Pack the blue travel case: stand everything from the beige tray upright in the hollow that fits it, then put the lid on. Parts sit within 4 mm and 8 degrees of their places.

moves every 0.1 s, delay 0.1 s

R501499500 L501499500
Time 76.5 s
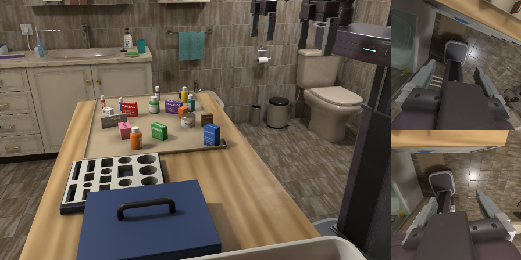C525 R563548559501600500464500593094e605435558 L582544476499600500464500593094e631437473

B500500498
B501501492
B503503483
B505504475
B506505467
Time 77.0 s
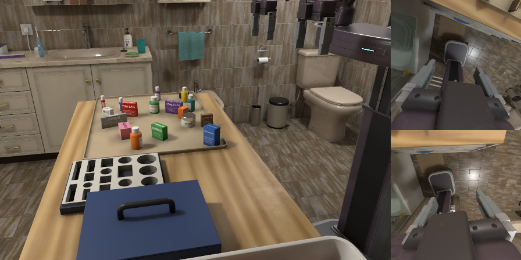C525 R564548561501600500467500594094e606435559 L580543478499600500467500594094e629437473

B507507459
L501500499 B508508451
B509509445
B510509439
B512510434
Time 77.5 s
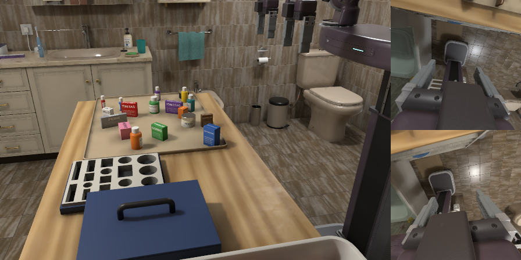C525 R570548572501600500485500599094e611435562 L571544487499600500484500599094e619437473

B513511429
B513512425
B514512422
B514512419
B514513418
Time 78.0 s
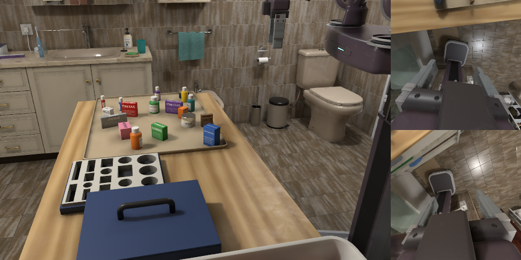C525 R585548588501600500516500599094e621435566 L560544507500600500515500599094e600437479

B514513418
B515512418
B515512419
B514512421
B513512424
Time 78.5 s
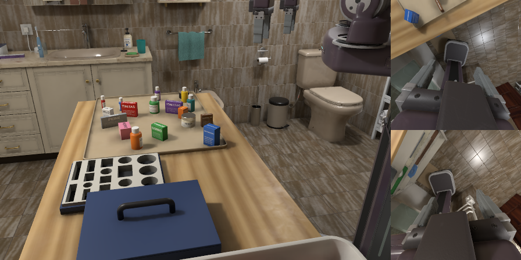C525 R603548599501600499545500589094e632435567 L555544529500600500545500589094e585437490

B512511428
B512510433
B511510438
B509509445
B508508452
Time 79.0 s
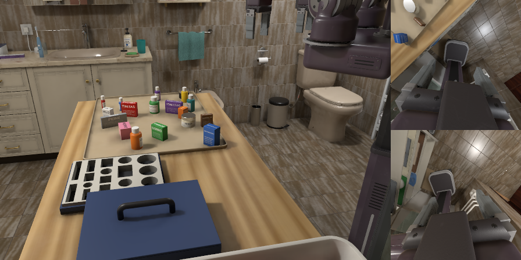C525 R619548602500600499564500577094e638435565 L556544545500600500564500577094e577437500

B507507458
B506505465
B505504474
B503503482
B501501490
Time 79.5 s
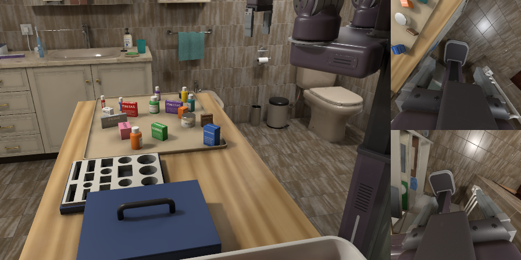C525 R628548603500600499574500567094e643435563 L558544555500600500574500567094e572437509

B500502494
R501499498 B499506487
B499512473
B498517459
B497522447
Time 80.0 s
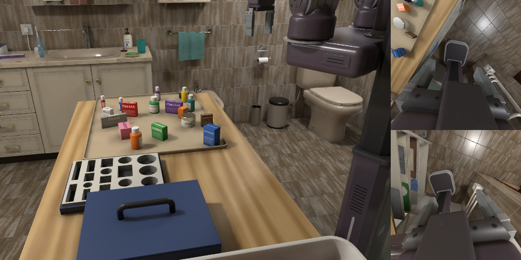C525 R634548599500600499579500561094e645435558 L560544558500600500579500561094e570437510

B497527437
B497530431
B497530428
B497530428
B498529431
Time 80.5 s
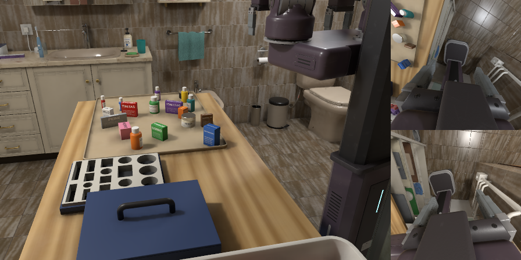C525 R646548584500600499591500541094e648435544 L565544561500600501591500541094e565437512

B498526438
B497522448
B498517460
B499511474
B499505488
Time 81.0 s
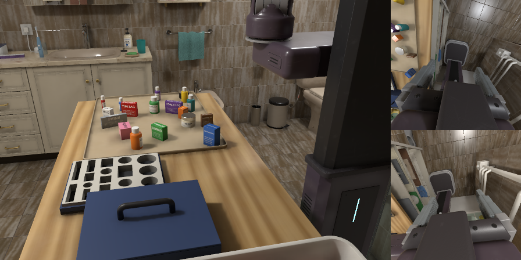C525 R654548570500600499598500522094e648435529 L569544563500600501597500523094e559437516

hold
hold
hold
hold
hold
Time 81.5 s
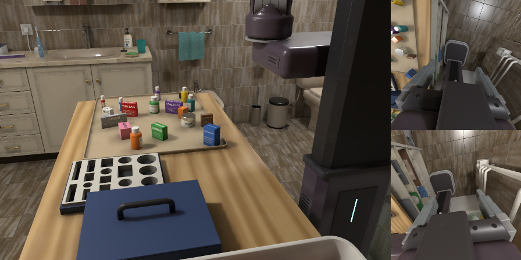C525 R655548570500600499598500521094e648435528 L570544564500600500598500522094e559437516

hold
R499504499e500504500 L499504499e500504500
R500512499e500512500 L500512499e500512500
R500519499e500519501 L500519499e500519501
R500523499e501522503 L500523499e501522502
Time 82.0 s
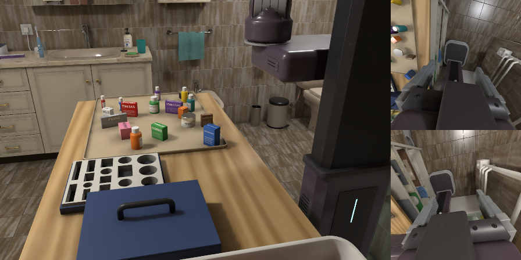C525 R655553570500600499598500521094e648440528 L570549563500600500598500522094e559442516

R500523499e500522503 L500523499e501522502
R499521499e500521501 L499522499e500521501
R499515499e499519496 L499516499e499519498
R500507499e499513494 L500508499e499513496
R500501498 L500501499
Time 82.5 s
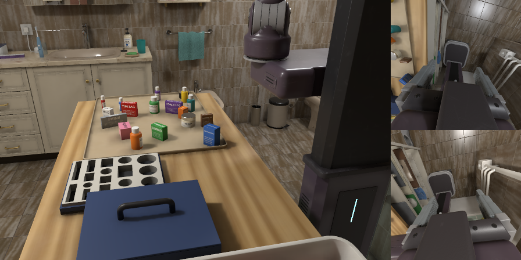C525 R655563570500600499598500521094e648450528 L570559564500600500598500522094e559452516

hold
hold
hold
L489500502500500500470
L477499506500501500500
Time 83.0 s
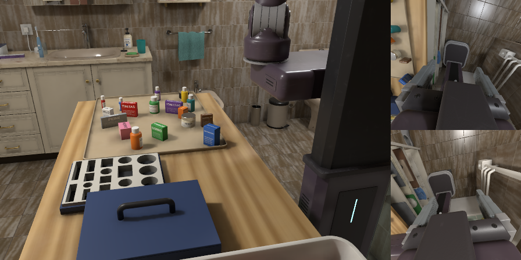C525 R655563570500600499598500521094e648450527 L570559564500600501598500521094e559452516

L465499511
L456500515500501500500
L452500517500502500500
L451500517500502501500
L451500517500502501500
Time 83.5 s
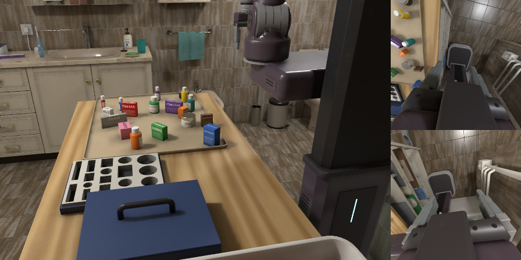C525 R655563570500600499598500521094e648451527 L548559571501600500598499519064e551454520

L451501517501502501500
L451502517501502501500
L451504517
L451506517500502502500
L451509517
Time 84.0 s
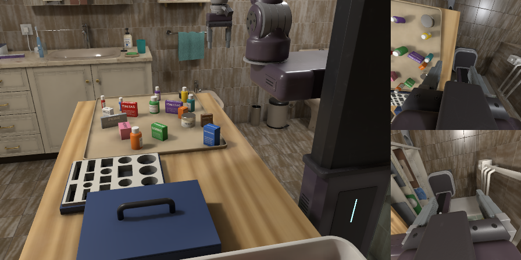C525 R655563570500600499598500521094e648451527 L522560581501600500599499516064e539459529

L452512517501502501500
L454516516
L456521515501501501500
L460527514501502502500
L467535511
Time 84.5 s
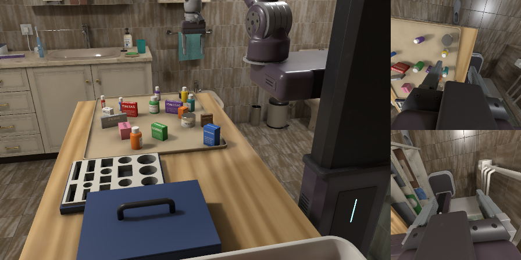C525 R654563569500600499598500521094e648450527 L495571591501600500599499512064e522475541

L474541508
L484544505
L493544502
L498535500
L500523500
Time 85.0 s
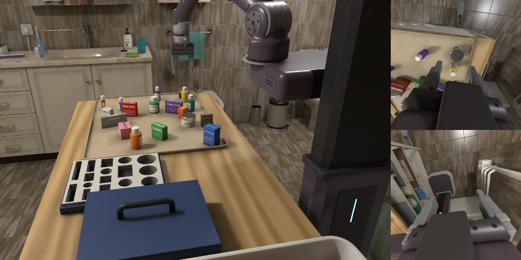C525 R654563570500600499598500521094e648450527 L487592594500600500599500512064e515490547

L501511499
hold
L501499499500501500500
hold
hold
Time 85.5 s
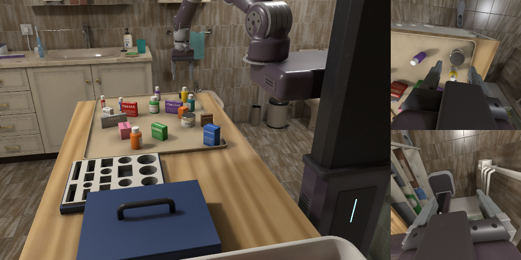C525 R654563569500600499598500521094e648450527 L487596594500600500599500511064e514494548

hold
hold
L501498499
hold
L501498499
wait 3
L502511500
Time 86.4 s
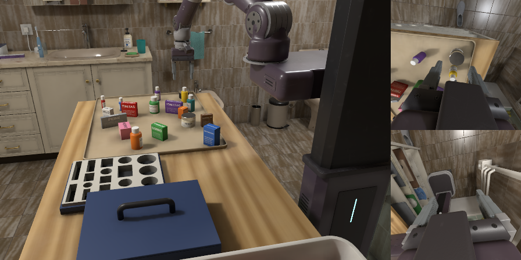C525 R654563569500600499598500521094e648450527 L487596594500600500599500511064e514494548

L503524501501499500500
L502531501
L501531500500500500490
L500524500
L501514499
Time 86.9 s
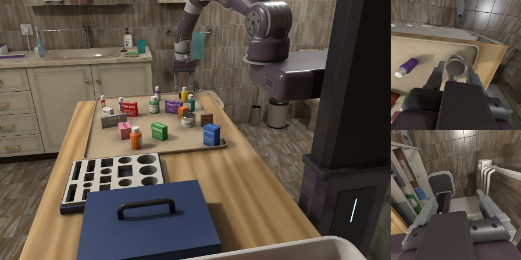C525 R654563570500600499598500521094e648450527 L488610595500600500599500511054e513503551

L501505498
hold
hold
L500499500501500500460
L500499500500500500460
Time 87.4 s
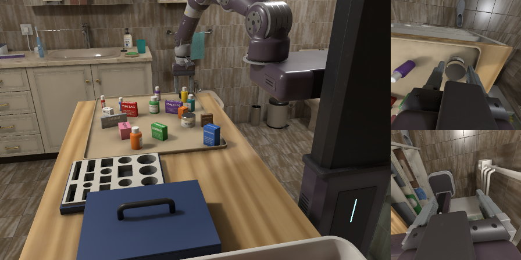C525 R654563569500600499598500521094e648450527 L488612594500600500599500511054e513506552

L501499499500500500460
L501499499500500500490
L500497499500500500490
L500488499500500500490
L500476499
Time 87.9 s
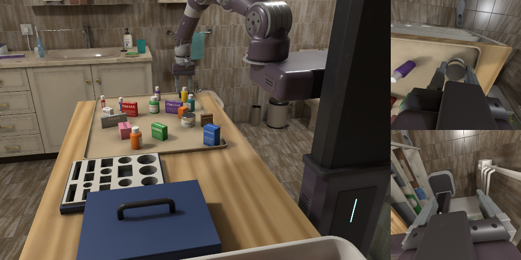C525 R654563570500600499598500521094e648450527 L487611595500600500599500511045e513506552

L501462495
L500452489
L498456474
L496468459
R500499499 L494480449499499499500
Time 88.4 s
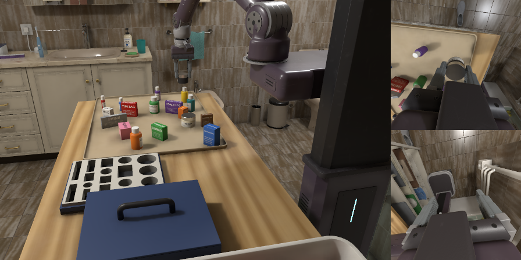C525 R655563569500600499598500521094e648450527 L486590584499600501599500511045e514484542

L494489445
L494495444499499500500
L494498443499499500500
L494499442499499500500
L494499443499499500500
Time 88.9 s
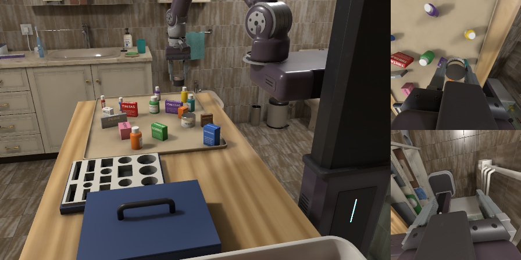C525 R654563570500600499598500521094e648451527 L483587558500600501599500513045e512474530

L495499443499499500500
L495499443
Re500501500 L494499443499499500500e489490471
L494499443
L495499443499499500500
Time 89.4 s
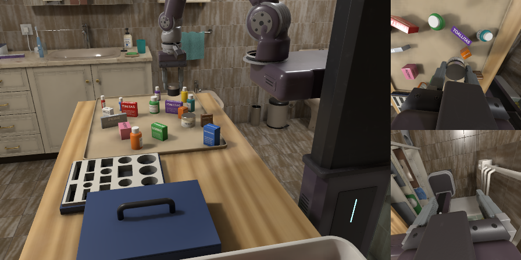C525 R654563570500600499598500521094e648451528 L479587524500600501599500515045e506467510

L495499443
L495500443499499500500
L494500444
L494500443
L495499443498499500500
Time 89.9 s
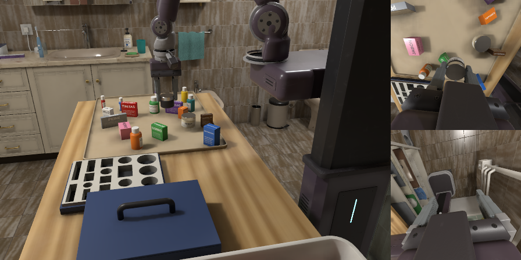C525 R654563569500600499598500521094e648451527 L476587494500600502599500516045e502466491

L495499444
L494500444499499500500
L494500444499499500500
L494499443
L494500444499499500500
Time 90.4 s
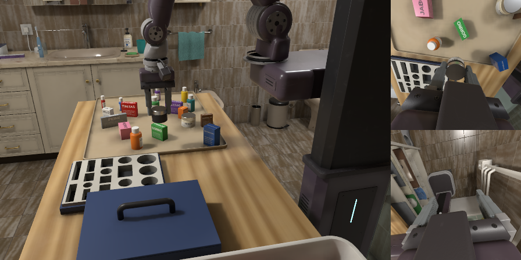C525 R654563569500600499598500521094e648451527 L472587464500600501598500518045e501468472

L494501444
L494505444
L494510446498499500500
L496521455
L497530465
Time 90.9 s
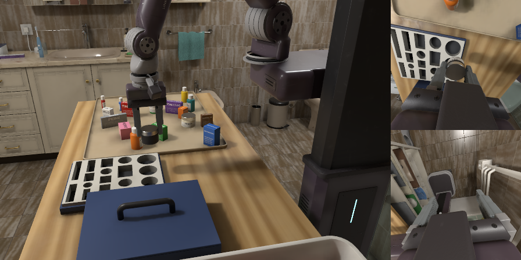C525 R654563569500600499598500521094e648451527 L469592436501600501598499519045e500476454

L498529480499500501500
L500522493
L502511500
L502503501
hold
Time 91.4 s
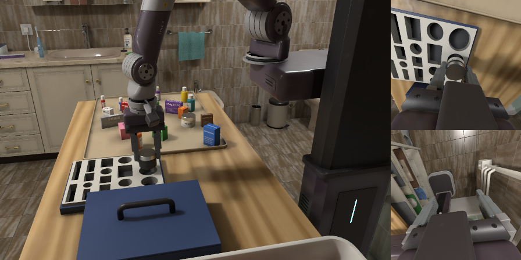C525 R654563569500600499598500521094e648451527 L468602430500600500598500519045e496484449

hold
hold
hold
L501499502
hold
hold
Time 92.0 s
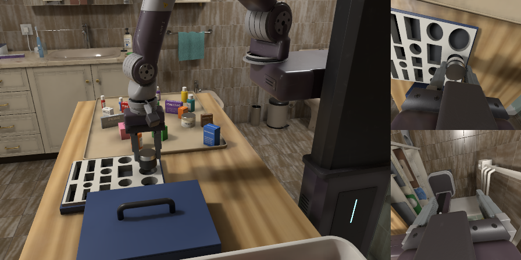C525 R654563569500600499598500521094e648451527 L468603431500600500598500519045e496484449

L500499501
hold
hold
L501503500
L500507499
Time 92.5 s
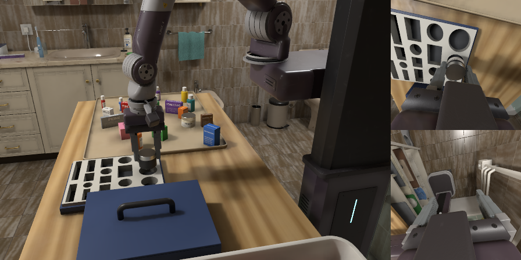C525 R654563569500600499598500521094e648451527 L468603431500600500598500519045e496485449

L500507500
L500503500
L501503501
L501505501
L501507501
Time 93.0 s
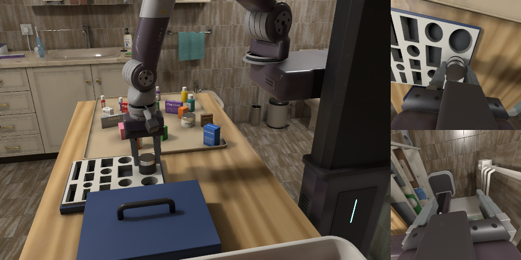C525 R654563569500600499598500521094e648451527 L468607430500600500598500519045e495488448

L501508500499500501500
L501508500
L501508501
hold
L501500501
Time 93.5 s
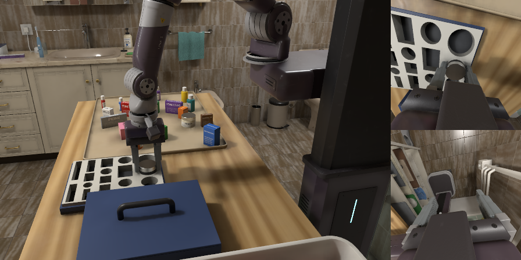C525 R654563569500600499598500521094e648451527 L468611430499600499598501519045e493491448

hold
hold
L501499500500500500510
L501499500500500500506
L501498500
hold
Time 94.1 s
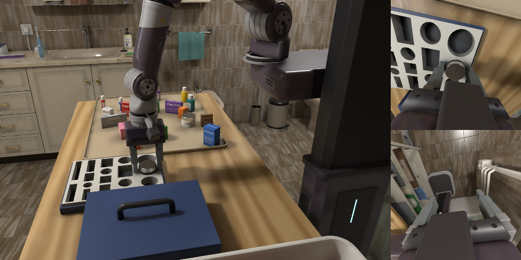C525 R654563569500600499598500521094e648451527 L468611430499600499598501519051e493491447

L501496501
L501490501
L501484504500499500500
L504482519500497500500
L507483535500495500500
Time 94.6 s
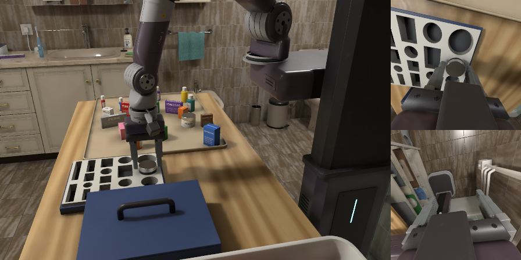C525 R654563569500600499598500521094e648451527 L468607431499600499598501520051e495488449

L510489546500494500500
L511496550501493500500
L512499551501493500500
L513499551501493499500
L514499550501493499500
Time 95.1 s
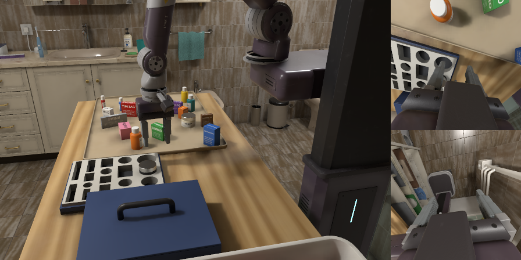C525 R654563569500600499598500521094e647451527 L473603454499600499595501531051e494480463

L515500550501493500500
L516500550500493500500
Re500501500 L516499550500493500519e496496538
L517499550501493500500
L518500549501493500500
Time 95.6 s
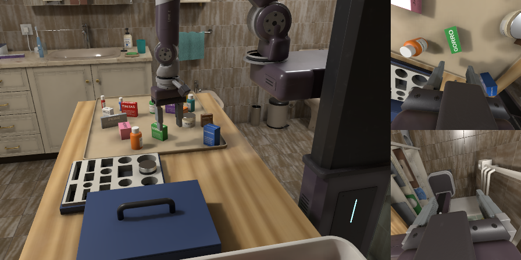C525 R654563569500600499598500521094e647451527 L481603484499600500589501545070e493477487

L519501548500493500500
L518499547500493500500
L516497546500493500500
L514497542501493499500
L510500531501495499500
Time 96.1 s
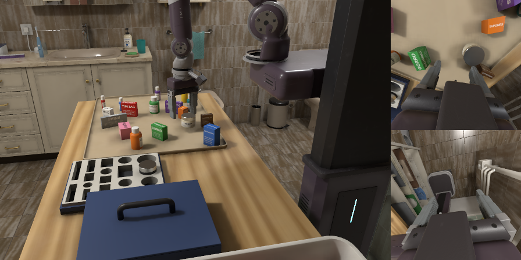C525 R654563569500600499598500521094e647451527 L490603507499600499583502555070e496477506

L505501519501497500500
L502500509
hold
hold
L499498500
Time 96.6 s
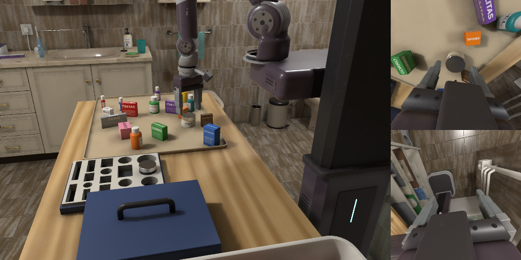C525 R654563569500600499598500521094e647451527 L493604517499600500580501560070e501478513

hold
hold
hold
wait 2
L501507499
L501515499500501500490
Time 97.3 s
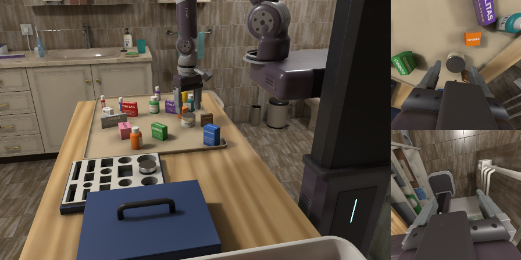C525 R654563569500600499598500521094e647451527 L493604517499600500580501560070e501478513

L500518499
L500517500
L501510500
hold
L501499499
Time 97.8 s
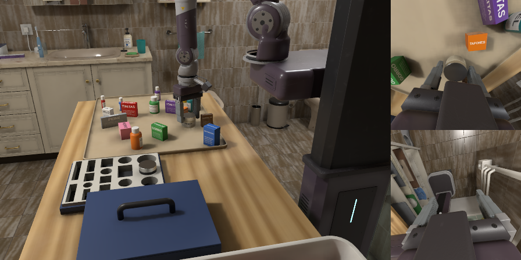C525 R654563569500600499598500521094e647451527 L493612517500600500581500559060e501486513

L500499499500500500460
L500499500500500500460
L501500500500500500460
L501499499500500500490
L501498499500500500490
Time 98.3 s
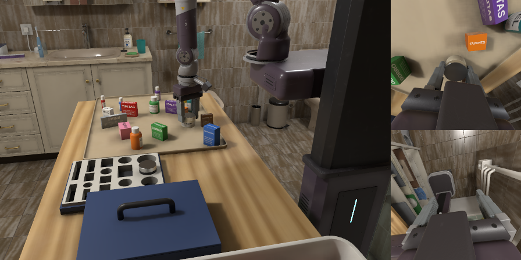C525 R654563569500600499598500521094e647451527 L493612517500600500581500559050e501486513

L500490499501500500490
L499480497
L494470487
L489466477
L484473465
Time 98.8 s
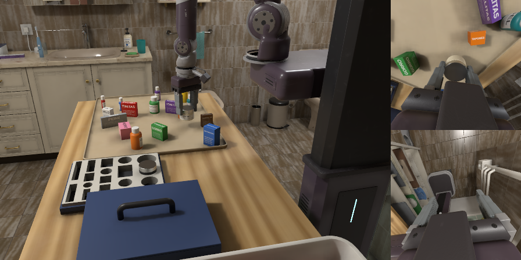C525 R654563570500600499598500521094e648451527 L490600512499600501581500559050e504475506

L481482455
L478490450499501500500
L478496448
L479498448498501500500
L479499448
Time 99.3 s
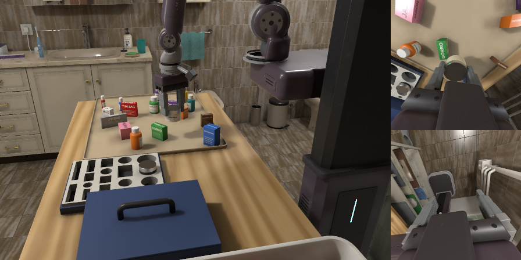C525 R654563569500600499598500521094e648451527 L479595486500600501582499558050e501472486

L480499447
L481499447499501501500
L482499447
L483501447499501500500
L485507450
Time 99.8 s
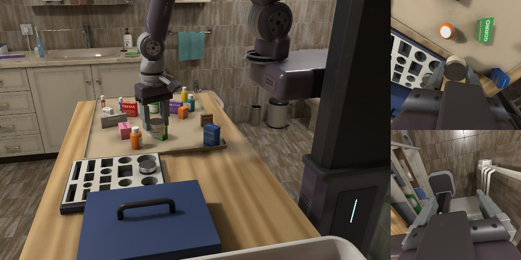C525 R654563569500600499598500521094e648451527 L469595461499600501582500557050e499475471

L488515455
L493519470498501501500
L497519487
L499512497
hold
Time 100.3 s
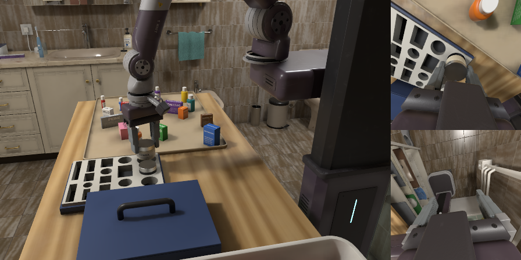C525 R654563569500600499598500521094e648451527 L465604444500600500583500555050e495485459

L501499501500500500500
hold
hold
L501501500
L502503501
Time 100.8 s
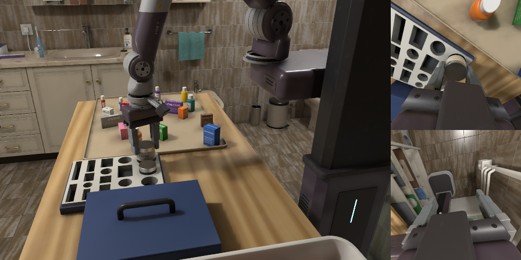C525 R654563569500600499598500521094e647451527 L465605444500600500583501555050e494486458

L502504501
L502505501
L501507500
L501508500
L501508501
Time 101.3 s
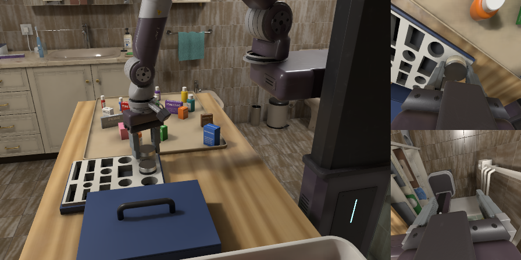C525 R654563569500600499598500521094e647451527 L465608444500600500583500555050e493488458

L501508501
L501505500
L501501500
hold
hold
hold
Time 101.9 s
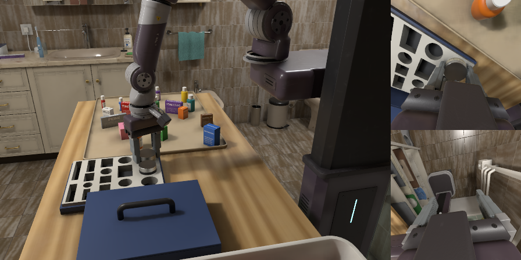C525 R654563569500600499598500521094e648451527 L465611444500600499583501556050e492491457

L501499501500500500510
L501498500500500500506
hold
L500496500
L501489501
L500481503
L496472511
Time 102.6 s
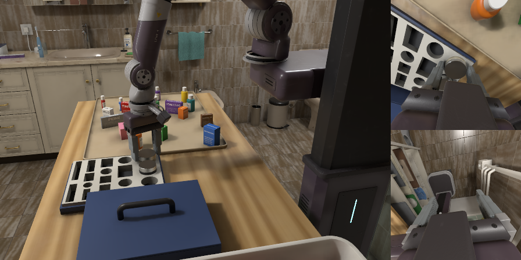C525 R654563569500600499598500521094e647451527 L465608445499600499583501556056e493489458

L492468522500499500483
L487476535500498500500
L482488544501498500500
L481496547501498499500
L482499543500498499500
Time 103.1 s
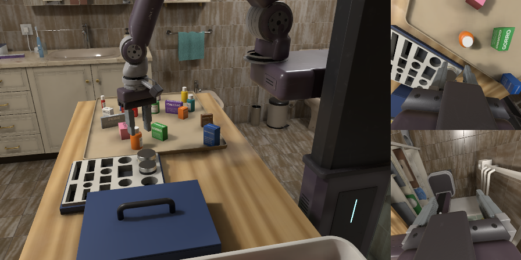C525 R654563569500600499598500521094e647451527 L458597461499600499582501558039e494480469

L487502531500498500500
L494503519
L498501509
L500500503501500501500
hold
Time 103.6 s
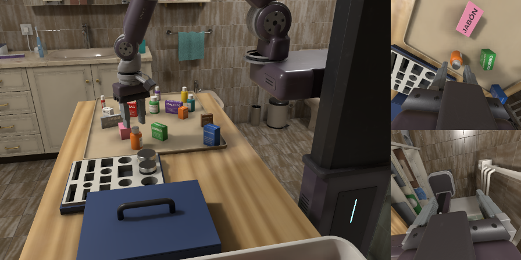C525 R654563569500600499598500521094e647451527 L453598473500600499580501559039e490482478

hold
L501503500
L502508501501500500490
L502512501
L501513500
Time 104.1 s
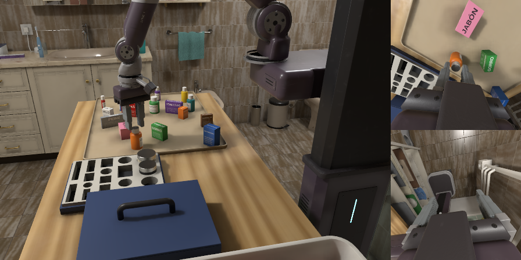C525 R654563569500600499598500521094e648451527 L453601473500600500580500559029e489483478

L501508500
hold
hold
L501499500500500500471
hold
L501499500
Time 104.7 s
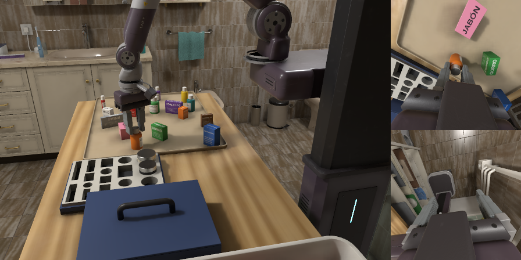C525 R654563569500600499598500521094e647451527 L453604473500600500580500559027e488486478

hold
L501498500
L501491499
L501483496
L499477484500501500500
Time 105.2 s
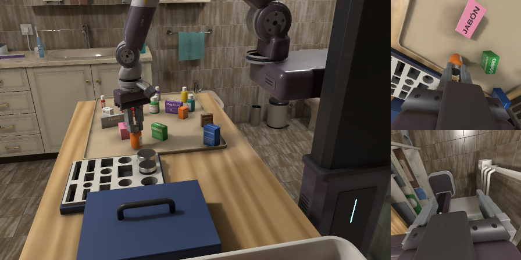C525 R654563569500600499598500521094e647451527 L453601473500600500580500559021e488485478

L498476470500502500500
L496482459
L495491454499502500500
L495498454499502500500
L497501458499502500500
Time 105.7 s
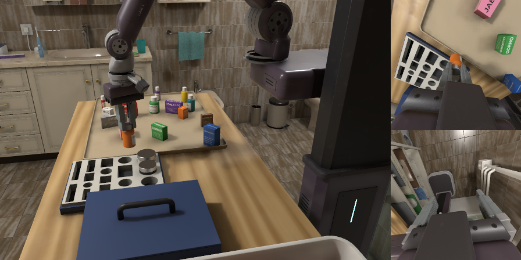C525 R654563569500600499598500521094e648451527 L451593452500600501582500557021e492482465

L498505472
L499508486
L501506496
hold
hold
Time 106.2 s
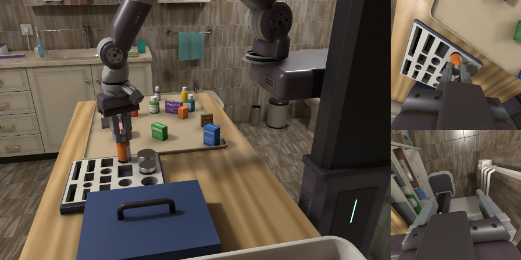C525 R654563569500600499598500521094e648451527 L450596443500600500583500556021e491485461

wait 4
L501499501
hold
hold
hold
L501501501
L501503501
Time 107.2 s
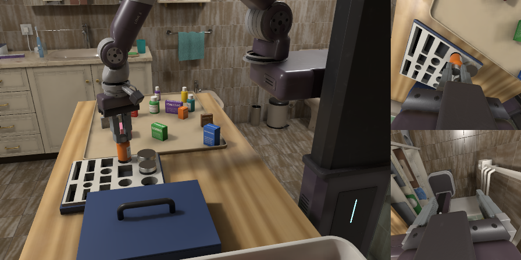C525 R654563569500600499598500521094e647451527 L450596444500600500583500556021e491485461

L501504501499500500500
L501505501
L501507500
L501508500
L501508500
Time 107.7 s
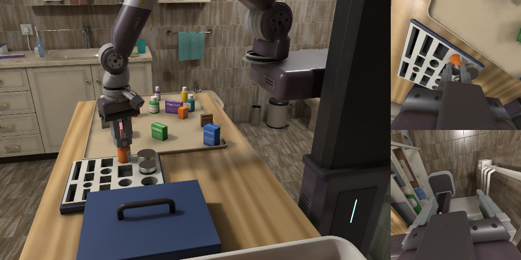C525 R654563569500600499598500521094e647451527 L450600444500600499583500556021e490489461

L501507501500500501500
L501504501
hold
hold
hold
L501499500500500500510
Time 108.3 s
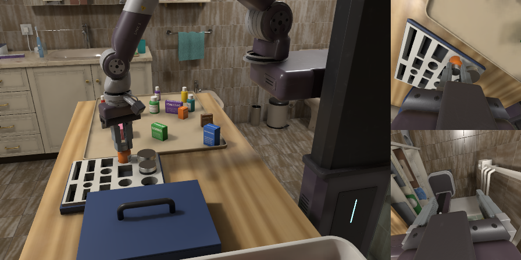C525 R654563569500600499598500521094e648451527 L450603444499600499583501556021e489490460

L501499500500500500505
L501498500
L501496500
L501490501
L502484503
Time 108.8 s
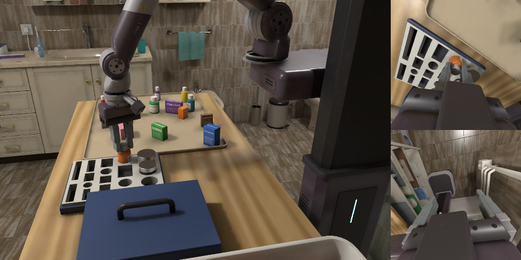C525 R654563569500600499598500521094e647451527 L450602444499600499583501556026e489490460

L508481517500497500500
L514482532500494500516
L519488542500493500500
L520496546500492499500
L521499547501491499500
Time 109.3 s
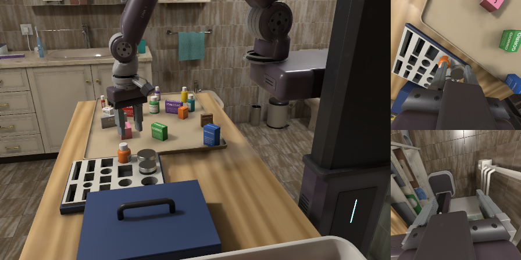C525 R654563569500600499598500521094e648451527 L455594456499600499579502561042e494480468

L521500547501491500500
L521500547501492500500
L521503547501492499500
L519510542501492500500
L515517534501494500500
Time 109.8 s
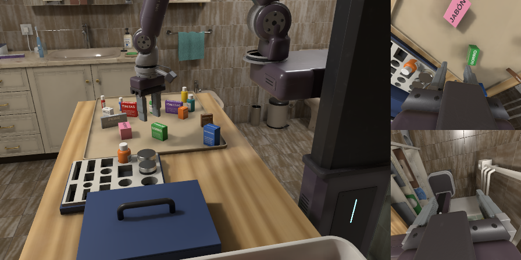C525 R654563569500600499598500521094e647451527 L465595481499600499568501573042e497475483

L510519520
L504517508501499500500
L502510501
hold
hold
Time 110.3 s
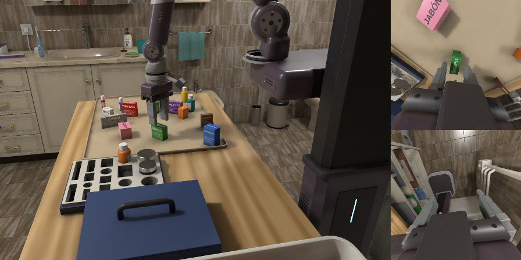C525 R654563569500600499598500521094e647451527 L469603491499600499564501577042e494481489

hold
L500503500
L500509500501500500490
L500515500
L500517500
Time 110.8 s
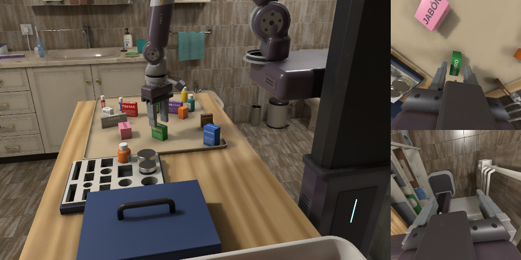C525 R654563569500600499598500521094e648451527 L469606491499600500564500577032e491484489

L501511500
hold
hold
L501498500500500500468
hold
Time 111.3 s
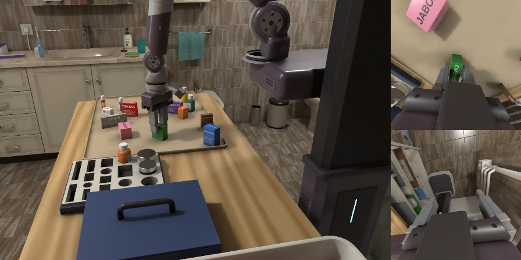C525 R654563569500600499598500521094e647451527 L469610491499600500564500577026e490487489

hold
hold
L501498499
L501490499
L500480498
L499469492500502500500
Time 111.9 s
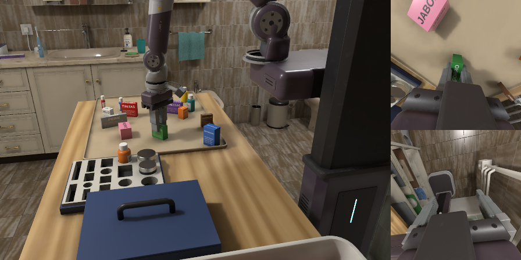C525 R654563569500600499598500521094e647451527 L469609490499600501564500577022e491485489

L496461483500504500500
L493464471500507499500
L490472461500509499500
L487481455499510500500
L485487452499511500500
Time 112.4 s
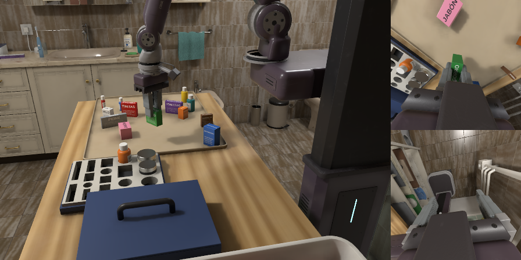C525 R654563569500600499598500521094e648451527 L465590476499600501572500569022e499472478

L485492450499512500500
L486495450499512500500
L486497450499511500500
L486499450499512500500
L486500449499512501500
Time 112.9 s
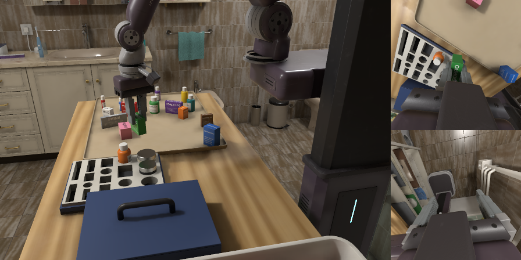C525 R654563569500600499598500521094e648451527 L458587453500600501584499554022e498475466

L486500449499512501500
L486500450499512501500
L486502450498512501500
L487506451498511500500
L487512454499511500500
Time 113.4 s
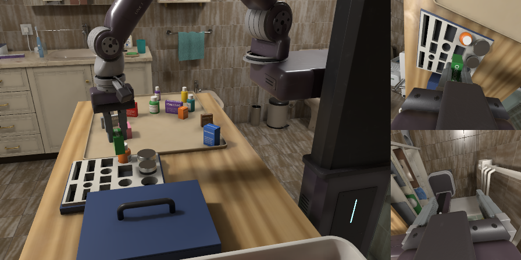C525 R654563569500600499598500521094e648451527 L450588425500600500594500533022e495485452

L489523462499509501500
L493531472499506501500
L497528485499503501500
L499519495
L501510501
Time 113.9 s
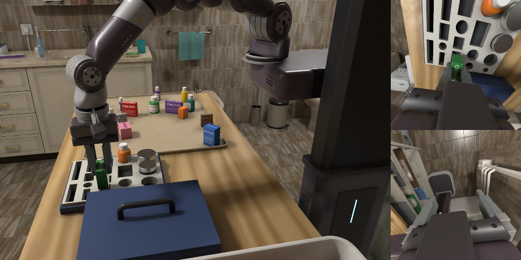C525 R654563569500600499598500521094e648451527 L445601407500600500598500520022e491504441

hold
hold
hold
L500501500500501500500
L500502500
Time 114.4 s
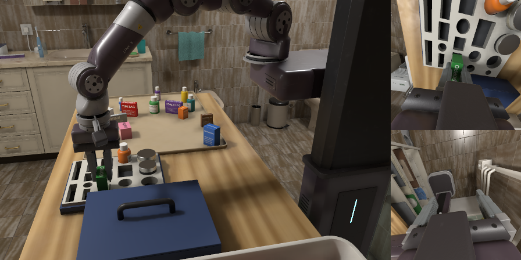C525 R654563569500600499598500521094e648451527 L445602407499600500598501520022e491505441

L501504501
L501505501
L501507501
L501508501
L501509501
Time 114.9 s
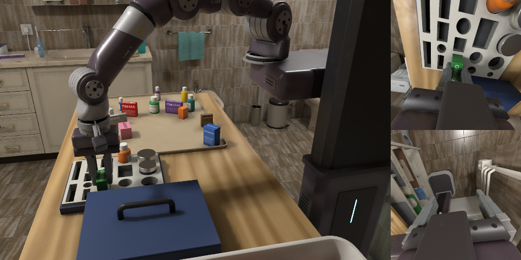C525 R654563569500600499598500521094e648451527 L445606407500600500598501519022e490508441

L501508501
hold
hold
hold
L500499501500500500510
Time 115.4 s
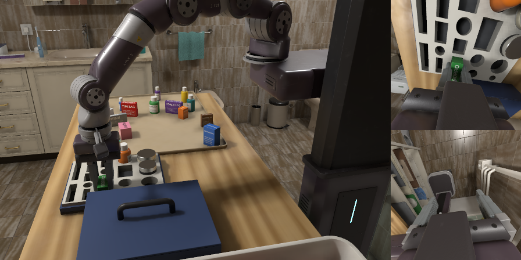C525 R654563569500600499598500521094e648451527 L445609407500600500598501519022e490510441

L500499500500500500506
hold
L501498501
hold
L501498501
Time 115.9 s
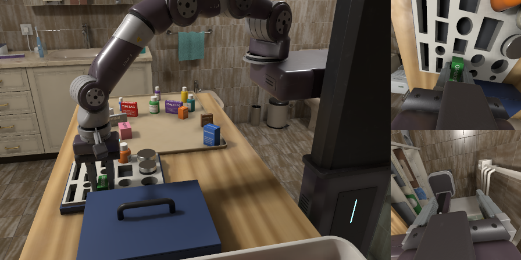C525 R654563569500600499598500521094e648451527 L445609407500600500598500519028e490510440

L501494501
L501486501
L499478510500503500500
L497470524500508500500
L495472538500513500504
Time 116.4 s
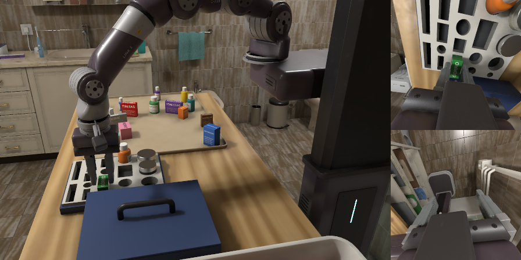C525 R654563569500600499598500521094e648451527 L444602410499600499599501516028e490501444

L493481548501516500500
L492490552501517499500
L492496553500518499500
L493499554501518500500
L492499553501518500500
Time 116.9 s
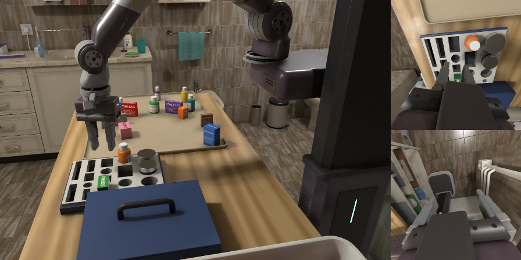C525 R654563569500600499598500521094e647451527 L440595433500600499599500488032e488493456

L493499553501518500500
L493499553501518500500
L492499553500518500500
L492500553500518500500
L492499553501518500500
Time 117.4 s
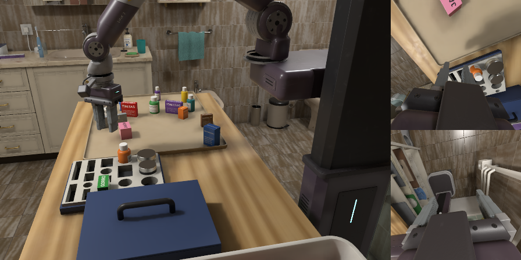C525 R654563569500600499598500521094e648451527 L435595465499600499588500453032e484490476

L492499553501518500500
L492500553501518500500
L492500553501518500500
L491499553501518501500
L492500553501518500500
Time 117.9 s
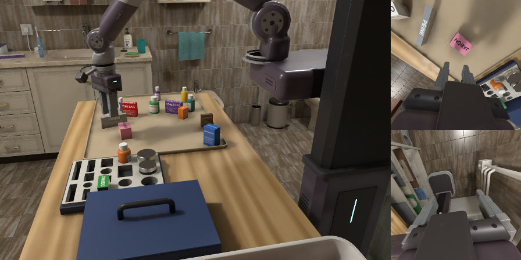C525 R654563569500600499598500521094e648451527 L430595494500600500568500426032e482492492

L493505550501517500500
L493514545500515501500
L496519532500511501500
L498519515
L500513504
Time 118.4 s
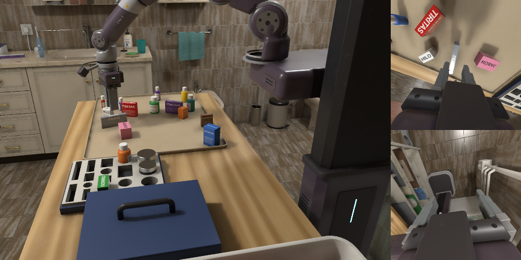C525 R654563570500600499598500521094e647451527 L427600515499600499547499412032e480500503

L501506500501500500500
hold
hold
hold
hold
hold
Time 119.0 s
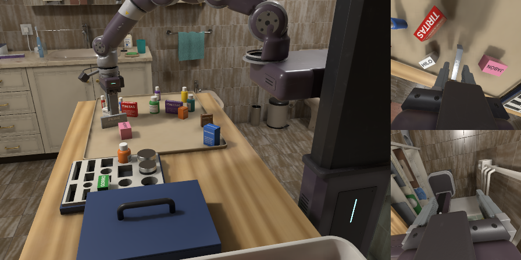C525 R654563569500600499598500521094e648451527 L426604517500600500546500411032e479504504

L502498498
hold
hold
hold
L501504500500501501500
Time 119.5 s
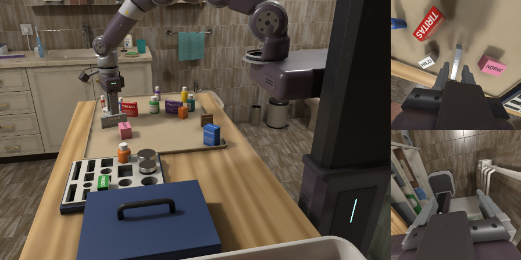C525 R654563569500600499598500521094e648451527 L427604516500600500546500411032e479503504

L501510500500501501490
L501515499
L501517499
L501511499
hold
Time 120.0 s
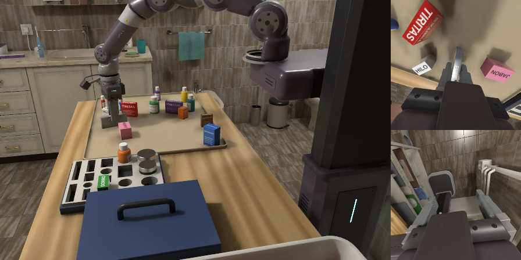C525 R654563569500600499598500521094e647451527 L427611516499600500546500411022e478508504

hold
L502498500500500500478
hold
hold
hold
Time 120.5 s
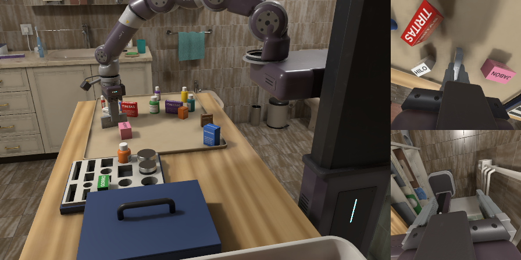C525 R654563569500600499598500521094e648451527 L427612516499600500546500411012e478509504

L501497499
L501489499
L500479496501499500500
L500470484501493500500
L500466470501487500500
L499474461501483500500
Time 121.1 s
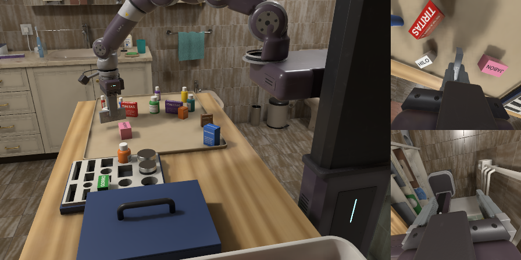C525 R654563570500600499598500521094e648451527 L426604514498600501549501413012e479502502

L499486456501481500500
L499495455500481500500
L499498456500481501500
L498499456500481501500
L499499456500481501500
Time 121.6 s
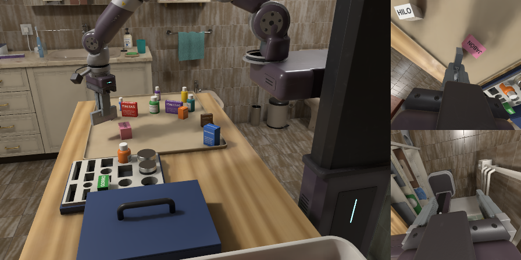C525 R654563569500600499598500521094e648451527 L425597488497600502578504438012e480496485

L499499456500481501500
L498498456500481501500
L498499456500481502500
L498500456500480502500
L498499456500480501500
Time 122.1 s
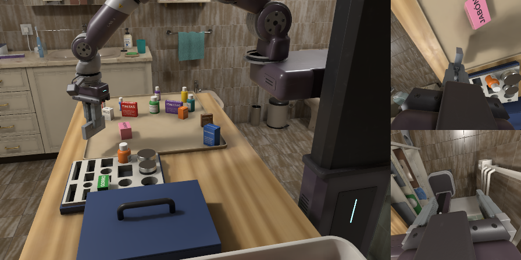C525 R654563569500600499598500521094e648451527 L423597464494600502595506470012e481497472

L498498456500481501500
L498499456499481501500
L498500456499481502500
L499505458499482502500
L499510462499484501500
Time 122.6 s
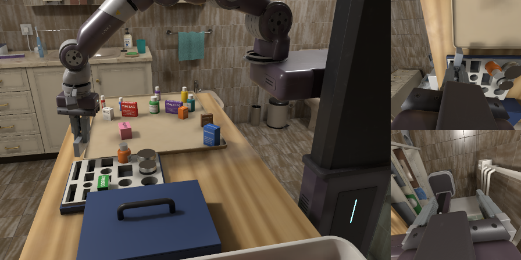C525 R654563569500600499598500521094e648451527 L422597442492600500600508503012e481502461

L499514476499489501500
L500516490
L500510498
hold
L501499501500500500500
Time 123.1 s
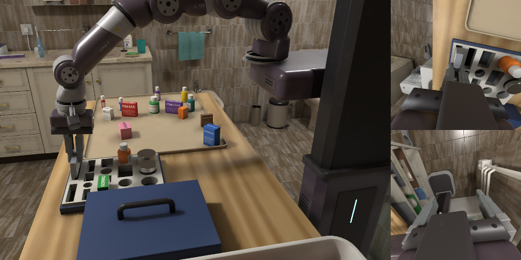C525 R654563569500600499598500521094e648451527 L421604431491600498598509519012e481510455

hold
hold
L501499501
hold
L501499501
L501501502
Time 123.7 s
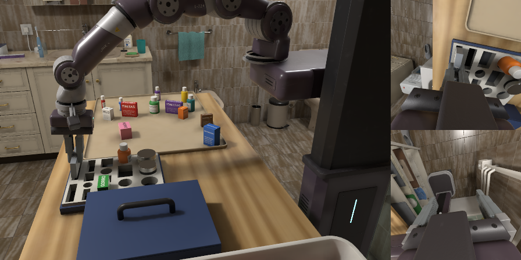C525 R654563569500600499598500521094e648451527 L421604431491600498598509519012e481511455

L501503502500499500500
L501505501
L501506500
L501508500
L501508500
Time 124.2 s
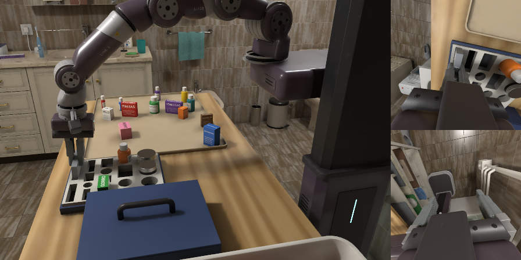C525 R654563569500600499598500521094e648451527 L421607431491600498598509520012e480513455

L500508501
L501506501
L501502501500500501500
L501500500
hold
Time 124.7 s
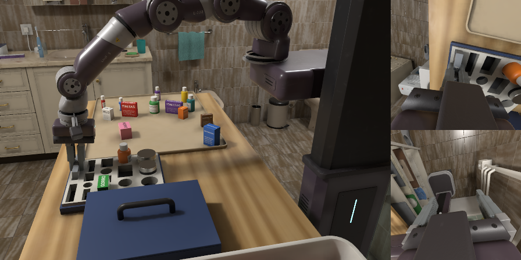C525 R654563569500600499598500521094e648451527 L421610431490600498598510520012e480515455

hold
L501499500500500500510
L501499501500500500508
L501498501
L501496501
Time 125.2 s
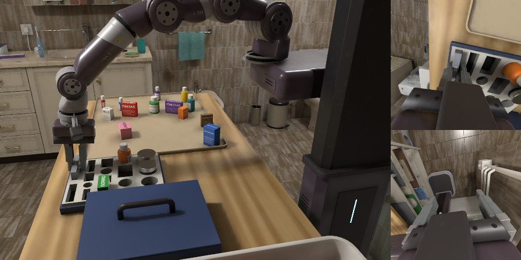C525 R654563569500600499598500521094e648451527 L421610431491600498598510520020e480516455

L501490500
L502483503
L506480518500499499500
L511482534500498498500
L514489545500497498500
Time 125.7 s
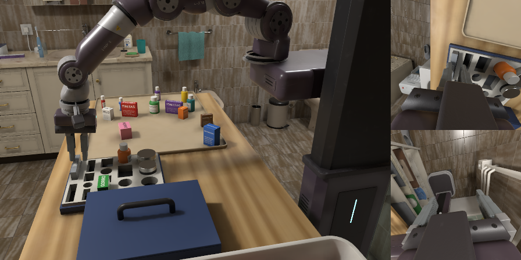C525 R654563569500600499598500521094e648451527 L423604436491600498597509521020e481509457

L516496550501497498500
L516499550501497498500
L515499550501497497500
L516499550501497497500
L516499550501497498534
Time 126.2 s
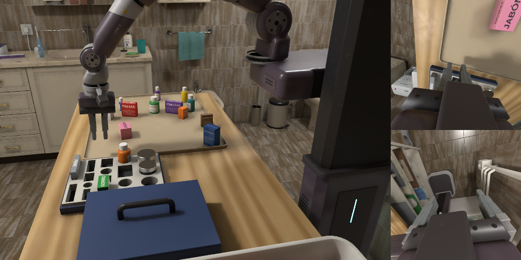C525 R654563569500600499598500521094e647451527 L431602465495600498596505527020e482495474

L516499550502497498500
L516499550502497498500
L515500548501497498500
L514502543501497498500
L509506529
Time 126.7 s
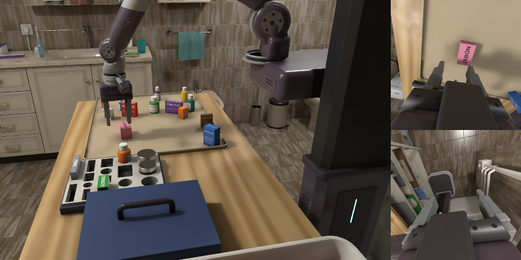C525 R654563569500600499598500521094e648451527 L438602489498600499595502532054e484492487

L506509515501499499500
L503506506
hold
hold
hold
L501503500
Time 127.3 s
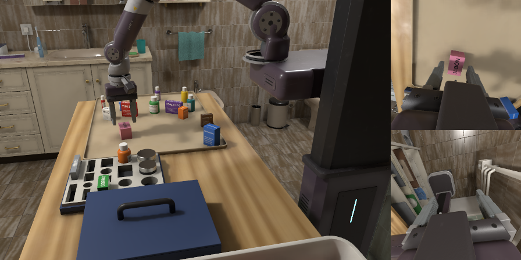C525 R654563569500600499598500521094e648451527 L440605495499600500594501533054e483493492

L501508500501500500490
L501514500
L501516499
L501510499
L501502500
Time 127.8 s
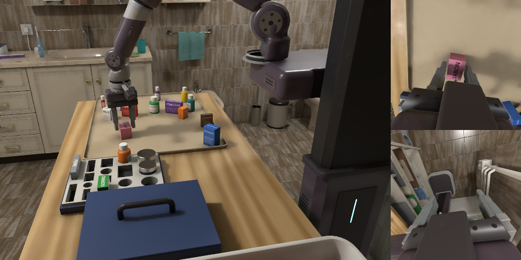C525 R654563569500600499598500521094e648451527 L440612495500600501594500533044e481499491

hold
L501499500500500500460
L501499500500500500460
L501499500500500500490
L501499500500500500490
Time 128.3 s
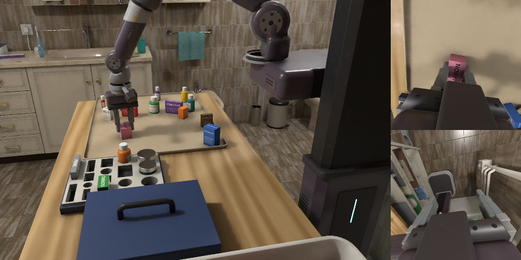C525 R654563569500600499598500521094e647451527 L440612495499600501594500533034e481499492

L501497499500500500490
L501489499
L501478498
L502465490500501500500
L505457480500502500500
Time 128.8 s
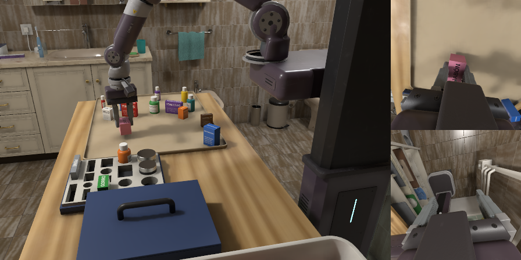C525 R654563569500600499598500521094e648451527 L440606494499600501594501533034e483495491

L508460467500502500500
L510469456499502499500
L511479450499503499500
L511486447500504499500
L511492446500503499500
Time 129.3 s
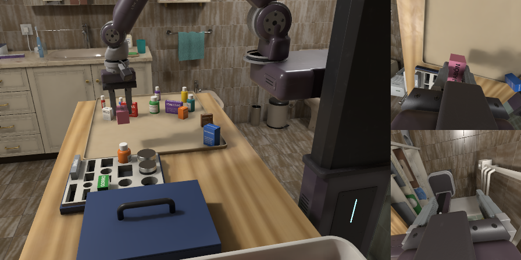C525 R654563569500600499598500521094e647451527 L445588470499600501596501528034e491480477

L512495445499503500500
L512497445499503500500
L512499446499503500500
L512504446499504500500
L511510448499504500500
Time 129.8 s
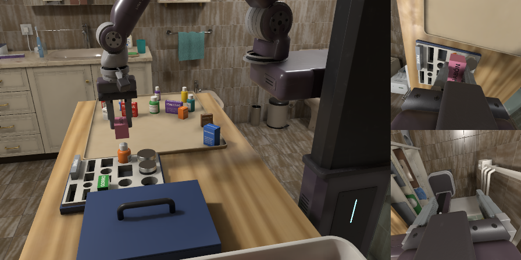C525 R654563569500600499598500521094e648451527 L450588441499600501598501522034e495481460

L508525462
L506537478
L503535491
L502525498
L501513501
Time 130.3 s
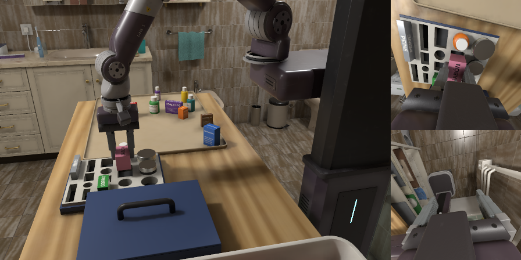C525 R654563569500600499598500521094e648451527 L453603429500600500598500520034e492493452

hold
hold
hold
hold
hold
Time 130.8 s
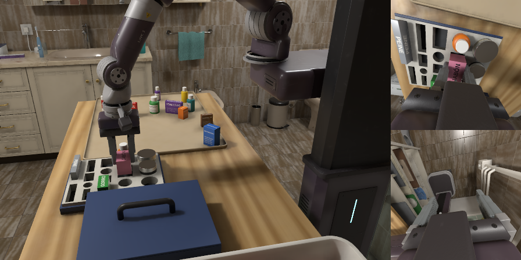C525 R654563569500600499598500521094e647451527 L453604430499600500598501520034e492494452

L501499501
L501499502
hold
hold
L501499500500501500500
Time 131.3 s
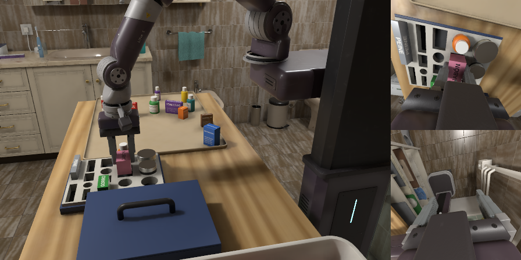C525 R654563569500600499598500521094e648451527 L453604430499600500598501520034e492494452

hold
L501500500
L501501500
L501502500
L501504500
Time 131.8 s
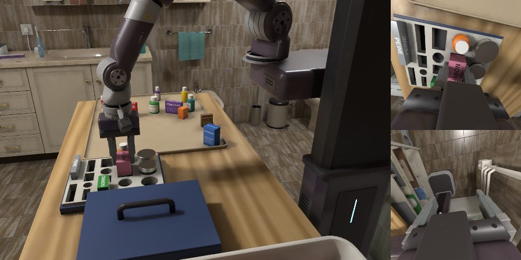C525 R654563569500600499598500521094e647451527 L453605430499600500598500519034e491494452

L501506500
L502508500
L502509501
L501508501
L501505501
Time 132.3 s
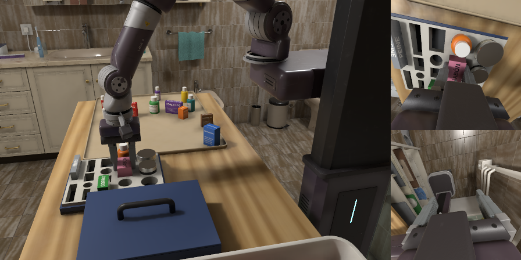C525 R654563569500600499598500521094e647451527 L453610430500600500598500519034e491498451

L501502501
hold
hold
L501499500500500500510
L501498500500500500507
hold
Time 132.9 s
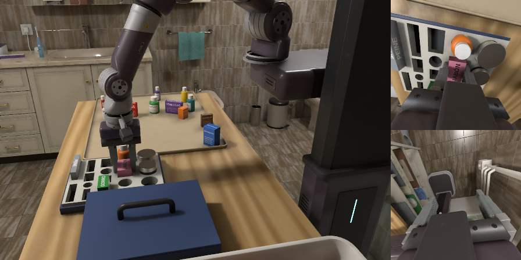C525 R654563569500600499598500521094e648451527 L453611430499600500598500519044e490499451

L501496501
L501489501
L501481502
L504470510500502500500
L508465521500505500500
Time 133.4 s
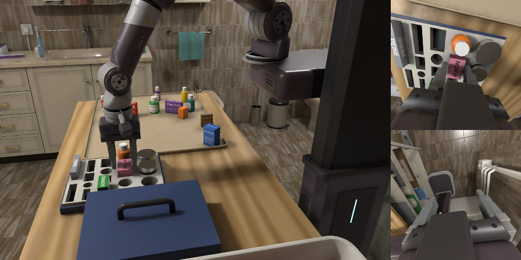C525 R654563569500600499598500521094e648451527 L453606430499600500598501519041e491495451

L513473535500508500500
L516485545500510500500
Re500501500 L517494550500512499500e502480527
L518498552501512499500
L518499551501512499500
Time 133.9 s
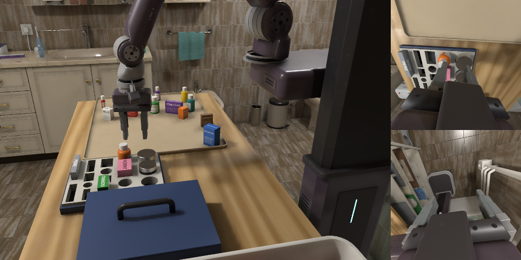C525 R654563569500600499598500521094e647451527 L459595449499600499600501504041e496480464

L518499551501512500500
L519499551501512500500
L519500551501511500500
L518500551501511500500
L518499551500512499497
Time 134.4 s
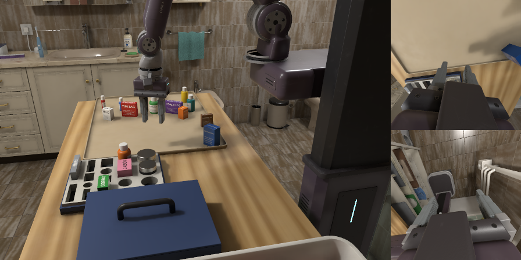C525 R654563569500600499598500521094e647451527 L469595476499600500598501482041e498475480

L518499551500512499500
L518500551501512500500
L518500551502512500500
L518499550501512499500
L518499550501512499500
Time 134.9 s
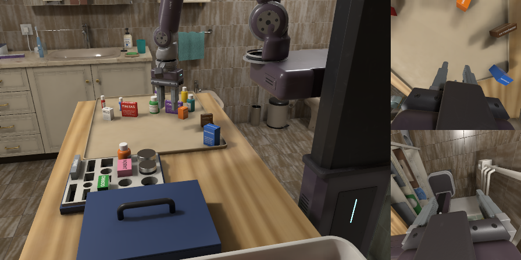C525 R654563569500600499598500521094e647451527 L478595504499600499592501461038e502473499

L518500551501512500500
L517500549501511500500
L516501544502510500500
L511506531502507499500
L506509516501504499500
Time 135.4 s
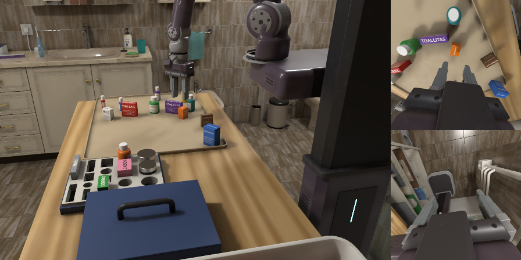C525 R654563570500600499598500521094e647451527 L487596532499600499581501442038e509475518

L502506506
L501502501
hold
hold
hold
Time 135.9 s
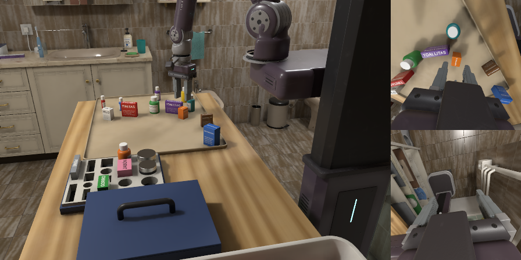C525 R654563569500600499598500521094e647451527 L488599535500600500580500440038e508476520

hold
L501499499
L501499498
hold
hold
hold
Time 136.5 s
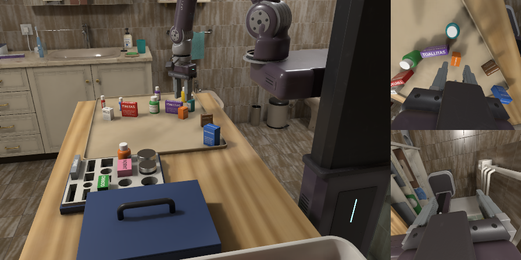C525 R654563569500600499598500521094e647451527 L488598535500600500580500440038e508476519

L500511500
L500523500501499501500
L501526500
L501522499500499500496
L500516499
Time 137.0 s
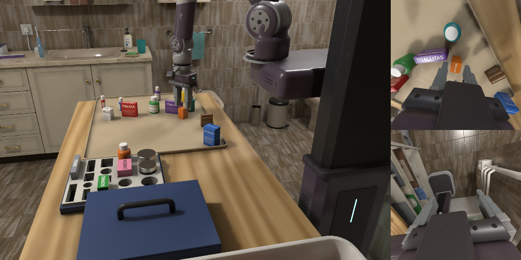C525 R654563570500600499598500521094e647451527 L488609535499600500581501441034e504485523

L501511499
L501505499
L501501499
hold
L501499499500500500466
hold
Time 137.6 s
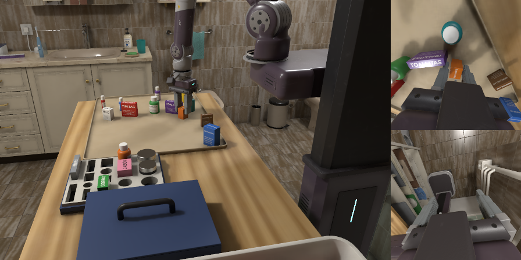C525 R654563569500600499598500521094e647451527 L488612535499600500581501441034e503488524

hold
hold
L501497500
L501490499
L500480498
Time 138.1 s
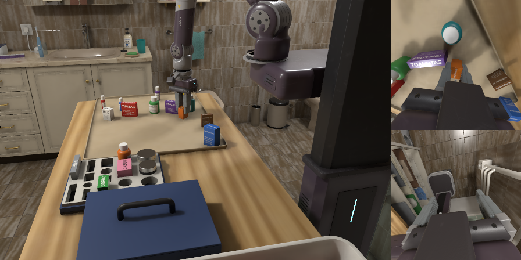C525 R654563570500600499598500521094e647451527 L488610535499600500581501441024e504486523

L497468491500498500500
L494461481500496500500
L489464470500494500500
L485472460500492500500
L482480454499491499500
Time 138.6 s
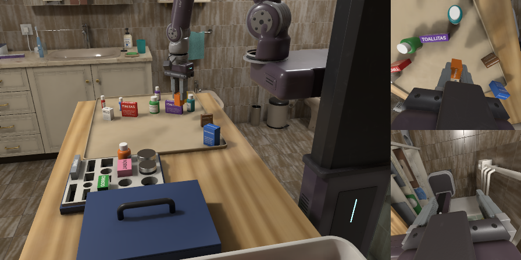C525 R655563570500600499598500521094e647451527 L485594525499600501584502447024e507474513

L481487452499490499500
L481493451499490500500
L481496450499490500500
L481498450498489500500
L481499450498489501500
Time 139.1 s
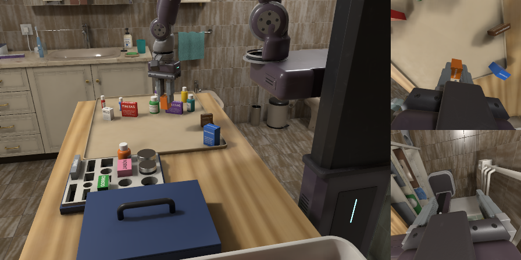C525 R654563569500600499598500521094e647451527 L474589499500600502593501463024e504469495

L481500450499490501500
L480499450499490500500
L481499450499489500500
L481500450499489500500
L481500450499490500500
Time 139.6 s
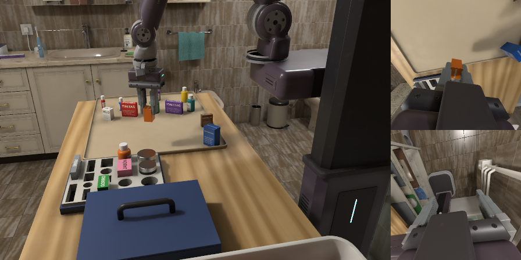C525 R654563569500600499598500521094e648451527 L463589472500600501598501482024e500472479

L480500450499490501500
L480500450498489501500
L481500450498489500500
L481500450499490500500
L481501451499490501500
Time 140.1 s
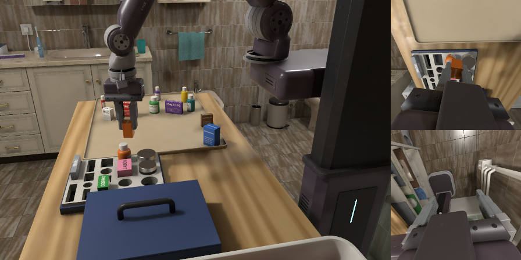C525 R654563569500600499598500521094e648451527 L453589446500600500600500501024e495478464

L481506451499490501500
L482512453499490500500
L486523461499491500500
L490531472499494501500
L494528485499497501500
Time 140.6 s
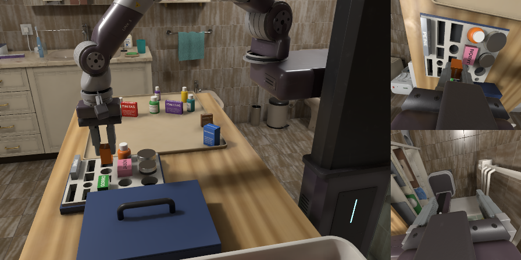C525 R654563569500600499598500521094e648451527 L443596422501600501598499517024e490493450

L498520495
L501511500
hold
hold
L501499501
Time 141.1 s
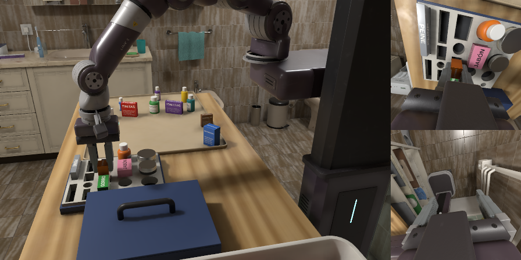C525 R654563569500600499598500521094e648451527 L442604420500600500598500519024e488502447

hold
L501501502500499501500
L501502502
L501504501
L501505501
L501507501
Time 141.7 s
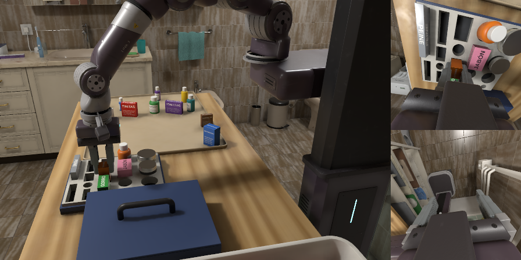C525 R654563569500600499598500521094e648451527 L443606420499600500598501520024e488503447

L501508500
L501509500
L501508501
L501504501
hold
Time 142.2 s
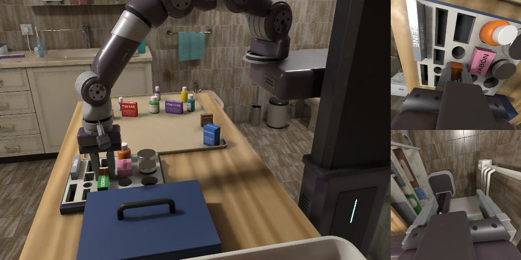C525 R654563569500600499598500521094e648451527 L443611420499600500598501520024e487507447

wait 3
L500499501
L500499502
hold
L501499501
hold
L501499501500500500510
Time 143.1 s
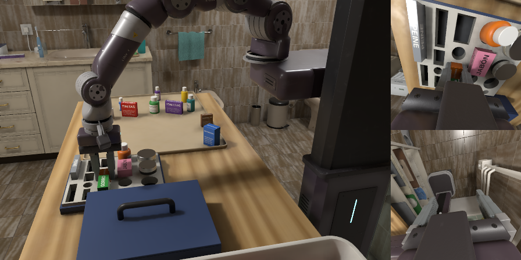C525 R654563569500600499598500521094e648451527 L442611420499600500598501520024e487507447

L501499501500500500506
L501498501
hold
L501496500
L501490501
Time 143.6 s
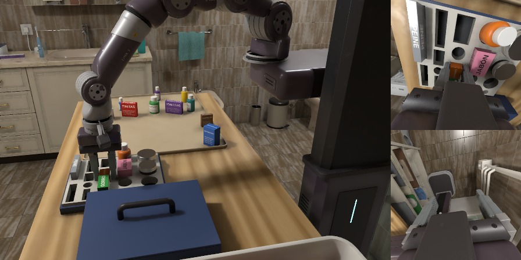C525 R654563569500600499598500521094e648451527 L442610420499600500598501520030e487506447

L500482504
L499473517500498500500
L497468530501497500500
L496474542502496500500
L495484550502496500500
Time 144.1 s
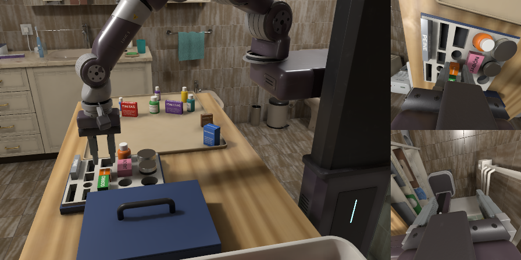C525 R654563569500600499598500521094e648451527 L441598429498600500597502523030e488494454

L494493554502495500500
L494497554502495500500
L494498554502495500500
L495499554502495500500
L494499554502495500500
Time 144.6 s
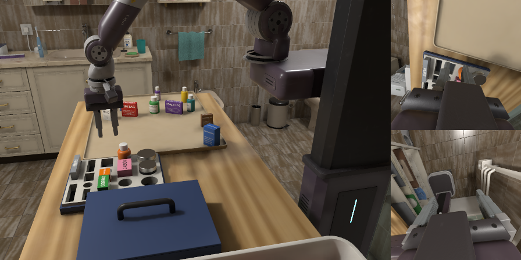C525 R654563569500600499598500521094e647451527 L438596455498600502595501531030e486489467

L494499554503495500500
L494500554503495501500
L494500554502495501500
L494499554502495501500
L494499554502495501500
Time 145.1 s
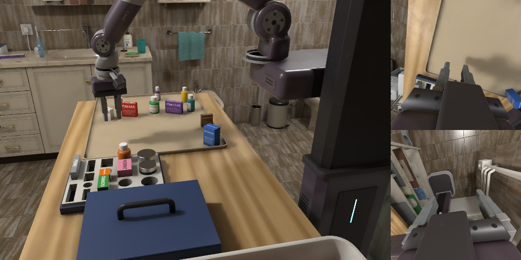C525 R654563569500600499598500521094e647451527 L434596487496600505591501540030e484489486

L494499554502495501500
L494499554503496501500
L494499554503496501500
L494500553502495501500
L493499553502495501500
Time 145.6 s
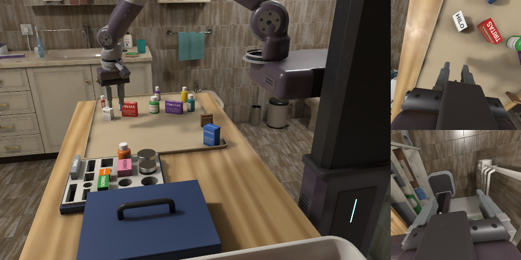C525 R654563569500600499598500521094e647451527 L430596513495600508588501547030e484491499

L494499554502495501500
L494499554502495501500
L494500553502495501500
L494502551502495501500
L495505545502496502500
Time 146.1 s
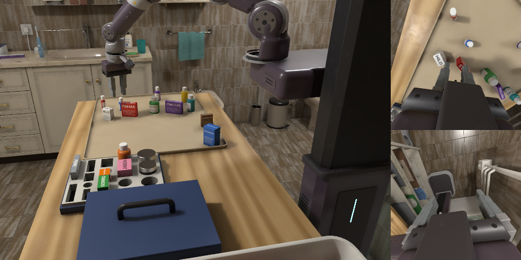C525 R654563570500600499598500521094e647451527 L426596545493599510583501556030e484503518

L497510529502497502500
L499513513
L500508504
hold
hold
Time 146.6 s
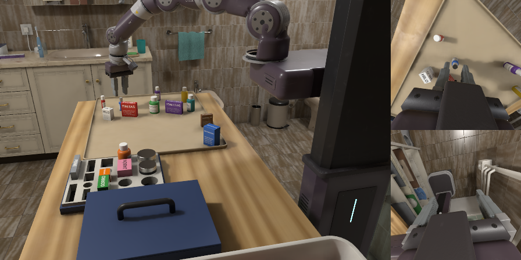C525 R654563569500600499598500521094e647451527 L425601556491599511580501559030e483510522

hold
hold
hold
L501499498
hold
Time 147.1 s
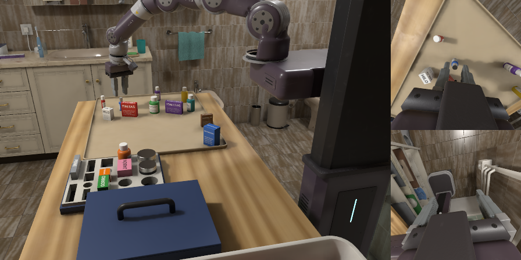C525 R654563570500600499598500521094e647451527 L425601556491599511580501559030e483510522

hold
L501498499
hold
hold
L501504499
L501510500500500499492
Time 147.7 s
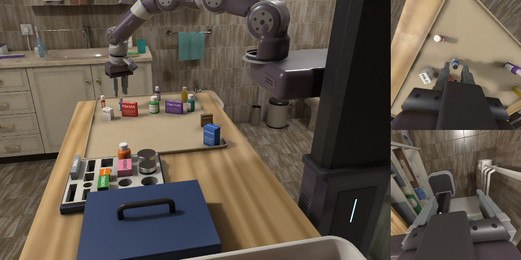C525 R654563570500600499598500521094e647451527 L425601556491599511580501559030e483509522

L501514500
L501514499
L501509499
hold
hold
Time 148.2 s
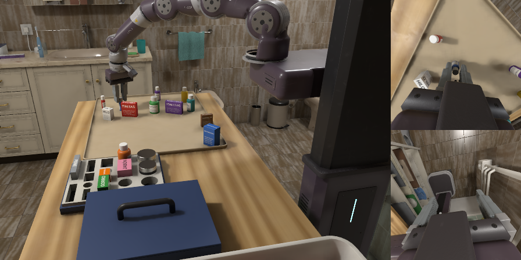C525 R654563570500600499598500521094e647451527 L424607556492599511580500559022e482516522

L502498499501500500478
hold
hold
hold
L501497499
L501489499
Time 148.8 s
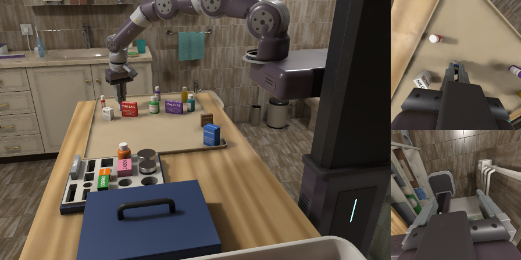C525 R654563569500600499598500521094e647451527 L425607556492599512580499559012e482515522

L501477498
L502465492500499500500
L502458483500498500500
L503466467499495500500
L504478453499493500500
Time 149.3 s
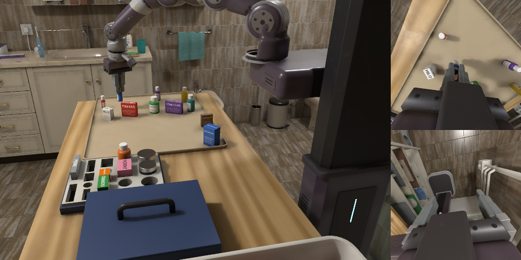C525 R654563570500600499598500521094e647451527 L425594553491599512580500561012e484503519

L505489447500493499500
L505495445500492499500
L504499445499492499500
L504499445499492500500
L505499445499492500500
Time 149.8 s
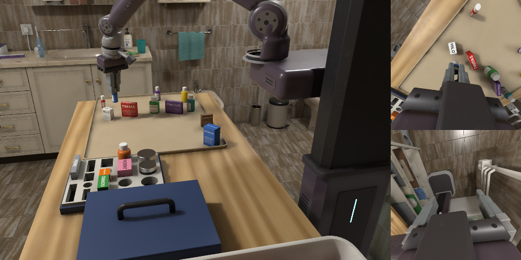C525 R654563569500600499598500521094e647451527 L426588525490599511570500571012e485490504

L505499444499491499500
L505499444499491499500
L504499445499492500500
L504500445499492500500
L505499445499492500500
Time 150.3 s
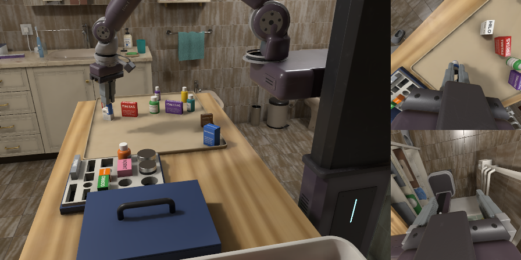C525 R654563569500600499598500521094e647451527 L428588496488599509558500581012e486485489

L505499445499492500500
L504499445500492500500
L504500445500491500500
L504500445499491500500
L504499445499492500500
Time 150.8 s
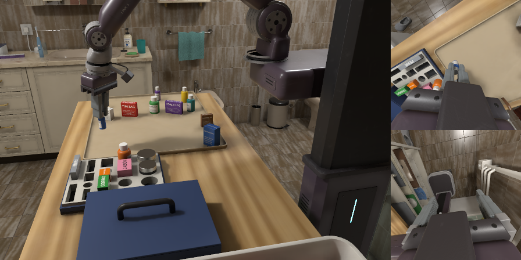C525 R654563569500600499598500521094e648451527 L430589463487599507544499590012e488486469

L504499445499492500500
L505500445499492500500
L504500445499492500500
L503501445499491500500
L504504447499491500500
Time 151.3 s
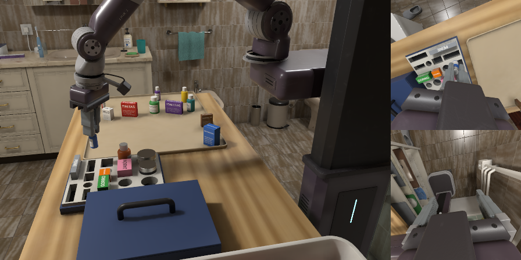C525 R654563569500600499598500521094e648451527 L431588436486599505532500595012e489490457

L504513452499493501500
L503522461499494501500
L502524478
L501519492
L501510499
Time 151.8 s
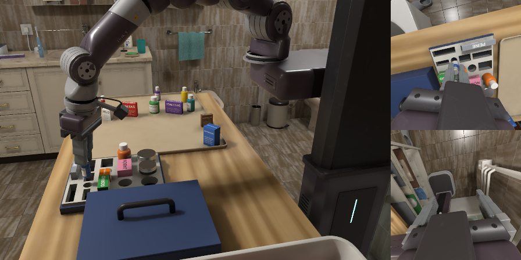C525 R654563569500600499598500521094e648451527 L432598414486599503520500598012e489504444

L501503501
hold
L501499501
hold
hold
hold
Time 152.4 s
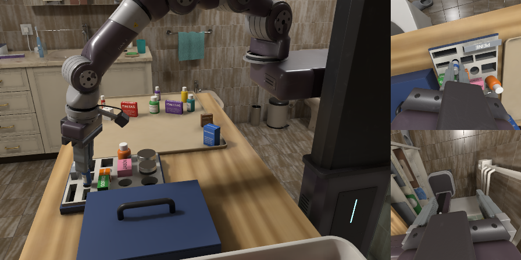C525 R654563569500600499598500521094e648451527 L432600414486599502520501598012e489504444

L501499502
hold
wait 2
L500500501
L500502500500500499500
L500504500
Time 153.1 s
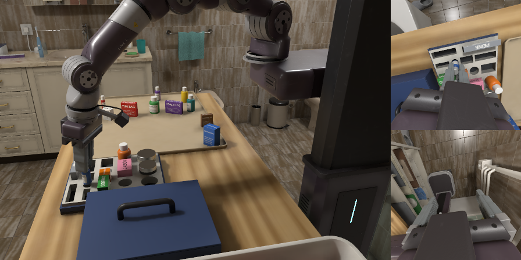C525 R654563569500600499598500521094e648451527 L432600414486599502520500598012e489505444

L500505501
L501507501
L501508501
L501509501
L501508501
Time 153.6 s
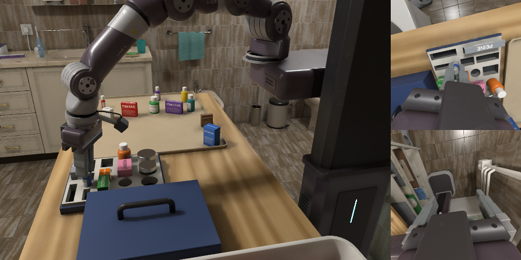C525 R654563569500600499598500521094e648451527 L432604414487599502520500598012e488509444

L501504501
hold
hold
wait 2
L501499500500500500510
L501498500500500500506
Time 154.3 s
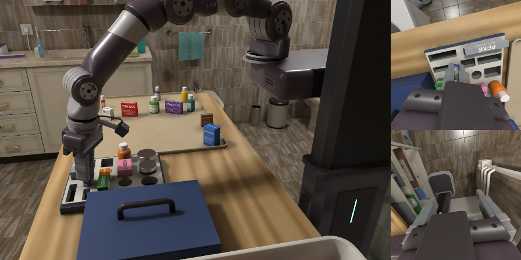C525 R654563569500600499598500521094e648451527 L432606414487599502520500598012e488510444

hold
L501496501
L501489502
L500482506
L497482523500501500500
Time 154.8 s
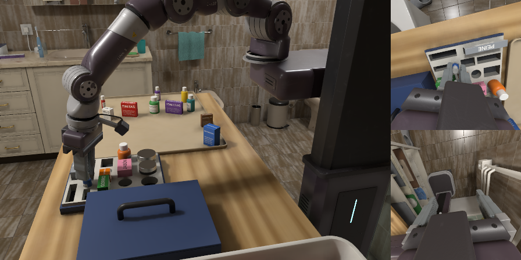C525 R654563569500600499598500521094e648451527 L432604414487599502520500598018e488508444

L495486541500502500500
L494492551500503500500
L494496555501503500500
L494498555501503500500
L494499555500503500500
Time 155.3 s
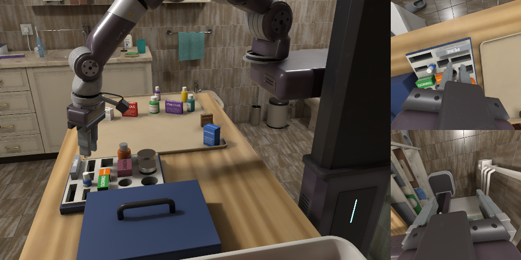C525 R654563569500600499598500521094e647451527 L429599435486599503523500597018e486498456

L494499555500503500500
L494499555501503500500
L493499554501503500500
L493499554501504500500
L493499554501504500500
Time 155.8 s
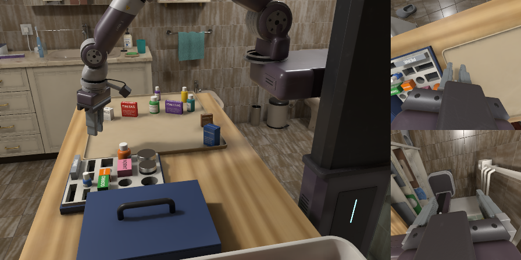C525 R654563569500600499598500521094e647451527 L425599468487599504529500596018e482494476

L493499555500503500522
L493498555500503501500
L493498554501503501500
L494499554501503500500
L494499554501503500500
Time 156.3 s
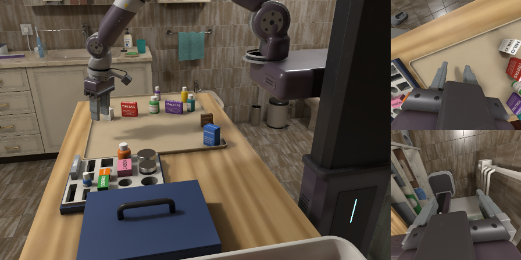C525 R654563569500600499598500521094e647451527 L421598495487599504535501594040e481495489

L493499554501503500500
L493500553501503501500
L493502552501503501500
L494505547501503500500
L497509530
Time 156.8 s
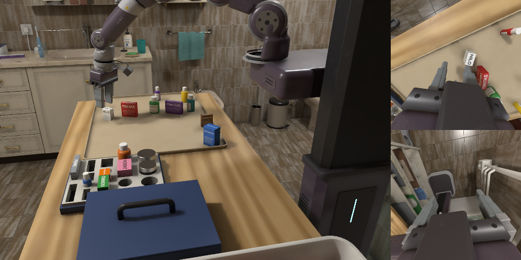C525 R654563569500600499598500521094e647451527 L417599524487599505540500592040e480503506

L499512513
L500508503
hold
L501499499500500501500
hold
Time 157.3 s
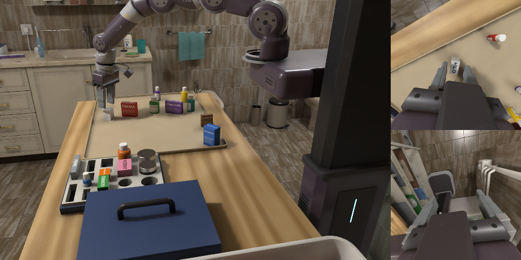C525 R654563569500600499598500521094e648451527 L416603533487599506541500591040e479509511

hold
hold
hold
L501498498
L502498497
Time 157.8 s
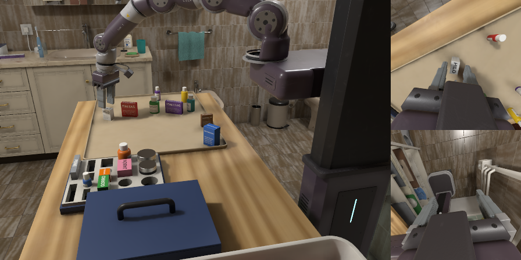C525 R654563569500600499598500521094e647451527 L416604533487599506541500591040e479509511

hold
hold
hold
L500503500
L500508500500498500500
L500511499
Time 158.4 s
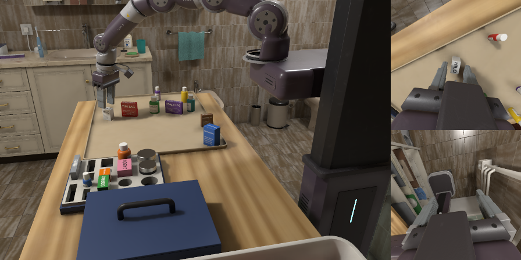C525 R654563569500600499598500521094e647451527 L416604532487599506541500591040e479510510

L501511499500500501490
L501510499
L501508500501500500500
L501505500
hold
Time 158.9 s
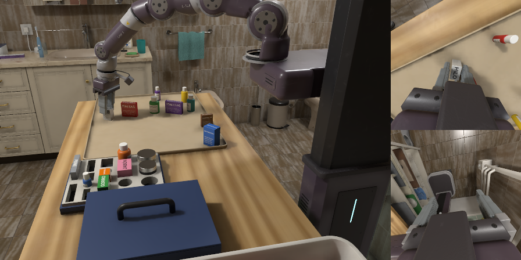C525 R654563569500600499598500521094e648451527 L416611532487599506540500592030e478515511

hold
L502498499500500500470
hold
hold
hold
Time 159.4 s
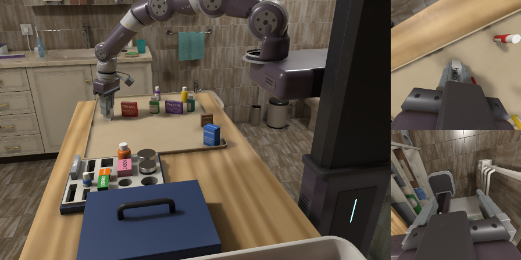C525 R654563569500600499598500521094e648451527 L416611532487599506540500592021e478515511

L501497499
L501489498
L501480495500498500500
L503475485500491500500
L504475474500485500500
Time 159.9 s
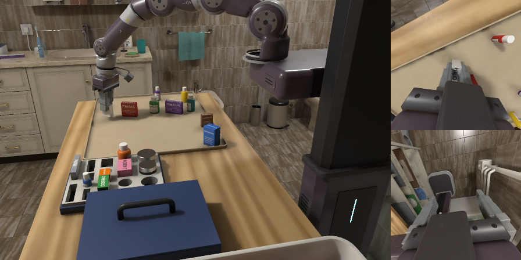C525 R654563570500600499598500521094e648451527 L416604529486599505534500594020e479508509

L505483468500483500500
L506493466499482499500
L506498466499481499500
L505499466500481500500
L506499466500481500500
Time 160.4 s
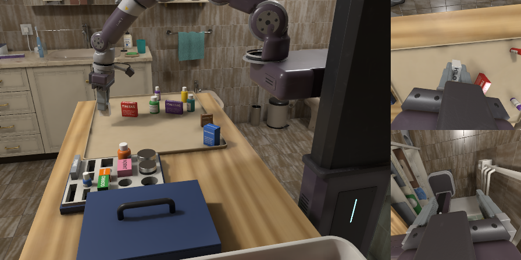C525 R654563569500600499598500521094e647451527 L419600512486599501501499600020e480500500

L506498466499481500500
L506498466499481500500
L505498466500481500500
L506499466500482500500
L506499466500482500500
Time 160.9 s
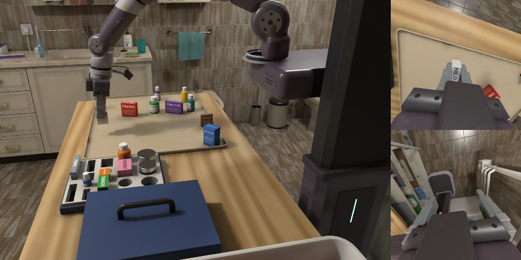C525 R654563569500600499598500521094e648451527 L421600495486599496468499595020e480497493

L505499466499481500500
L505499467499481500500
L506499467500481500500
L506499466500481500500
L506499466499482500500
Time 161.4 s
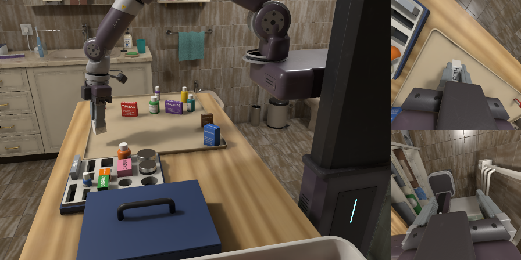C525 R654563569500600499598500521094e648451527 L423600476488599492437499578020e481496484

L506499467499482500500
L506499467500481500500
L506499467500481500500
L505498467500482500500
L505498467499482500500
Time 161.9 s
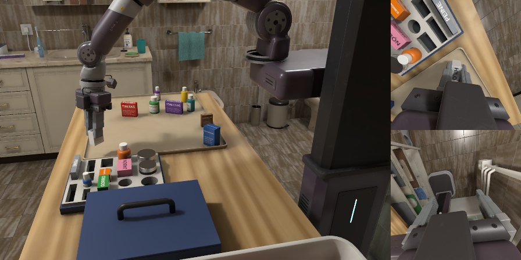C525 R654563569500600499598500521094e648451527 L426600458492599489414499551020e481497475

L506499467499481500500
L506499467499481500500
L506499467500481500500
L506499468500481500500
L505499468499482500500
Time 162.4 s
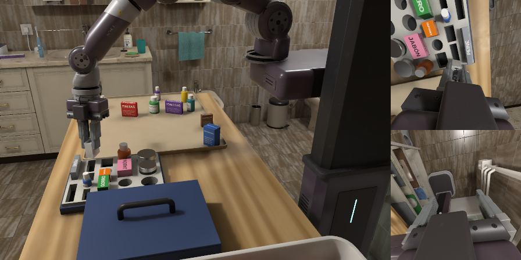C525 R654563569500600499598500521094e648451527 L429600438498599487401499514020e482501463

L506499467499482500500
L506499468500482500500
L505500471500483500500
L504505480499488500500
L503509489499494501500
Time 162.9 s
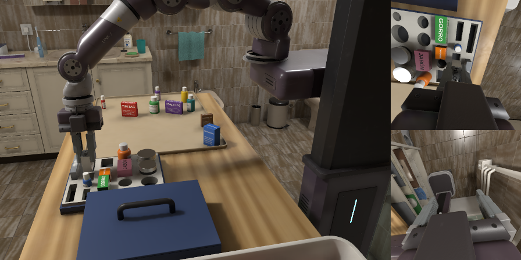C525 R654563569500600499598500521094e648451527 L431601422502599487401500483020e483507454

hold
L501501500500499500500
hold
hold
hold
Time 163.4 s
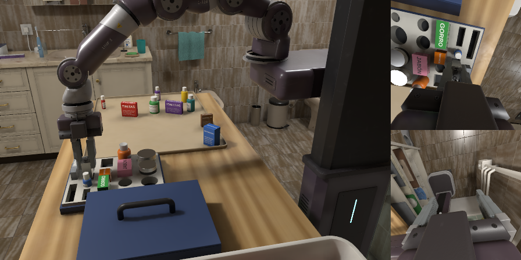C525 R654563569500600499598500521094e648451527 L432603421502599487402500481020e483509454

hold
L501499502
hold
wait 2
L501501500
L501503500
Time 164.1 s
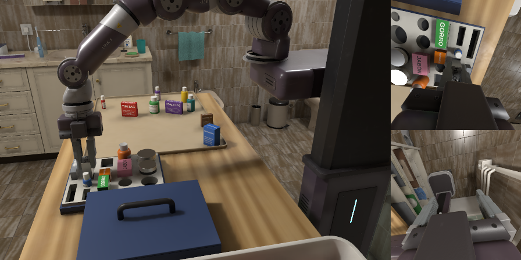C525 R654563569500600499598500521094e648451527 L432603421502599487402500481020e483508454

L501505500499500501500
L501505500
L501507501
L501508501
L501509501
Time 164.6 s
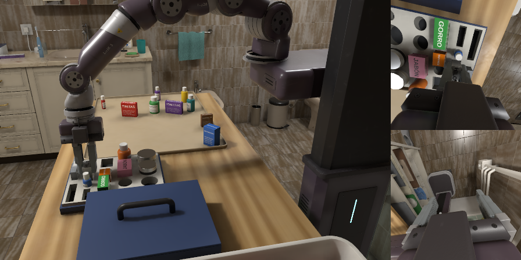C525 R654563569500600499598500521094e648451527 L432608421502599486402499481020e482511454

L501508500
L501504500
hold
L501499501
hold
L500499501500500500510
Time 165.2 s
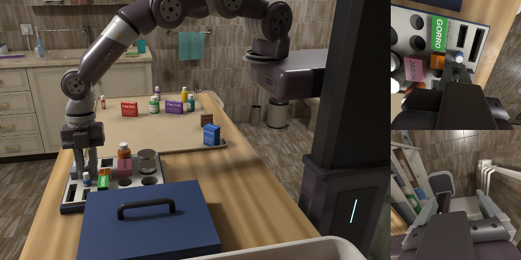C525 R654563569500600499598500521094e648451527 L432610421502599486402499481020e482513454

L501499500500500500506
L501498500
hold
L501496501
L501490501
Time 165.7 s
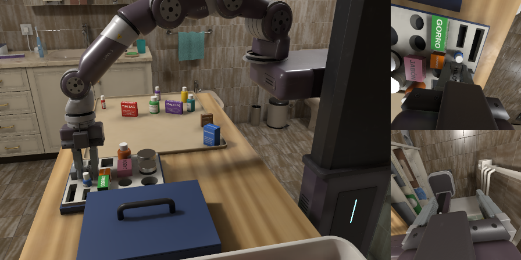C525 R654563569500600499598500521094e648451527 L432610421502599486402499481026e482513454

L502482503500501500500
L506473514500502500500
L510467526499503500540
L515472537499504499540
Re500501500 L518482544499505499540e506464525
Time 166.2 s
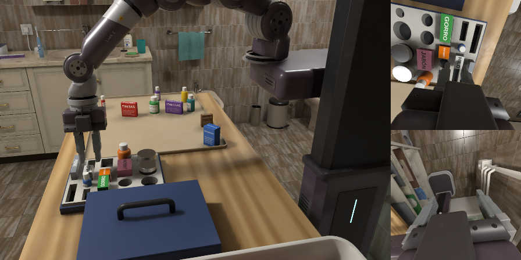C525 R654563569500600499598500521094e648451527 L434598429501599485401498484056e485497460

L519490548499506499519
L519495549499506499500
L520498549499506499500
L521498550499506499500
L521499550499506499500
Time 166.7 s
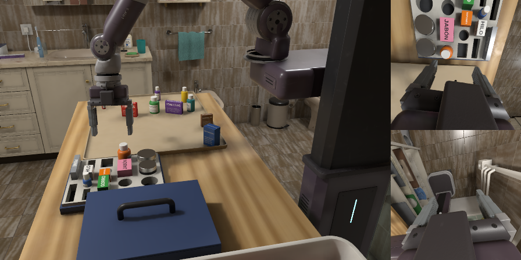C525 R654563569500600499598500521094e647451527 L443594452500598482400499494085e488486472

L520499549499506499500
L520499549499506499500
L520500549499506500500
L520500549499506500500
L520500549500506499500
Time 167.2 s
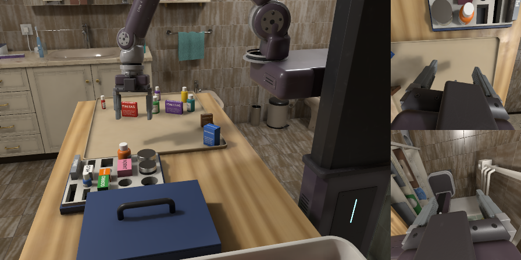C525 R654563569500600499598500521094e647451527 L453594479498598479400499505085e493480489

L519499549500506500500
L519499549499506500500
L520500549499506500500
L520500549499506500500
L519499549499506500500
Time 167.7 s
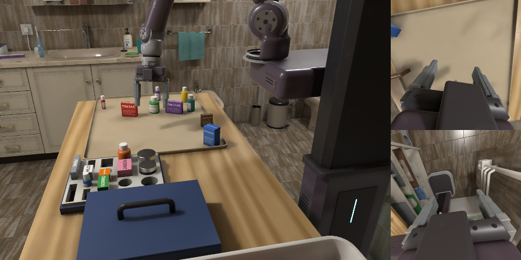C525 R654563569500600499598500521094e647451527 L464594505495597477401499516085e499479506

L519499549500506500500
L519500548500505499500
L519500548499506499500
L518500547499506500500
L517502543500505500500
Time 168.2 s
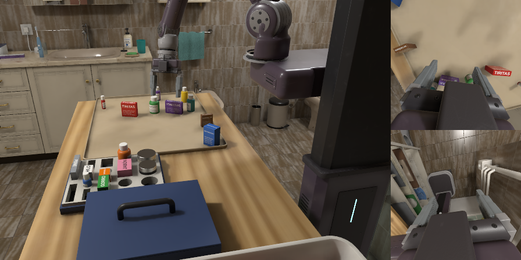C525 R654563569500600499598500521094e647451527 L474594532493596474404500527085e507481523

L512506529500503500500
L506509514
L502506505501501500500
L501502501
hold
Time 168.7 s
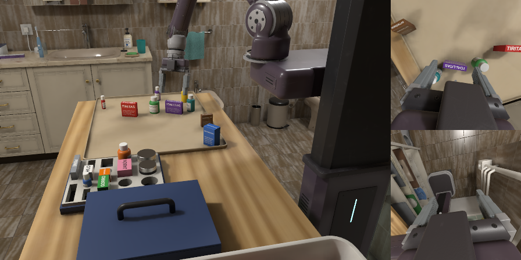C525 R654563570500600499598500521094e647451527 L479597545491596474405500532085e511485532

hold
hold
hold
L500499498
hold
hold
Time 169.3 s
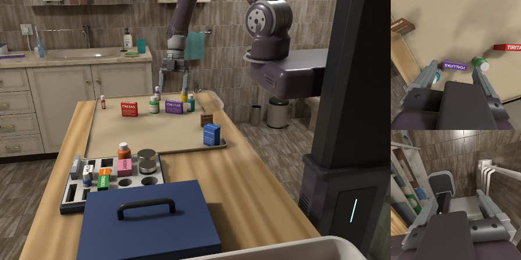C525 R654563570500600499598500521094e647451527 L479597545491596474405499532085e510485532

hold
L501511498
L501522498500499500500
L500523498
L500518499501499500493
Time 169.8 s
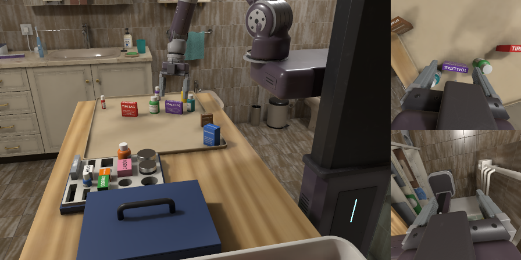C525 R654563570500600499598500521094e647451527 L479604545491596474405500532085e508491533

L501514499
L501510498
hold
hold
L501499500
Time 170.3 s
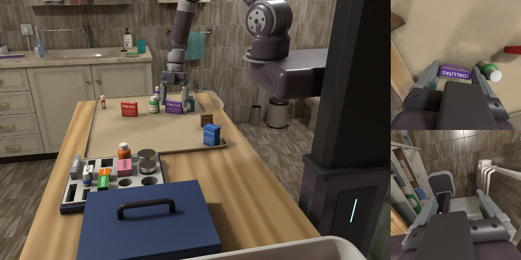C525 R654563569500600499598500521094e647451527 L478609545491596475405500531078e507494534

L501499500500501500460
L500499499500501500460
L500499499500500501460
L501499499500500501490
L501497499500500500490
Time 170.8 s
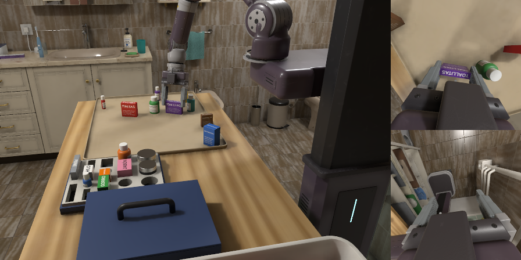C525 R654563570500600499598500521094e647451527 L478610545491596475405499532067e507494534

L501490499500500500490
L500480498
L497467490500502500500
L493459480500504499500
L488463468499506499500
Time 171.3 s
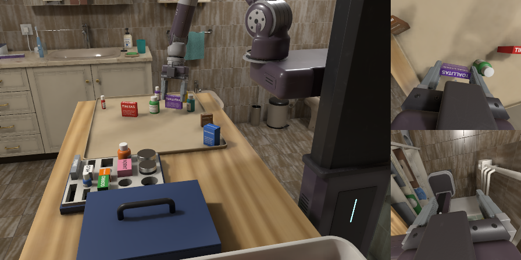C525 R654563570500600499598500521094e647451527 L477599542490596476406498534067e510483528

L485472458499508500500
L483481453499510500500
L481487451499511500500
L481492450499511500500
L481496449499510500500
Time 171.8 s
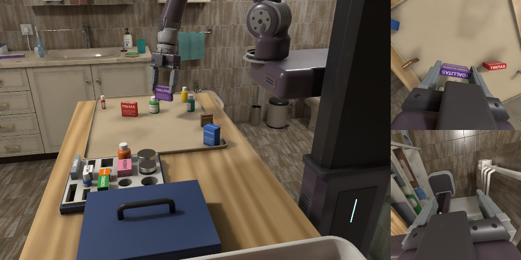C525 R654563569500600499598500521094e647451527 L468587519486596478413499550067e508473511

L482498449499510500500
L481498449499511501500
L481499449499511501500
L481499449499511500500
L481499449499511500500
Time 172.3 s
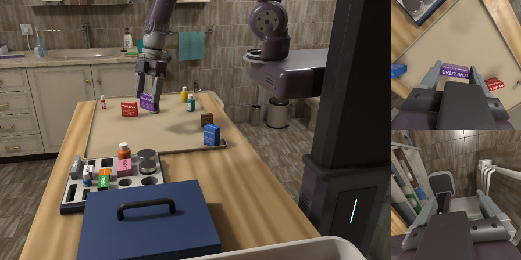C525 R654563569500600499598500521094e647451527 L459587495482596480423499564067e503472498

L481499449499511501500
L481499450499511501500
L481499450499511501500
L481499449499511501500
L480499449499510500500
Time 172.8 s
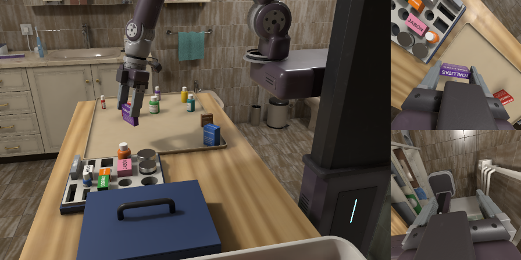C525 R654563569500600499598500521094e647451527 L447587465478596484440499580067e496473477

L480499449499510500500
L480499449499511501500
L481498449499511501500
L481498448499511501500
L482500449500511501500
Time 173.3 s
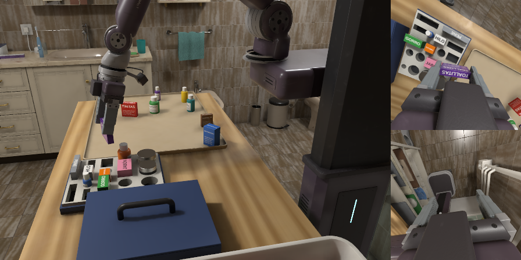C525 R654563569500600499598500521094e647451527 L437587440475596488456500590067e492477463

L482501450500511501500
L481505451499511501500
L482511453499510501500
L486522460499508501500
L490530470499506501500
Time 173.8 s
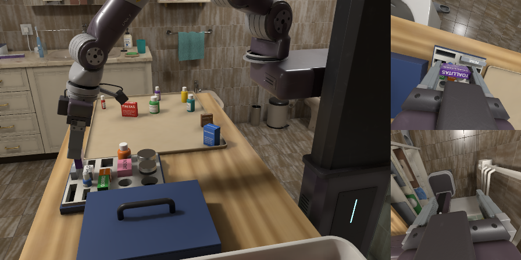C525 R654563569500600499598500521094e647451527 L427589413473596494475499597067e490493447

L495528484
L498520496499501501500
L500511501
hold
hold
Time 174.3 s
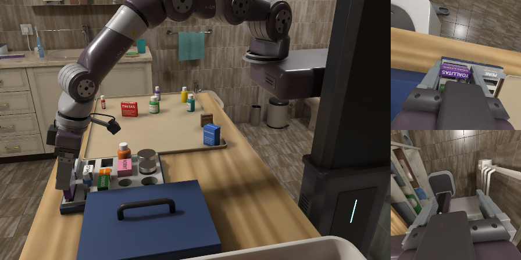C525 R654563569500600499598500521094e648451527 L424601405472596494481500598067e487508441

hold
hold
L501499501
L501499502
hold
hold
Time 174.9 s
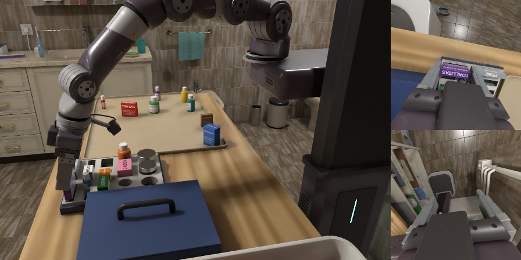C525 R654563569500600499598500521094e647451527 L424602405472596494481500598067e487508441

hold
L501500501
L501502501
L501504501
L501505501
L501507501
L501508501
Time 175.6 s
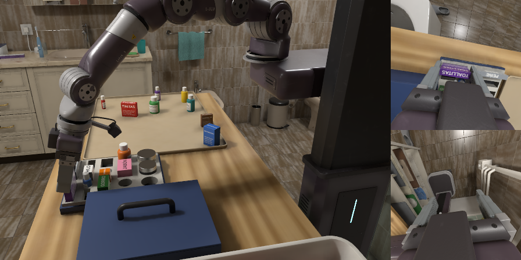C525 R654563569500600499598500521094e647451527 L424604405472596494481500598067e487510441

L501508501
L501507501
L501504501
hold
hold
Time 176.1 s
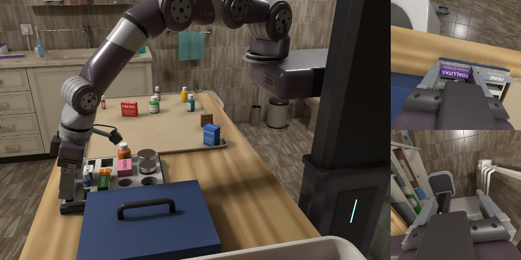C525 R654563569500600499598500521094e648451527 L424608405472596494481500598067e487513441

L501499501500500500510
L501498501500500500507
hold
L501495500
L501488500
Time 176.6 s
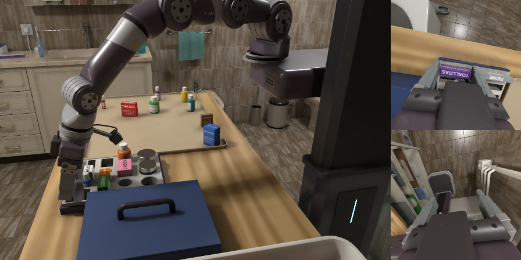C525 R654563569500600499598500521094e647451527 L424608406472596494481500598074e487513441

L501480504
L502476520500502499500
L504477538500503498500
L506488553501504496500
L506500562503505495500
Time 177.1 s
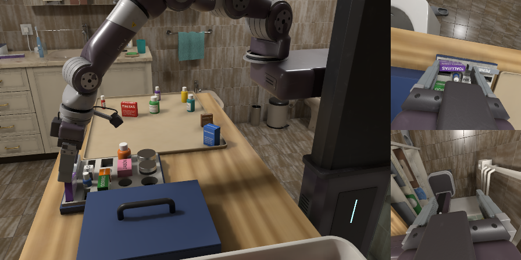C525 R654563569500600500598500521094e647451527 L425597412472596493483502598076e487500445

L507511566504504494500
L506515564505504494500
L505513560505504494500
L504503556503504496500
L507499556502505497500
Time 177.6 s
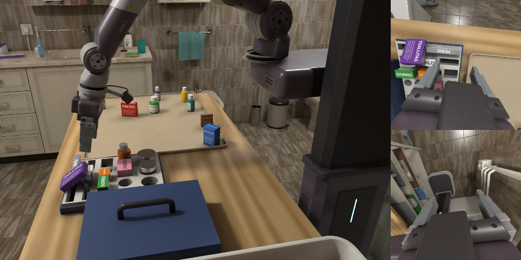C525 R654563569500600499598500521094e647451527 L427598444480598496491502600074e484491462

L509498558502505497500
L508499558502505496500
L506500557501504496462
L505501557501504496500
L505500557501505496500
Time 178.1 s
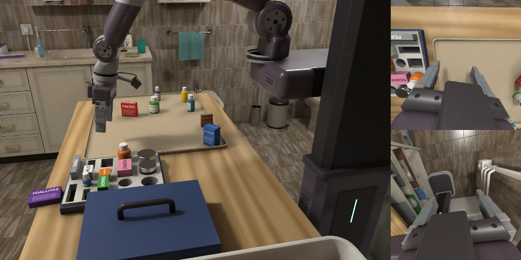C525 R654563569500600499598500521094e647451527 L430598478486599499500501600050e482487483

L506499556501505496500
L507499556500504497500
L507500557500504497500
L506500557501505496500
L505500556501505496500
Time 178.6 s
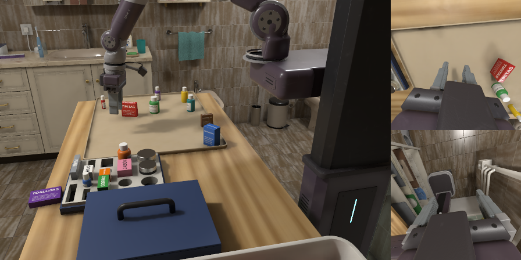C525 R654563569500600499598500521094e647451527 L433598508493600500508501600036e483489501

L506500555501504497500
L506500555500504497500
L506501550500504497500
L504505535501503498500
L503509519
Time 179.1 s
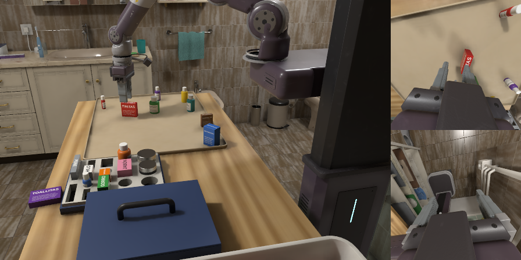C525 R654563570500600499598500521094e647451527 L436599537499600499516501599036e484496516

L502507507
hold
L501499499500500500500
hold
hold
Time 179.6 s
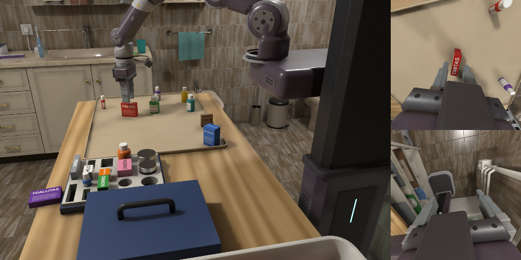C525 R654563569500600499598500521094e647451527 L436601540499600500516500599036e484498518

hold
hold
L501498498
hold
hold
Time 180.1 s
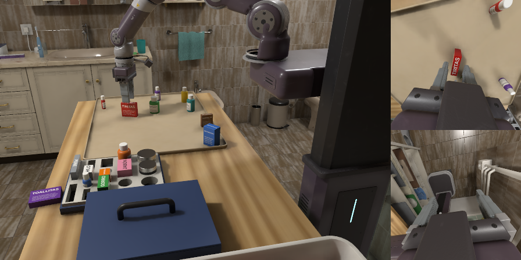C525 R654563569500600499598500521094e647451527 L436601539499600500516500599036e484498518

L502499499
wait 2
L501503499501501500500
L501508500501501500490
L501513500
L501516500
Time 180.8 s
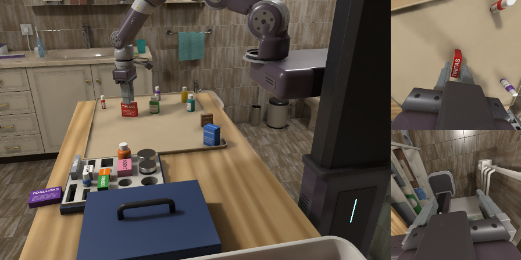C525 R654563569500600499598500521094e647451527 L436604540499600501517499599026e483500518

L502511499
L501503499
hold
L501498499500500500474
hold
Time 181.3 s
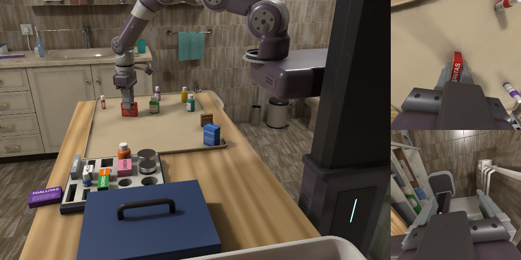C525 R654563570500600499598500521094e647451527 L436608540500600501517499599026e482504518

hold
hold
L502497499
L502490498500501500500
L501481494500502500500
L499476480500506500500
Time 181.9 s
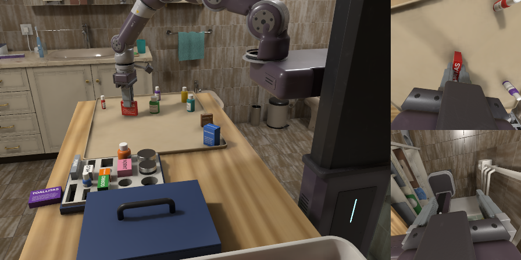C525 R654563570500600499598500521094e647451527 L436604539499600501519500598016e483500517

L499476464500512500500
L498483453500515500500
L497491448500517500500
L497497446499518500500
L497498446499518500500
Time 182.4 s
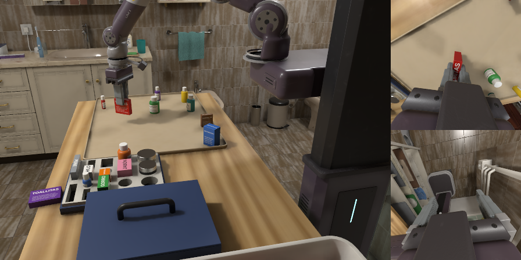C525 R654563569500600499598500521094e647451527 L434597517499600502542499591016e483492506

L498499447499518500500
L497499447499517500500
L498499446499517500500
L497499446499518500500
L497499446499518500500
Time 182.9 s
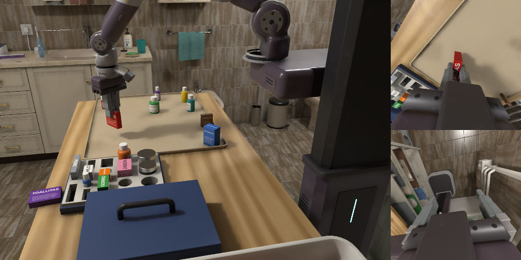C525 R654563569500600499598500521094e647451527 L432597486500600501572500569016e481490486

L497499446499518500500
L497499446499518500500
L497499446499518501500
L497500447500517501500
L497499447500517501500
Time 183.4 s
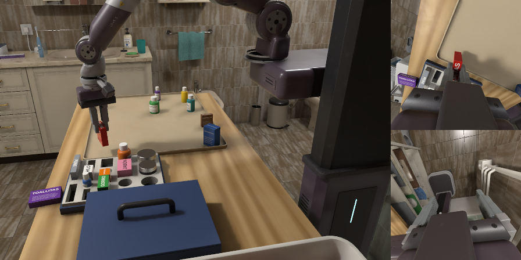C525 R654563569500600499598500521094e648451527 L430597460500600500590500545016e481493472

L497500449499517500500
L497501454499516500500
L498505468499511500500
L500509484499505501500
L500506494499502501500
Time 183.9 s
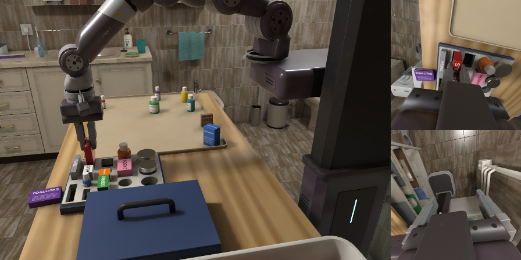C525 R654563569500600499598500521094e648451527 L429599437500600500598500520016e481501458

L500501499
hold
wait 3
L501499501
L501499502
hold
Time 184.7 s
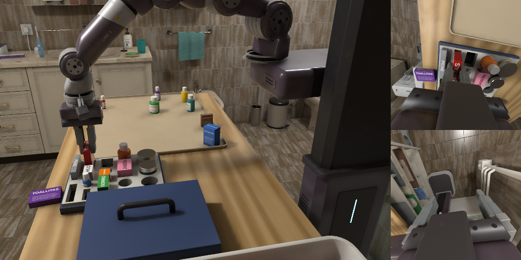C525 R654563569500600499598500521094e647451527 L428600436499600500598501519016e481502457

hold
hold
L501501500
L501503500
L501504500
L501505501
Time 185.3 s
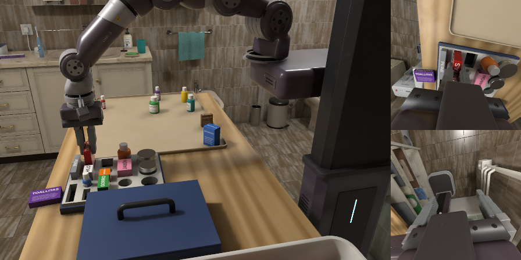C525 R654563569500600499598500521094e648451527 L428602436499600500598501519016e481503457

L501507501
L501508500
L501509500
L501508500
L501504501
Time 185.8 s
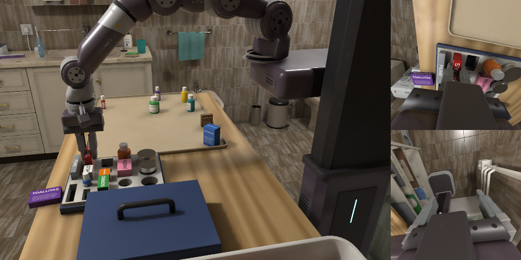C525 R654563569500600499598500521094e648451527 L429606436500600500598500519016e480506457

hold
hold
hold
L501500500500499500510
L501499500500499500506
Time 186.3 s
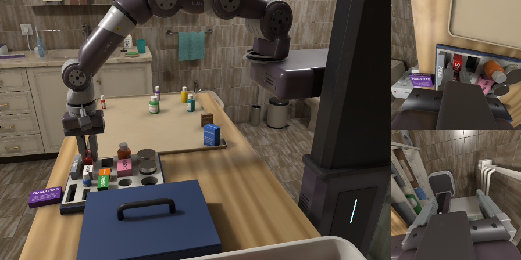C525 R654563569500600499598500521094e647451527 L429607436499600500598501519016e480507457

L501499500500500500500
hold
L501498501
hold
L501496500
L501489500
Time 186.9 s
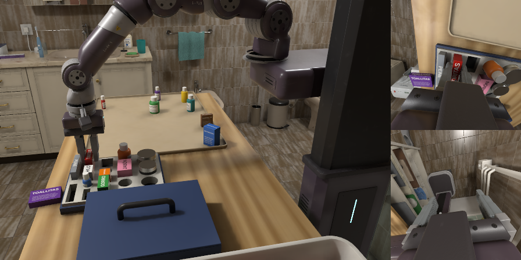C525 R654563569500600499598500521094e648451527 L429607437499600500598501520022e480507457

L502483504
L505480519501499500500
L508481536501497500500
L510488547501496500500
L511495552501495500500
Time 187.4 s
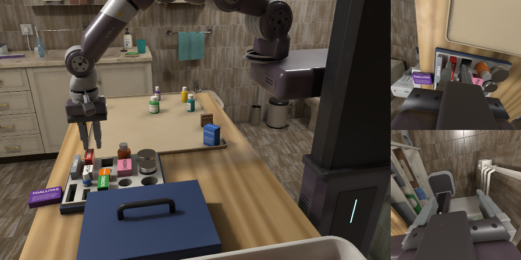C525 R654563569500600499598500521094e647451527 L431599447499600500597501522022e482495465

L512498553502495500500
L512499553502496500500
L512499553502496500500
L512499553502495500500
L512499553502495500500
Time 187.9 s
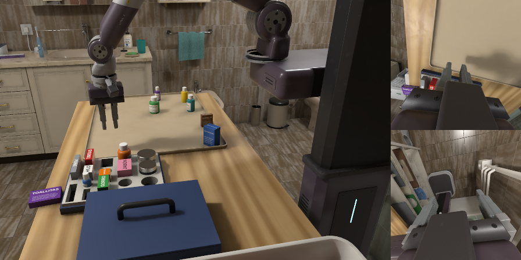C525 R654563569500600499598500521094e647451527 L436598473498600502596501530022e482489477

L512499552502496500500
L511499552502496500500
L511499553503496500500
L512500553503496500500
L512500552502495501510
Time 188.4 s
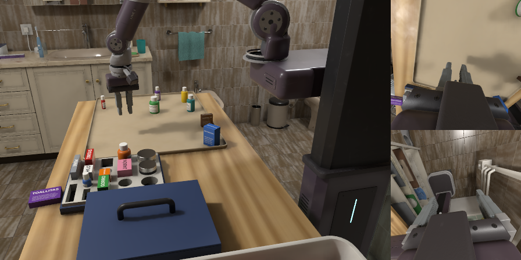C525 R654563569500600499598500521094e647451527 L442598501497600505593501537022e485485494

L511499552502495501500
L511498553502496500500
L511499553502496500500
L511499552502496501500
L511499552502496501500
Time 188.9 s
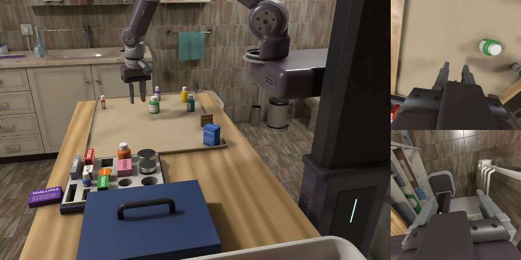C525 R654563569500600499598500521094e647451527 L448598533496600507589501546032e490486514

L511499553502495501500
L511499552503495501500
L511499552503496501500
L511499553502496501500
L512499552502496501500
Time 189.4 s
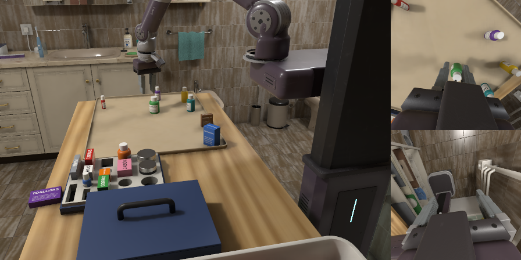C525 R654563570500600499598500521094e647451527 L454598561493599509585501553032e496491529

L511499550502496501500
L510500545502496500500
L507501534502497500500
L505502522502498501500
L503502510
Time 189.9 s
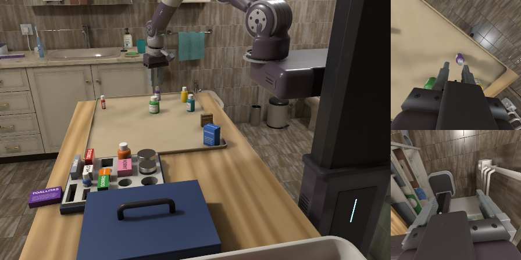C525 R654563570500600499598500521094e647451527 L458598583492599511581500558032e500497539

L501500503
hold
hold
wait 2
L501499498
hold
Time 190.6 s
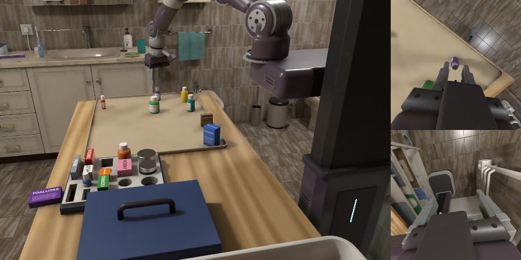C525 R654563570500600499598500521094e647451527 L458599586491599512581500559032e501498540

hold
hold
L500503499
L500507500500499500490
L500512500
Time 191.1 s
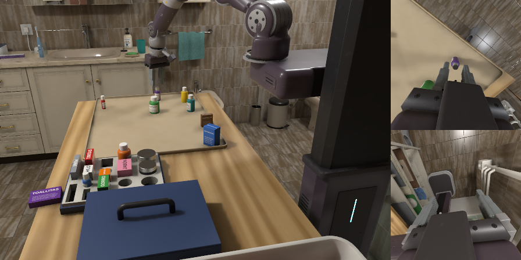C525 R654563569500600499598500521094e647451527 L458600586491599512581500559032e500499540

L501514499500500500500
L501509499
hold
L501499499
L501499499500500500478
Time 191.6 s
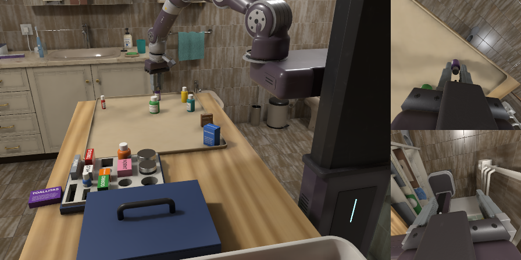C525 R654563570500600499598500521094e647451527 L458605586492599511580500560022e500503541

L501499499
hold
hold
L501497499
L501489499
L501478497
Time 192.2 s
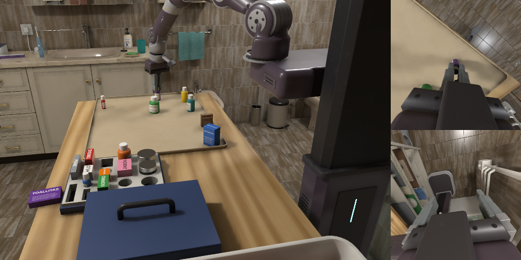C525 R654563570500600499598500521094e647451527 L458605586492599511580500560013e500503541

L500465489
L500458477
L501462464
L501471454
L500481448499501500500
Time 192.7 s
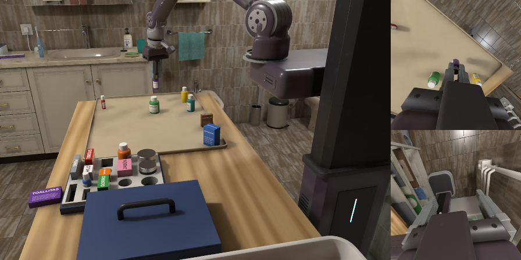C525 R654563570500600499598500521094e647451527 L458588577491599512580500559013e502486533

Re500501501 L500488445e497473472
L500493444
L500496444499500499500
L501498443
L501499443
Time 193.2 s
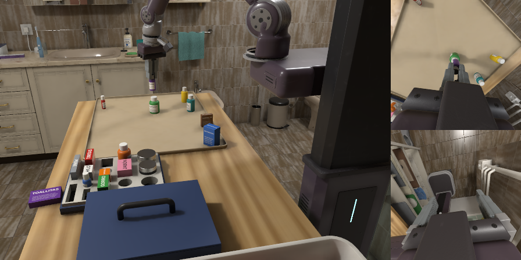C525 R654563570500600499598500521094e647451527 L458582548491599512581500559013e501473517

L501500443499501500500
L501499443
L501499443
L501500444
L501500444
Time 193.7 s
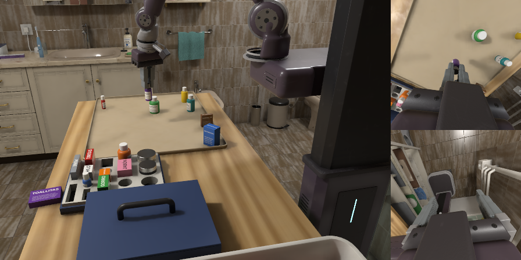C525 R654563569500600499598500521094e647451527 L458582518491599512582500558013e500468500

L501499444499500500500
L501499443
L501500444
L500500444499501500500
L500500444
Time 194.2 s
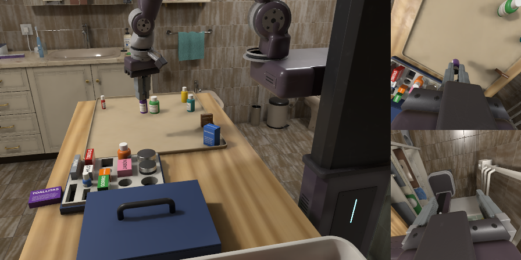C525 R654563569500600499598500521094e647451527 L458582488492599512582500558013e500467483

L501500444
L501499444
L501499444
L500500444
L500500444499501500500
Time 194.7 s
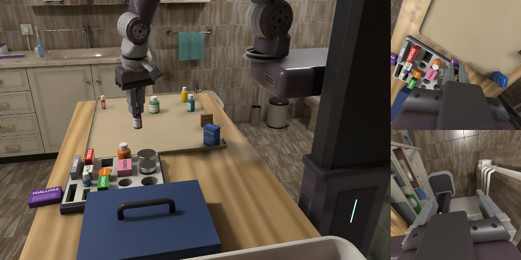C525 R654563569500600499598500521094e647451527 L457582458492599512582500557013e501470466

L500500444
L500500444
L501501444
L501505444
L501510447
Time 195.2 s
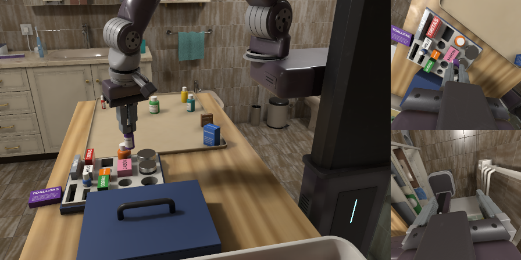C525 R654563569500600499598500521094e647451527 L457583428492599512583500556013e501477449

L500521455
L500531466
L501529481
L501521494498501501500
L501511500
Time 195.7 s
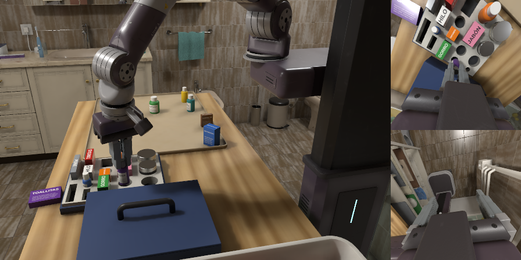C525 R654563569500600499598500521094e647451527 L457595406492599512583500556013e499494436

hold
hold
hold
hold
hold
L501499502
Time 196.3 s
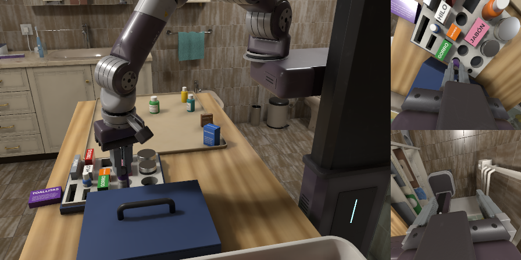C525 R654563569500600499598500521094e647451527 L457597406492599511583501555013e499494436

L501499503
hold
hold
hold
L500501501
L501503501
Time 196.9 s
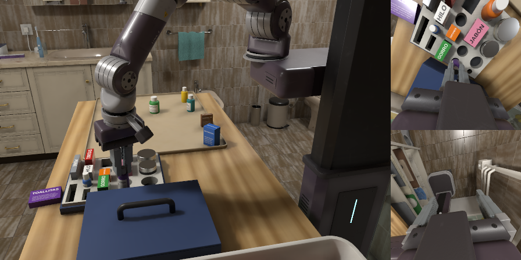C525 R654563569500600499598500521094e647451527 L457598407492599511583501555013e499494436

L501504501
L501505501
L501507501
L501508501
L501508500
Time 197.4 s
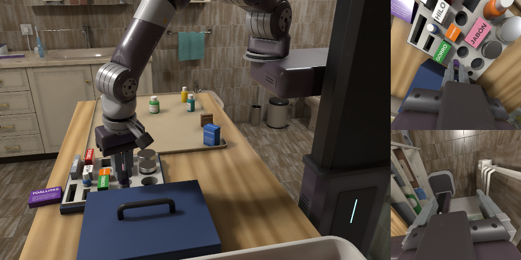C525 R654563569500600499598500521094e647451527 L457601407492599511583501555013e498497435

L501508501
L501504501
hold
hold
L501499501500500500510
L501499501500500500506
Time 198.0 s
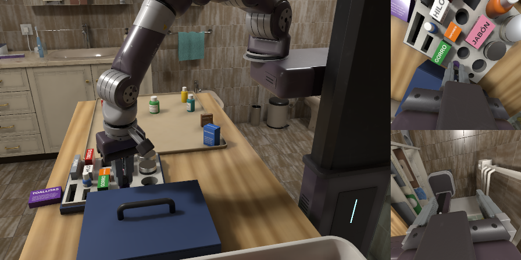C525 R654563569500600499598500521094e647451527 L457604407492599511583501555013e498499435

hold
hold
L500494501
L500485501500499500500
L495479501501496501500
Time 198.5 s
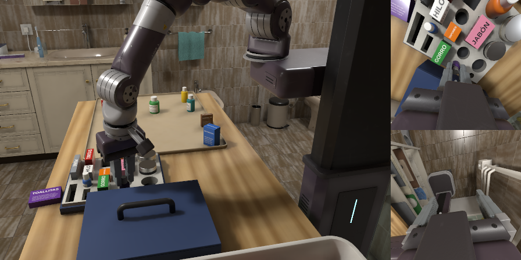C525 R654563569500600499598500521094e647451527 L457603407492599511583501555019e498497435

L487481502503489502500
L480487502504485503500
L477494503504483503500
L476498502504482504500
L477499502504482504500
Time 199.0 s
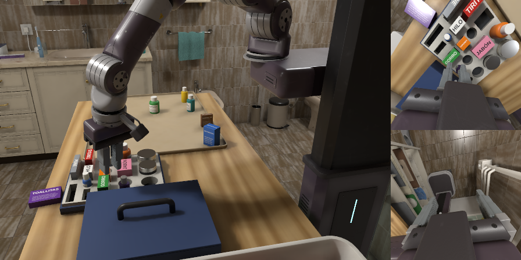C525 R654563569500600499598500521094e647451527 L448596407485598513568500574019e497498436

L477499502503482504500
L477498502502482505500
L478499502502483505500
L477498501502483506500
L477498501502482506540
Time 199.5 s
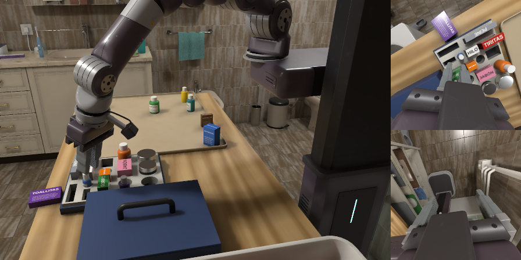C525 R654563569500600499598500521094e647451527 L435596408473595512540500592019e494501437

L476498501501482506540
L477498501501482505540
L477498501501482505517
L477498500500483506500
L477499500499483506500
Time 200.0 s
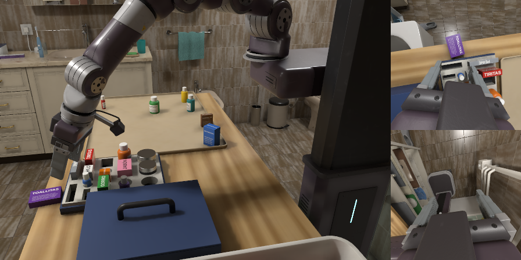C525 R654563569500600499598500521094e647451527 L421596408461592503507499600066e490504441

L477501500499482506500
L478504500499482506500
L479512500499484505500
L483526500499486505500
L489531500498490504500
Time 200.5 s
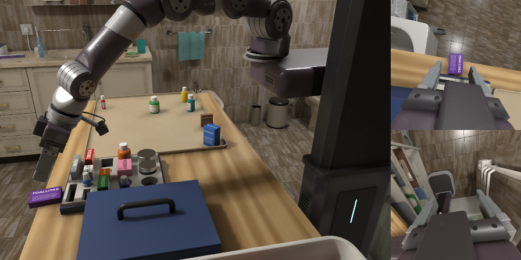C525 R654563569500600499598500521094e648451527 L409600408454588489475499597066e485513445

L495525500
L499515501
L502506501
L502500501500500500500
hold
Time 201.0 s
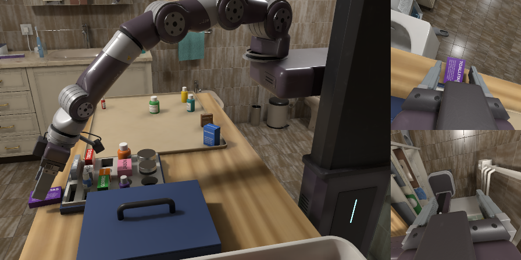C525 R654563569500600499598500521094e648451527 L407610408452586485469500595066e484520446

hold
Re499506494 L501503501
L501507501
L501510501500501500500
L500510501
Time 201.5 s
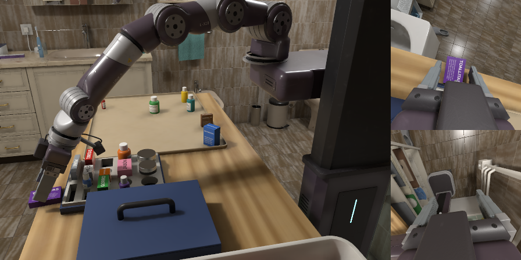C525 R654563569500600499598500521094e647452525 L407612408452587485469500595066e484523446

L501509501
L501506501
L501503500
hold
hold
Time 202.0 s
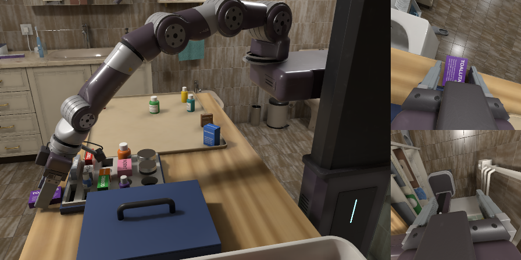C525 R654563569500600499598500521094e647452525 L407616408452587485470500595066e484527445

L501499501500500500460
L501499501500500500460
L501499501500500500460
L501498501500500500490
L501497501500500500490
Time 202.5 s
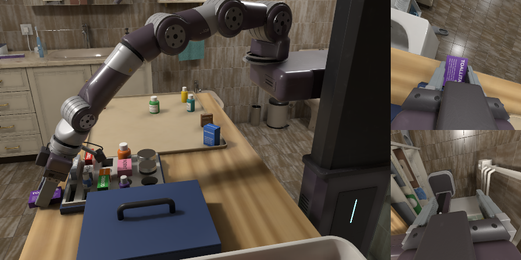C525 R654563569500600499598500521094e647452525 L407616408452587485469500595048e484527445

L501488501500500501490
L501478503500501501500
L504467514500505500500
L507461526500510499500
L511467539500514499500
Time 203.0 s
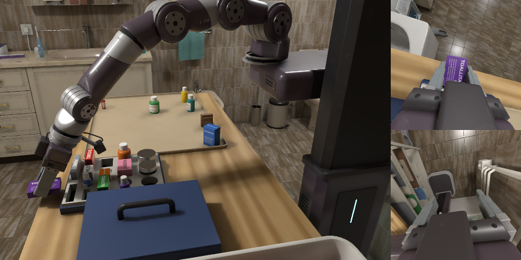C525 R654563569500600499598500521094e647452525 L407608410451586486472500596048e484517446

L514477548501517499500
L514487551501519499500
L514494552501520500500
L514497552500520500500
L515498552500520499500
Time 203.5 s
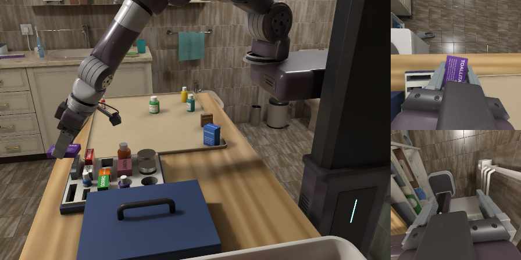C525 R654563569500600499598500521094e647452525 L413597434449586501503500600048e488500455

L516500552501520499500
L515500552501520500500
L515500552501520500500
L515500551501520500500
L516504551501520500500
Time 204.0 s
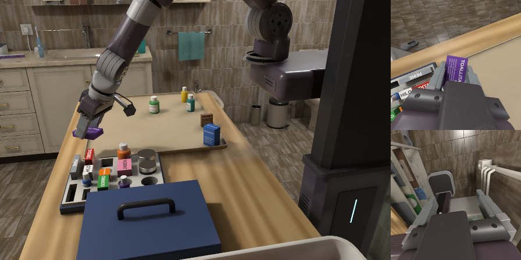C525 R654563569500600499598500521094e647452525 L421597462453587519538501592048e492496466

L516510550500519500500
L513521543500517500500
L511531532501513499500
L507530518501507500500
L503522506
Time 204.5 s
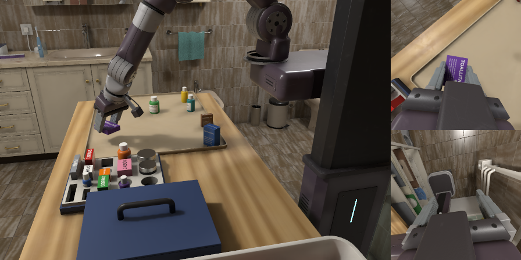C525 R654563569500600499598500521094e647452525 L428606485463587532565500576048e491502474

L502511501
L502502500500500500500
L501499500
hold
hold
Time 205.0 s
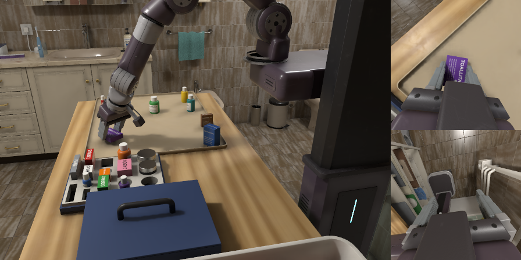C525 R654563569500600499598500521094e647452525 L428612487463587533567500574048e491507475

L501502500
L501505500499500501500
L501505500
L501504500
L501503500
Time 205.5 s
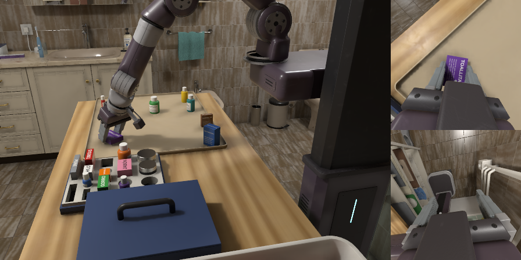C525 R654563569500600499598500521094e647452525 L428615487462587533567501574048e490509475

L501502500
hold
hold
L501500500500500500514
hold
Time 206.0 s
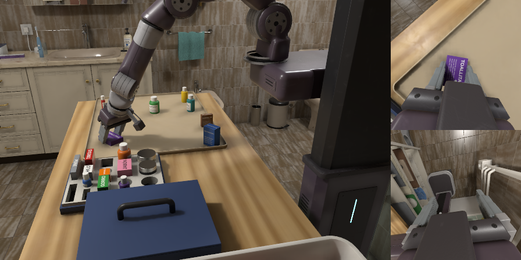C525 R654563569500600499598500521094e647452525 L428616487462587533567501574050e490510475

hold
hold
L501494500
L501485500499501500500
L502479500498504498500
L503479501495510494500
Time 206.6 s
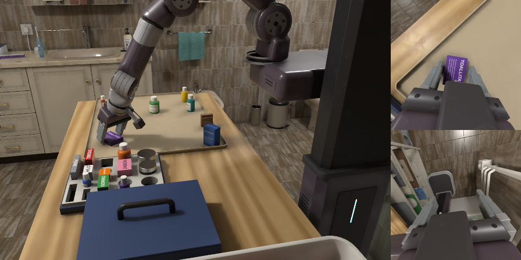C525 R654563569500600499598500521094e647452525 L428612487463587533568501574062e491505475

L504485501492513492522
L504493501490514492500
L504498501490515493500
L504500500490515493500
L504500499489514493500
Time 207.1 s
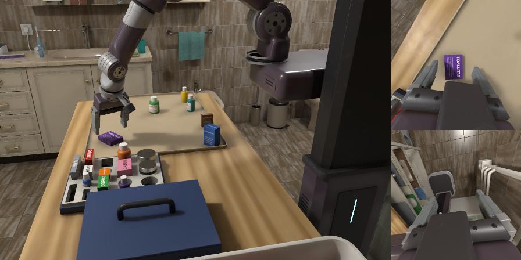C525 R654563569500600499598500521094e647452525 L430607487481595526582501557084e485500478

L504499499489514494500
L503499500489515495500
L503500500489515496500
L502499499488514497500
L503499499488514497500
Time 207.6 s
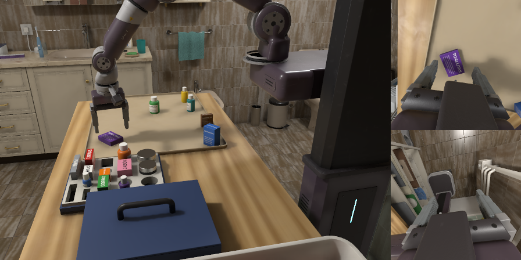C525 R654563569500600499598500521094e647452525 L431607487496599509595501532084e482500483

L502499499488514498500
L502499499488514498500
L502499499488514499500
L501499498487515500500
L501499498487515500500
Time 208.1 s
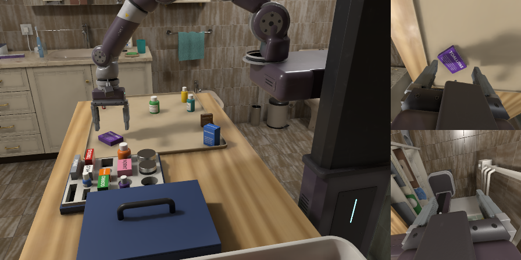C525 R654563569500600499598500521094e647452525 L432608486499599487600501505084e481502491

L501498499488514501500
L500498499488514502500
L500498499488514502500
L500498499488514503500
L499498499488514504500
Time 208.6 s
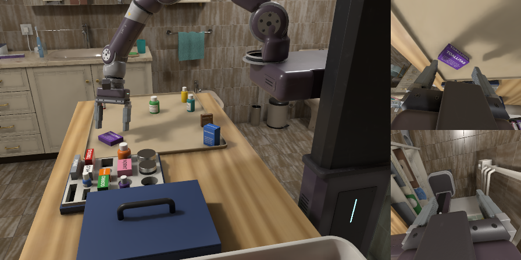C525 R654563569500600499598500521094e647452525 L432607486491594466597501478084e483502498

L499498500489514505500
L499497500489515505500
L499497500489515505500
L499497501489514506500
L499497500490514507500
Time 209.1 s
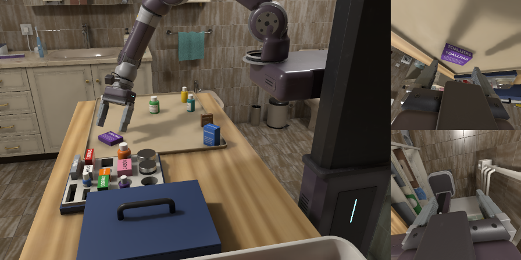C525 R654563569500600499598500521094e647452525 L430607486470582451586501449084e488504504

L498497500490514507500
L499501501492511506500
L500507501496507504500
L500507500498504502500
L501504500499501501500
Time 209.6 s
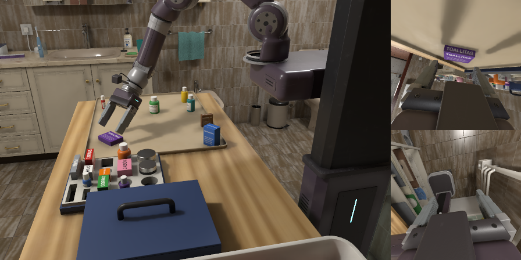C525 R654563569500600499598500521094e647452525 L429608487453571448575501434084e491508506

L501500500
hold
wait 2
L501499499
L501499498
hold
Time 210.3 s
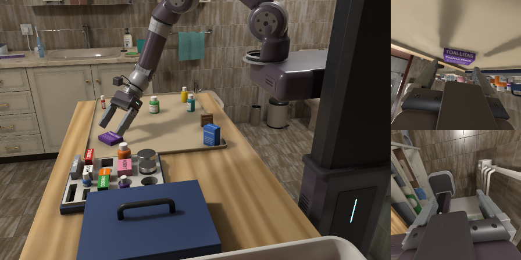C525 R654563569500600499598500521094e647452525 L429609486452570448574501433084e491509506

hold
hold
L501503498
L501507498
L501509499500501501500
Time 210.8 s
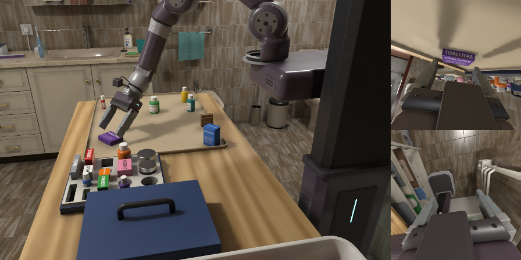C525 R654563569500600499598500521094e647452525 L430610486452571448574501433084e491509506

L501509500
L502508499
L501506500
L501503500
L501501500
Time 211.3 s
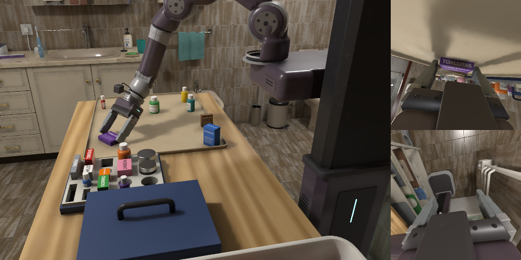C525 R654563569500600499598500521094e647452525 L429615486451570448574501433084e491514506

hold
hold
L501499499501500500460
L501499499501500500460
L501499500500500500460
L501499500500500500490
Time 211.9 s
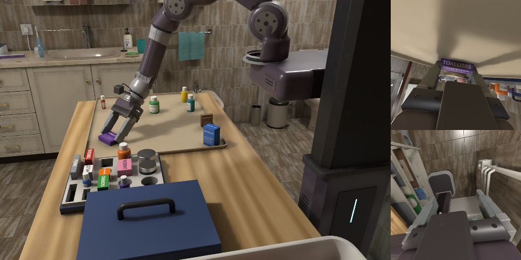C525 R654563569500600499598500521094e647452525 L430615486451571449574502433068e491514506

L501498500500499500490
L501490499500499500490
L501481499501498499500
L502479499505494495500
L504483500509490492500
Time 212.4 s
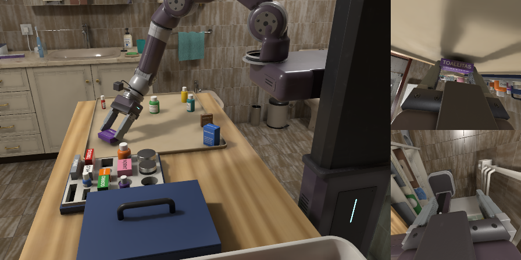C525 R654563569500600499598500521094e647452525 L429611486452571448575502434067e491511505

L503491501512488492500
L503498501513488492500
L503501501513488492500
L503501502513488492500
L503500502513488493500
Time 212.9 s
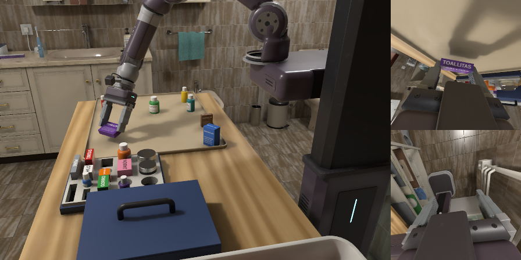C525 R654563569500600499598500521094e647452525 L431607486476588459588502453067e485501501

L503500502513488494500
L503500502514488495500
L503499503515488495500
L502499502515488496500
L502499502514488497500
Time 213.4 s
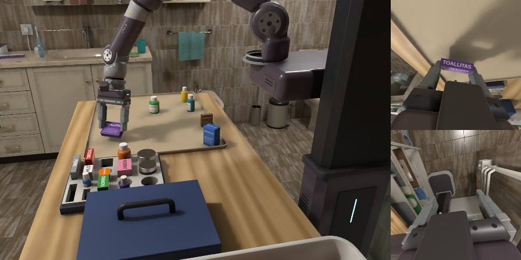C525 R654563569500600499598500521094e647452525 L432608488493598479597501475067e481500494

L502499503514488497500
L502499503515488498500
L501499503515488499500
L501499503515488499500
L501499503515488500500
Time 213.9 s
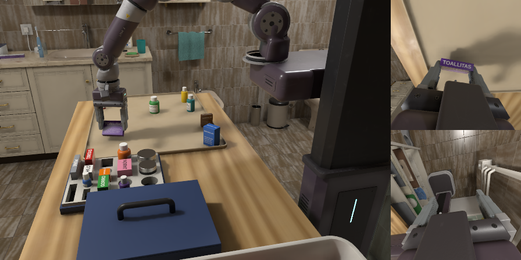C525 R654563569500600499598500521094e647452525 L432608489499600503600502495067e480500487

L500498503515488501500
L500498503515488501500
L500498503515488502500
L500498503515488503500
L500497503514487503500
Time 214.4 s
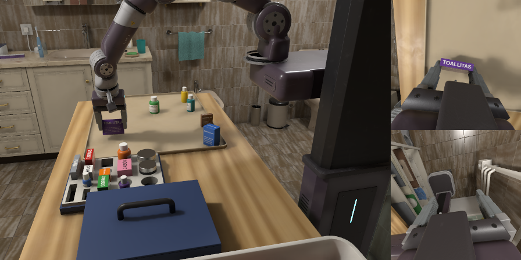C525 R654563569500600499598500521094e647452525 L431608491493595529598502518067e481501479

L499497502514487504500
L499497502514488505500
L498497502514488505500
L498497502514488506500
L498497502513489506500
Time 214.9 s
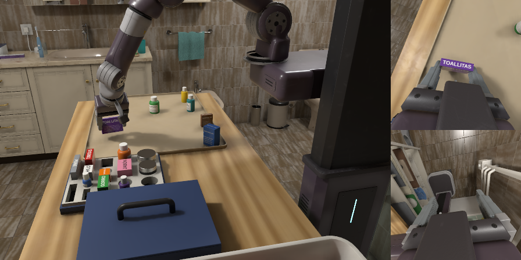C525 R654563569500600499598500521094e647452525 L430606493475582551590501543067e485504471

L499498501512489506500
L500504501508492505500
L500509500504496503500
L501507501502498501500
hold
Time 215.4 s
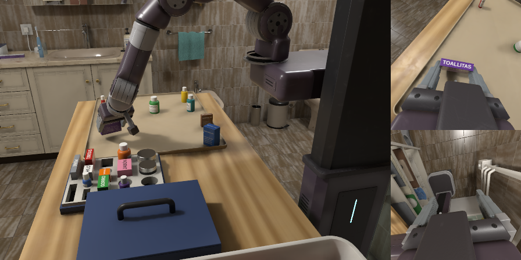C525 R654563569500600499598500521094e647452525 L429609493461571559583501555067e486509468

L501499500
hold
hold
L501501500
L501503500
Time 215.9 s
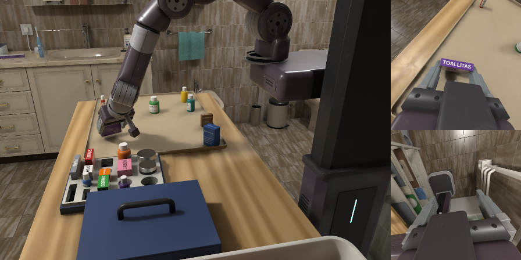C525 R654563569500600499598500521094e647452525 L429609493460571558583501556067e486510468

L501503500
L501503500
L501503501
L501502501
hold
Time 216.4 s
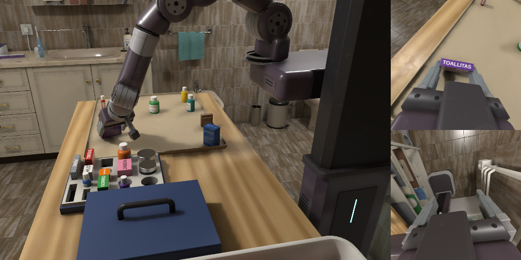C525 R654563569500600499598500521094e647452525 L429611493460571558583501556067e486511468

hold
hold
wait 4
L501499501500500500515
hold
hold
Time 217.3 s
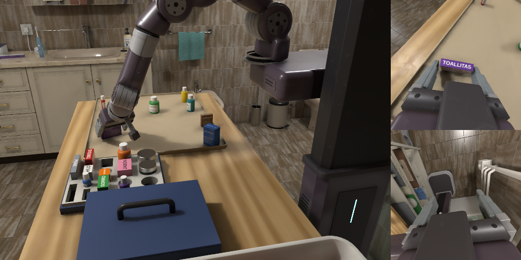C525 R654563569500600499598500521094e647452525 L429612493461571558583500556082e486511468

hold
L501493500
L501484500
L501475500498500499500
L500466501494501496500
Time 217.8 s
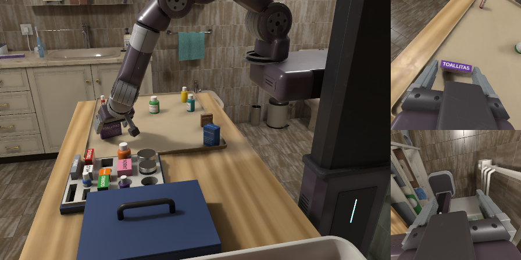C525 R654563569500600499598500521094e647452525 L429607493461571558583501556082e487509468

L500470503491501493506
L499484504488500491500
L498495504485500490500
L498500504484500490500
L498501503485500491500
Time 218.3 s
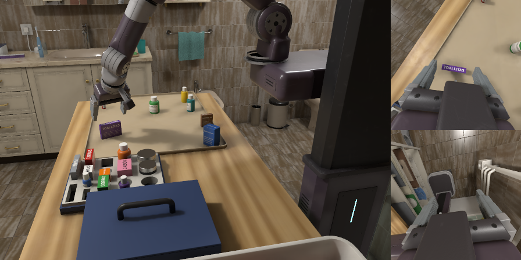C525 R654563569500600499598500521094e647452525 L428598495472587541583500556088e487494475

L499502503486500491500
L499504502489500493500
L499508501493500496500
L500508501496500498500
hold
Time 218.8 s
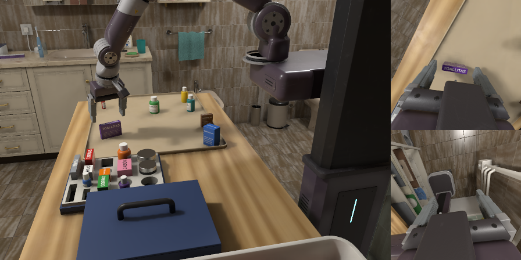C525 R654563569500600499598500521094e647452525 L427601496484596524583501556088e482493483

hold
hold
hold
L502503498500501500500
L503508497
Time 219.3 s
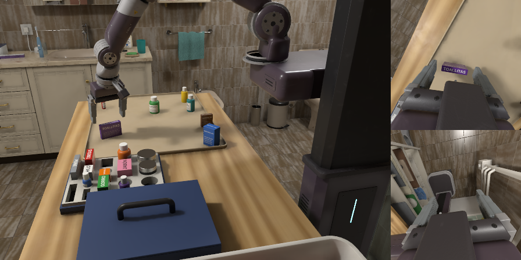C525 R654563569500600499598500521094e647452525 L427602496484596523583501555088e482494484

L503512498
L502513499500500500490
L501511500
L501509500
L502505500
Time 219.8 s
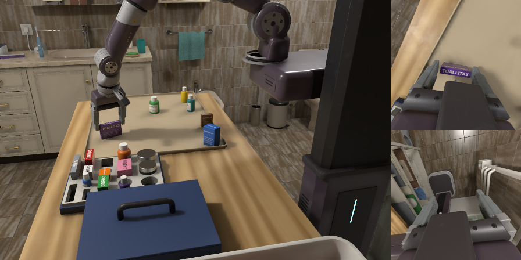C525 R654563569500600499598500521094e647452525 L427608495484596523584500555078e480499483

hold
hold
L501499500500500500460
L501499500500500500460
L501499500500500500490
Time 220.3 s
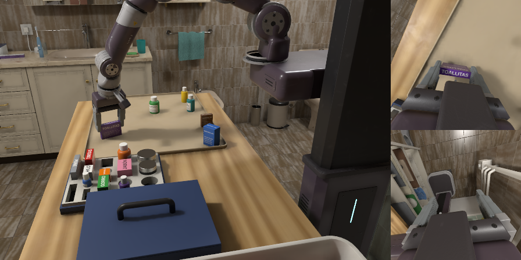C525 R654563569500600499598500521094e647452525 L427609495484596523584500555067e480500483

L501499500500500500490
L501498500500500500490
L501489500
L501479497
L501468487500496500500
L499461476500491500500
L499467463500486500500
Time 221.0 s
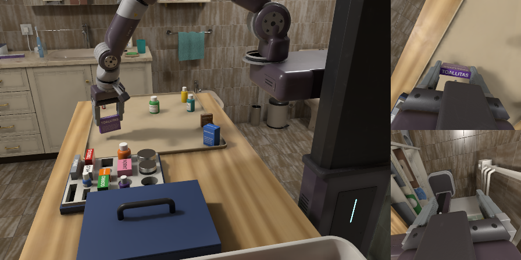C525 R654563569500600499598500521094e647452525 L427599492483596522581501558067e484490481

L499478454500482500500
L498488451500481499500
L498494451500481499500
L499497450499481500500
L499498450499481501500
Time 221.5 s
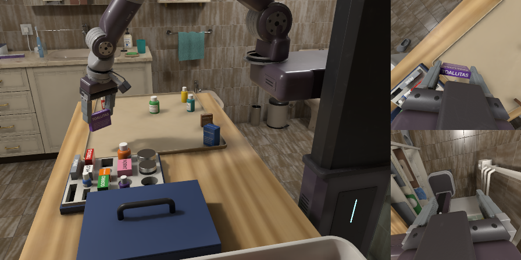C525 R654563569500600499598500521094e647452525 L426591470478596517561500579067e487487471

L499499451499481500500
L499499450500481500500
L499499450500481500500
L499500450499481500500
L499499450499481500500
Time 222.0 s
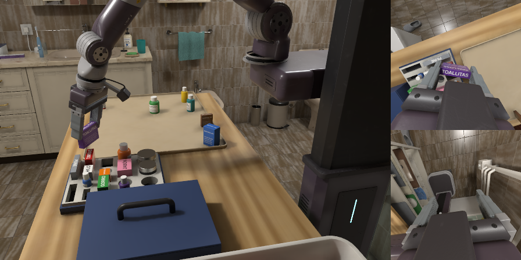C525 R654563569500600499598500521094e647452525 L425590440473596508526499597067e489491456

L499499451499481500500
L499500451499481501500
L500504452499482501500
L500513456499483500500
L499522463499485500500
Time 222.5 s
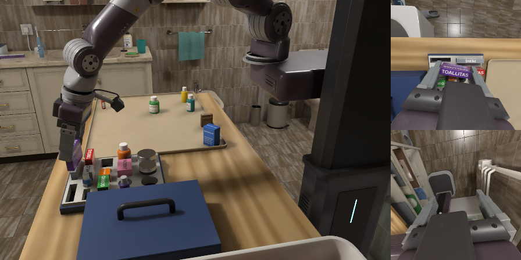C525 R654563569500600499598500521094e647452525 L425591416472596499495499600067e489497447

L499523478499491501500
L501519493
L501510500
hold
hold
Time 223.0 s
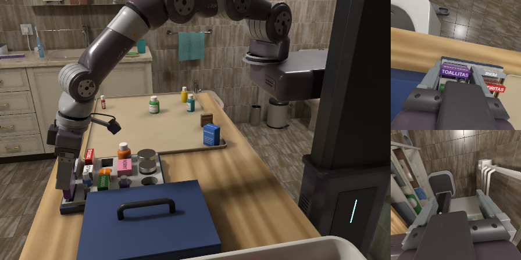C525 R654563569500600499598500521094e647452525 L424601405472596494481500598067e488509442

hold
hold
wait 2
L501499502
hold
hold
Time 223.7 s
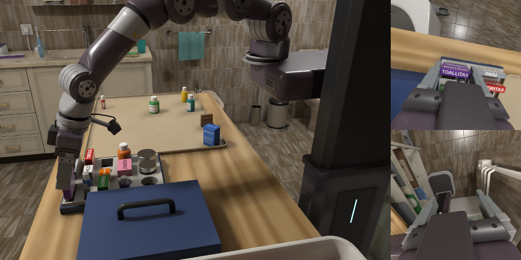C525 R654563569500600499598500521094e647452525 L424601405472596495481500598067e488509442

hold
L501501501
L501503501500499500500
L501504501
L501505501
L501507501
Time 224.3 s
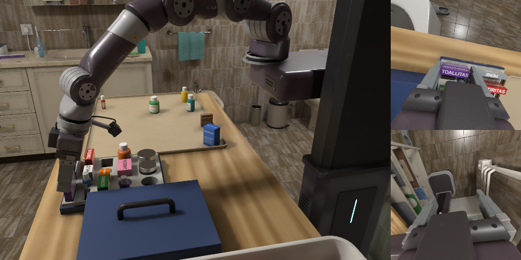C525 R654563569500600499598500521094e647452525 L424604405472596494480500598067e488511442

L501508501
L501509501
L501508501
hold
L501500501
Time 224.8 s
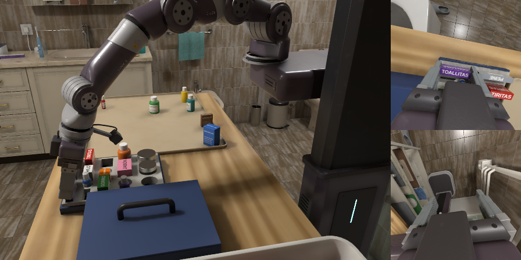C525 R654563569500600499598500521094e647452525 L424608405472596494480500598067e488514441

hold
hold
L501500501500500500510
L501500501500500500508
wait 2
L501488500
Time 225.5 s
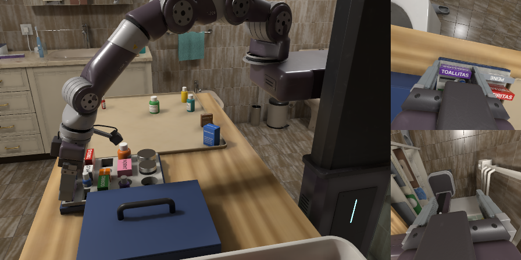C525 R654563569500600499598500521094e647452525 L424608406472596494480500598075e487514442

L501469500
L501466501
L501482501
L500495501
hold
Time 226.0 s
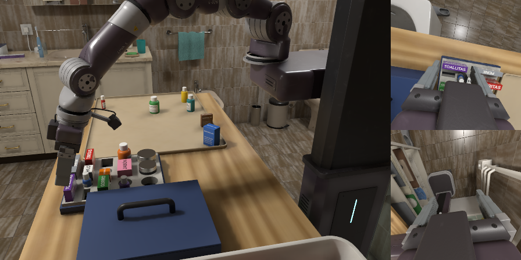C525 R655563569500600499598500521094e647452525 L425598406472596494480500598075e489507442

hold
L499499517500502500460
L497498535500504501460
L496498547500505501466
L494498553500506501500
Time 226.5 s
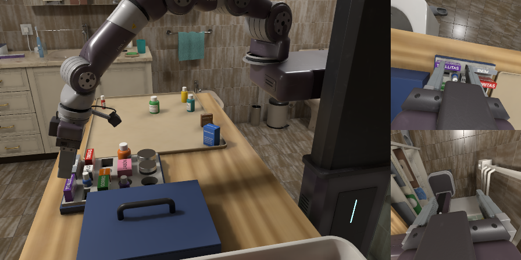C525 R654563569500600499598500521094e647452525 L423598415471596495484500599035e487502448

L493498555500507501500
L494499555500507501500
L494499555500506502500
Re500501500 L494499555501506502500e492489528
L494498555501506501500
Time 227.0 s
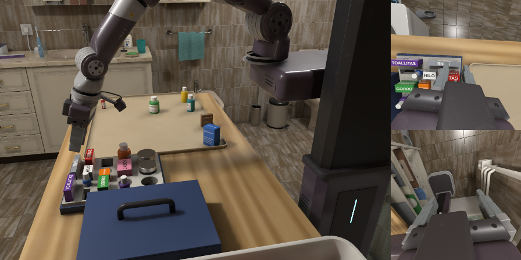C525 R654563569500600499598500521094e647452525 L419598442469595497494501600032e485496461

L493499555500507501500
L493499555500507501500
L494498555501506502500
L494498555501506502500
L494499555501507501500
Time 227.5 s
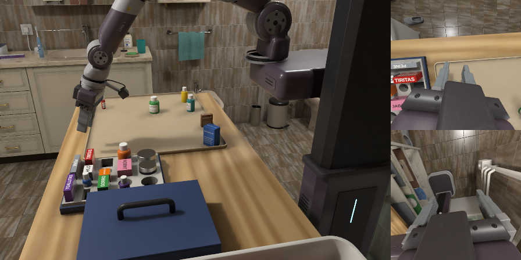C525 R654563569500600499598500521094e647452525 L415598472466594501506501600032e481493477

L493499554501507501500
L493499554501506502500
L493498555501506502500
L493498555501507502500
L494499555501507501500
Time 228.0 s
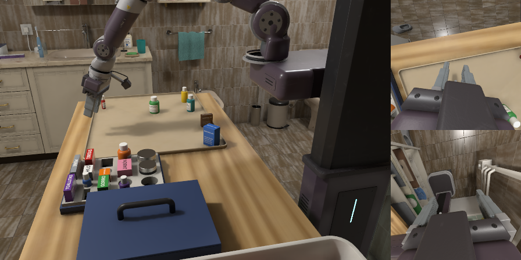C525 R654563569500600499598500521094e647452525 L411598502464593506518500598032e480495493

L494499555501506502500
L494498554501506502500
L494498554501507502500
L493498554501507502500
L493499554501506502500
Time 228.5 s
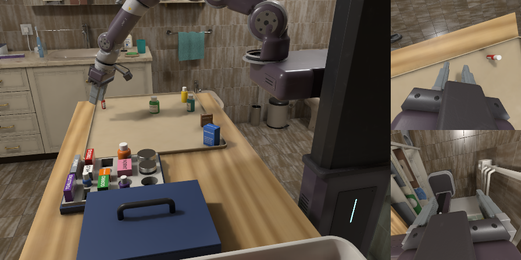C525 R654563569500600499598500521094e647452525 L407598535463592512531500595032e481503512

L494499552501506501500
L495499548501506501500
L496501535501504502500
L498503520501503502500
L499502508
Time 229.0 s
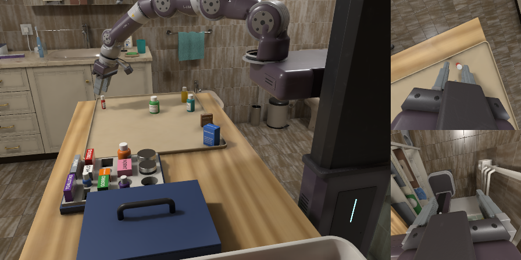C525 R654563570500600499598500521094e647452525 L404599559463592515539501592032e482516522

hold
hold
hold
hold
hold
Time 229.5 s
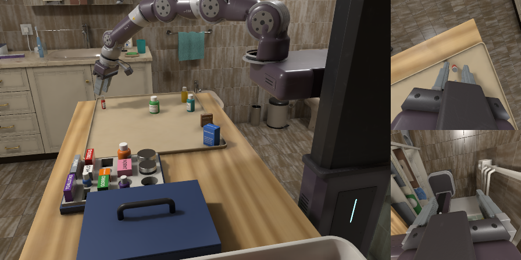C525 R654563570500600499598500521094e647452525 L404600561462591516540500591032e482517522

hold
L501497498
hold
hold
hold
L502503500
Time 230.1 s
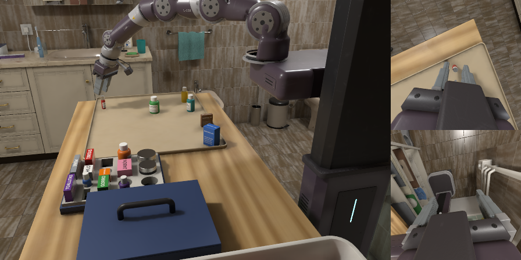C525 R654563569500600499598500521094e647452525 L404599560462591517540500591032e481517522

L502508500500500500490
L501513500
L501515499
L501510499
hold
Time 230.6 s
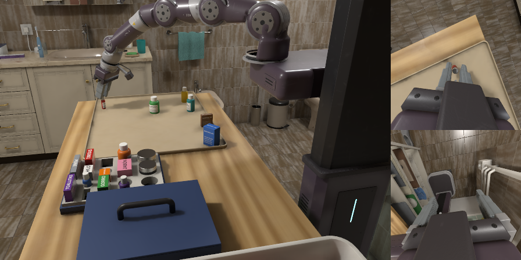C525 R654563570500600499598500521094e647452525 L404605560463591516540500592022e481522523

hold
L502498499500500500478
hold
hold
hold
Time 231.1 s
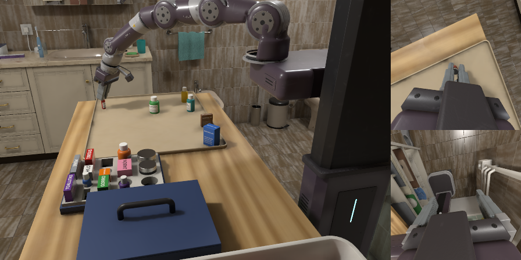C525 R654563569500600499598500521094e647452525 L404606560463591516540500592012e481523522

L501497499
L501489499
L502479498501499500500
L505466490501497500500
L510458479500495500500
L515461467499492499500
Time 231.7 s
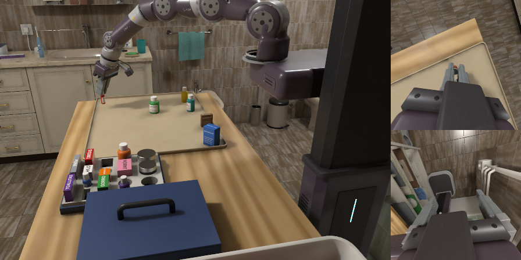C525 R654563570500600499598500521094e647452525 L405596558461591516538499593012e483507520

L519471458499489499500
L521480452499488499500
L523487450499487499500
L523493448500486499500
L523496448500486499500
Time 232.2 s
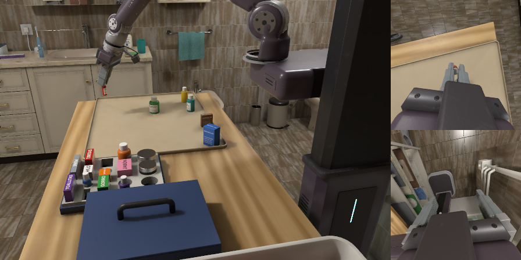C525 R654563569500600499598500521094e647452525 L414584537459591509520500598012e488488512

L523497447499486499500
L523498447499486499500
L523499448499487500500
L523499448499487500500
L524499448499486499500
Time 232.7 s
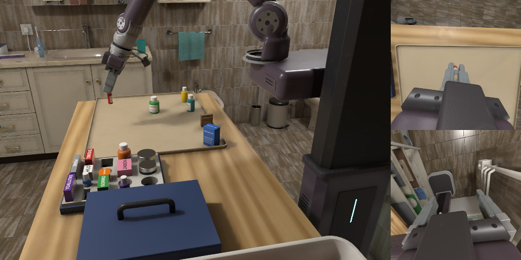C525 R654563569500600499598500521094e647452525 L426583509459591499495499600012e494478499

L524500448499486499500
L523500448499486500500
L523499448500486500500
L523499448500486500500
Re500501500 L524499448499486499500e511496479
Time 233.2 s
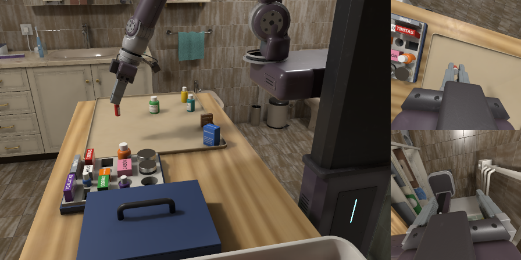C525 R654563569500600499598500521094e647452525 L438583481460591489470499596012e503475487

L524499448499486499500
L523499448499486500500
L523500448499486500500
L523499448499486499500
L523499448499486499500
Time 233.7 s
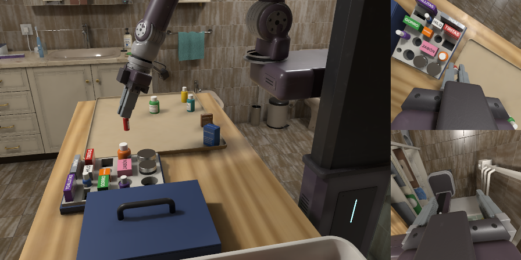C525 R654563569500600499598500521094e647453525 L450583453465591479448499585012e509474475

L523499448499486500500
L523499448499486500500
L523500449499486500500
L523505449499486500500
L523510451499487499500
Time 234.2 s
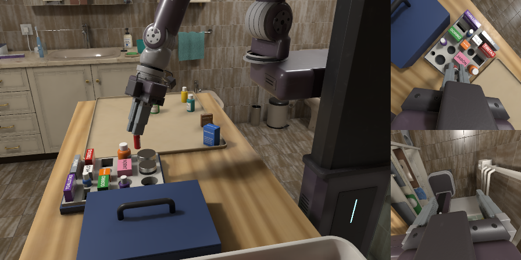C525 R654563569500600499598500521094e647453525 L464584423472591471426499567012e514475460

L519520459499489499500
L514529469499492500500
L508528482499495500500
L503520494
L501510500
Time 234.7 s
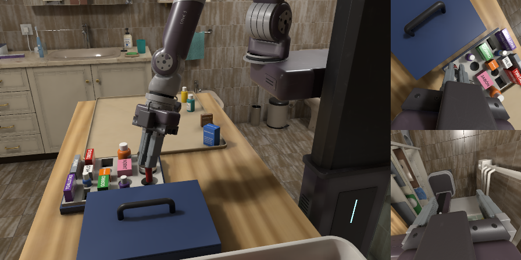C525 R654563569500600499598500521094e647453525 L471595406477592467417500556012e513485452

hold
hold
hold
hold
hold
L500500502
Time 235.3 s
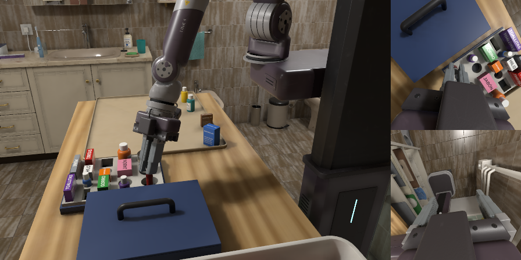C525 R654563569500600499598500521094e647453525 L471598406477591466417500556012e514488452

L500501502
hold
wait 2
L501500501
L502502501
L501504501
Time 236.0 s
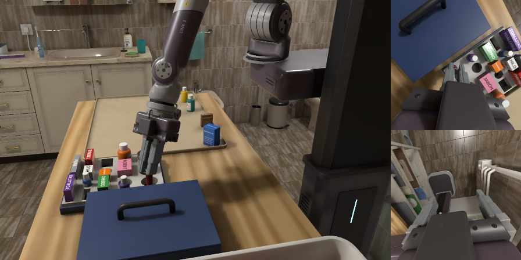C525 R654563569500600499598500521094e647453525 L471599406477591466417500556012e514489452

L501506501
L501507501
L501509501
L500509500
L500508500
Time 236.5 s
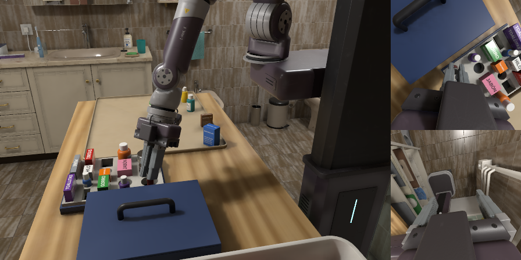C525 R654563569500600499598500521094e647453525 L472603406477591466417500556012e514493452

hold
L501501501
L501499501
hold
L501499501500500500510
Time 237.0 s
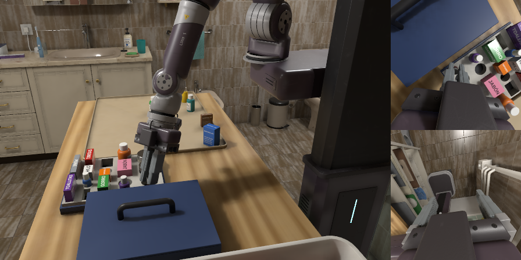C525 R654563569500600499598500521094e647453525 L472605406477591466417500556012e514495452

L501499501500500500506
L500499500
hold
L500498501
L501491503
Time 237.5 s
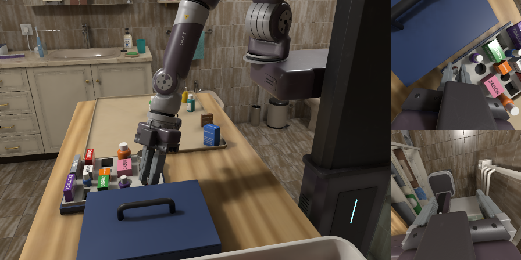C525 R654563569500600499598500521094e647453525 L472605406477591466417500556018e514495452

L500483507
L498480523501501499500
Re500501500 L497483539503501498500e497477519
Re500502500 L496490549504501498500e495482522
Re500502500 L496497553504501497500e494489524
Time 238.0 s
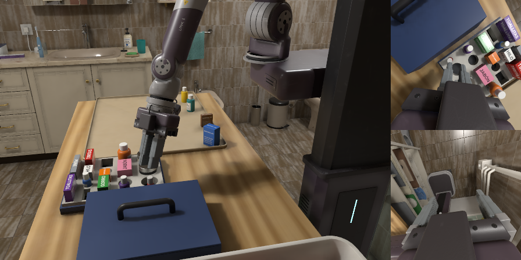C525 R654563569500600499598500521094e647453525 L470597418478592469417500556018e514485460

Re500502499 L496501555504501497500e493492525
L496501555504501497500
L496500554505501497500
L497501554505501497500
L497501554505501498500
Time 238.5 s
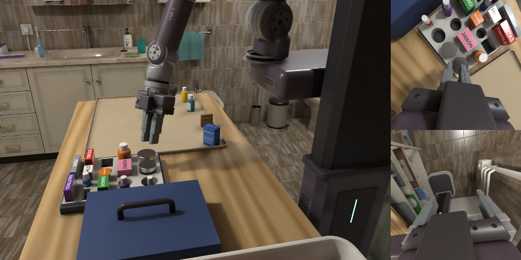C525 R654563569500600499598500521094e647453525 L468597447483595475418501558018e510482474

L496501554505501498500
L496500555505501497500
L497501555505501497500
L496501554505501497500
L496501554505501497524
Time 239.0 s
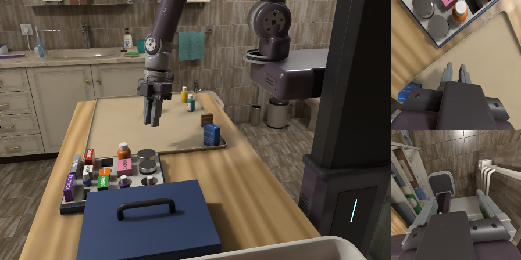C525 R654563569500600499598500521094e647453525 L465597477487598482419500559018e506481488

L496501554505501497500
L496501554505501497500
L496500554505502498500
L496500554505502497500
L496500554505501497500
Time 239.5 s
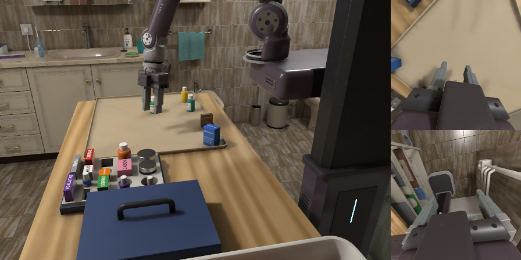C525 R654563569500600499598500521094e647453525 L463597503491599488420500560042e503482500

L496500554505501497500
L496500554505501497500
L496500553505501498500
L496500551505501498500
L496500547505501498500
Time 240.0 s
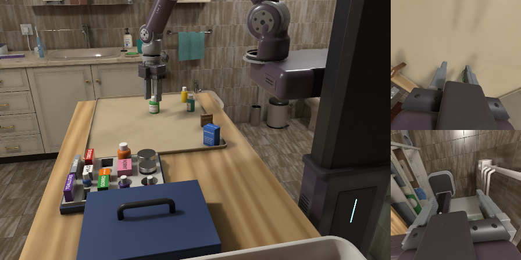C525 R654563569500600499598500521094e647453525 L460598535497600496422500562042e500488516

L497501536504500498500
L499503522
L500502510
L500500503501501500500
hold
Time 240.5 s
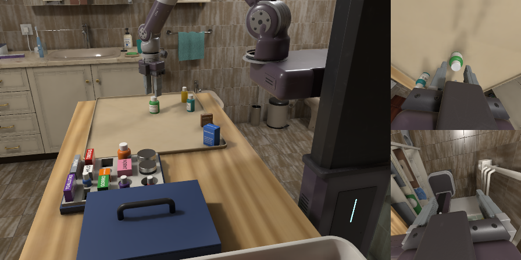C525 R654563570500600499598500521094e647453525 L459599549500600500422500562042e499492522

L501499499
hold
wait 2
L502498498
hold
L501499498
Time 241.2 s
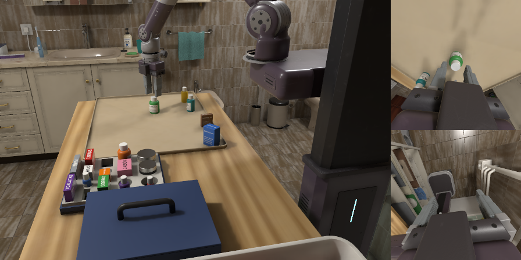C525 R654563570500600499598500521094e647453525 L459599548500600500422500563042e499491521

hold
hold
L501503501
L500508501501499500490
L500512500
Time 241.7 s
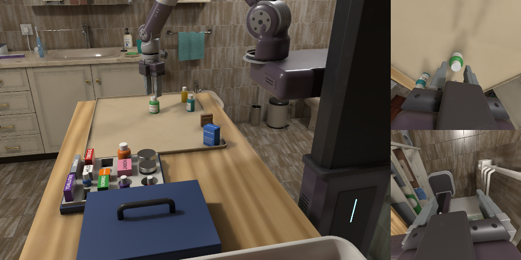C525 R654563570500600499598500521094e647453525 L459601549500600501422500562037e499493522

L501513500
L501508499
L501502499
hold
L501499499500500501468
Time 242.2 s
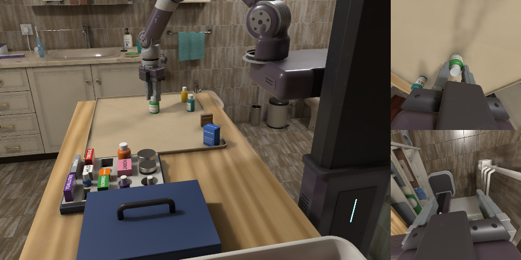C525 R654563570500600499598500521094e647453525 L459605549500600501422499562032e498496522

hold
L501499499500500500500
hold
L501497499
L501490499
L501480496
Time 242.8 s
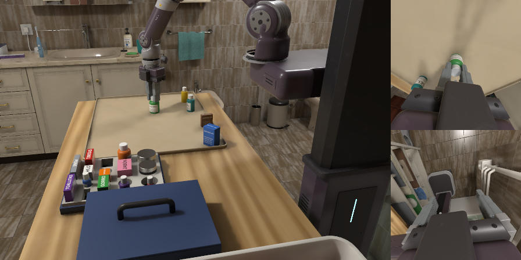C525 R654563570500600499598500521094e647453525 L459603549499600501422499562023e498495522

L502471484
L504468470
L505474458
L505484450499499499500
L505492447499498499500
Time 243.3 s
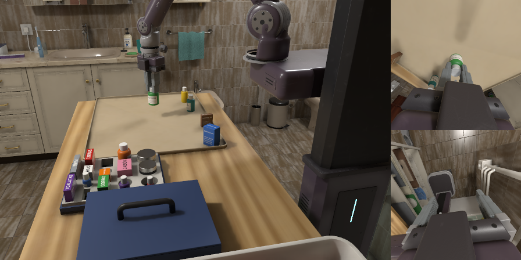C525 R654563569500600499598500521094e647453525 L460590532499600502421498562023e502481511

L506497446
L505499446499499500500
L506499446499499500500
L506499447
L506499446499499500500
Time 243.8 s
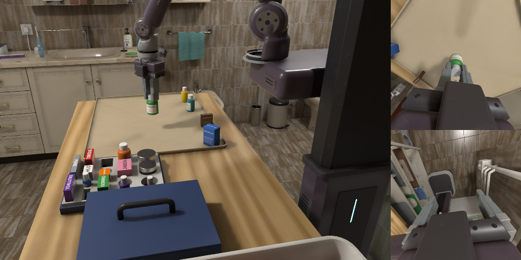C525 R654563569500600499598500521094e647453525 L463590503499600502420499560023e503476495

L505499446
L505499446499499500500
L506499446
L506499447499499500500
L506500447498498499500
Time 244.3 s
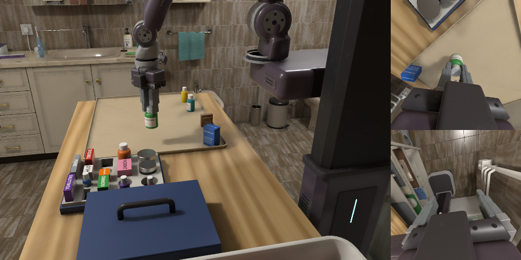C525 R654563569500600499598500521094e647453525 L465590477499600502419498559023e504475482

L506500446
L505499446499499500500
L505499447
L505499447499499500500
L505500446
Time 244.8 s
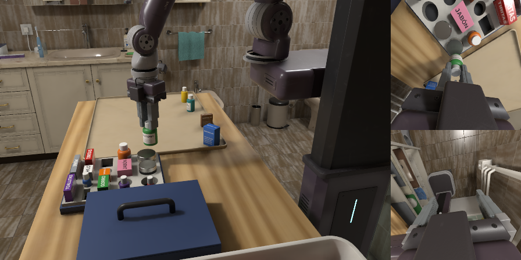C525 R654563569500600499598500521094e647453525 L468590448500600501418499557023e506476466

L505500446498499500500
L506500447
L505504451499499500500
L504510459
L503515475
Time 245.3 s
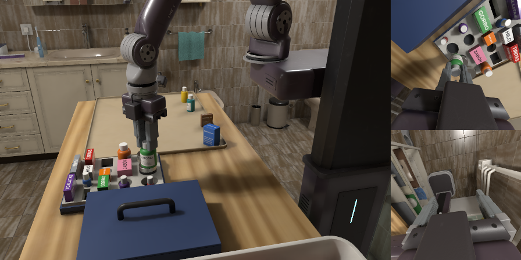C525 R654563569500600499598500521094e647453525 L470592419500600501417499556023e506484448

L502516491
L501510500
hold
L501499501
hold
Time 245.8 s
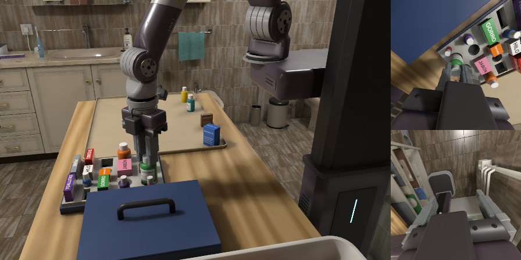C525 R654563569500600499598500521094e647453525 L470597416500600500417500556023e505487446

hold
hold
L500499502
hold
hold
hold
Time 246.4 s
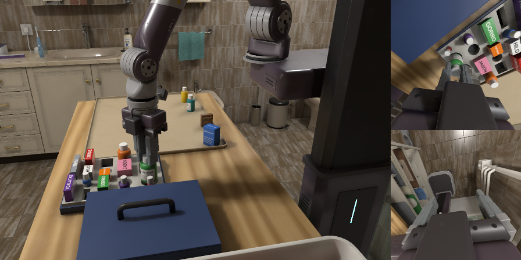C525 R654563569500600499598500521094e647453525 L470597417500600500417500556023e505487446

L501501501
L500503502
L500505502
L501506501
L501507500
L501508500
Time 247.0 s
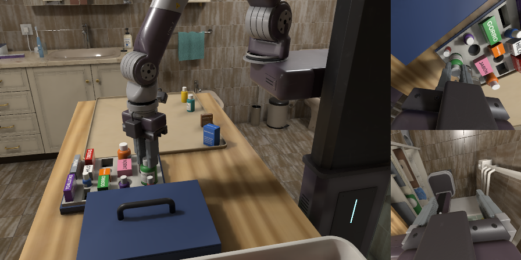C525 R654563569500600499598500521094e647453525 L470599417500600500417500556023e505489446

L501508501
L501508501
hold
hold
L501499501
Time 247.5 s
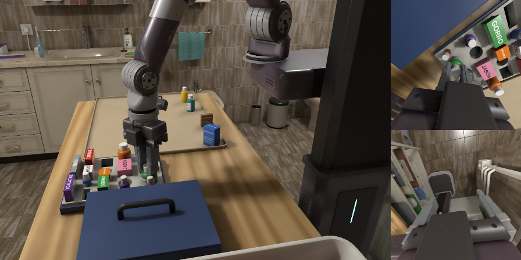C525 R654563569500600499598500521094e647453525 L470604417500600500417500556023e503492445

hold
L501499501500499500510
L501499501500499500505
L500497501
L501489501
L502482504
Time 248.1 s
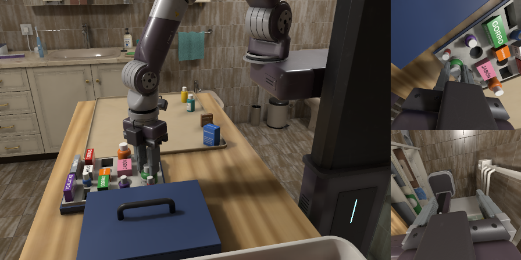C525 R654563569500600499598500521094e647453525 L470603417500600500417500555028e503492445

L508480520500501500500
L514483537500502500534
L518490547500502500500
L519496551
L519499551501502500500
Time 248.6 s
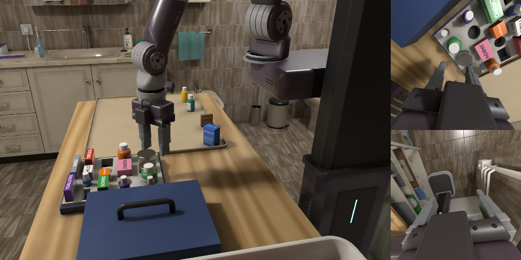C525 R654563569500600499598500521094e647453525 L475595430499600499418500557062e508481454

L519500551e509490528
L519500551501502499500
L520500551
L520499551501502500500
L520500551
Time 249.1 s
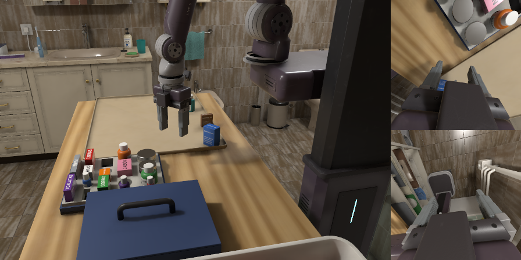C525 R654563569500600499598500521094e647454524 L486596460500600499420500560062e513474472

L519500551501502500500
L519500551
L519500551501502500500
L519500550
L518500549501502499500
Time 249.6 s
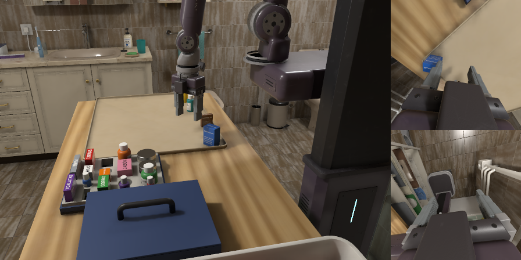C525 R654563569500600499598500521094e647454524 L496596488499600499422500562062e516472489

L516501545
L511506531
L506510516502501500500
L503507506
L501502502
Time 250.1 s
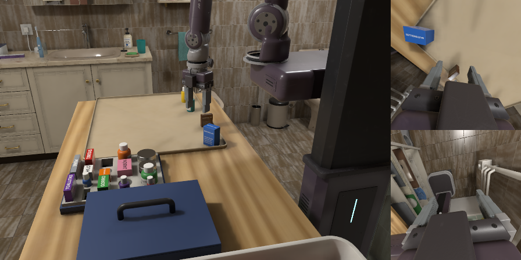C525 R655563570500600499598500521094e647454524 L502598504499600499423500564062e517473499

hold
hold
B499500500
B491499499
B476497498
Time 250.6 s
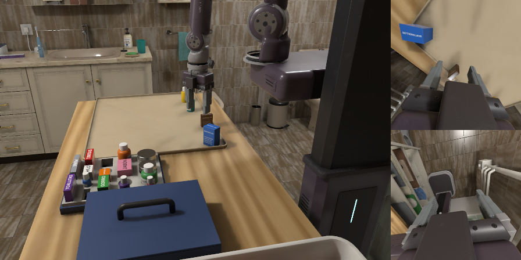C525 R655563569500600499598500521094e647454522 L502599505499600500423499564062e517474498

B462496496
B453495495
B450495495
B454495496
B465496497
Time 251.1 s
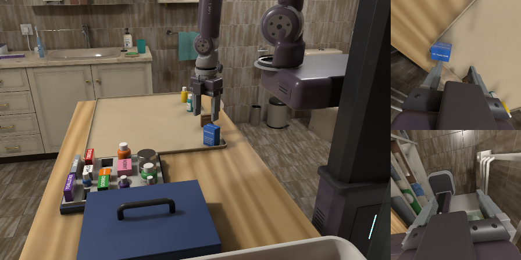C525 R662563548500600500598500520094e654454503 L509599486499600501424499565062e523474481

B481498498
hold
hold
hold
hold
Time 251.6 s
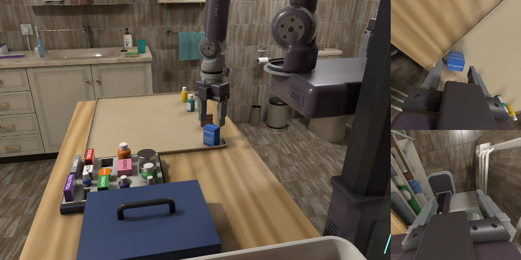C525 R665563540500600499598500519094e657454495 L512599479499600500425499566062e526474473

hold
hold
hold
hold
hold
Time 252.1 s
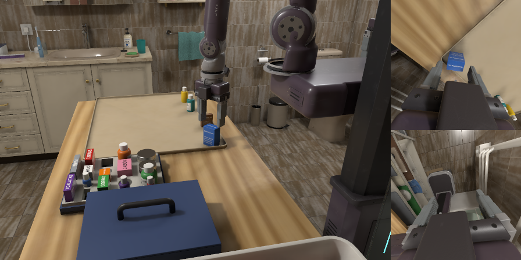C525 R666563539500600499598500519094e657454494 L512599478499600501425499566062e526474472

L500500500
L501505499
L502510498500499500490
L501516499
L500518500
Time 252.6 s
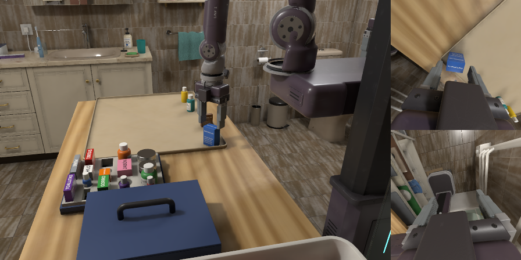C525 R666563540500600499598500519094e657454494 L512601478499600500424499565057e525476473

L500511500e497511501
L501503500
hold
L501499499500500500460
L500499499500500500460
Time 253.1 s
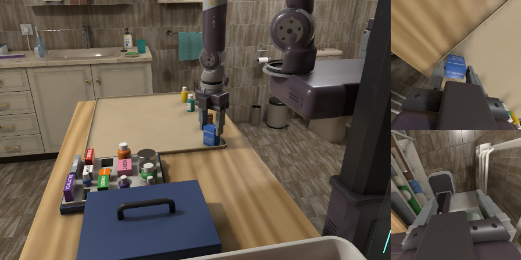C525 R666563540500600499598500519094e657454494 L512606478499600500424499565047e523480474

L500500500500500500490
L500500500500500500490
L501498500500500500490
L500489500e504490497
L498478499500501500500e509481494
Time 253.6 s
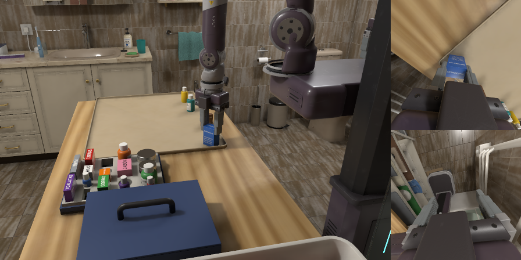C525 R666563540500600499598500519094e657454494 L512606478500600500424500565042e523480474

L490466495500503500500
L480459489500505500500
L467464482500508500500
L458473478500511500500
L452483476499512500500
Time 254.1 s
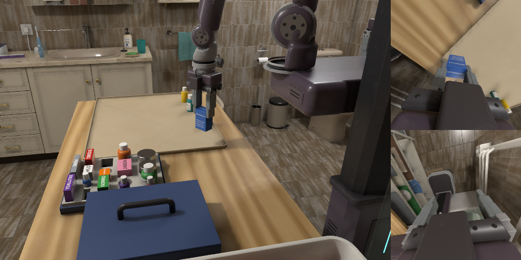C525 R666563540500600499598500519094e657453495 L501588473499600502431498572042e528467465

L450490474499512500500
L449495474499513500500
L450497474499513501500
L450498473499513501500
L450499473499513501500
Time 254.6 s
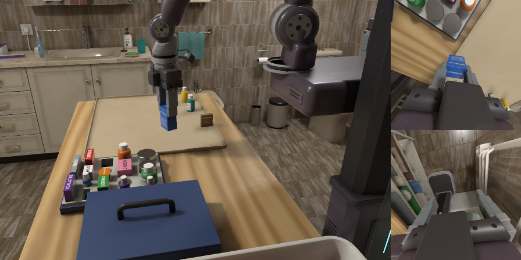C525 R665563540500600499598500519094e657453495 L477584461500600501448499585042e518470459

L449500473499513501500
L449501474499513501500
L450502474499513501500
L452506475500512502500
L463520480500510502500
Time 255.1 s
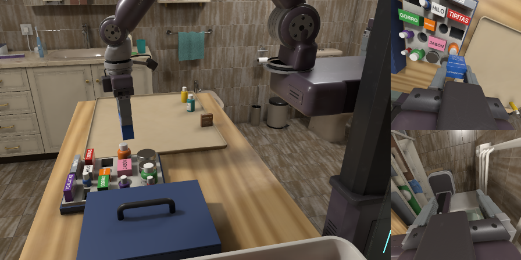C525 R665563540500600499598500519094e657453495 L447584445501600500472500596042e499485450

L476533487499507501500
L488533494
L497524498
L501512500
L502504500500500501500
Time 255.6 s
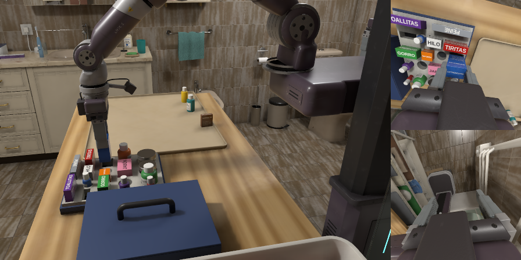C525 R665563540500600499598500519094e657453495 L438597440500600500480500598042e492498448

hold
hold
hold
hold
hold
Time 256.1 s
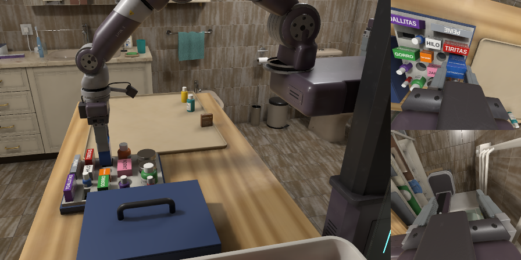C525 R665563540500600499598500519094e657453495 L438599440500600500480500598042e492499448

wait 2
L502499500
L502499500500500501500
L502500501
L502501501
L501503500
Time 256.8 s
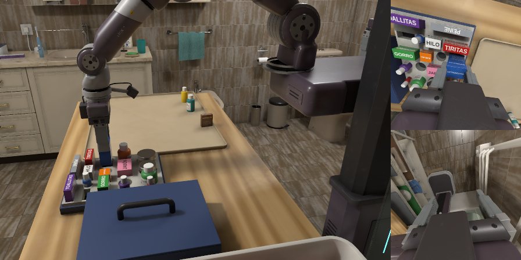C525 R665563540500600499598500519094e657453495 L438599440499600500480500598042e492498448

L501505500
L501507500
L501509500
L501508500
L501507500
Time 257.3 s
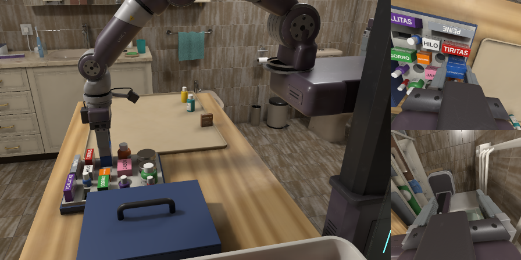C525 R665563540500600499598500519094e657453495 L438603440499600500480500598042e491501448

L501504500
hold
hold
L501500500500500500510
L501500500500500500507
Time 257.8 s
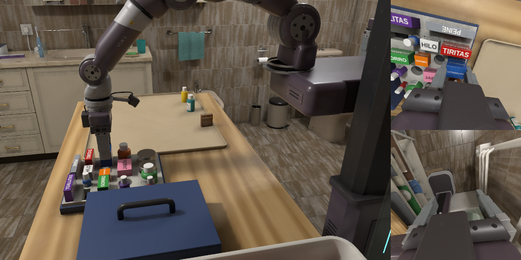C525 R665563540500600499598500519094e657453495 L438605440499600500480500598047e491503448

hold
hold
L501493500
L501483501
L504477511500504501500
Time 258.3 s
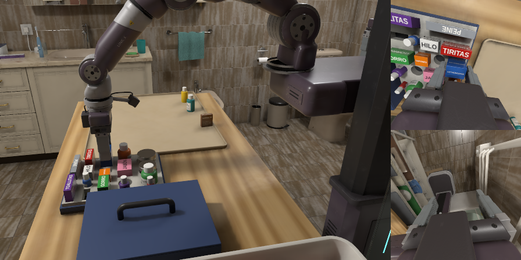C525 R665563540500600499598500519094e657453495 L438604440499600500480500598049e491502448

L511477529500509501500
L517483543500512501500
L519491550500514501500
L520497553500515501500
L520500554501516500500
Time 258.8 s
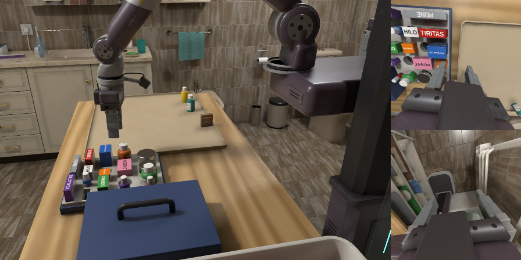C525 R666563540500600499598500519094e657453495 L445595460496600500500500600049e498489461

L520500553501516500500
L520499553501515501500
L520499553501515501500
L520499553501516501500
L521499554501516501500
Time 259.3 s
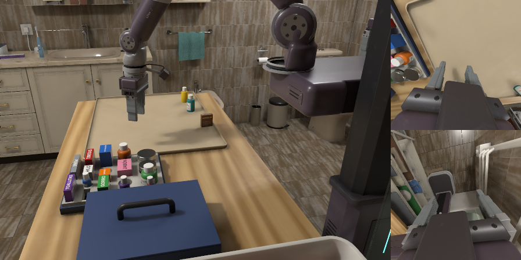C525 R665563540500600499598500519094e657453495 L454595486495600501525500597049e502486474

L520499554501515501500
L520499553502515501500
L520499553502516501500
L520499553502516501486
L520499554502516501500
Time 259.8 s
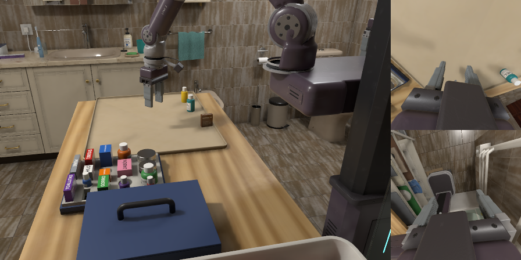C525 R665563540500600499598500519094e657453495 L466595518493600504555501584049e510487492

L520500554502516501500
L520500554502515501500
L519499553502515501500
L520499553502516501500
L520499553502516501500
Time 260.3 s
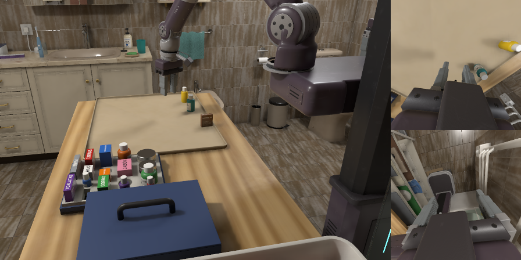C525 R665563540500600499598500519094e657453495 L475595544492599508574501567035e515491504

L520499554502515501500
L520499553502515500500
L519500552502515500500
L515503542502512501500
L510508525502508500500
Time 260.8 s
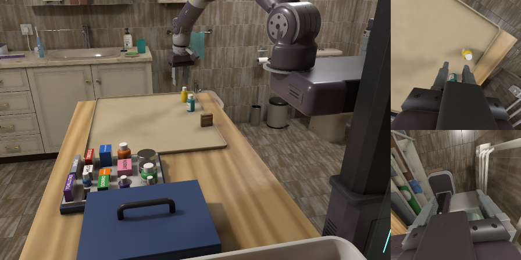C525 R666563540500600499598500519094e657453495 L486595573494599511590500543035e522501518

L505508511502504500500
L502504503
hold
hold
hold
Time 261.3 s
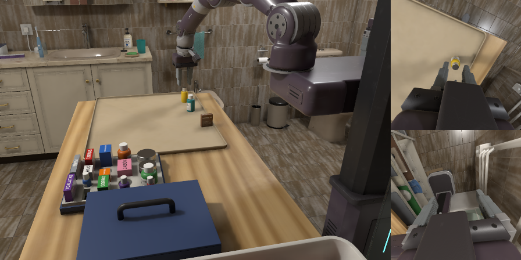C525 R666563540500600499598500519094e657453495 L488598580495599514593500536035e523506522

L500500500
hold
L500504499
L501509499500500500490
L501513499
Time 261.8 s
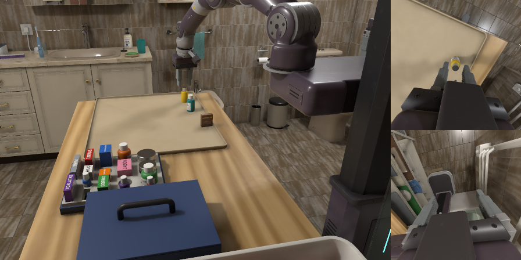C525 R666563540500600499598500519094e657453495 L488600581495599513593500536025e522508522

L500514500
L500509499
L501502499
hold
L501499499500500500475
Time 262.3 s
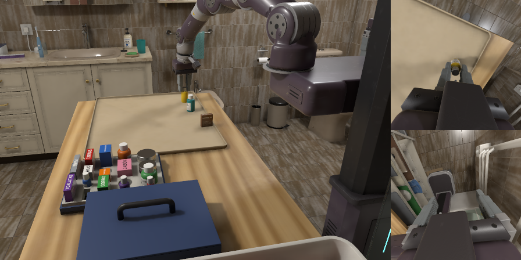C525 R665563540500600499598500519094e657453495 L488604581495599513593500536025e522511523

hold
hold
hold
L500497499
L500489499
L500478498
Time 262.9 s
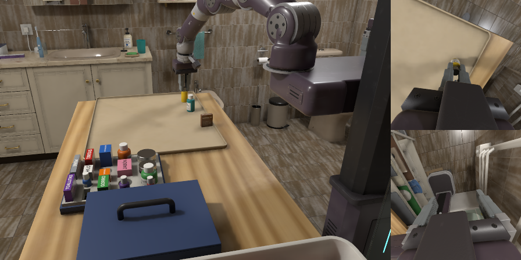C525 R665563540500600499598500519094e657453495 L488603581495599513593500536016e522510522

L498466491
L495458481
L492460468500501500500
L488468458
L486478453499502499500
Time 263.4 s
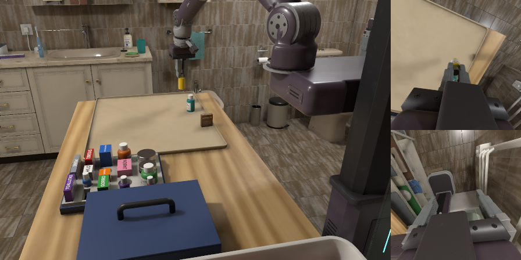C525 R666563540500600499598500519094e657453495 L484584568494599515593500536016e522490513

L485485450
L484491448499502500500
L484494447499502500500
L485496447
L485498447499502500500
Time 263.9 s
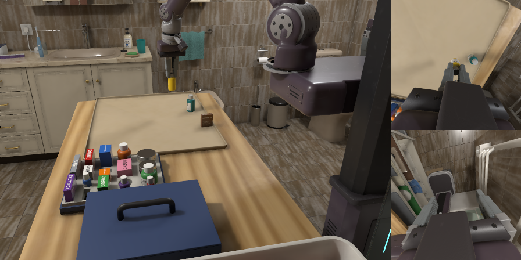C525 R665563540500600499598500519094e657453495 L477580544495599515595500532016e519481500

L484499447499502500500
L484500446499502500500
L484500447
L484499447499502500500
L485499447
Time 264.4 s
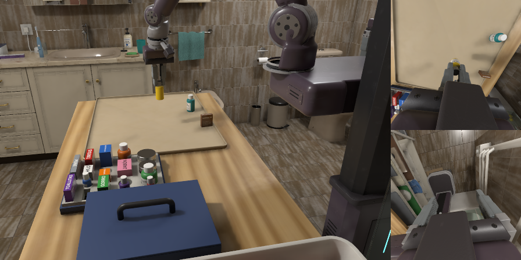C525 R665563540500600499598500519094e657453495 L467579516496599515596500529016e515476485

L485500447499502500500
L484500447
L484500447499501500500
L485499447499502500500
L485499448499502501500
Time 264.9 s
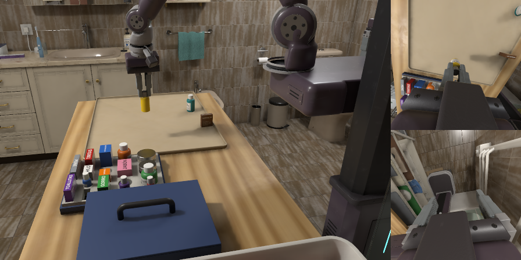C525 R665563540500600499598500519094e657453495 L459580488497599515597500526016e510475471

L484499448499502501500
L484500447
L484500447499501500500
L484500447499502500500
L484500448
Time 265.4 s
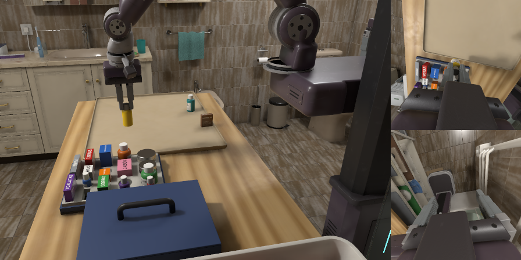C525 R665563540500600499598500519094e657453495 L449580457497599514597500522016e504479453

L485501448499502501500
L485504448
L486511452499501501500
L490526466499501500500
L495537481
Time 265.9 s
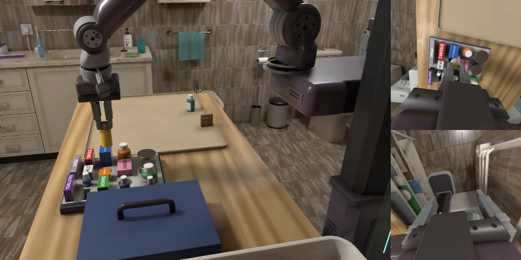C525 R665563539500600499598500519094e657453495 L441583433497599514598500520016e499487442

L499534492
L501524498500500501500
L502512500
hold
hold
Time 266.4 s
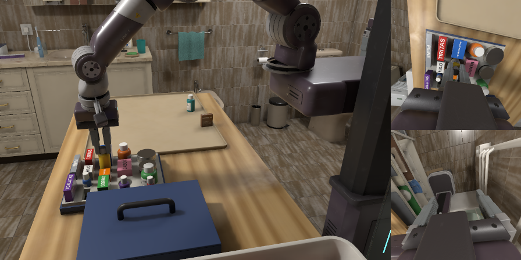C525 R665563540500600499598500519094e657453495 L440597430497599514598500519016e495498438

hold
L500501500
L500502500
L501504501
L501506501499500500500
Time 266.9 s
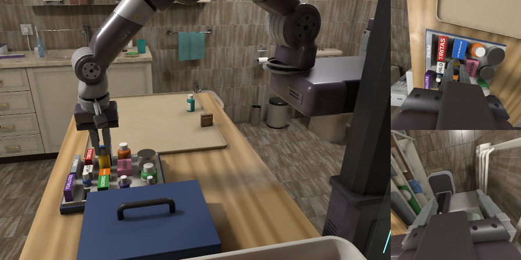C525 R665563540500600499598500519094e657453495 L440598430497599514598500519016e494498438

L501507501
L501508500
L501509500
L501508500
L501504500
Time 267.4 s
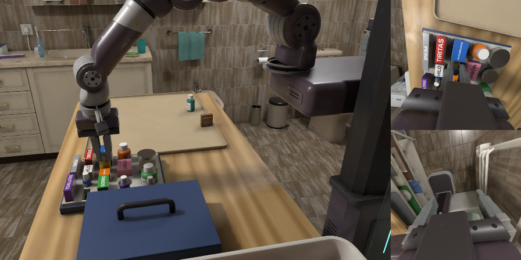C525 R665563540500600499598500519094e657453495 L440603430497599513598500519016e493502438

hold
hold
L501499500500500500510
L501499500500500500506
hold
hold
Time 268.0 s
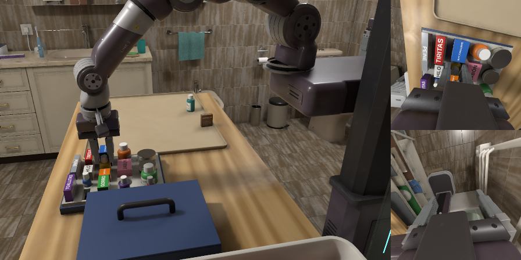C525 R665563540500600499598500519094e657453495 L440603430497599513598500519022e493503438

L501493501
L501483502
L506479512
L515482530499501500500
L521488544
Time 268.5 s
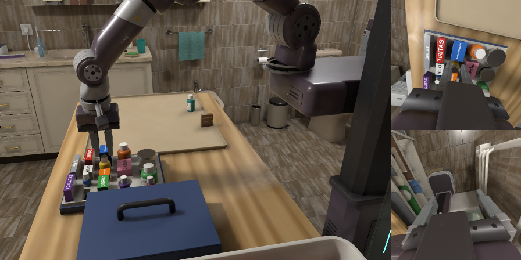C525 R665563539500600499598500519094e657453495 L441598432497599513598501520022e495498439

L523494550499501499500
L524498551499501499500
L524499551499501499500
L524499551499501499500
L525499551499501499500
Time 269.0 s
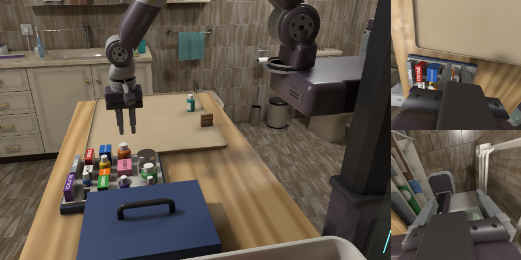C525 R665563540500600499598500519094e657453495 L454595461497599510598501518022e502485458

L525500551499502500500
L524500551499502500500e513496531
L524499551499501499500e513498530
L524499551499501499500
L524499551499501499516
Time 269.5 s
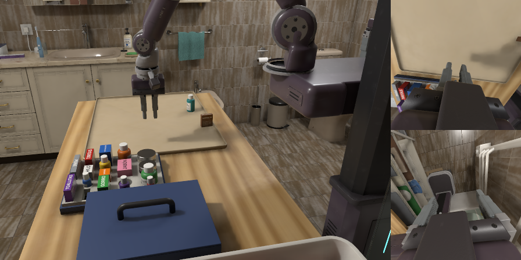C525 R665563540500600499598500519094e657454494 L466595488498600507599501516022e508482475

L524500550499501499500
L524500551
L524499551500501500500
L523499551499502499500
L523499551
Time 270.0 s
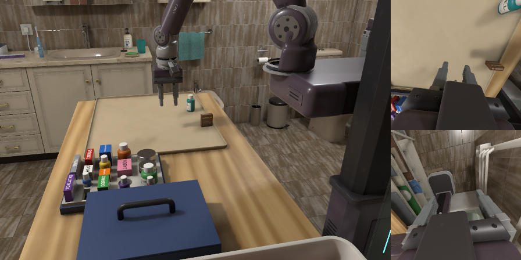C525 R665563540500600499598500519094e657454494 L478595513498600504599501514038e514483489

L524500551499501500500
L524500550499501500500
L523500550
L522500549500501499500
L518503540
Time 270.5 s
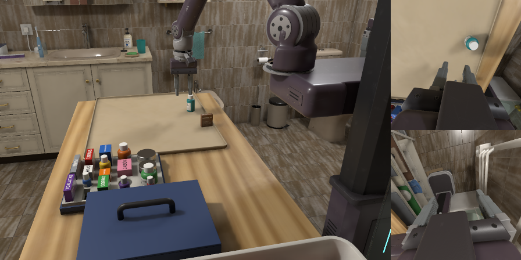C525 R665563540500600499598500519094e657454494 L490595541499600501599501512038e521487505

L511508524500501500500
L505508511
L503504503
hold
hold
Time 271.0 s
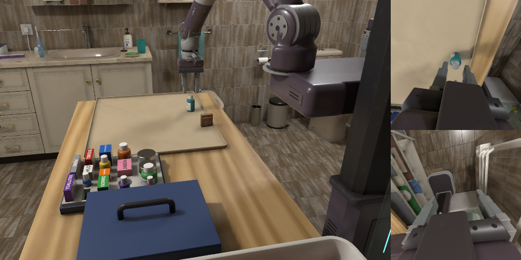C525 R665563540500600499598500519094e657454494 L496598553499600500599501511038e524492512

hold
hold
hold
L499500499
hold
L500499498
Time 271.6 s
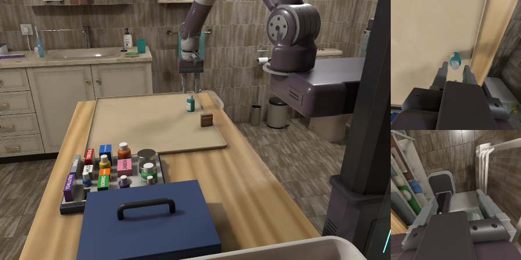C525 R666563540500600499598500519094e657454494 L495598553499600500599501511038e524493512

hold
hold
L501503499
L501507499500500500489
L501511499
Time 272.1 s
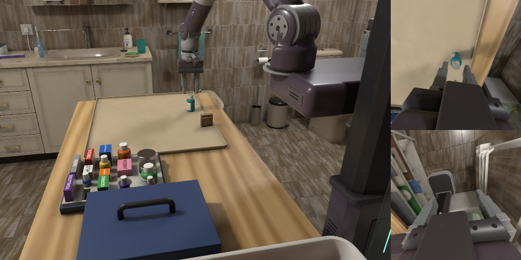C525 R666563540500600499598500519094e657454494 L495599553499600500599501511038e524494513

L501513499
L501509499
hold
hold
L501499499501500500473
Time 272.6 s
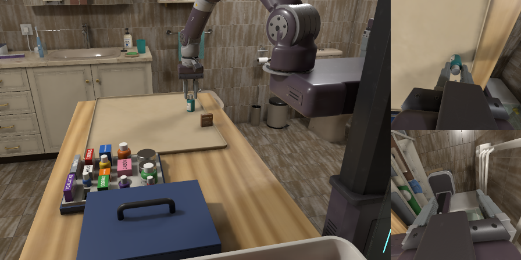C525 R665563540500600499598500519094e657454494 L495604553500600500599500511027e523496514

hold
hold
hold
L500497499
L500490499
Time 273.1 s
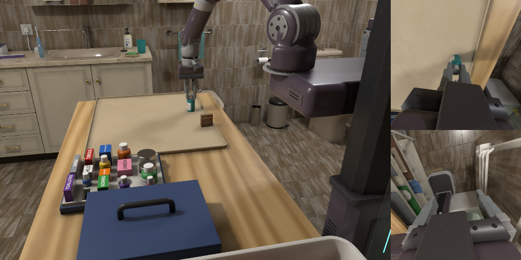C525 R665563540500600499598500519094e657454494 L495604553500600501599500511018e523496513

L500480497
L497470486
L493465474499499500500
L490471462
L488481454499499499500
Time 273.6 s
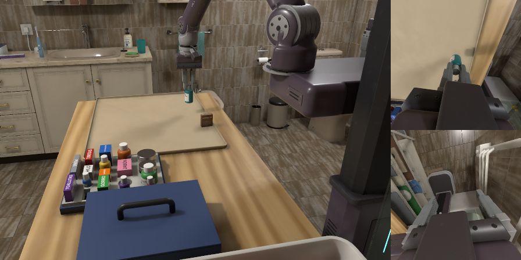C525 R666563540500600499598500519094e657454494 L493590543499600501599501512018e524483504

L486490449
L485495448499499500500
L485498448
L486499448499499500500
L486499448
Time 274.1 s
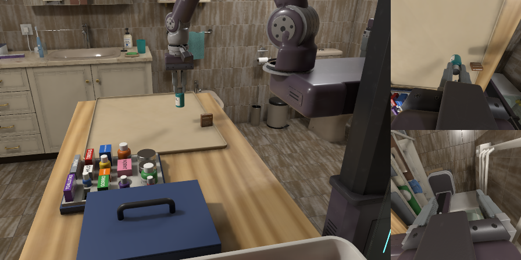C525 R665563540500600499598500519094e657454494 L485587519500600501599500513018e521477492

L486499447499499500500
L486500447
L486500448
L486499448499499501500
L486499448
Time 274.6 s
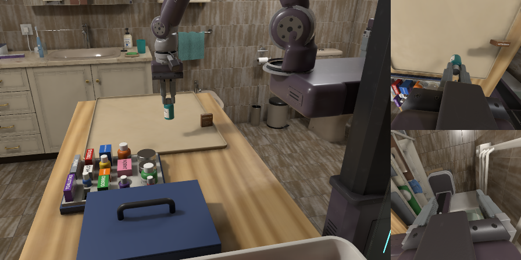C525 R665563540500600499598500519094e657454494 L476587488500600501599500515018e515474474

L486499448499499500500
L485500448
L485500448499499500500
L486500449
L486499449498499501500
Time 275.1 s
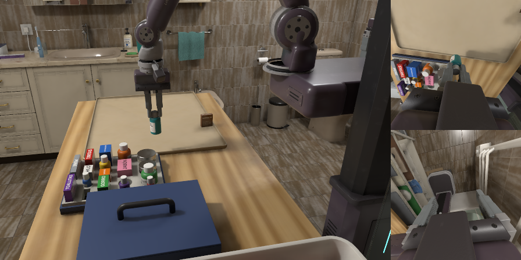C525 R665563540500600499598500519094e657454494 L468587460500600501599500516018e511475459

L486499448498498501500
L485499448
L485500448
L485501448499499500500
L486503449
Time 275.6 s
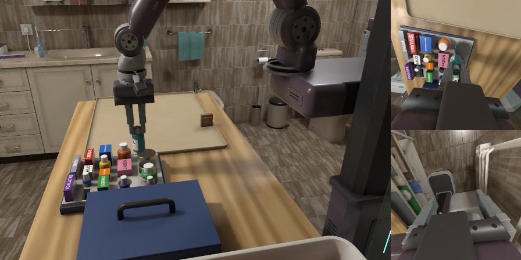C525 R665563540500600499598500519094e657454494 L461587435500600500598500518018e507478447

L487510454499499501500
L489517461
L494519477
L498517491
L501509499
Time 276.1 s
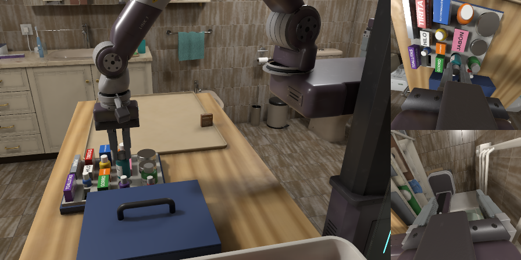C525 R665563539500600499598500519094e657454494 L455596416500600500598500519018e501490435

L502502500
hold
hold
hold
hold
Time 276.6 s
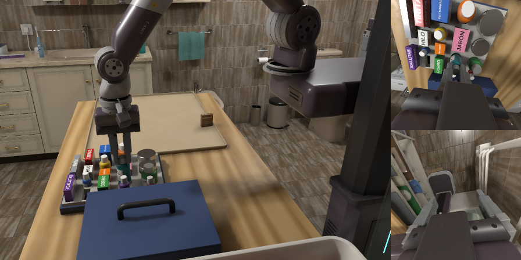C525 R665563540500600499598500519094e657454494 L455596416499600500598501519018e501490434

L501499501
L501499502
hold
hold
hold
L502501500
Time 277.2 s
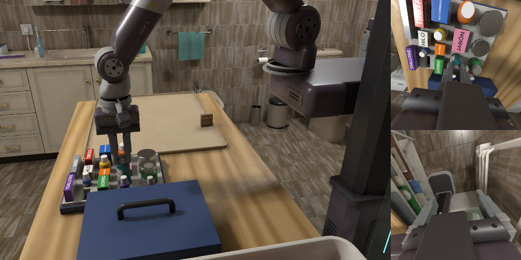C525 R665563540500600499598500519094e657454494 L455596416499600500598501519018e501490435

L502502500
L502504501
L501505501
L501507500
L501509500
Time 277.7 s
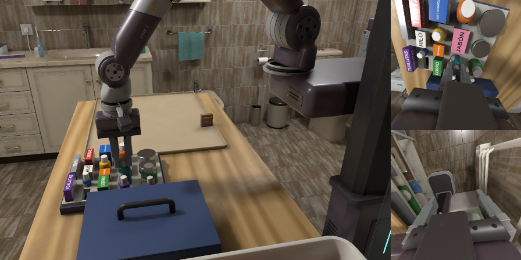C525 R665563540500600499598500519094e657454494 L456600416499600500598501519018e500492434

L501509500
L501507501
L501503501
hold
L501500500
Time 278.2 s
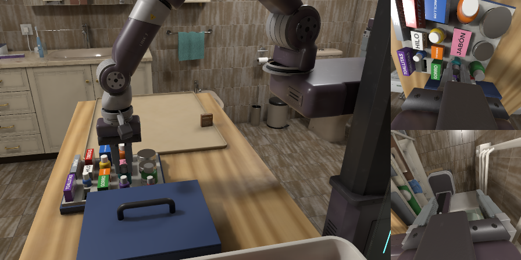C525 R665563540500600499598500519094e657454494 L455603416499600500598501519018e499494434

hold
L501500500500500500510
L501500500500500500506
hold
hold
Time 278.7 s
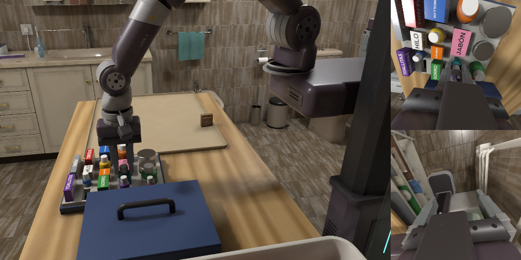C525 R665563539500600499598500519094e657454494 L455603416499600500598501519024e499495434

L501497501
L501489501
L503481503500501500500
L510479516500507500500
L518483531500513500508
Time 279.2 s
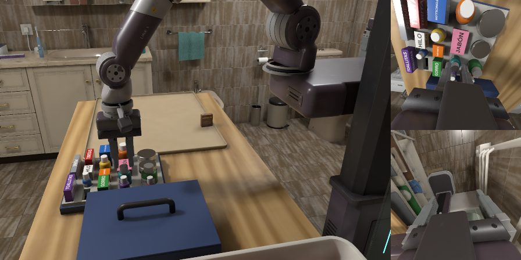C525 R665563539500600499598500519094e657454494 L456598417499600500598501517024e501492434

L522489540500516500500
L524495543500518499500
L525499543500518499500
L524500542501518500500
L524499542501519500500
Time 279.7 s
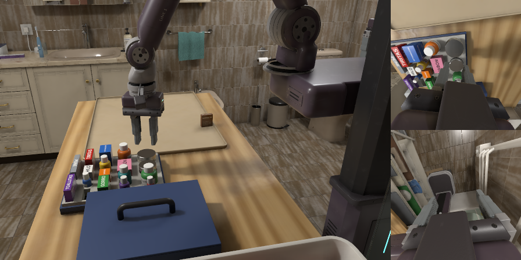C525 R665563540500600499598500519094e657454494 L468595439499600499599501486032e507481446

L525499543501519499500
Re500499500 L525499543501519499500e513494524
L525499543501518500500
L524500543501518500500
L525500543501519499500
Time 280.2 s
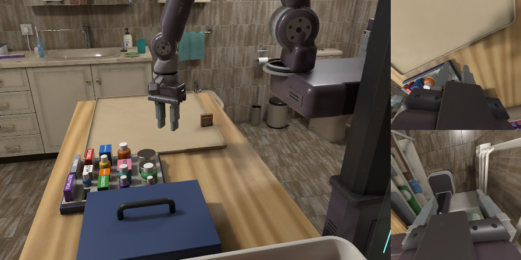C525 R665563540500600499598500519094e657454494 L481595462499600500589501453032e514476459

L524499542501519499500
L524499542501518500500
L524500543501518500500
L524500543501518499500
L524499542501519499500
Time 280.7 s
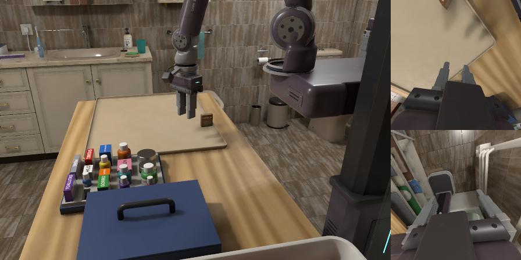C525 R666563540500600499598500519094e657454494 L494595485499600500568500426032e520474473

L524499542501519500500
L524500543501518500500
L524502542501518499500
L521510539502517499500
L518517534502514499500
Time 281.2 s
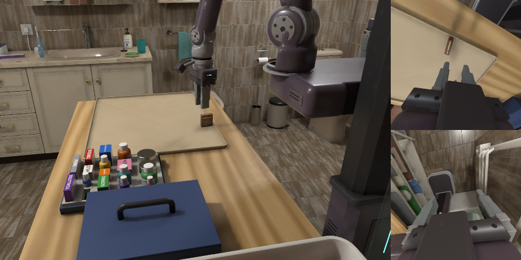C525 R666563540500600499598500519094e657454494 L506596508499600499539500408032e528475487

L511519521501509500500
L505517508
L502510501
hold
hold
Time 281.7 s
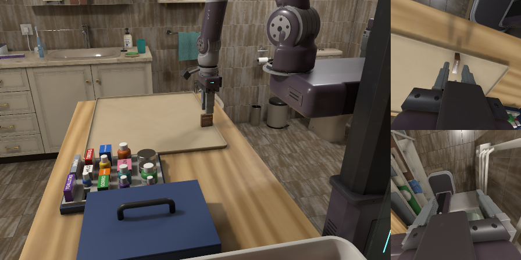C525 R665563540500600499598500519094e657454494 L511604515499600500529500404032e528482496

hold
hold
hold
hold
L499500499
hold
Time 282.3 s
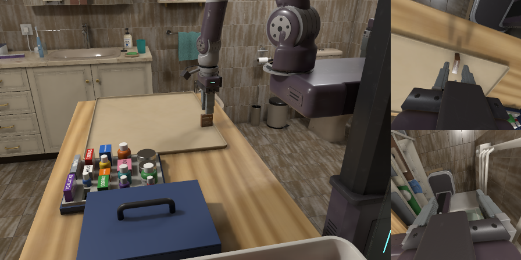C525 R666563540500600499598500519094e657454495 L511604516499600500529501404032e528482496

L500499499
hold
hold
L501504499500501500500
L501509498501502500490
L500514499
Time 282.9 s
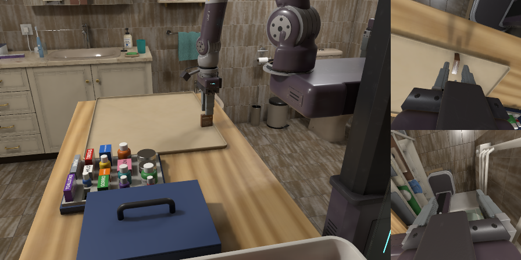C525 R666563540500600499598500519094e657454495 L511605515499600500528501404027e527482497

L500517499
L500512499500500500500
hold
hold
L501499499500500500478
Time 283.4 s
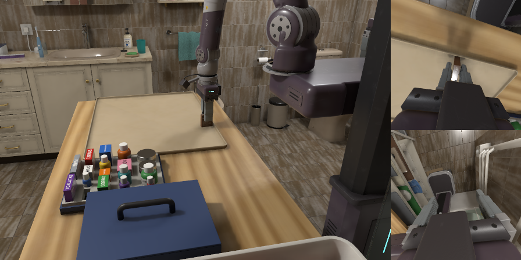C525 R665563540500600499598500519094e657454494 L510611515499600501527501404022e525488499

L501499499
hold
hold
L501497499
L500489499
L499478497500499500500
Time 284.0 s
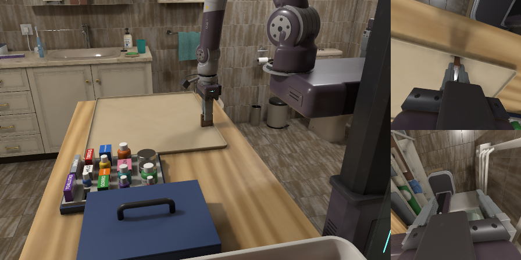C525 R665563540500600499598500519094e657454495 L510611515500600501527501404012e525487499

L493467489500496500500
L486461479500492500500
L479466468500488500500
L474476460500485500500
L471485455499483500500
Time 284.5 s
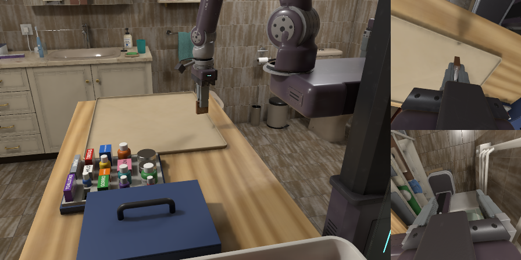C525 R666563540500600499598500519094e657454495 L503593505499600502540503408012e527473483

L469491454499482500500
L468496453499482500500
L468498453499482501500
L469499453499481501500
L469500453499481501500
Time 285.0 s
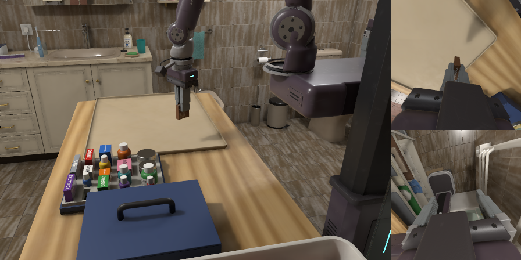C525 R665563540500600499598500519094e657454495 L488590482499600503565503424012e520472471

L469500453499482501500
L468499452499482501500
L468499452499482501500
L469500453499482501500
L468500453499482501500
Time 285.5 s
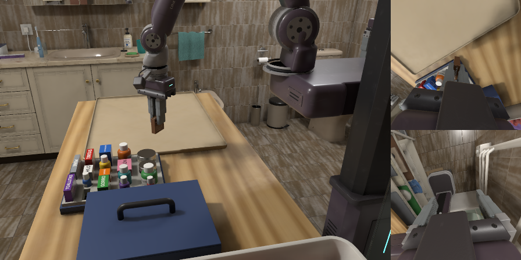C525 R665563540500600499598500519094e657454495 L469590455498600503589503454012e510477454

L468500453499482501500
L469500453499481501500
L469499453499481501500
L468499453499482501500
L468500452499482501500
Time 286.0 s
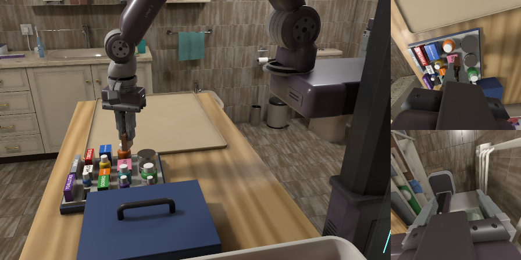C525 R665563540500600499598500519094e657454495 L454590432497600502598503483012e503484443

L469501452499482501500
L470504454499482502500
L476516463498485502500
L483528474498490501500
L491529486499494501500
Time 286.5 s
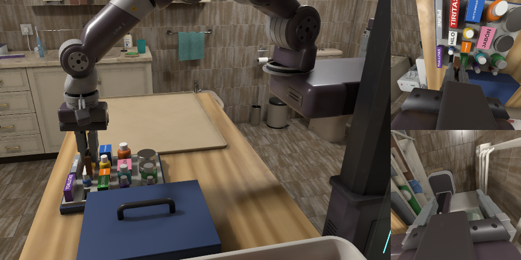C525 R665563539500600499598500519094e657454495 L438593408496600500599504514012e495500431

L497523496
L500512500
hold
hold
L501499500
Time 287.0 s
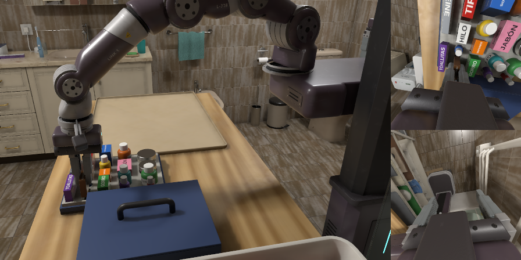C525 R665563540500600499598500519094e657454495 L435603404495600499598505520012e492510429

hold
hold
hold
L502498501
hold
L501499501
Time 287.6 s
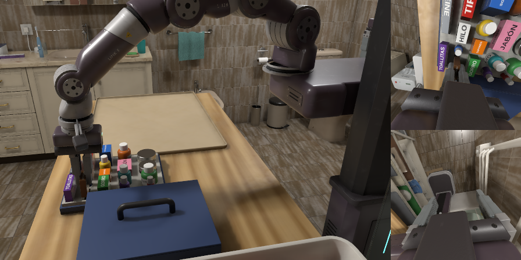C525 R665563539500600499598500519094e657454495 L435603404495600499598505520012e492510429

hold
hold
L501501501
L501503501
L501504501
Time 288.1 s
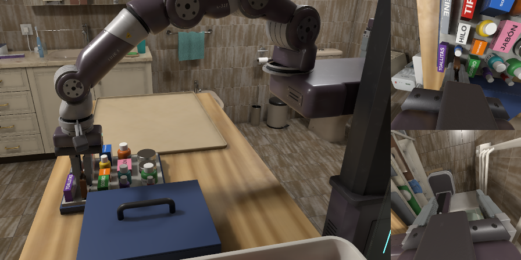C525 R665563539500600499598500519094e657454495 L435604405495600499598505520012e492510429

L501505500
L501507500
L501509501
L501509501
L501508500
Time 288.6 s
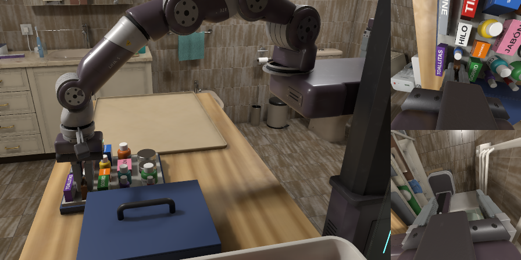C525 R665563539500600499598500519094e657454495 L435608405495600499598505520012e491514428

hold
hold
L501500501500500501510
L501500501500500501507
hold
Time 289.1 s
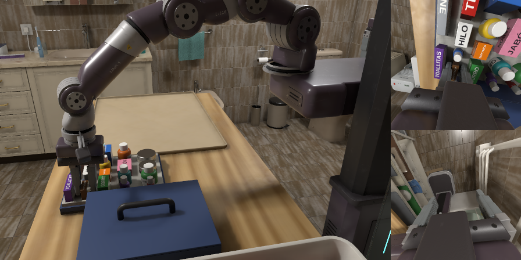C525 R665563539500600499598500519094e657454495 L435610405495600499598505520021e491515428

hold
L501497500
L501488500
L502477500500499500500
L506466497500495499500
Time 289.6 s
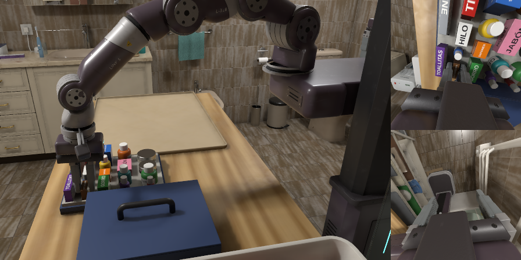C525 R665563539500600499598500519094e657454495 L435607404494600499598506520019e492513428

L510459493500490499511
L514465490500485499500
L517477488500482499500
L517487487501481499500
L517493487501481499500
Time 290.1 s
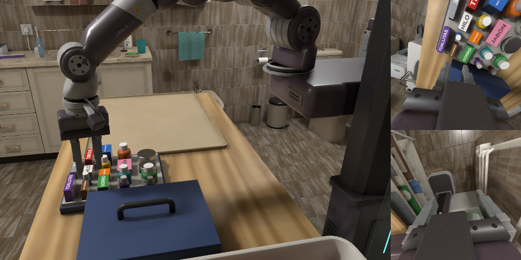C525 R666563540500600499598500519094e657454495 L442591399496600498590505543030e497499427

L518497488500481499500
L518498487500481499500
L518498487500481499500
L518499488500481499500
L518499488500481500500
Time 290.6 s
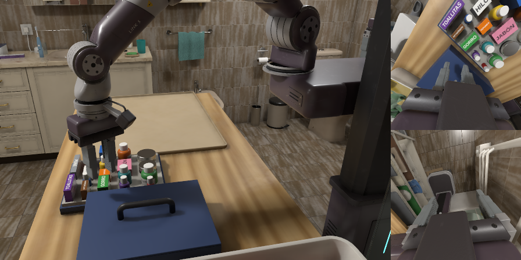C525 R665563539500600499598500519094e657454495 L451590392498600498569503572030e501495423

L518499487500481500500
L517499488501482499500
L517499488501482499500
L518499488500481500500
L518499488500481500500
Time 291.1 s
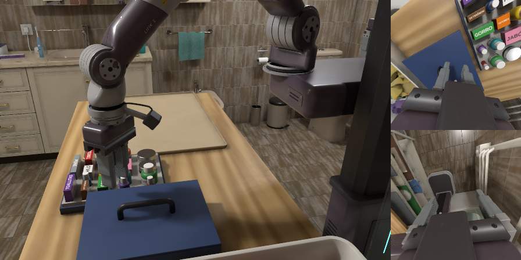C525 R665563539500600499598500519094e657454495 L460590385499600498539502592030e506492419

L517498488500481499500
L517499488501481499500
L518499488501482500500
L518499488500482500500
L517499488500482500500
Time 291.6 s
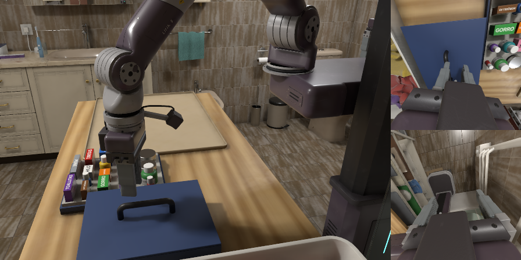C525 R665563539500600499598500519094e657454495 L470590377499600499501501600030e512491414

L515499490500483500500
L511501493500488500500
L508502496500492500500
L504502498
hold
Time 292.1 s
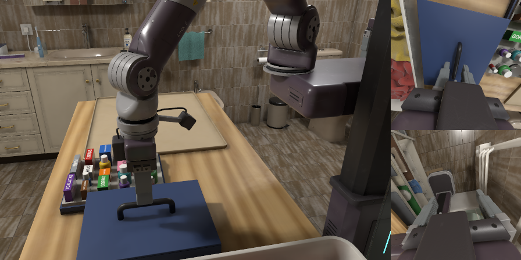C525 R665563539500600499598500519094e657454495 L475591373499600500480500598030e514490412

L501499501
hold
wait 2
L500503503
L500508504
L501513503501500499500
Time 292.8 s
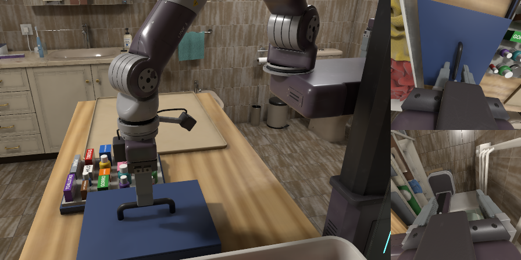C525 R665563539500600499598500519094e657454495 L475592374499600500481500598030e514492412

L501515501501500500490
L501514501500500500500
L501510501
L501505501
hold
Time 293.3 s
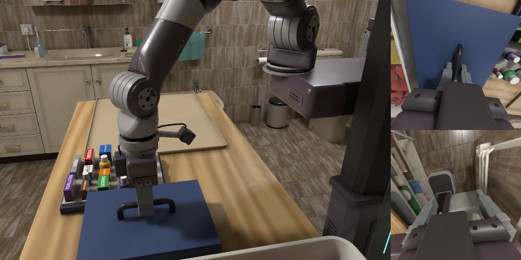C525 R665563539500600499598500519094e657454495 L475599374500600500481500598020e512496410

hold
L501499501500500501480
hold
L501499501500500500500
hold
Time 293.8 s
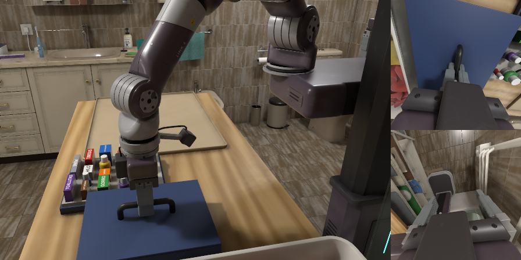C525 R665563539500600499598500519094e657454495 L475599374500600500481500598011e512496410

L501497501
L501488501
L500476501
L499461503
L498451507
L491453518
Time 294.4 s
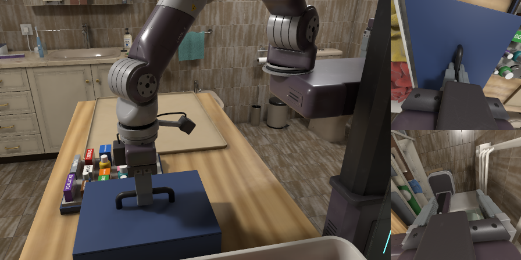C525 R665563539500600499598500519094e657454495 L475591374500600500481500598011e514490412

L484462531
L478474541
L475484546
L475492549500500500500
L475495549
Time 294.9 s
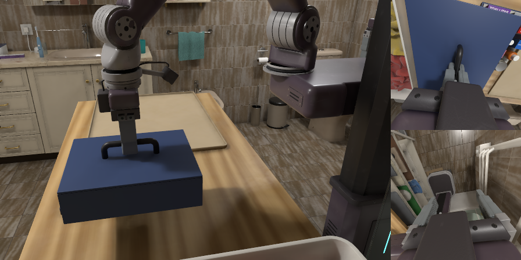C525 R665563539500600499598500519094e657454494 L466574391500600500480500598011e513479424

L475497549
L476498548
L477500546
L478502542
L485506529
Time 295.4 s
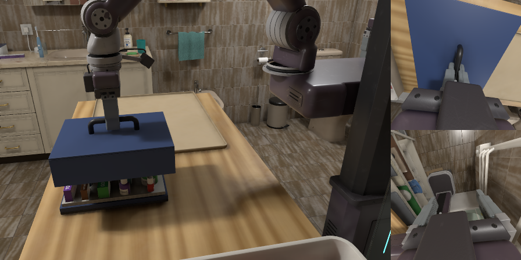C525 R665563540500600499598500519094e657454495 L451573419500600500480500598011e505479439

L493510515
L499507505
hold
hold
hold
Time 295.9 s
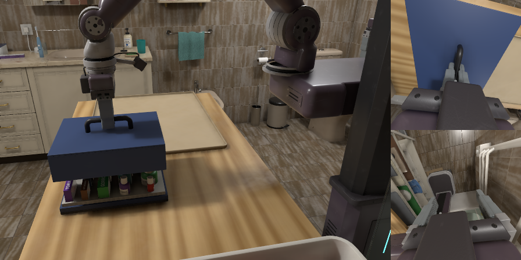C525 R665563539500600499598500519094e657454495 L448577424500600500480500598011e503481441

L501501501
L501505500
L501511500
L501517500
L501520501
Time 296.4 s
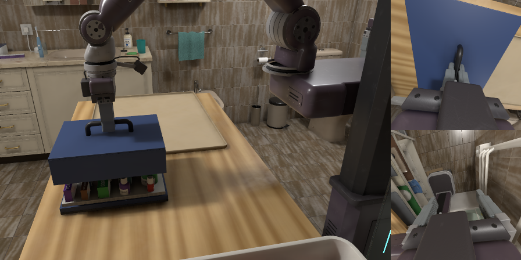C525 R665563540500600499598500519094e657454495 L448580424500600500480500598011e502483441

L502520501
L502516500
L502512500
L501508500
L501505501
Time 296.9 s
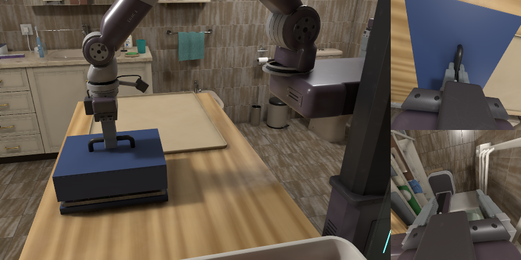C525 R665563540500600499598500519094e657454495 L448591424500600500480500598011e499489440

L501504501
L501503500
L501503500
L501503500
L501503501
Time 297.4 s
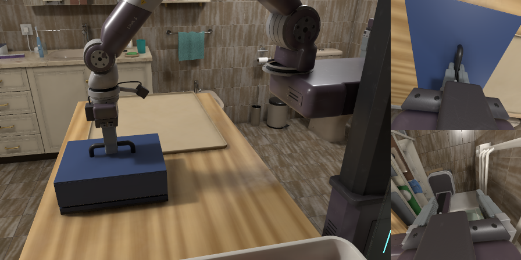C525 R665563540500600499598500519094e657454495 L447594424500600500480500598011e498491439

L501502501
hold
hold
L502502500500500501539
L502501500
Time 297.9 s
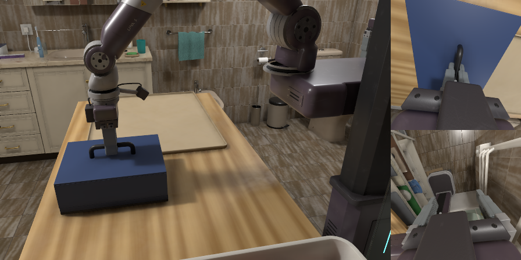C525 R666563540500600499598500519094e657454495 L447595424500600500480500598014e497492439

L501498501
L501495501
L501491500
L501486500
L502477501
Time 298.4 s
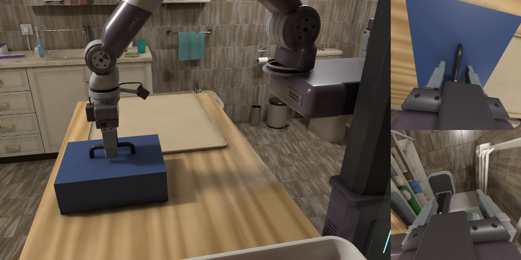C525 R665563540500600499598500519094e657454495 L447593424499600500480500598050e499489439

L504469501500500499540
L510464503500500499540
L516461505500500500540
L525463507501500500514
L533469509
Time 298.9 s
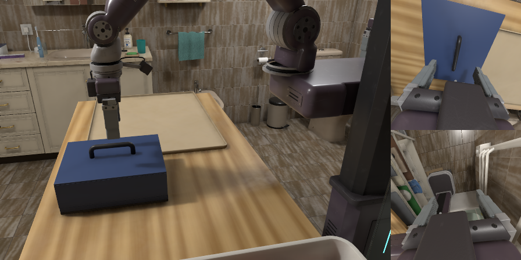C525 R665563540500600499598500519094e657454495 L451577426499600500480500598090e505479442

Re500499500 L536478510e531478509
L533485510
L525491508
L516496505
L508499502
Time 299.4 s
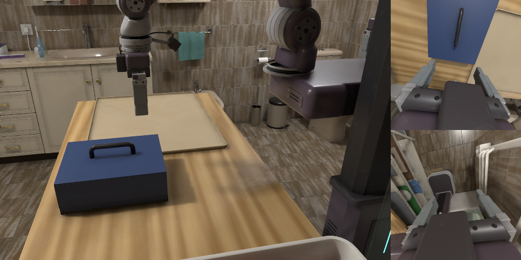C525 R666563540500600499598500519094e657453495 L468566430498600501480499598094e521466446

hold
hold
hold
hold
hold
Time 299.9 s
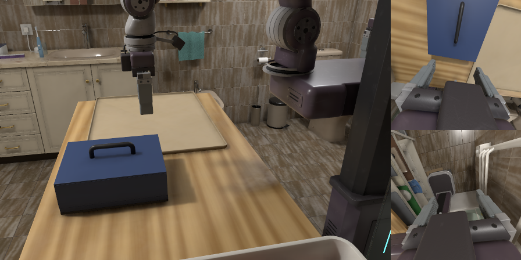C525 R665563540500600499598500519094e657453495 L469566431499600501480499598094e521466446

hold
hold
hold
hold
hold
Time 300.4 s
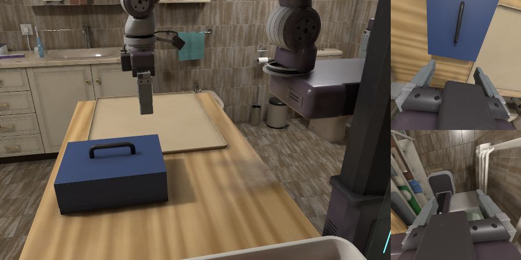C525 R665563540500600499598500519094e657453495 L469566431499600501480499598094e521466446

hold
hold
hold
hold
hold
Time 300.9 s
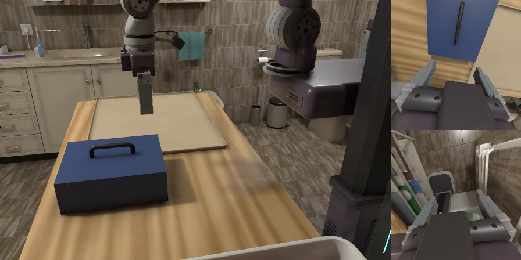C525 R665563540500600499598500519094e657453495 L469566431499600501480499598094e521466446

done
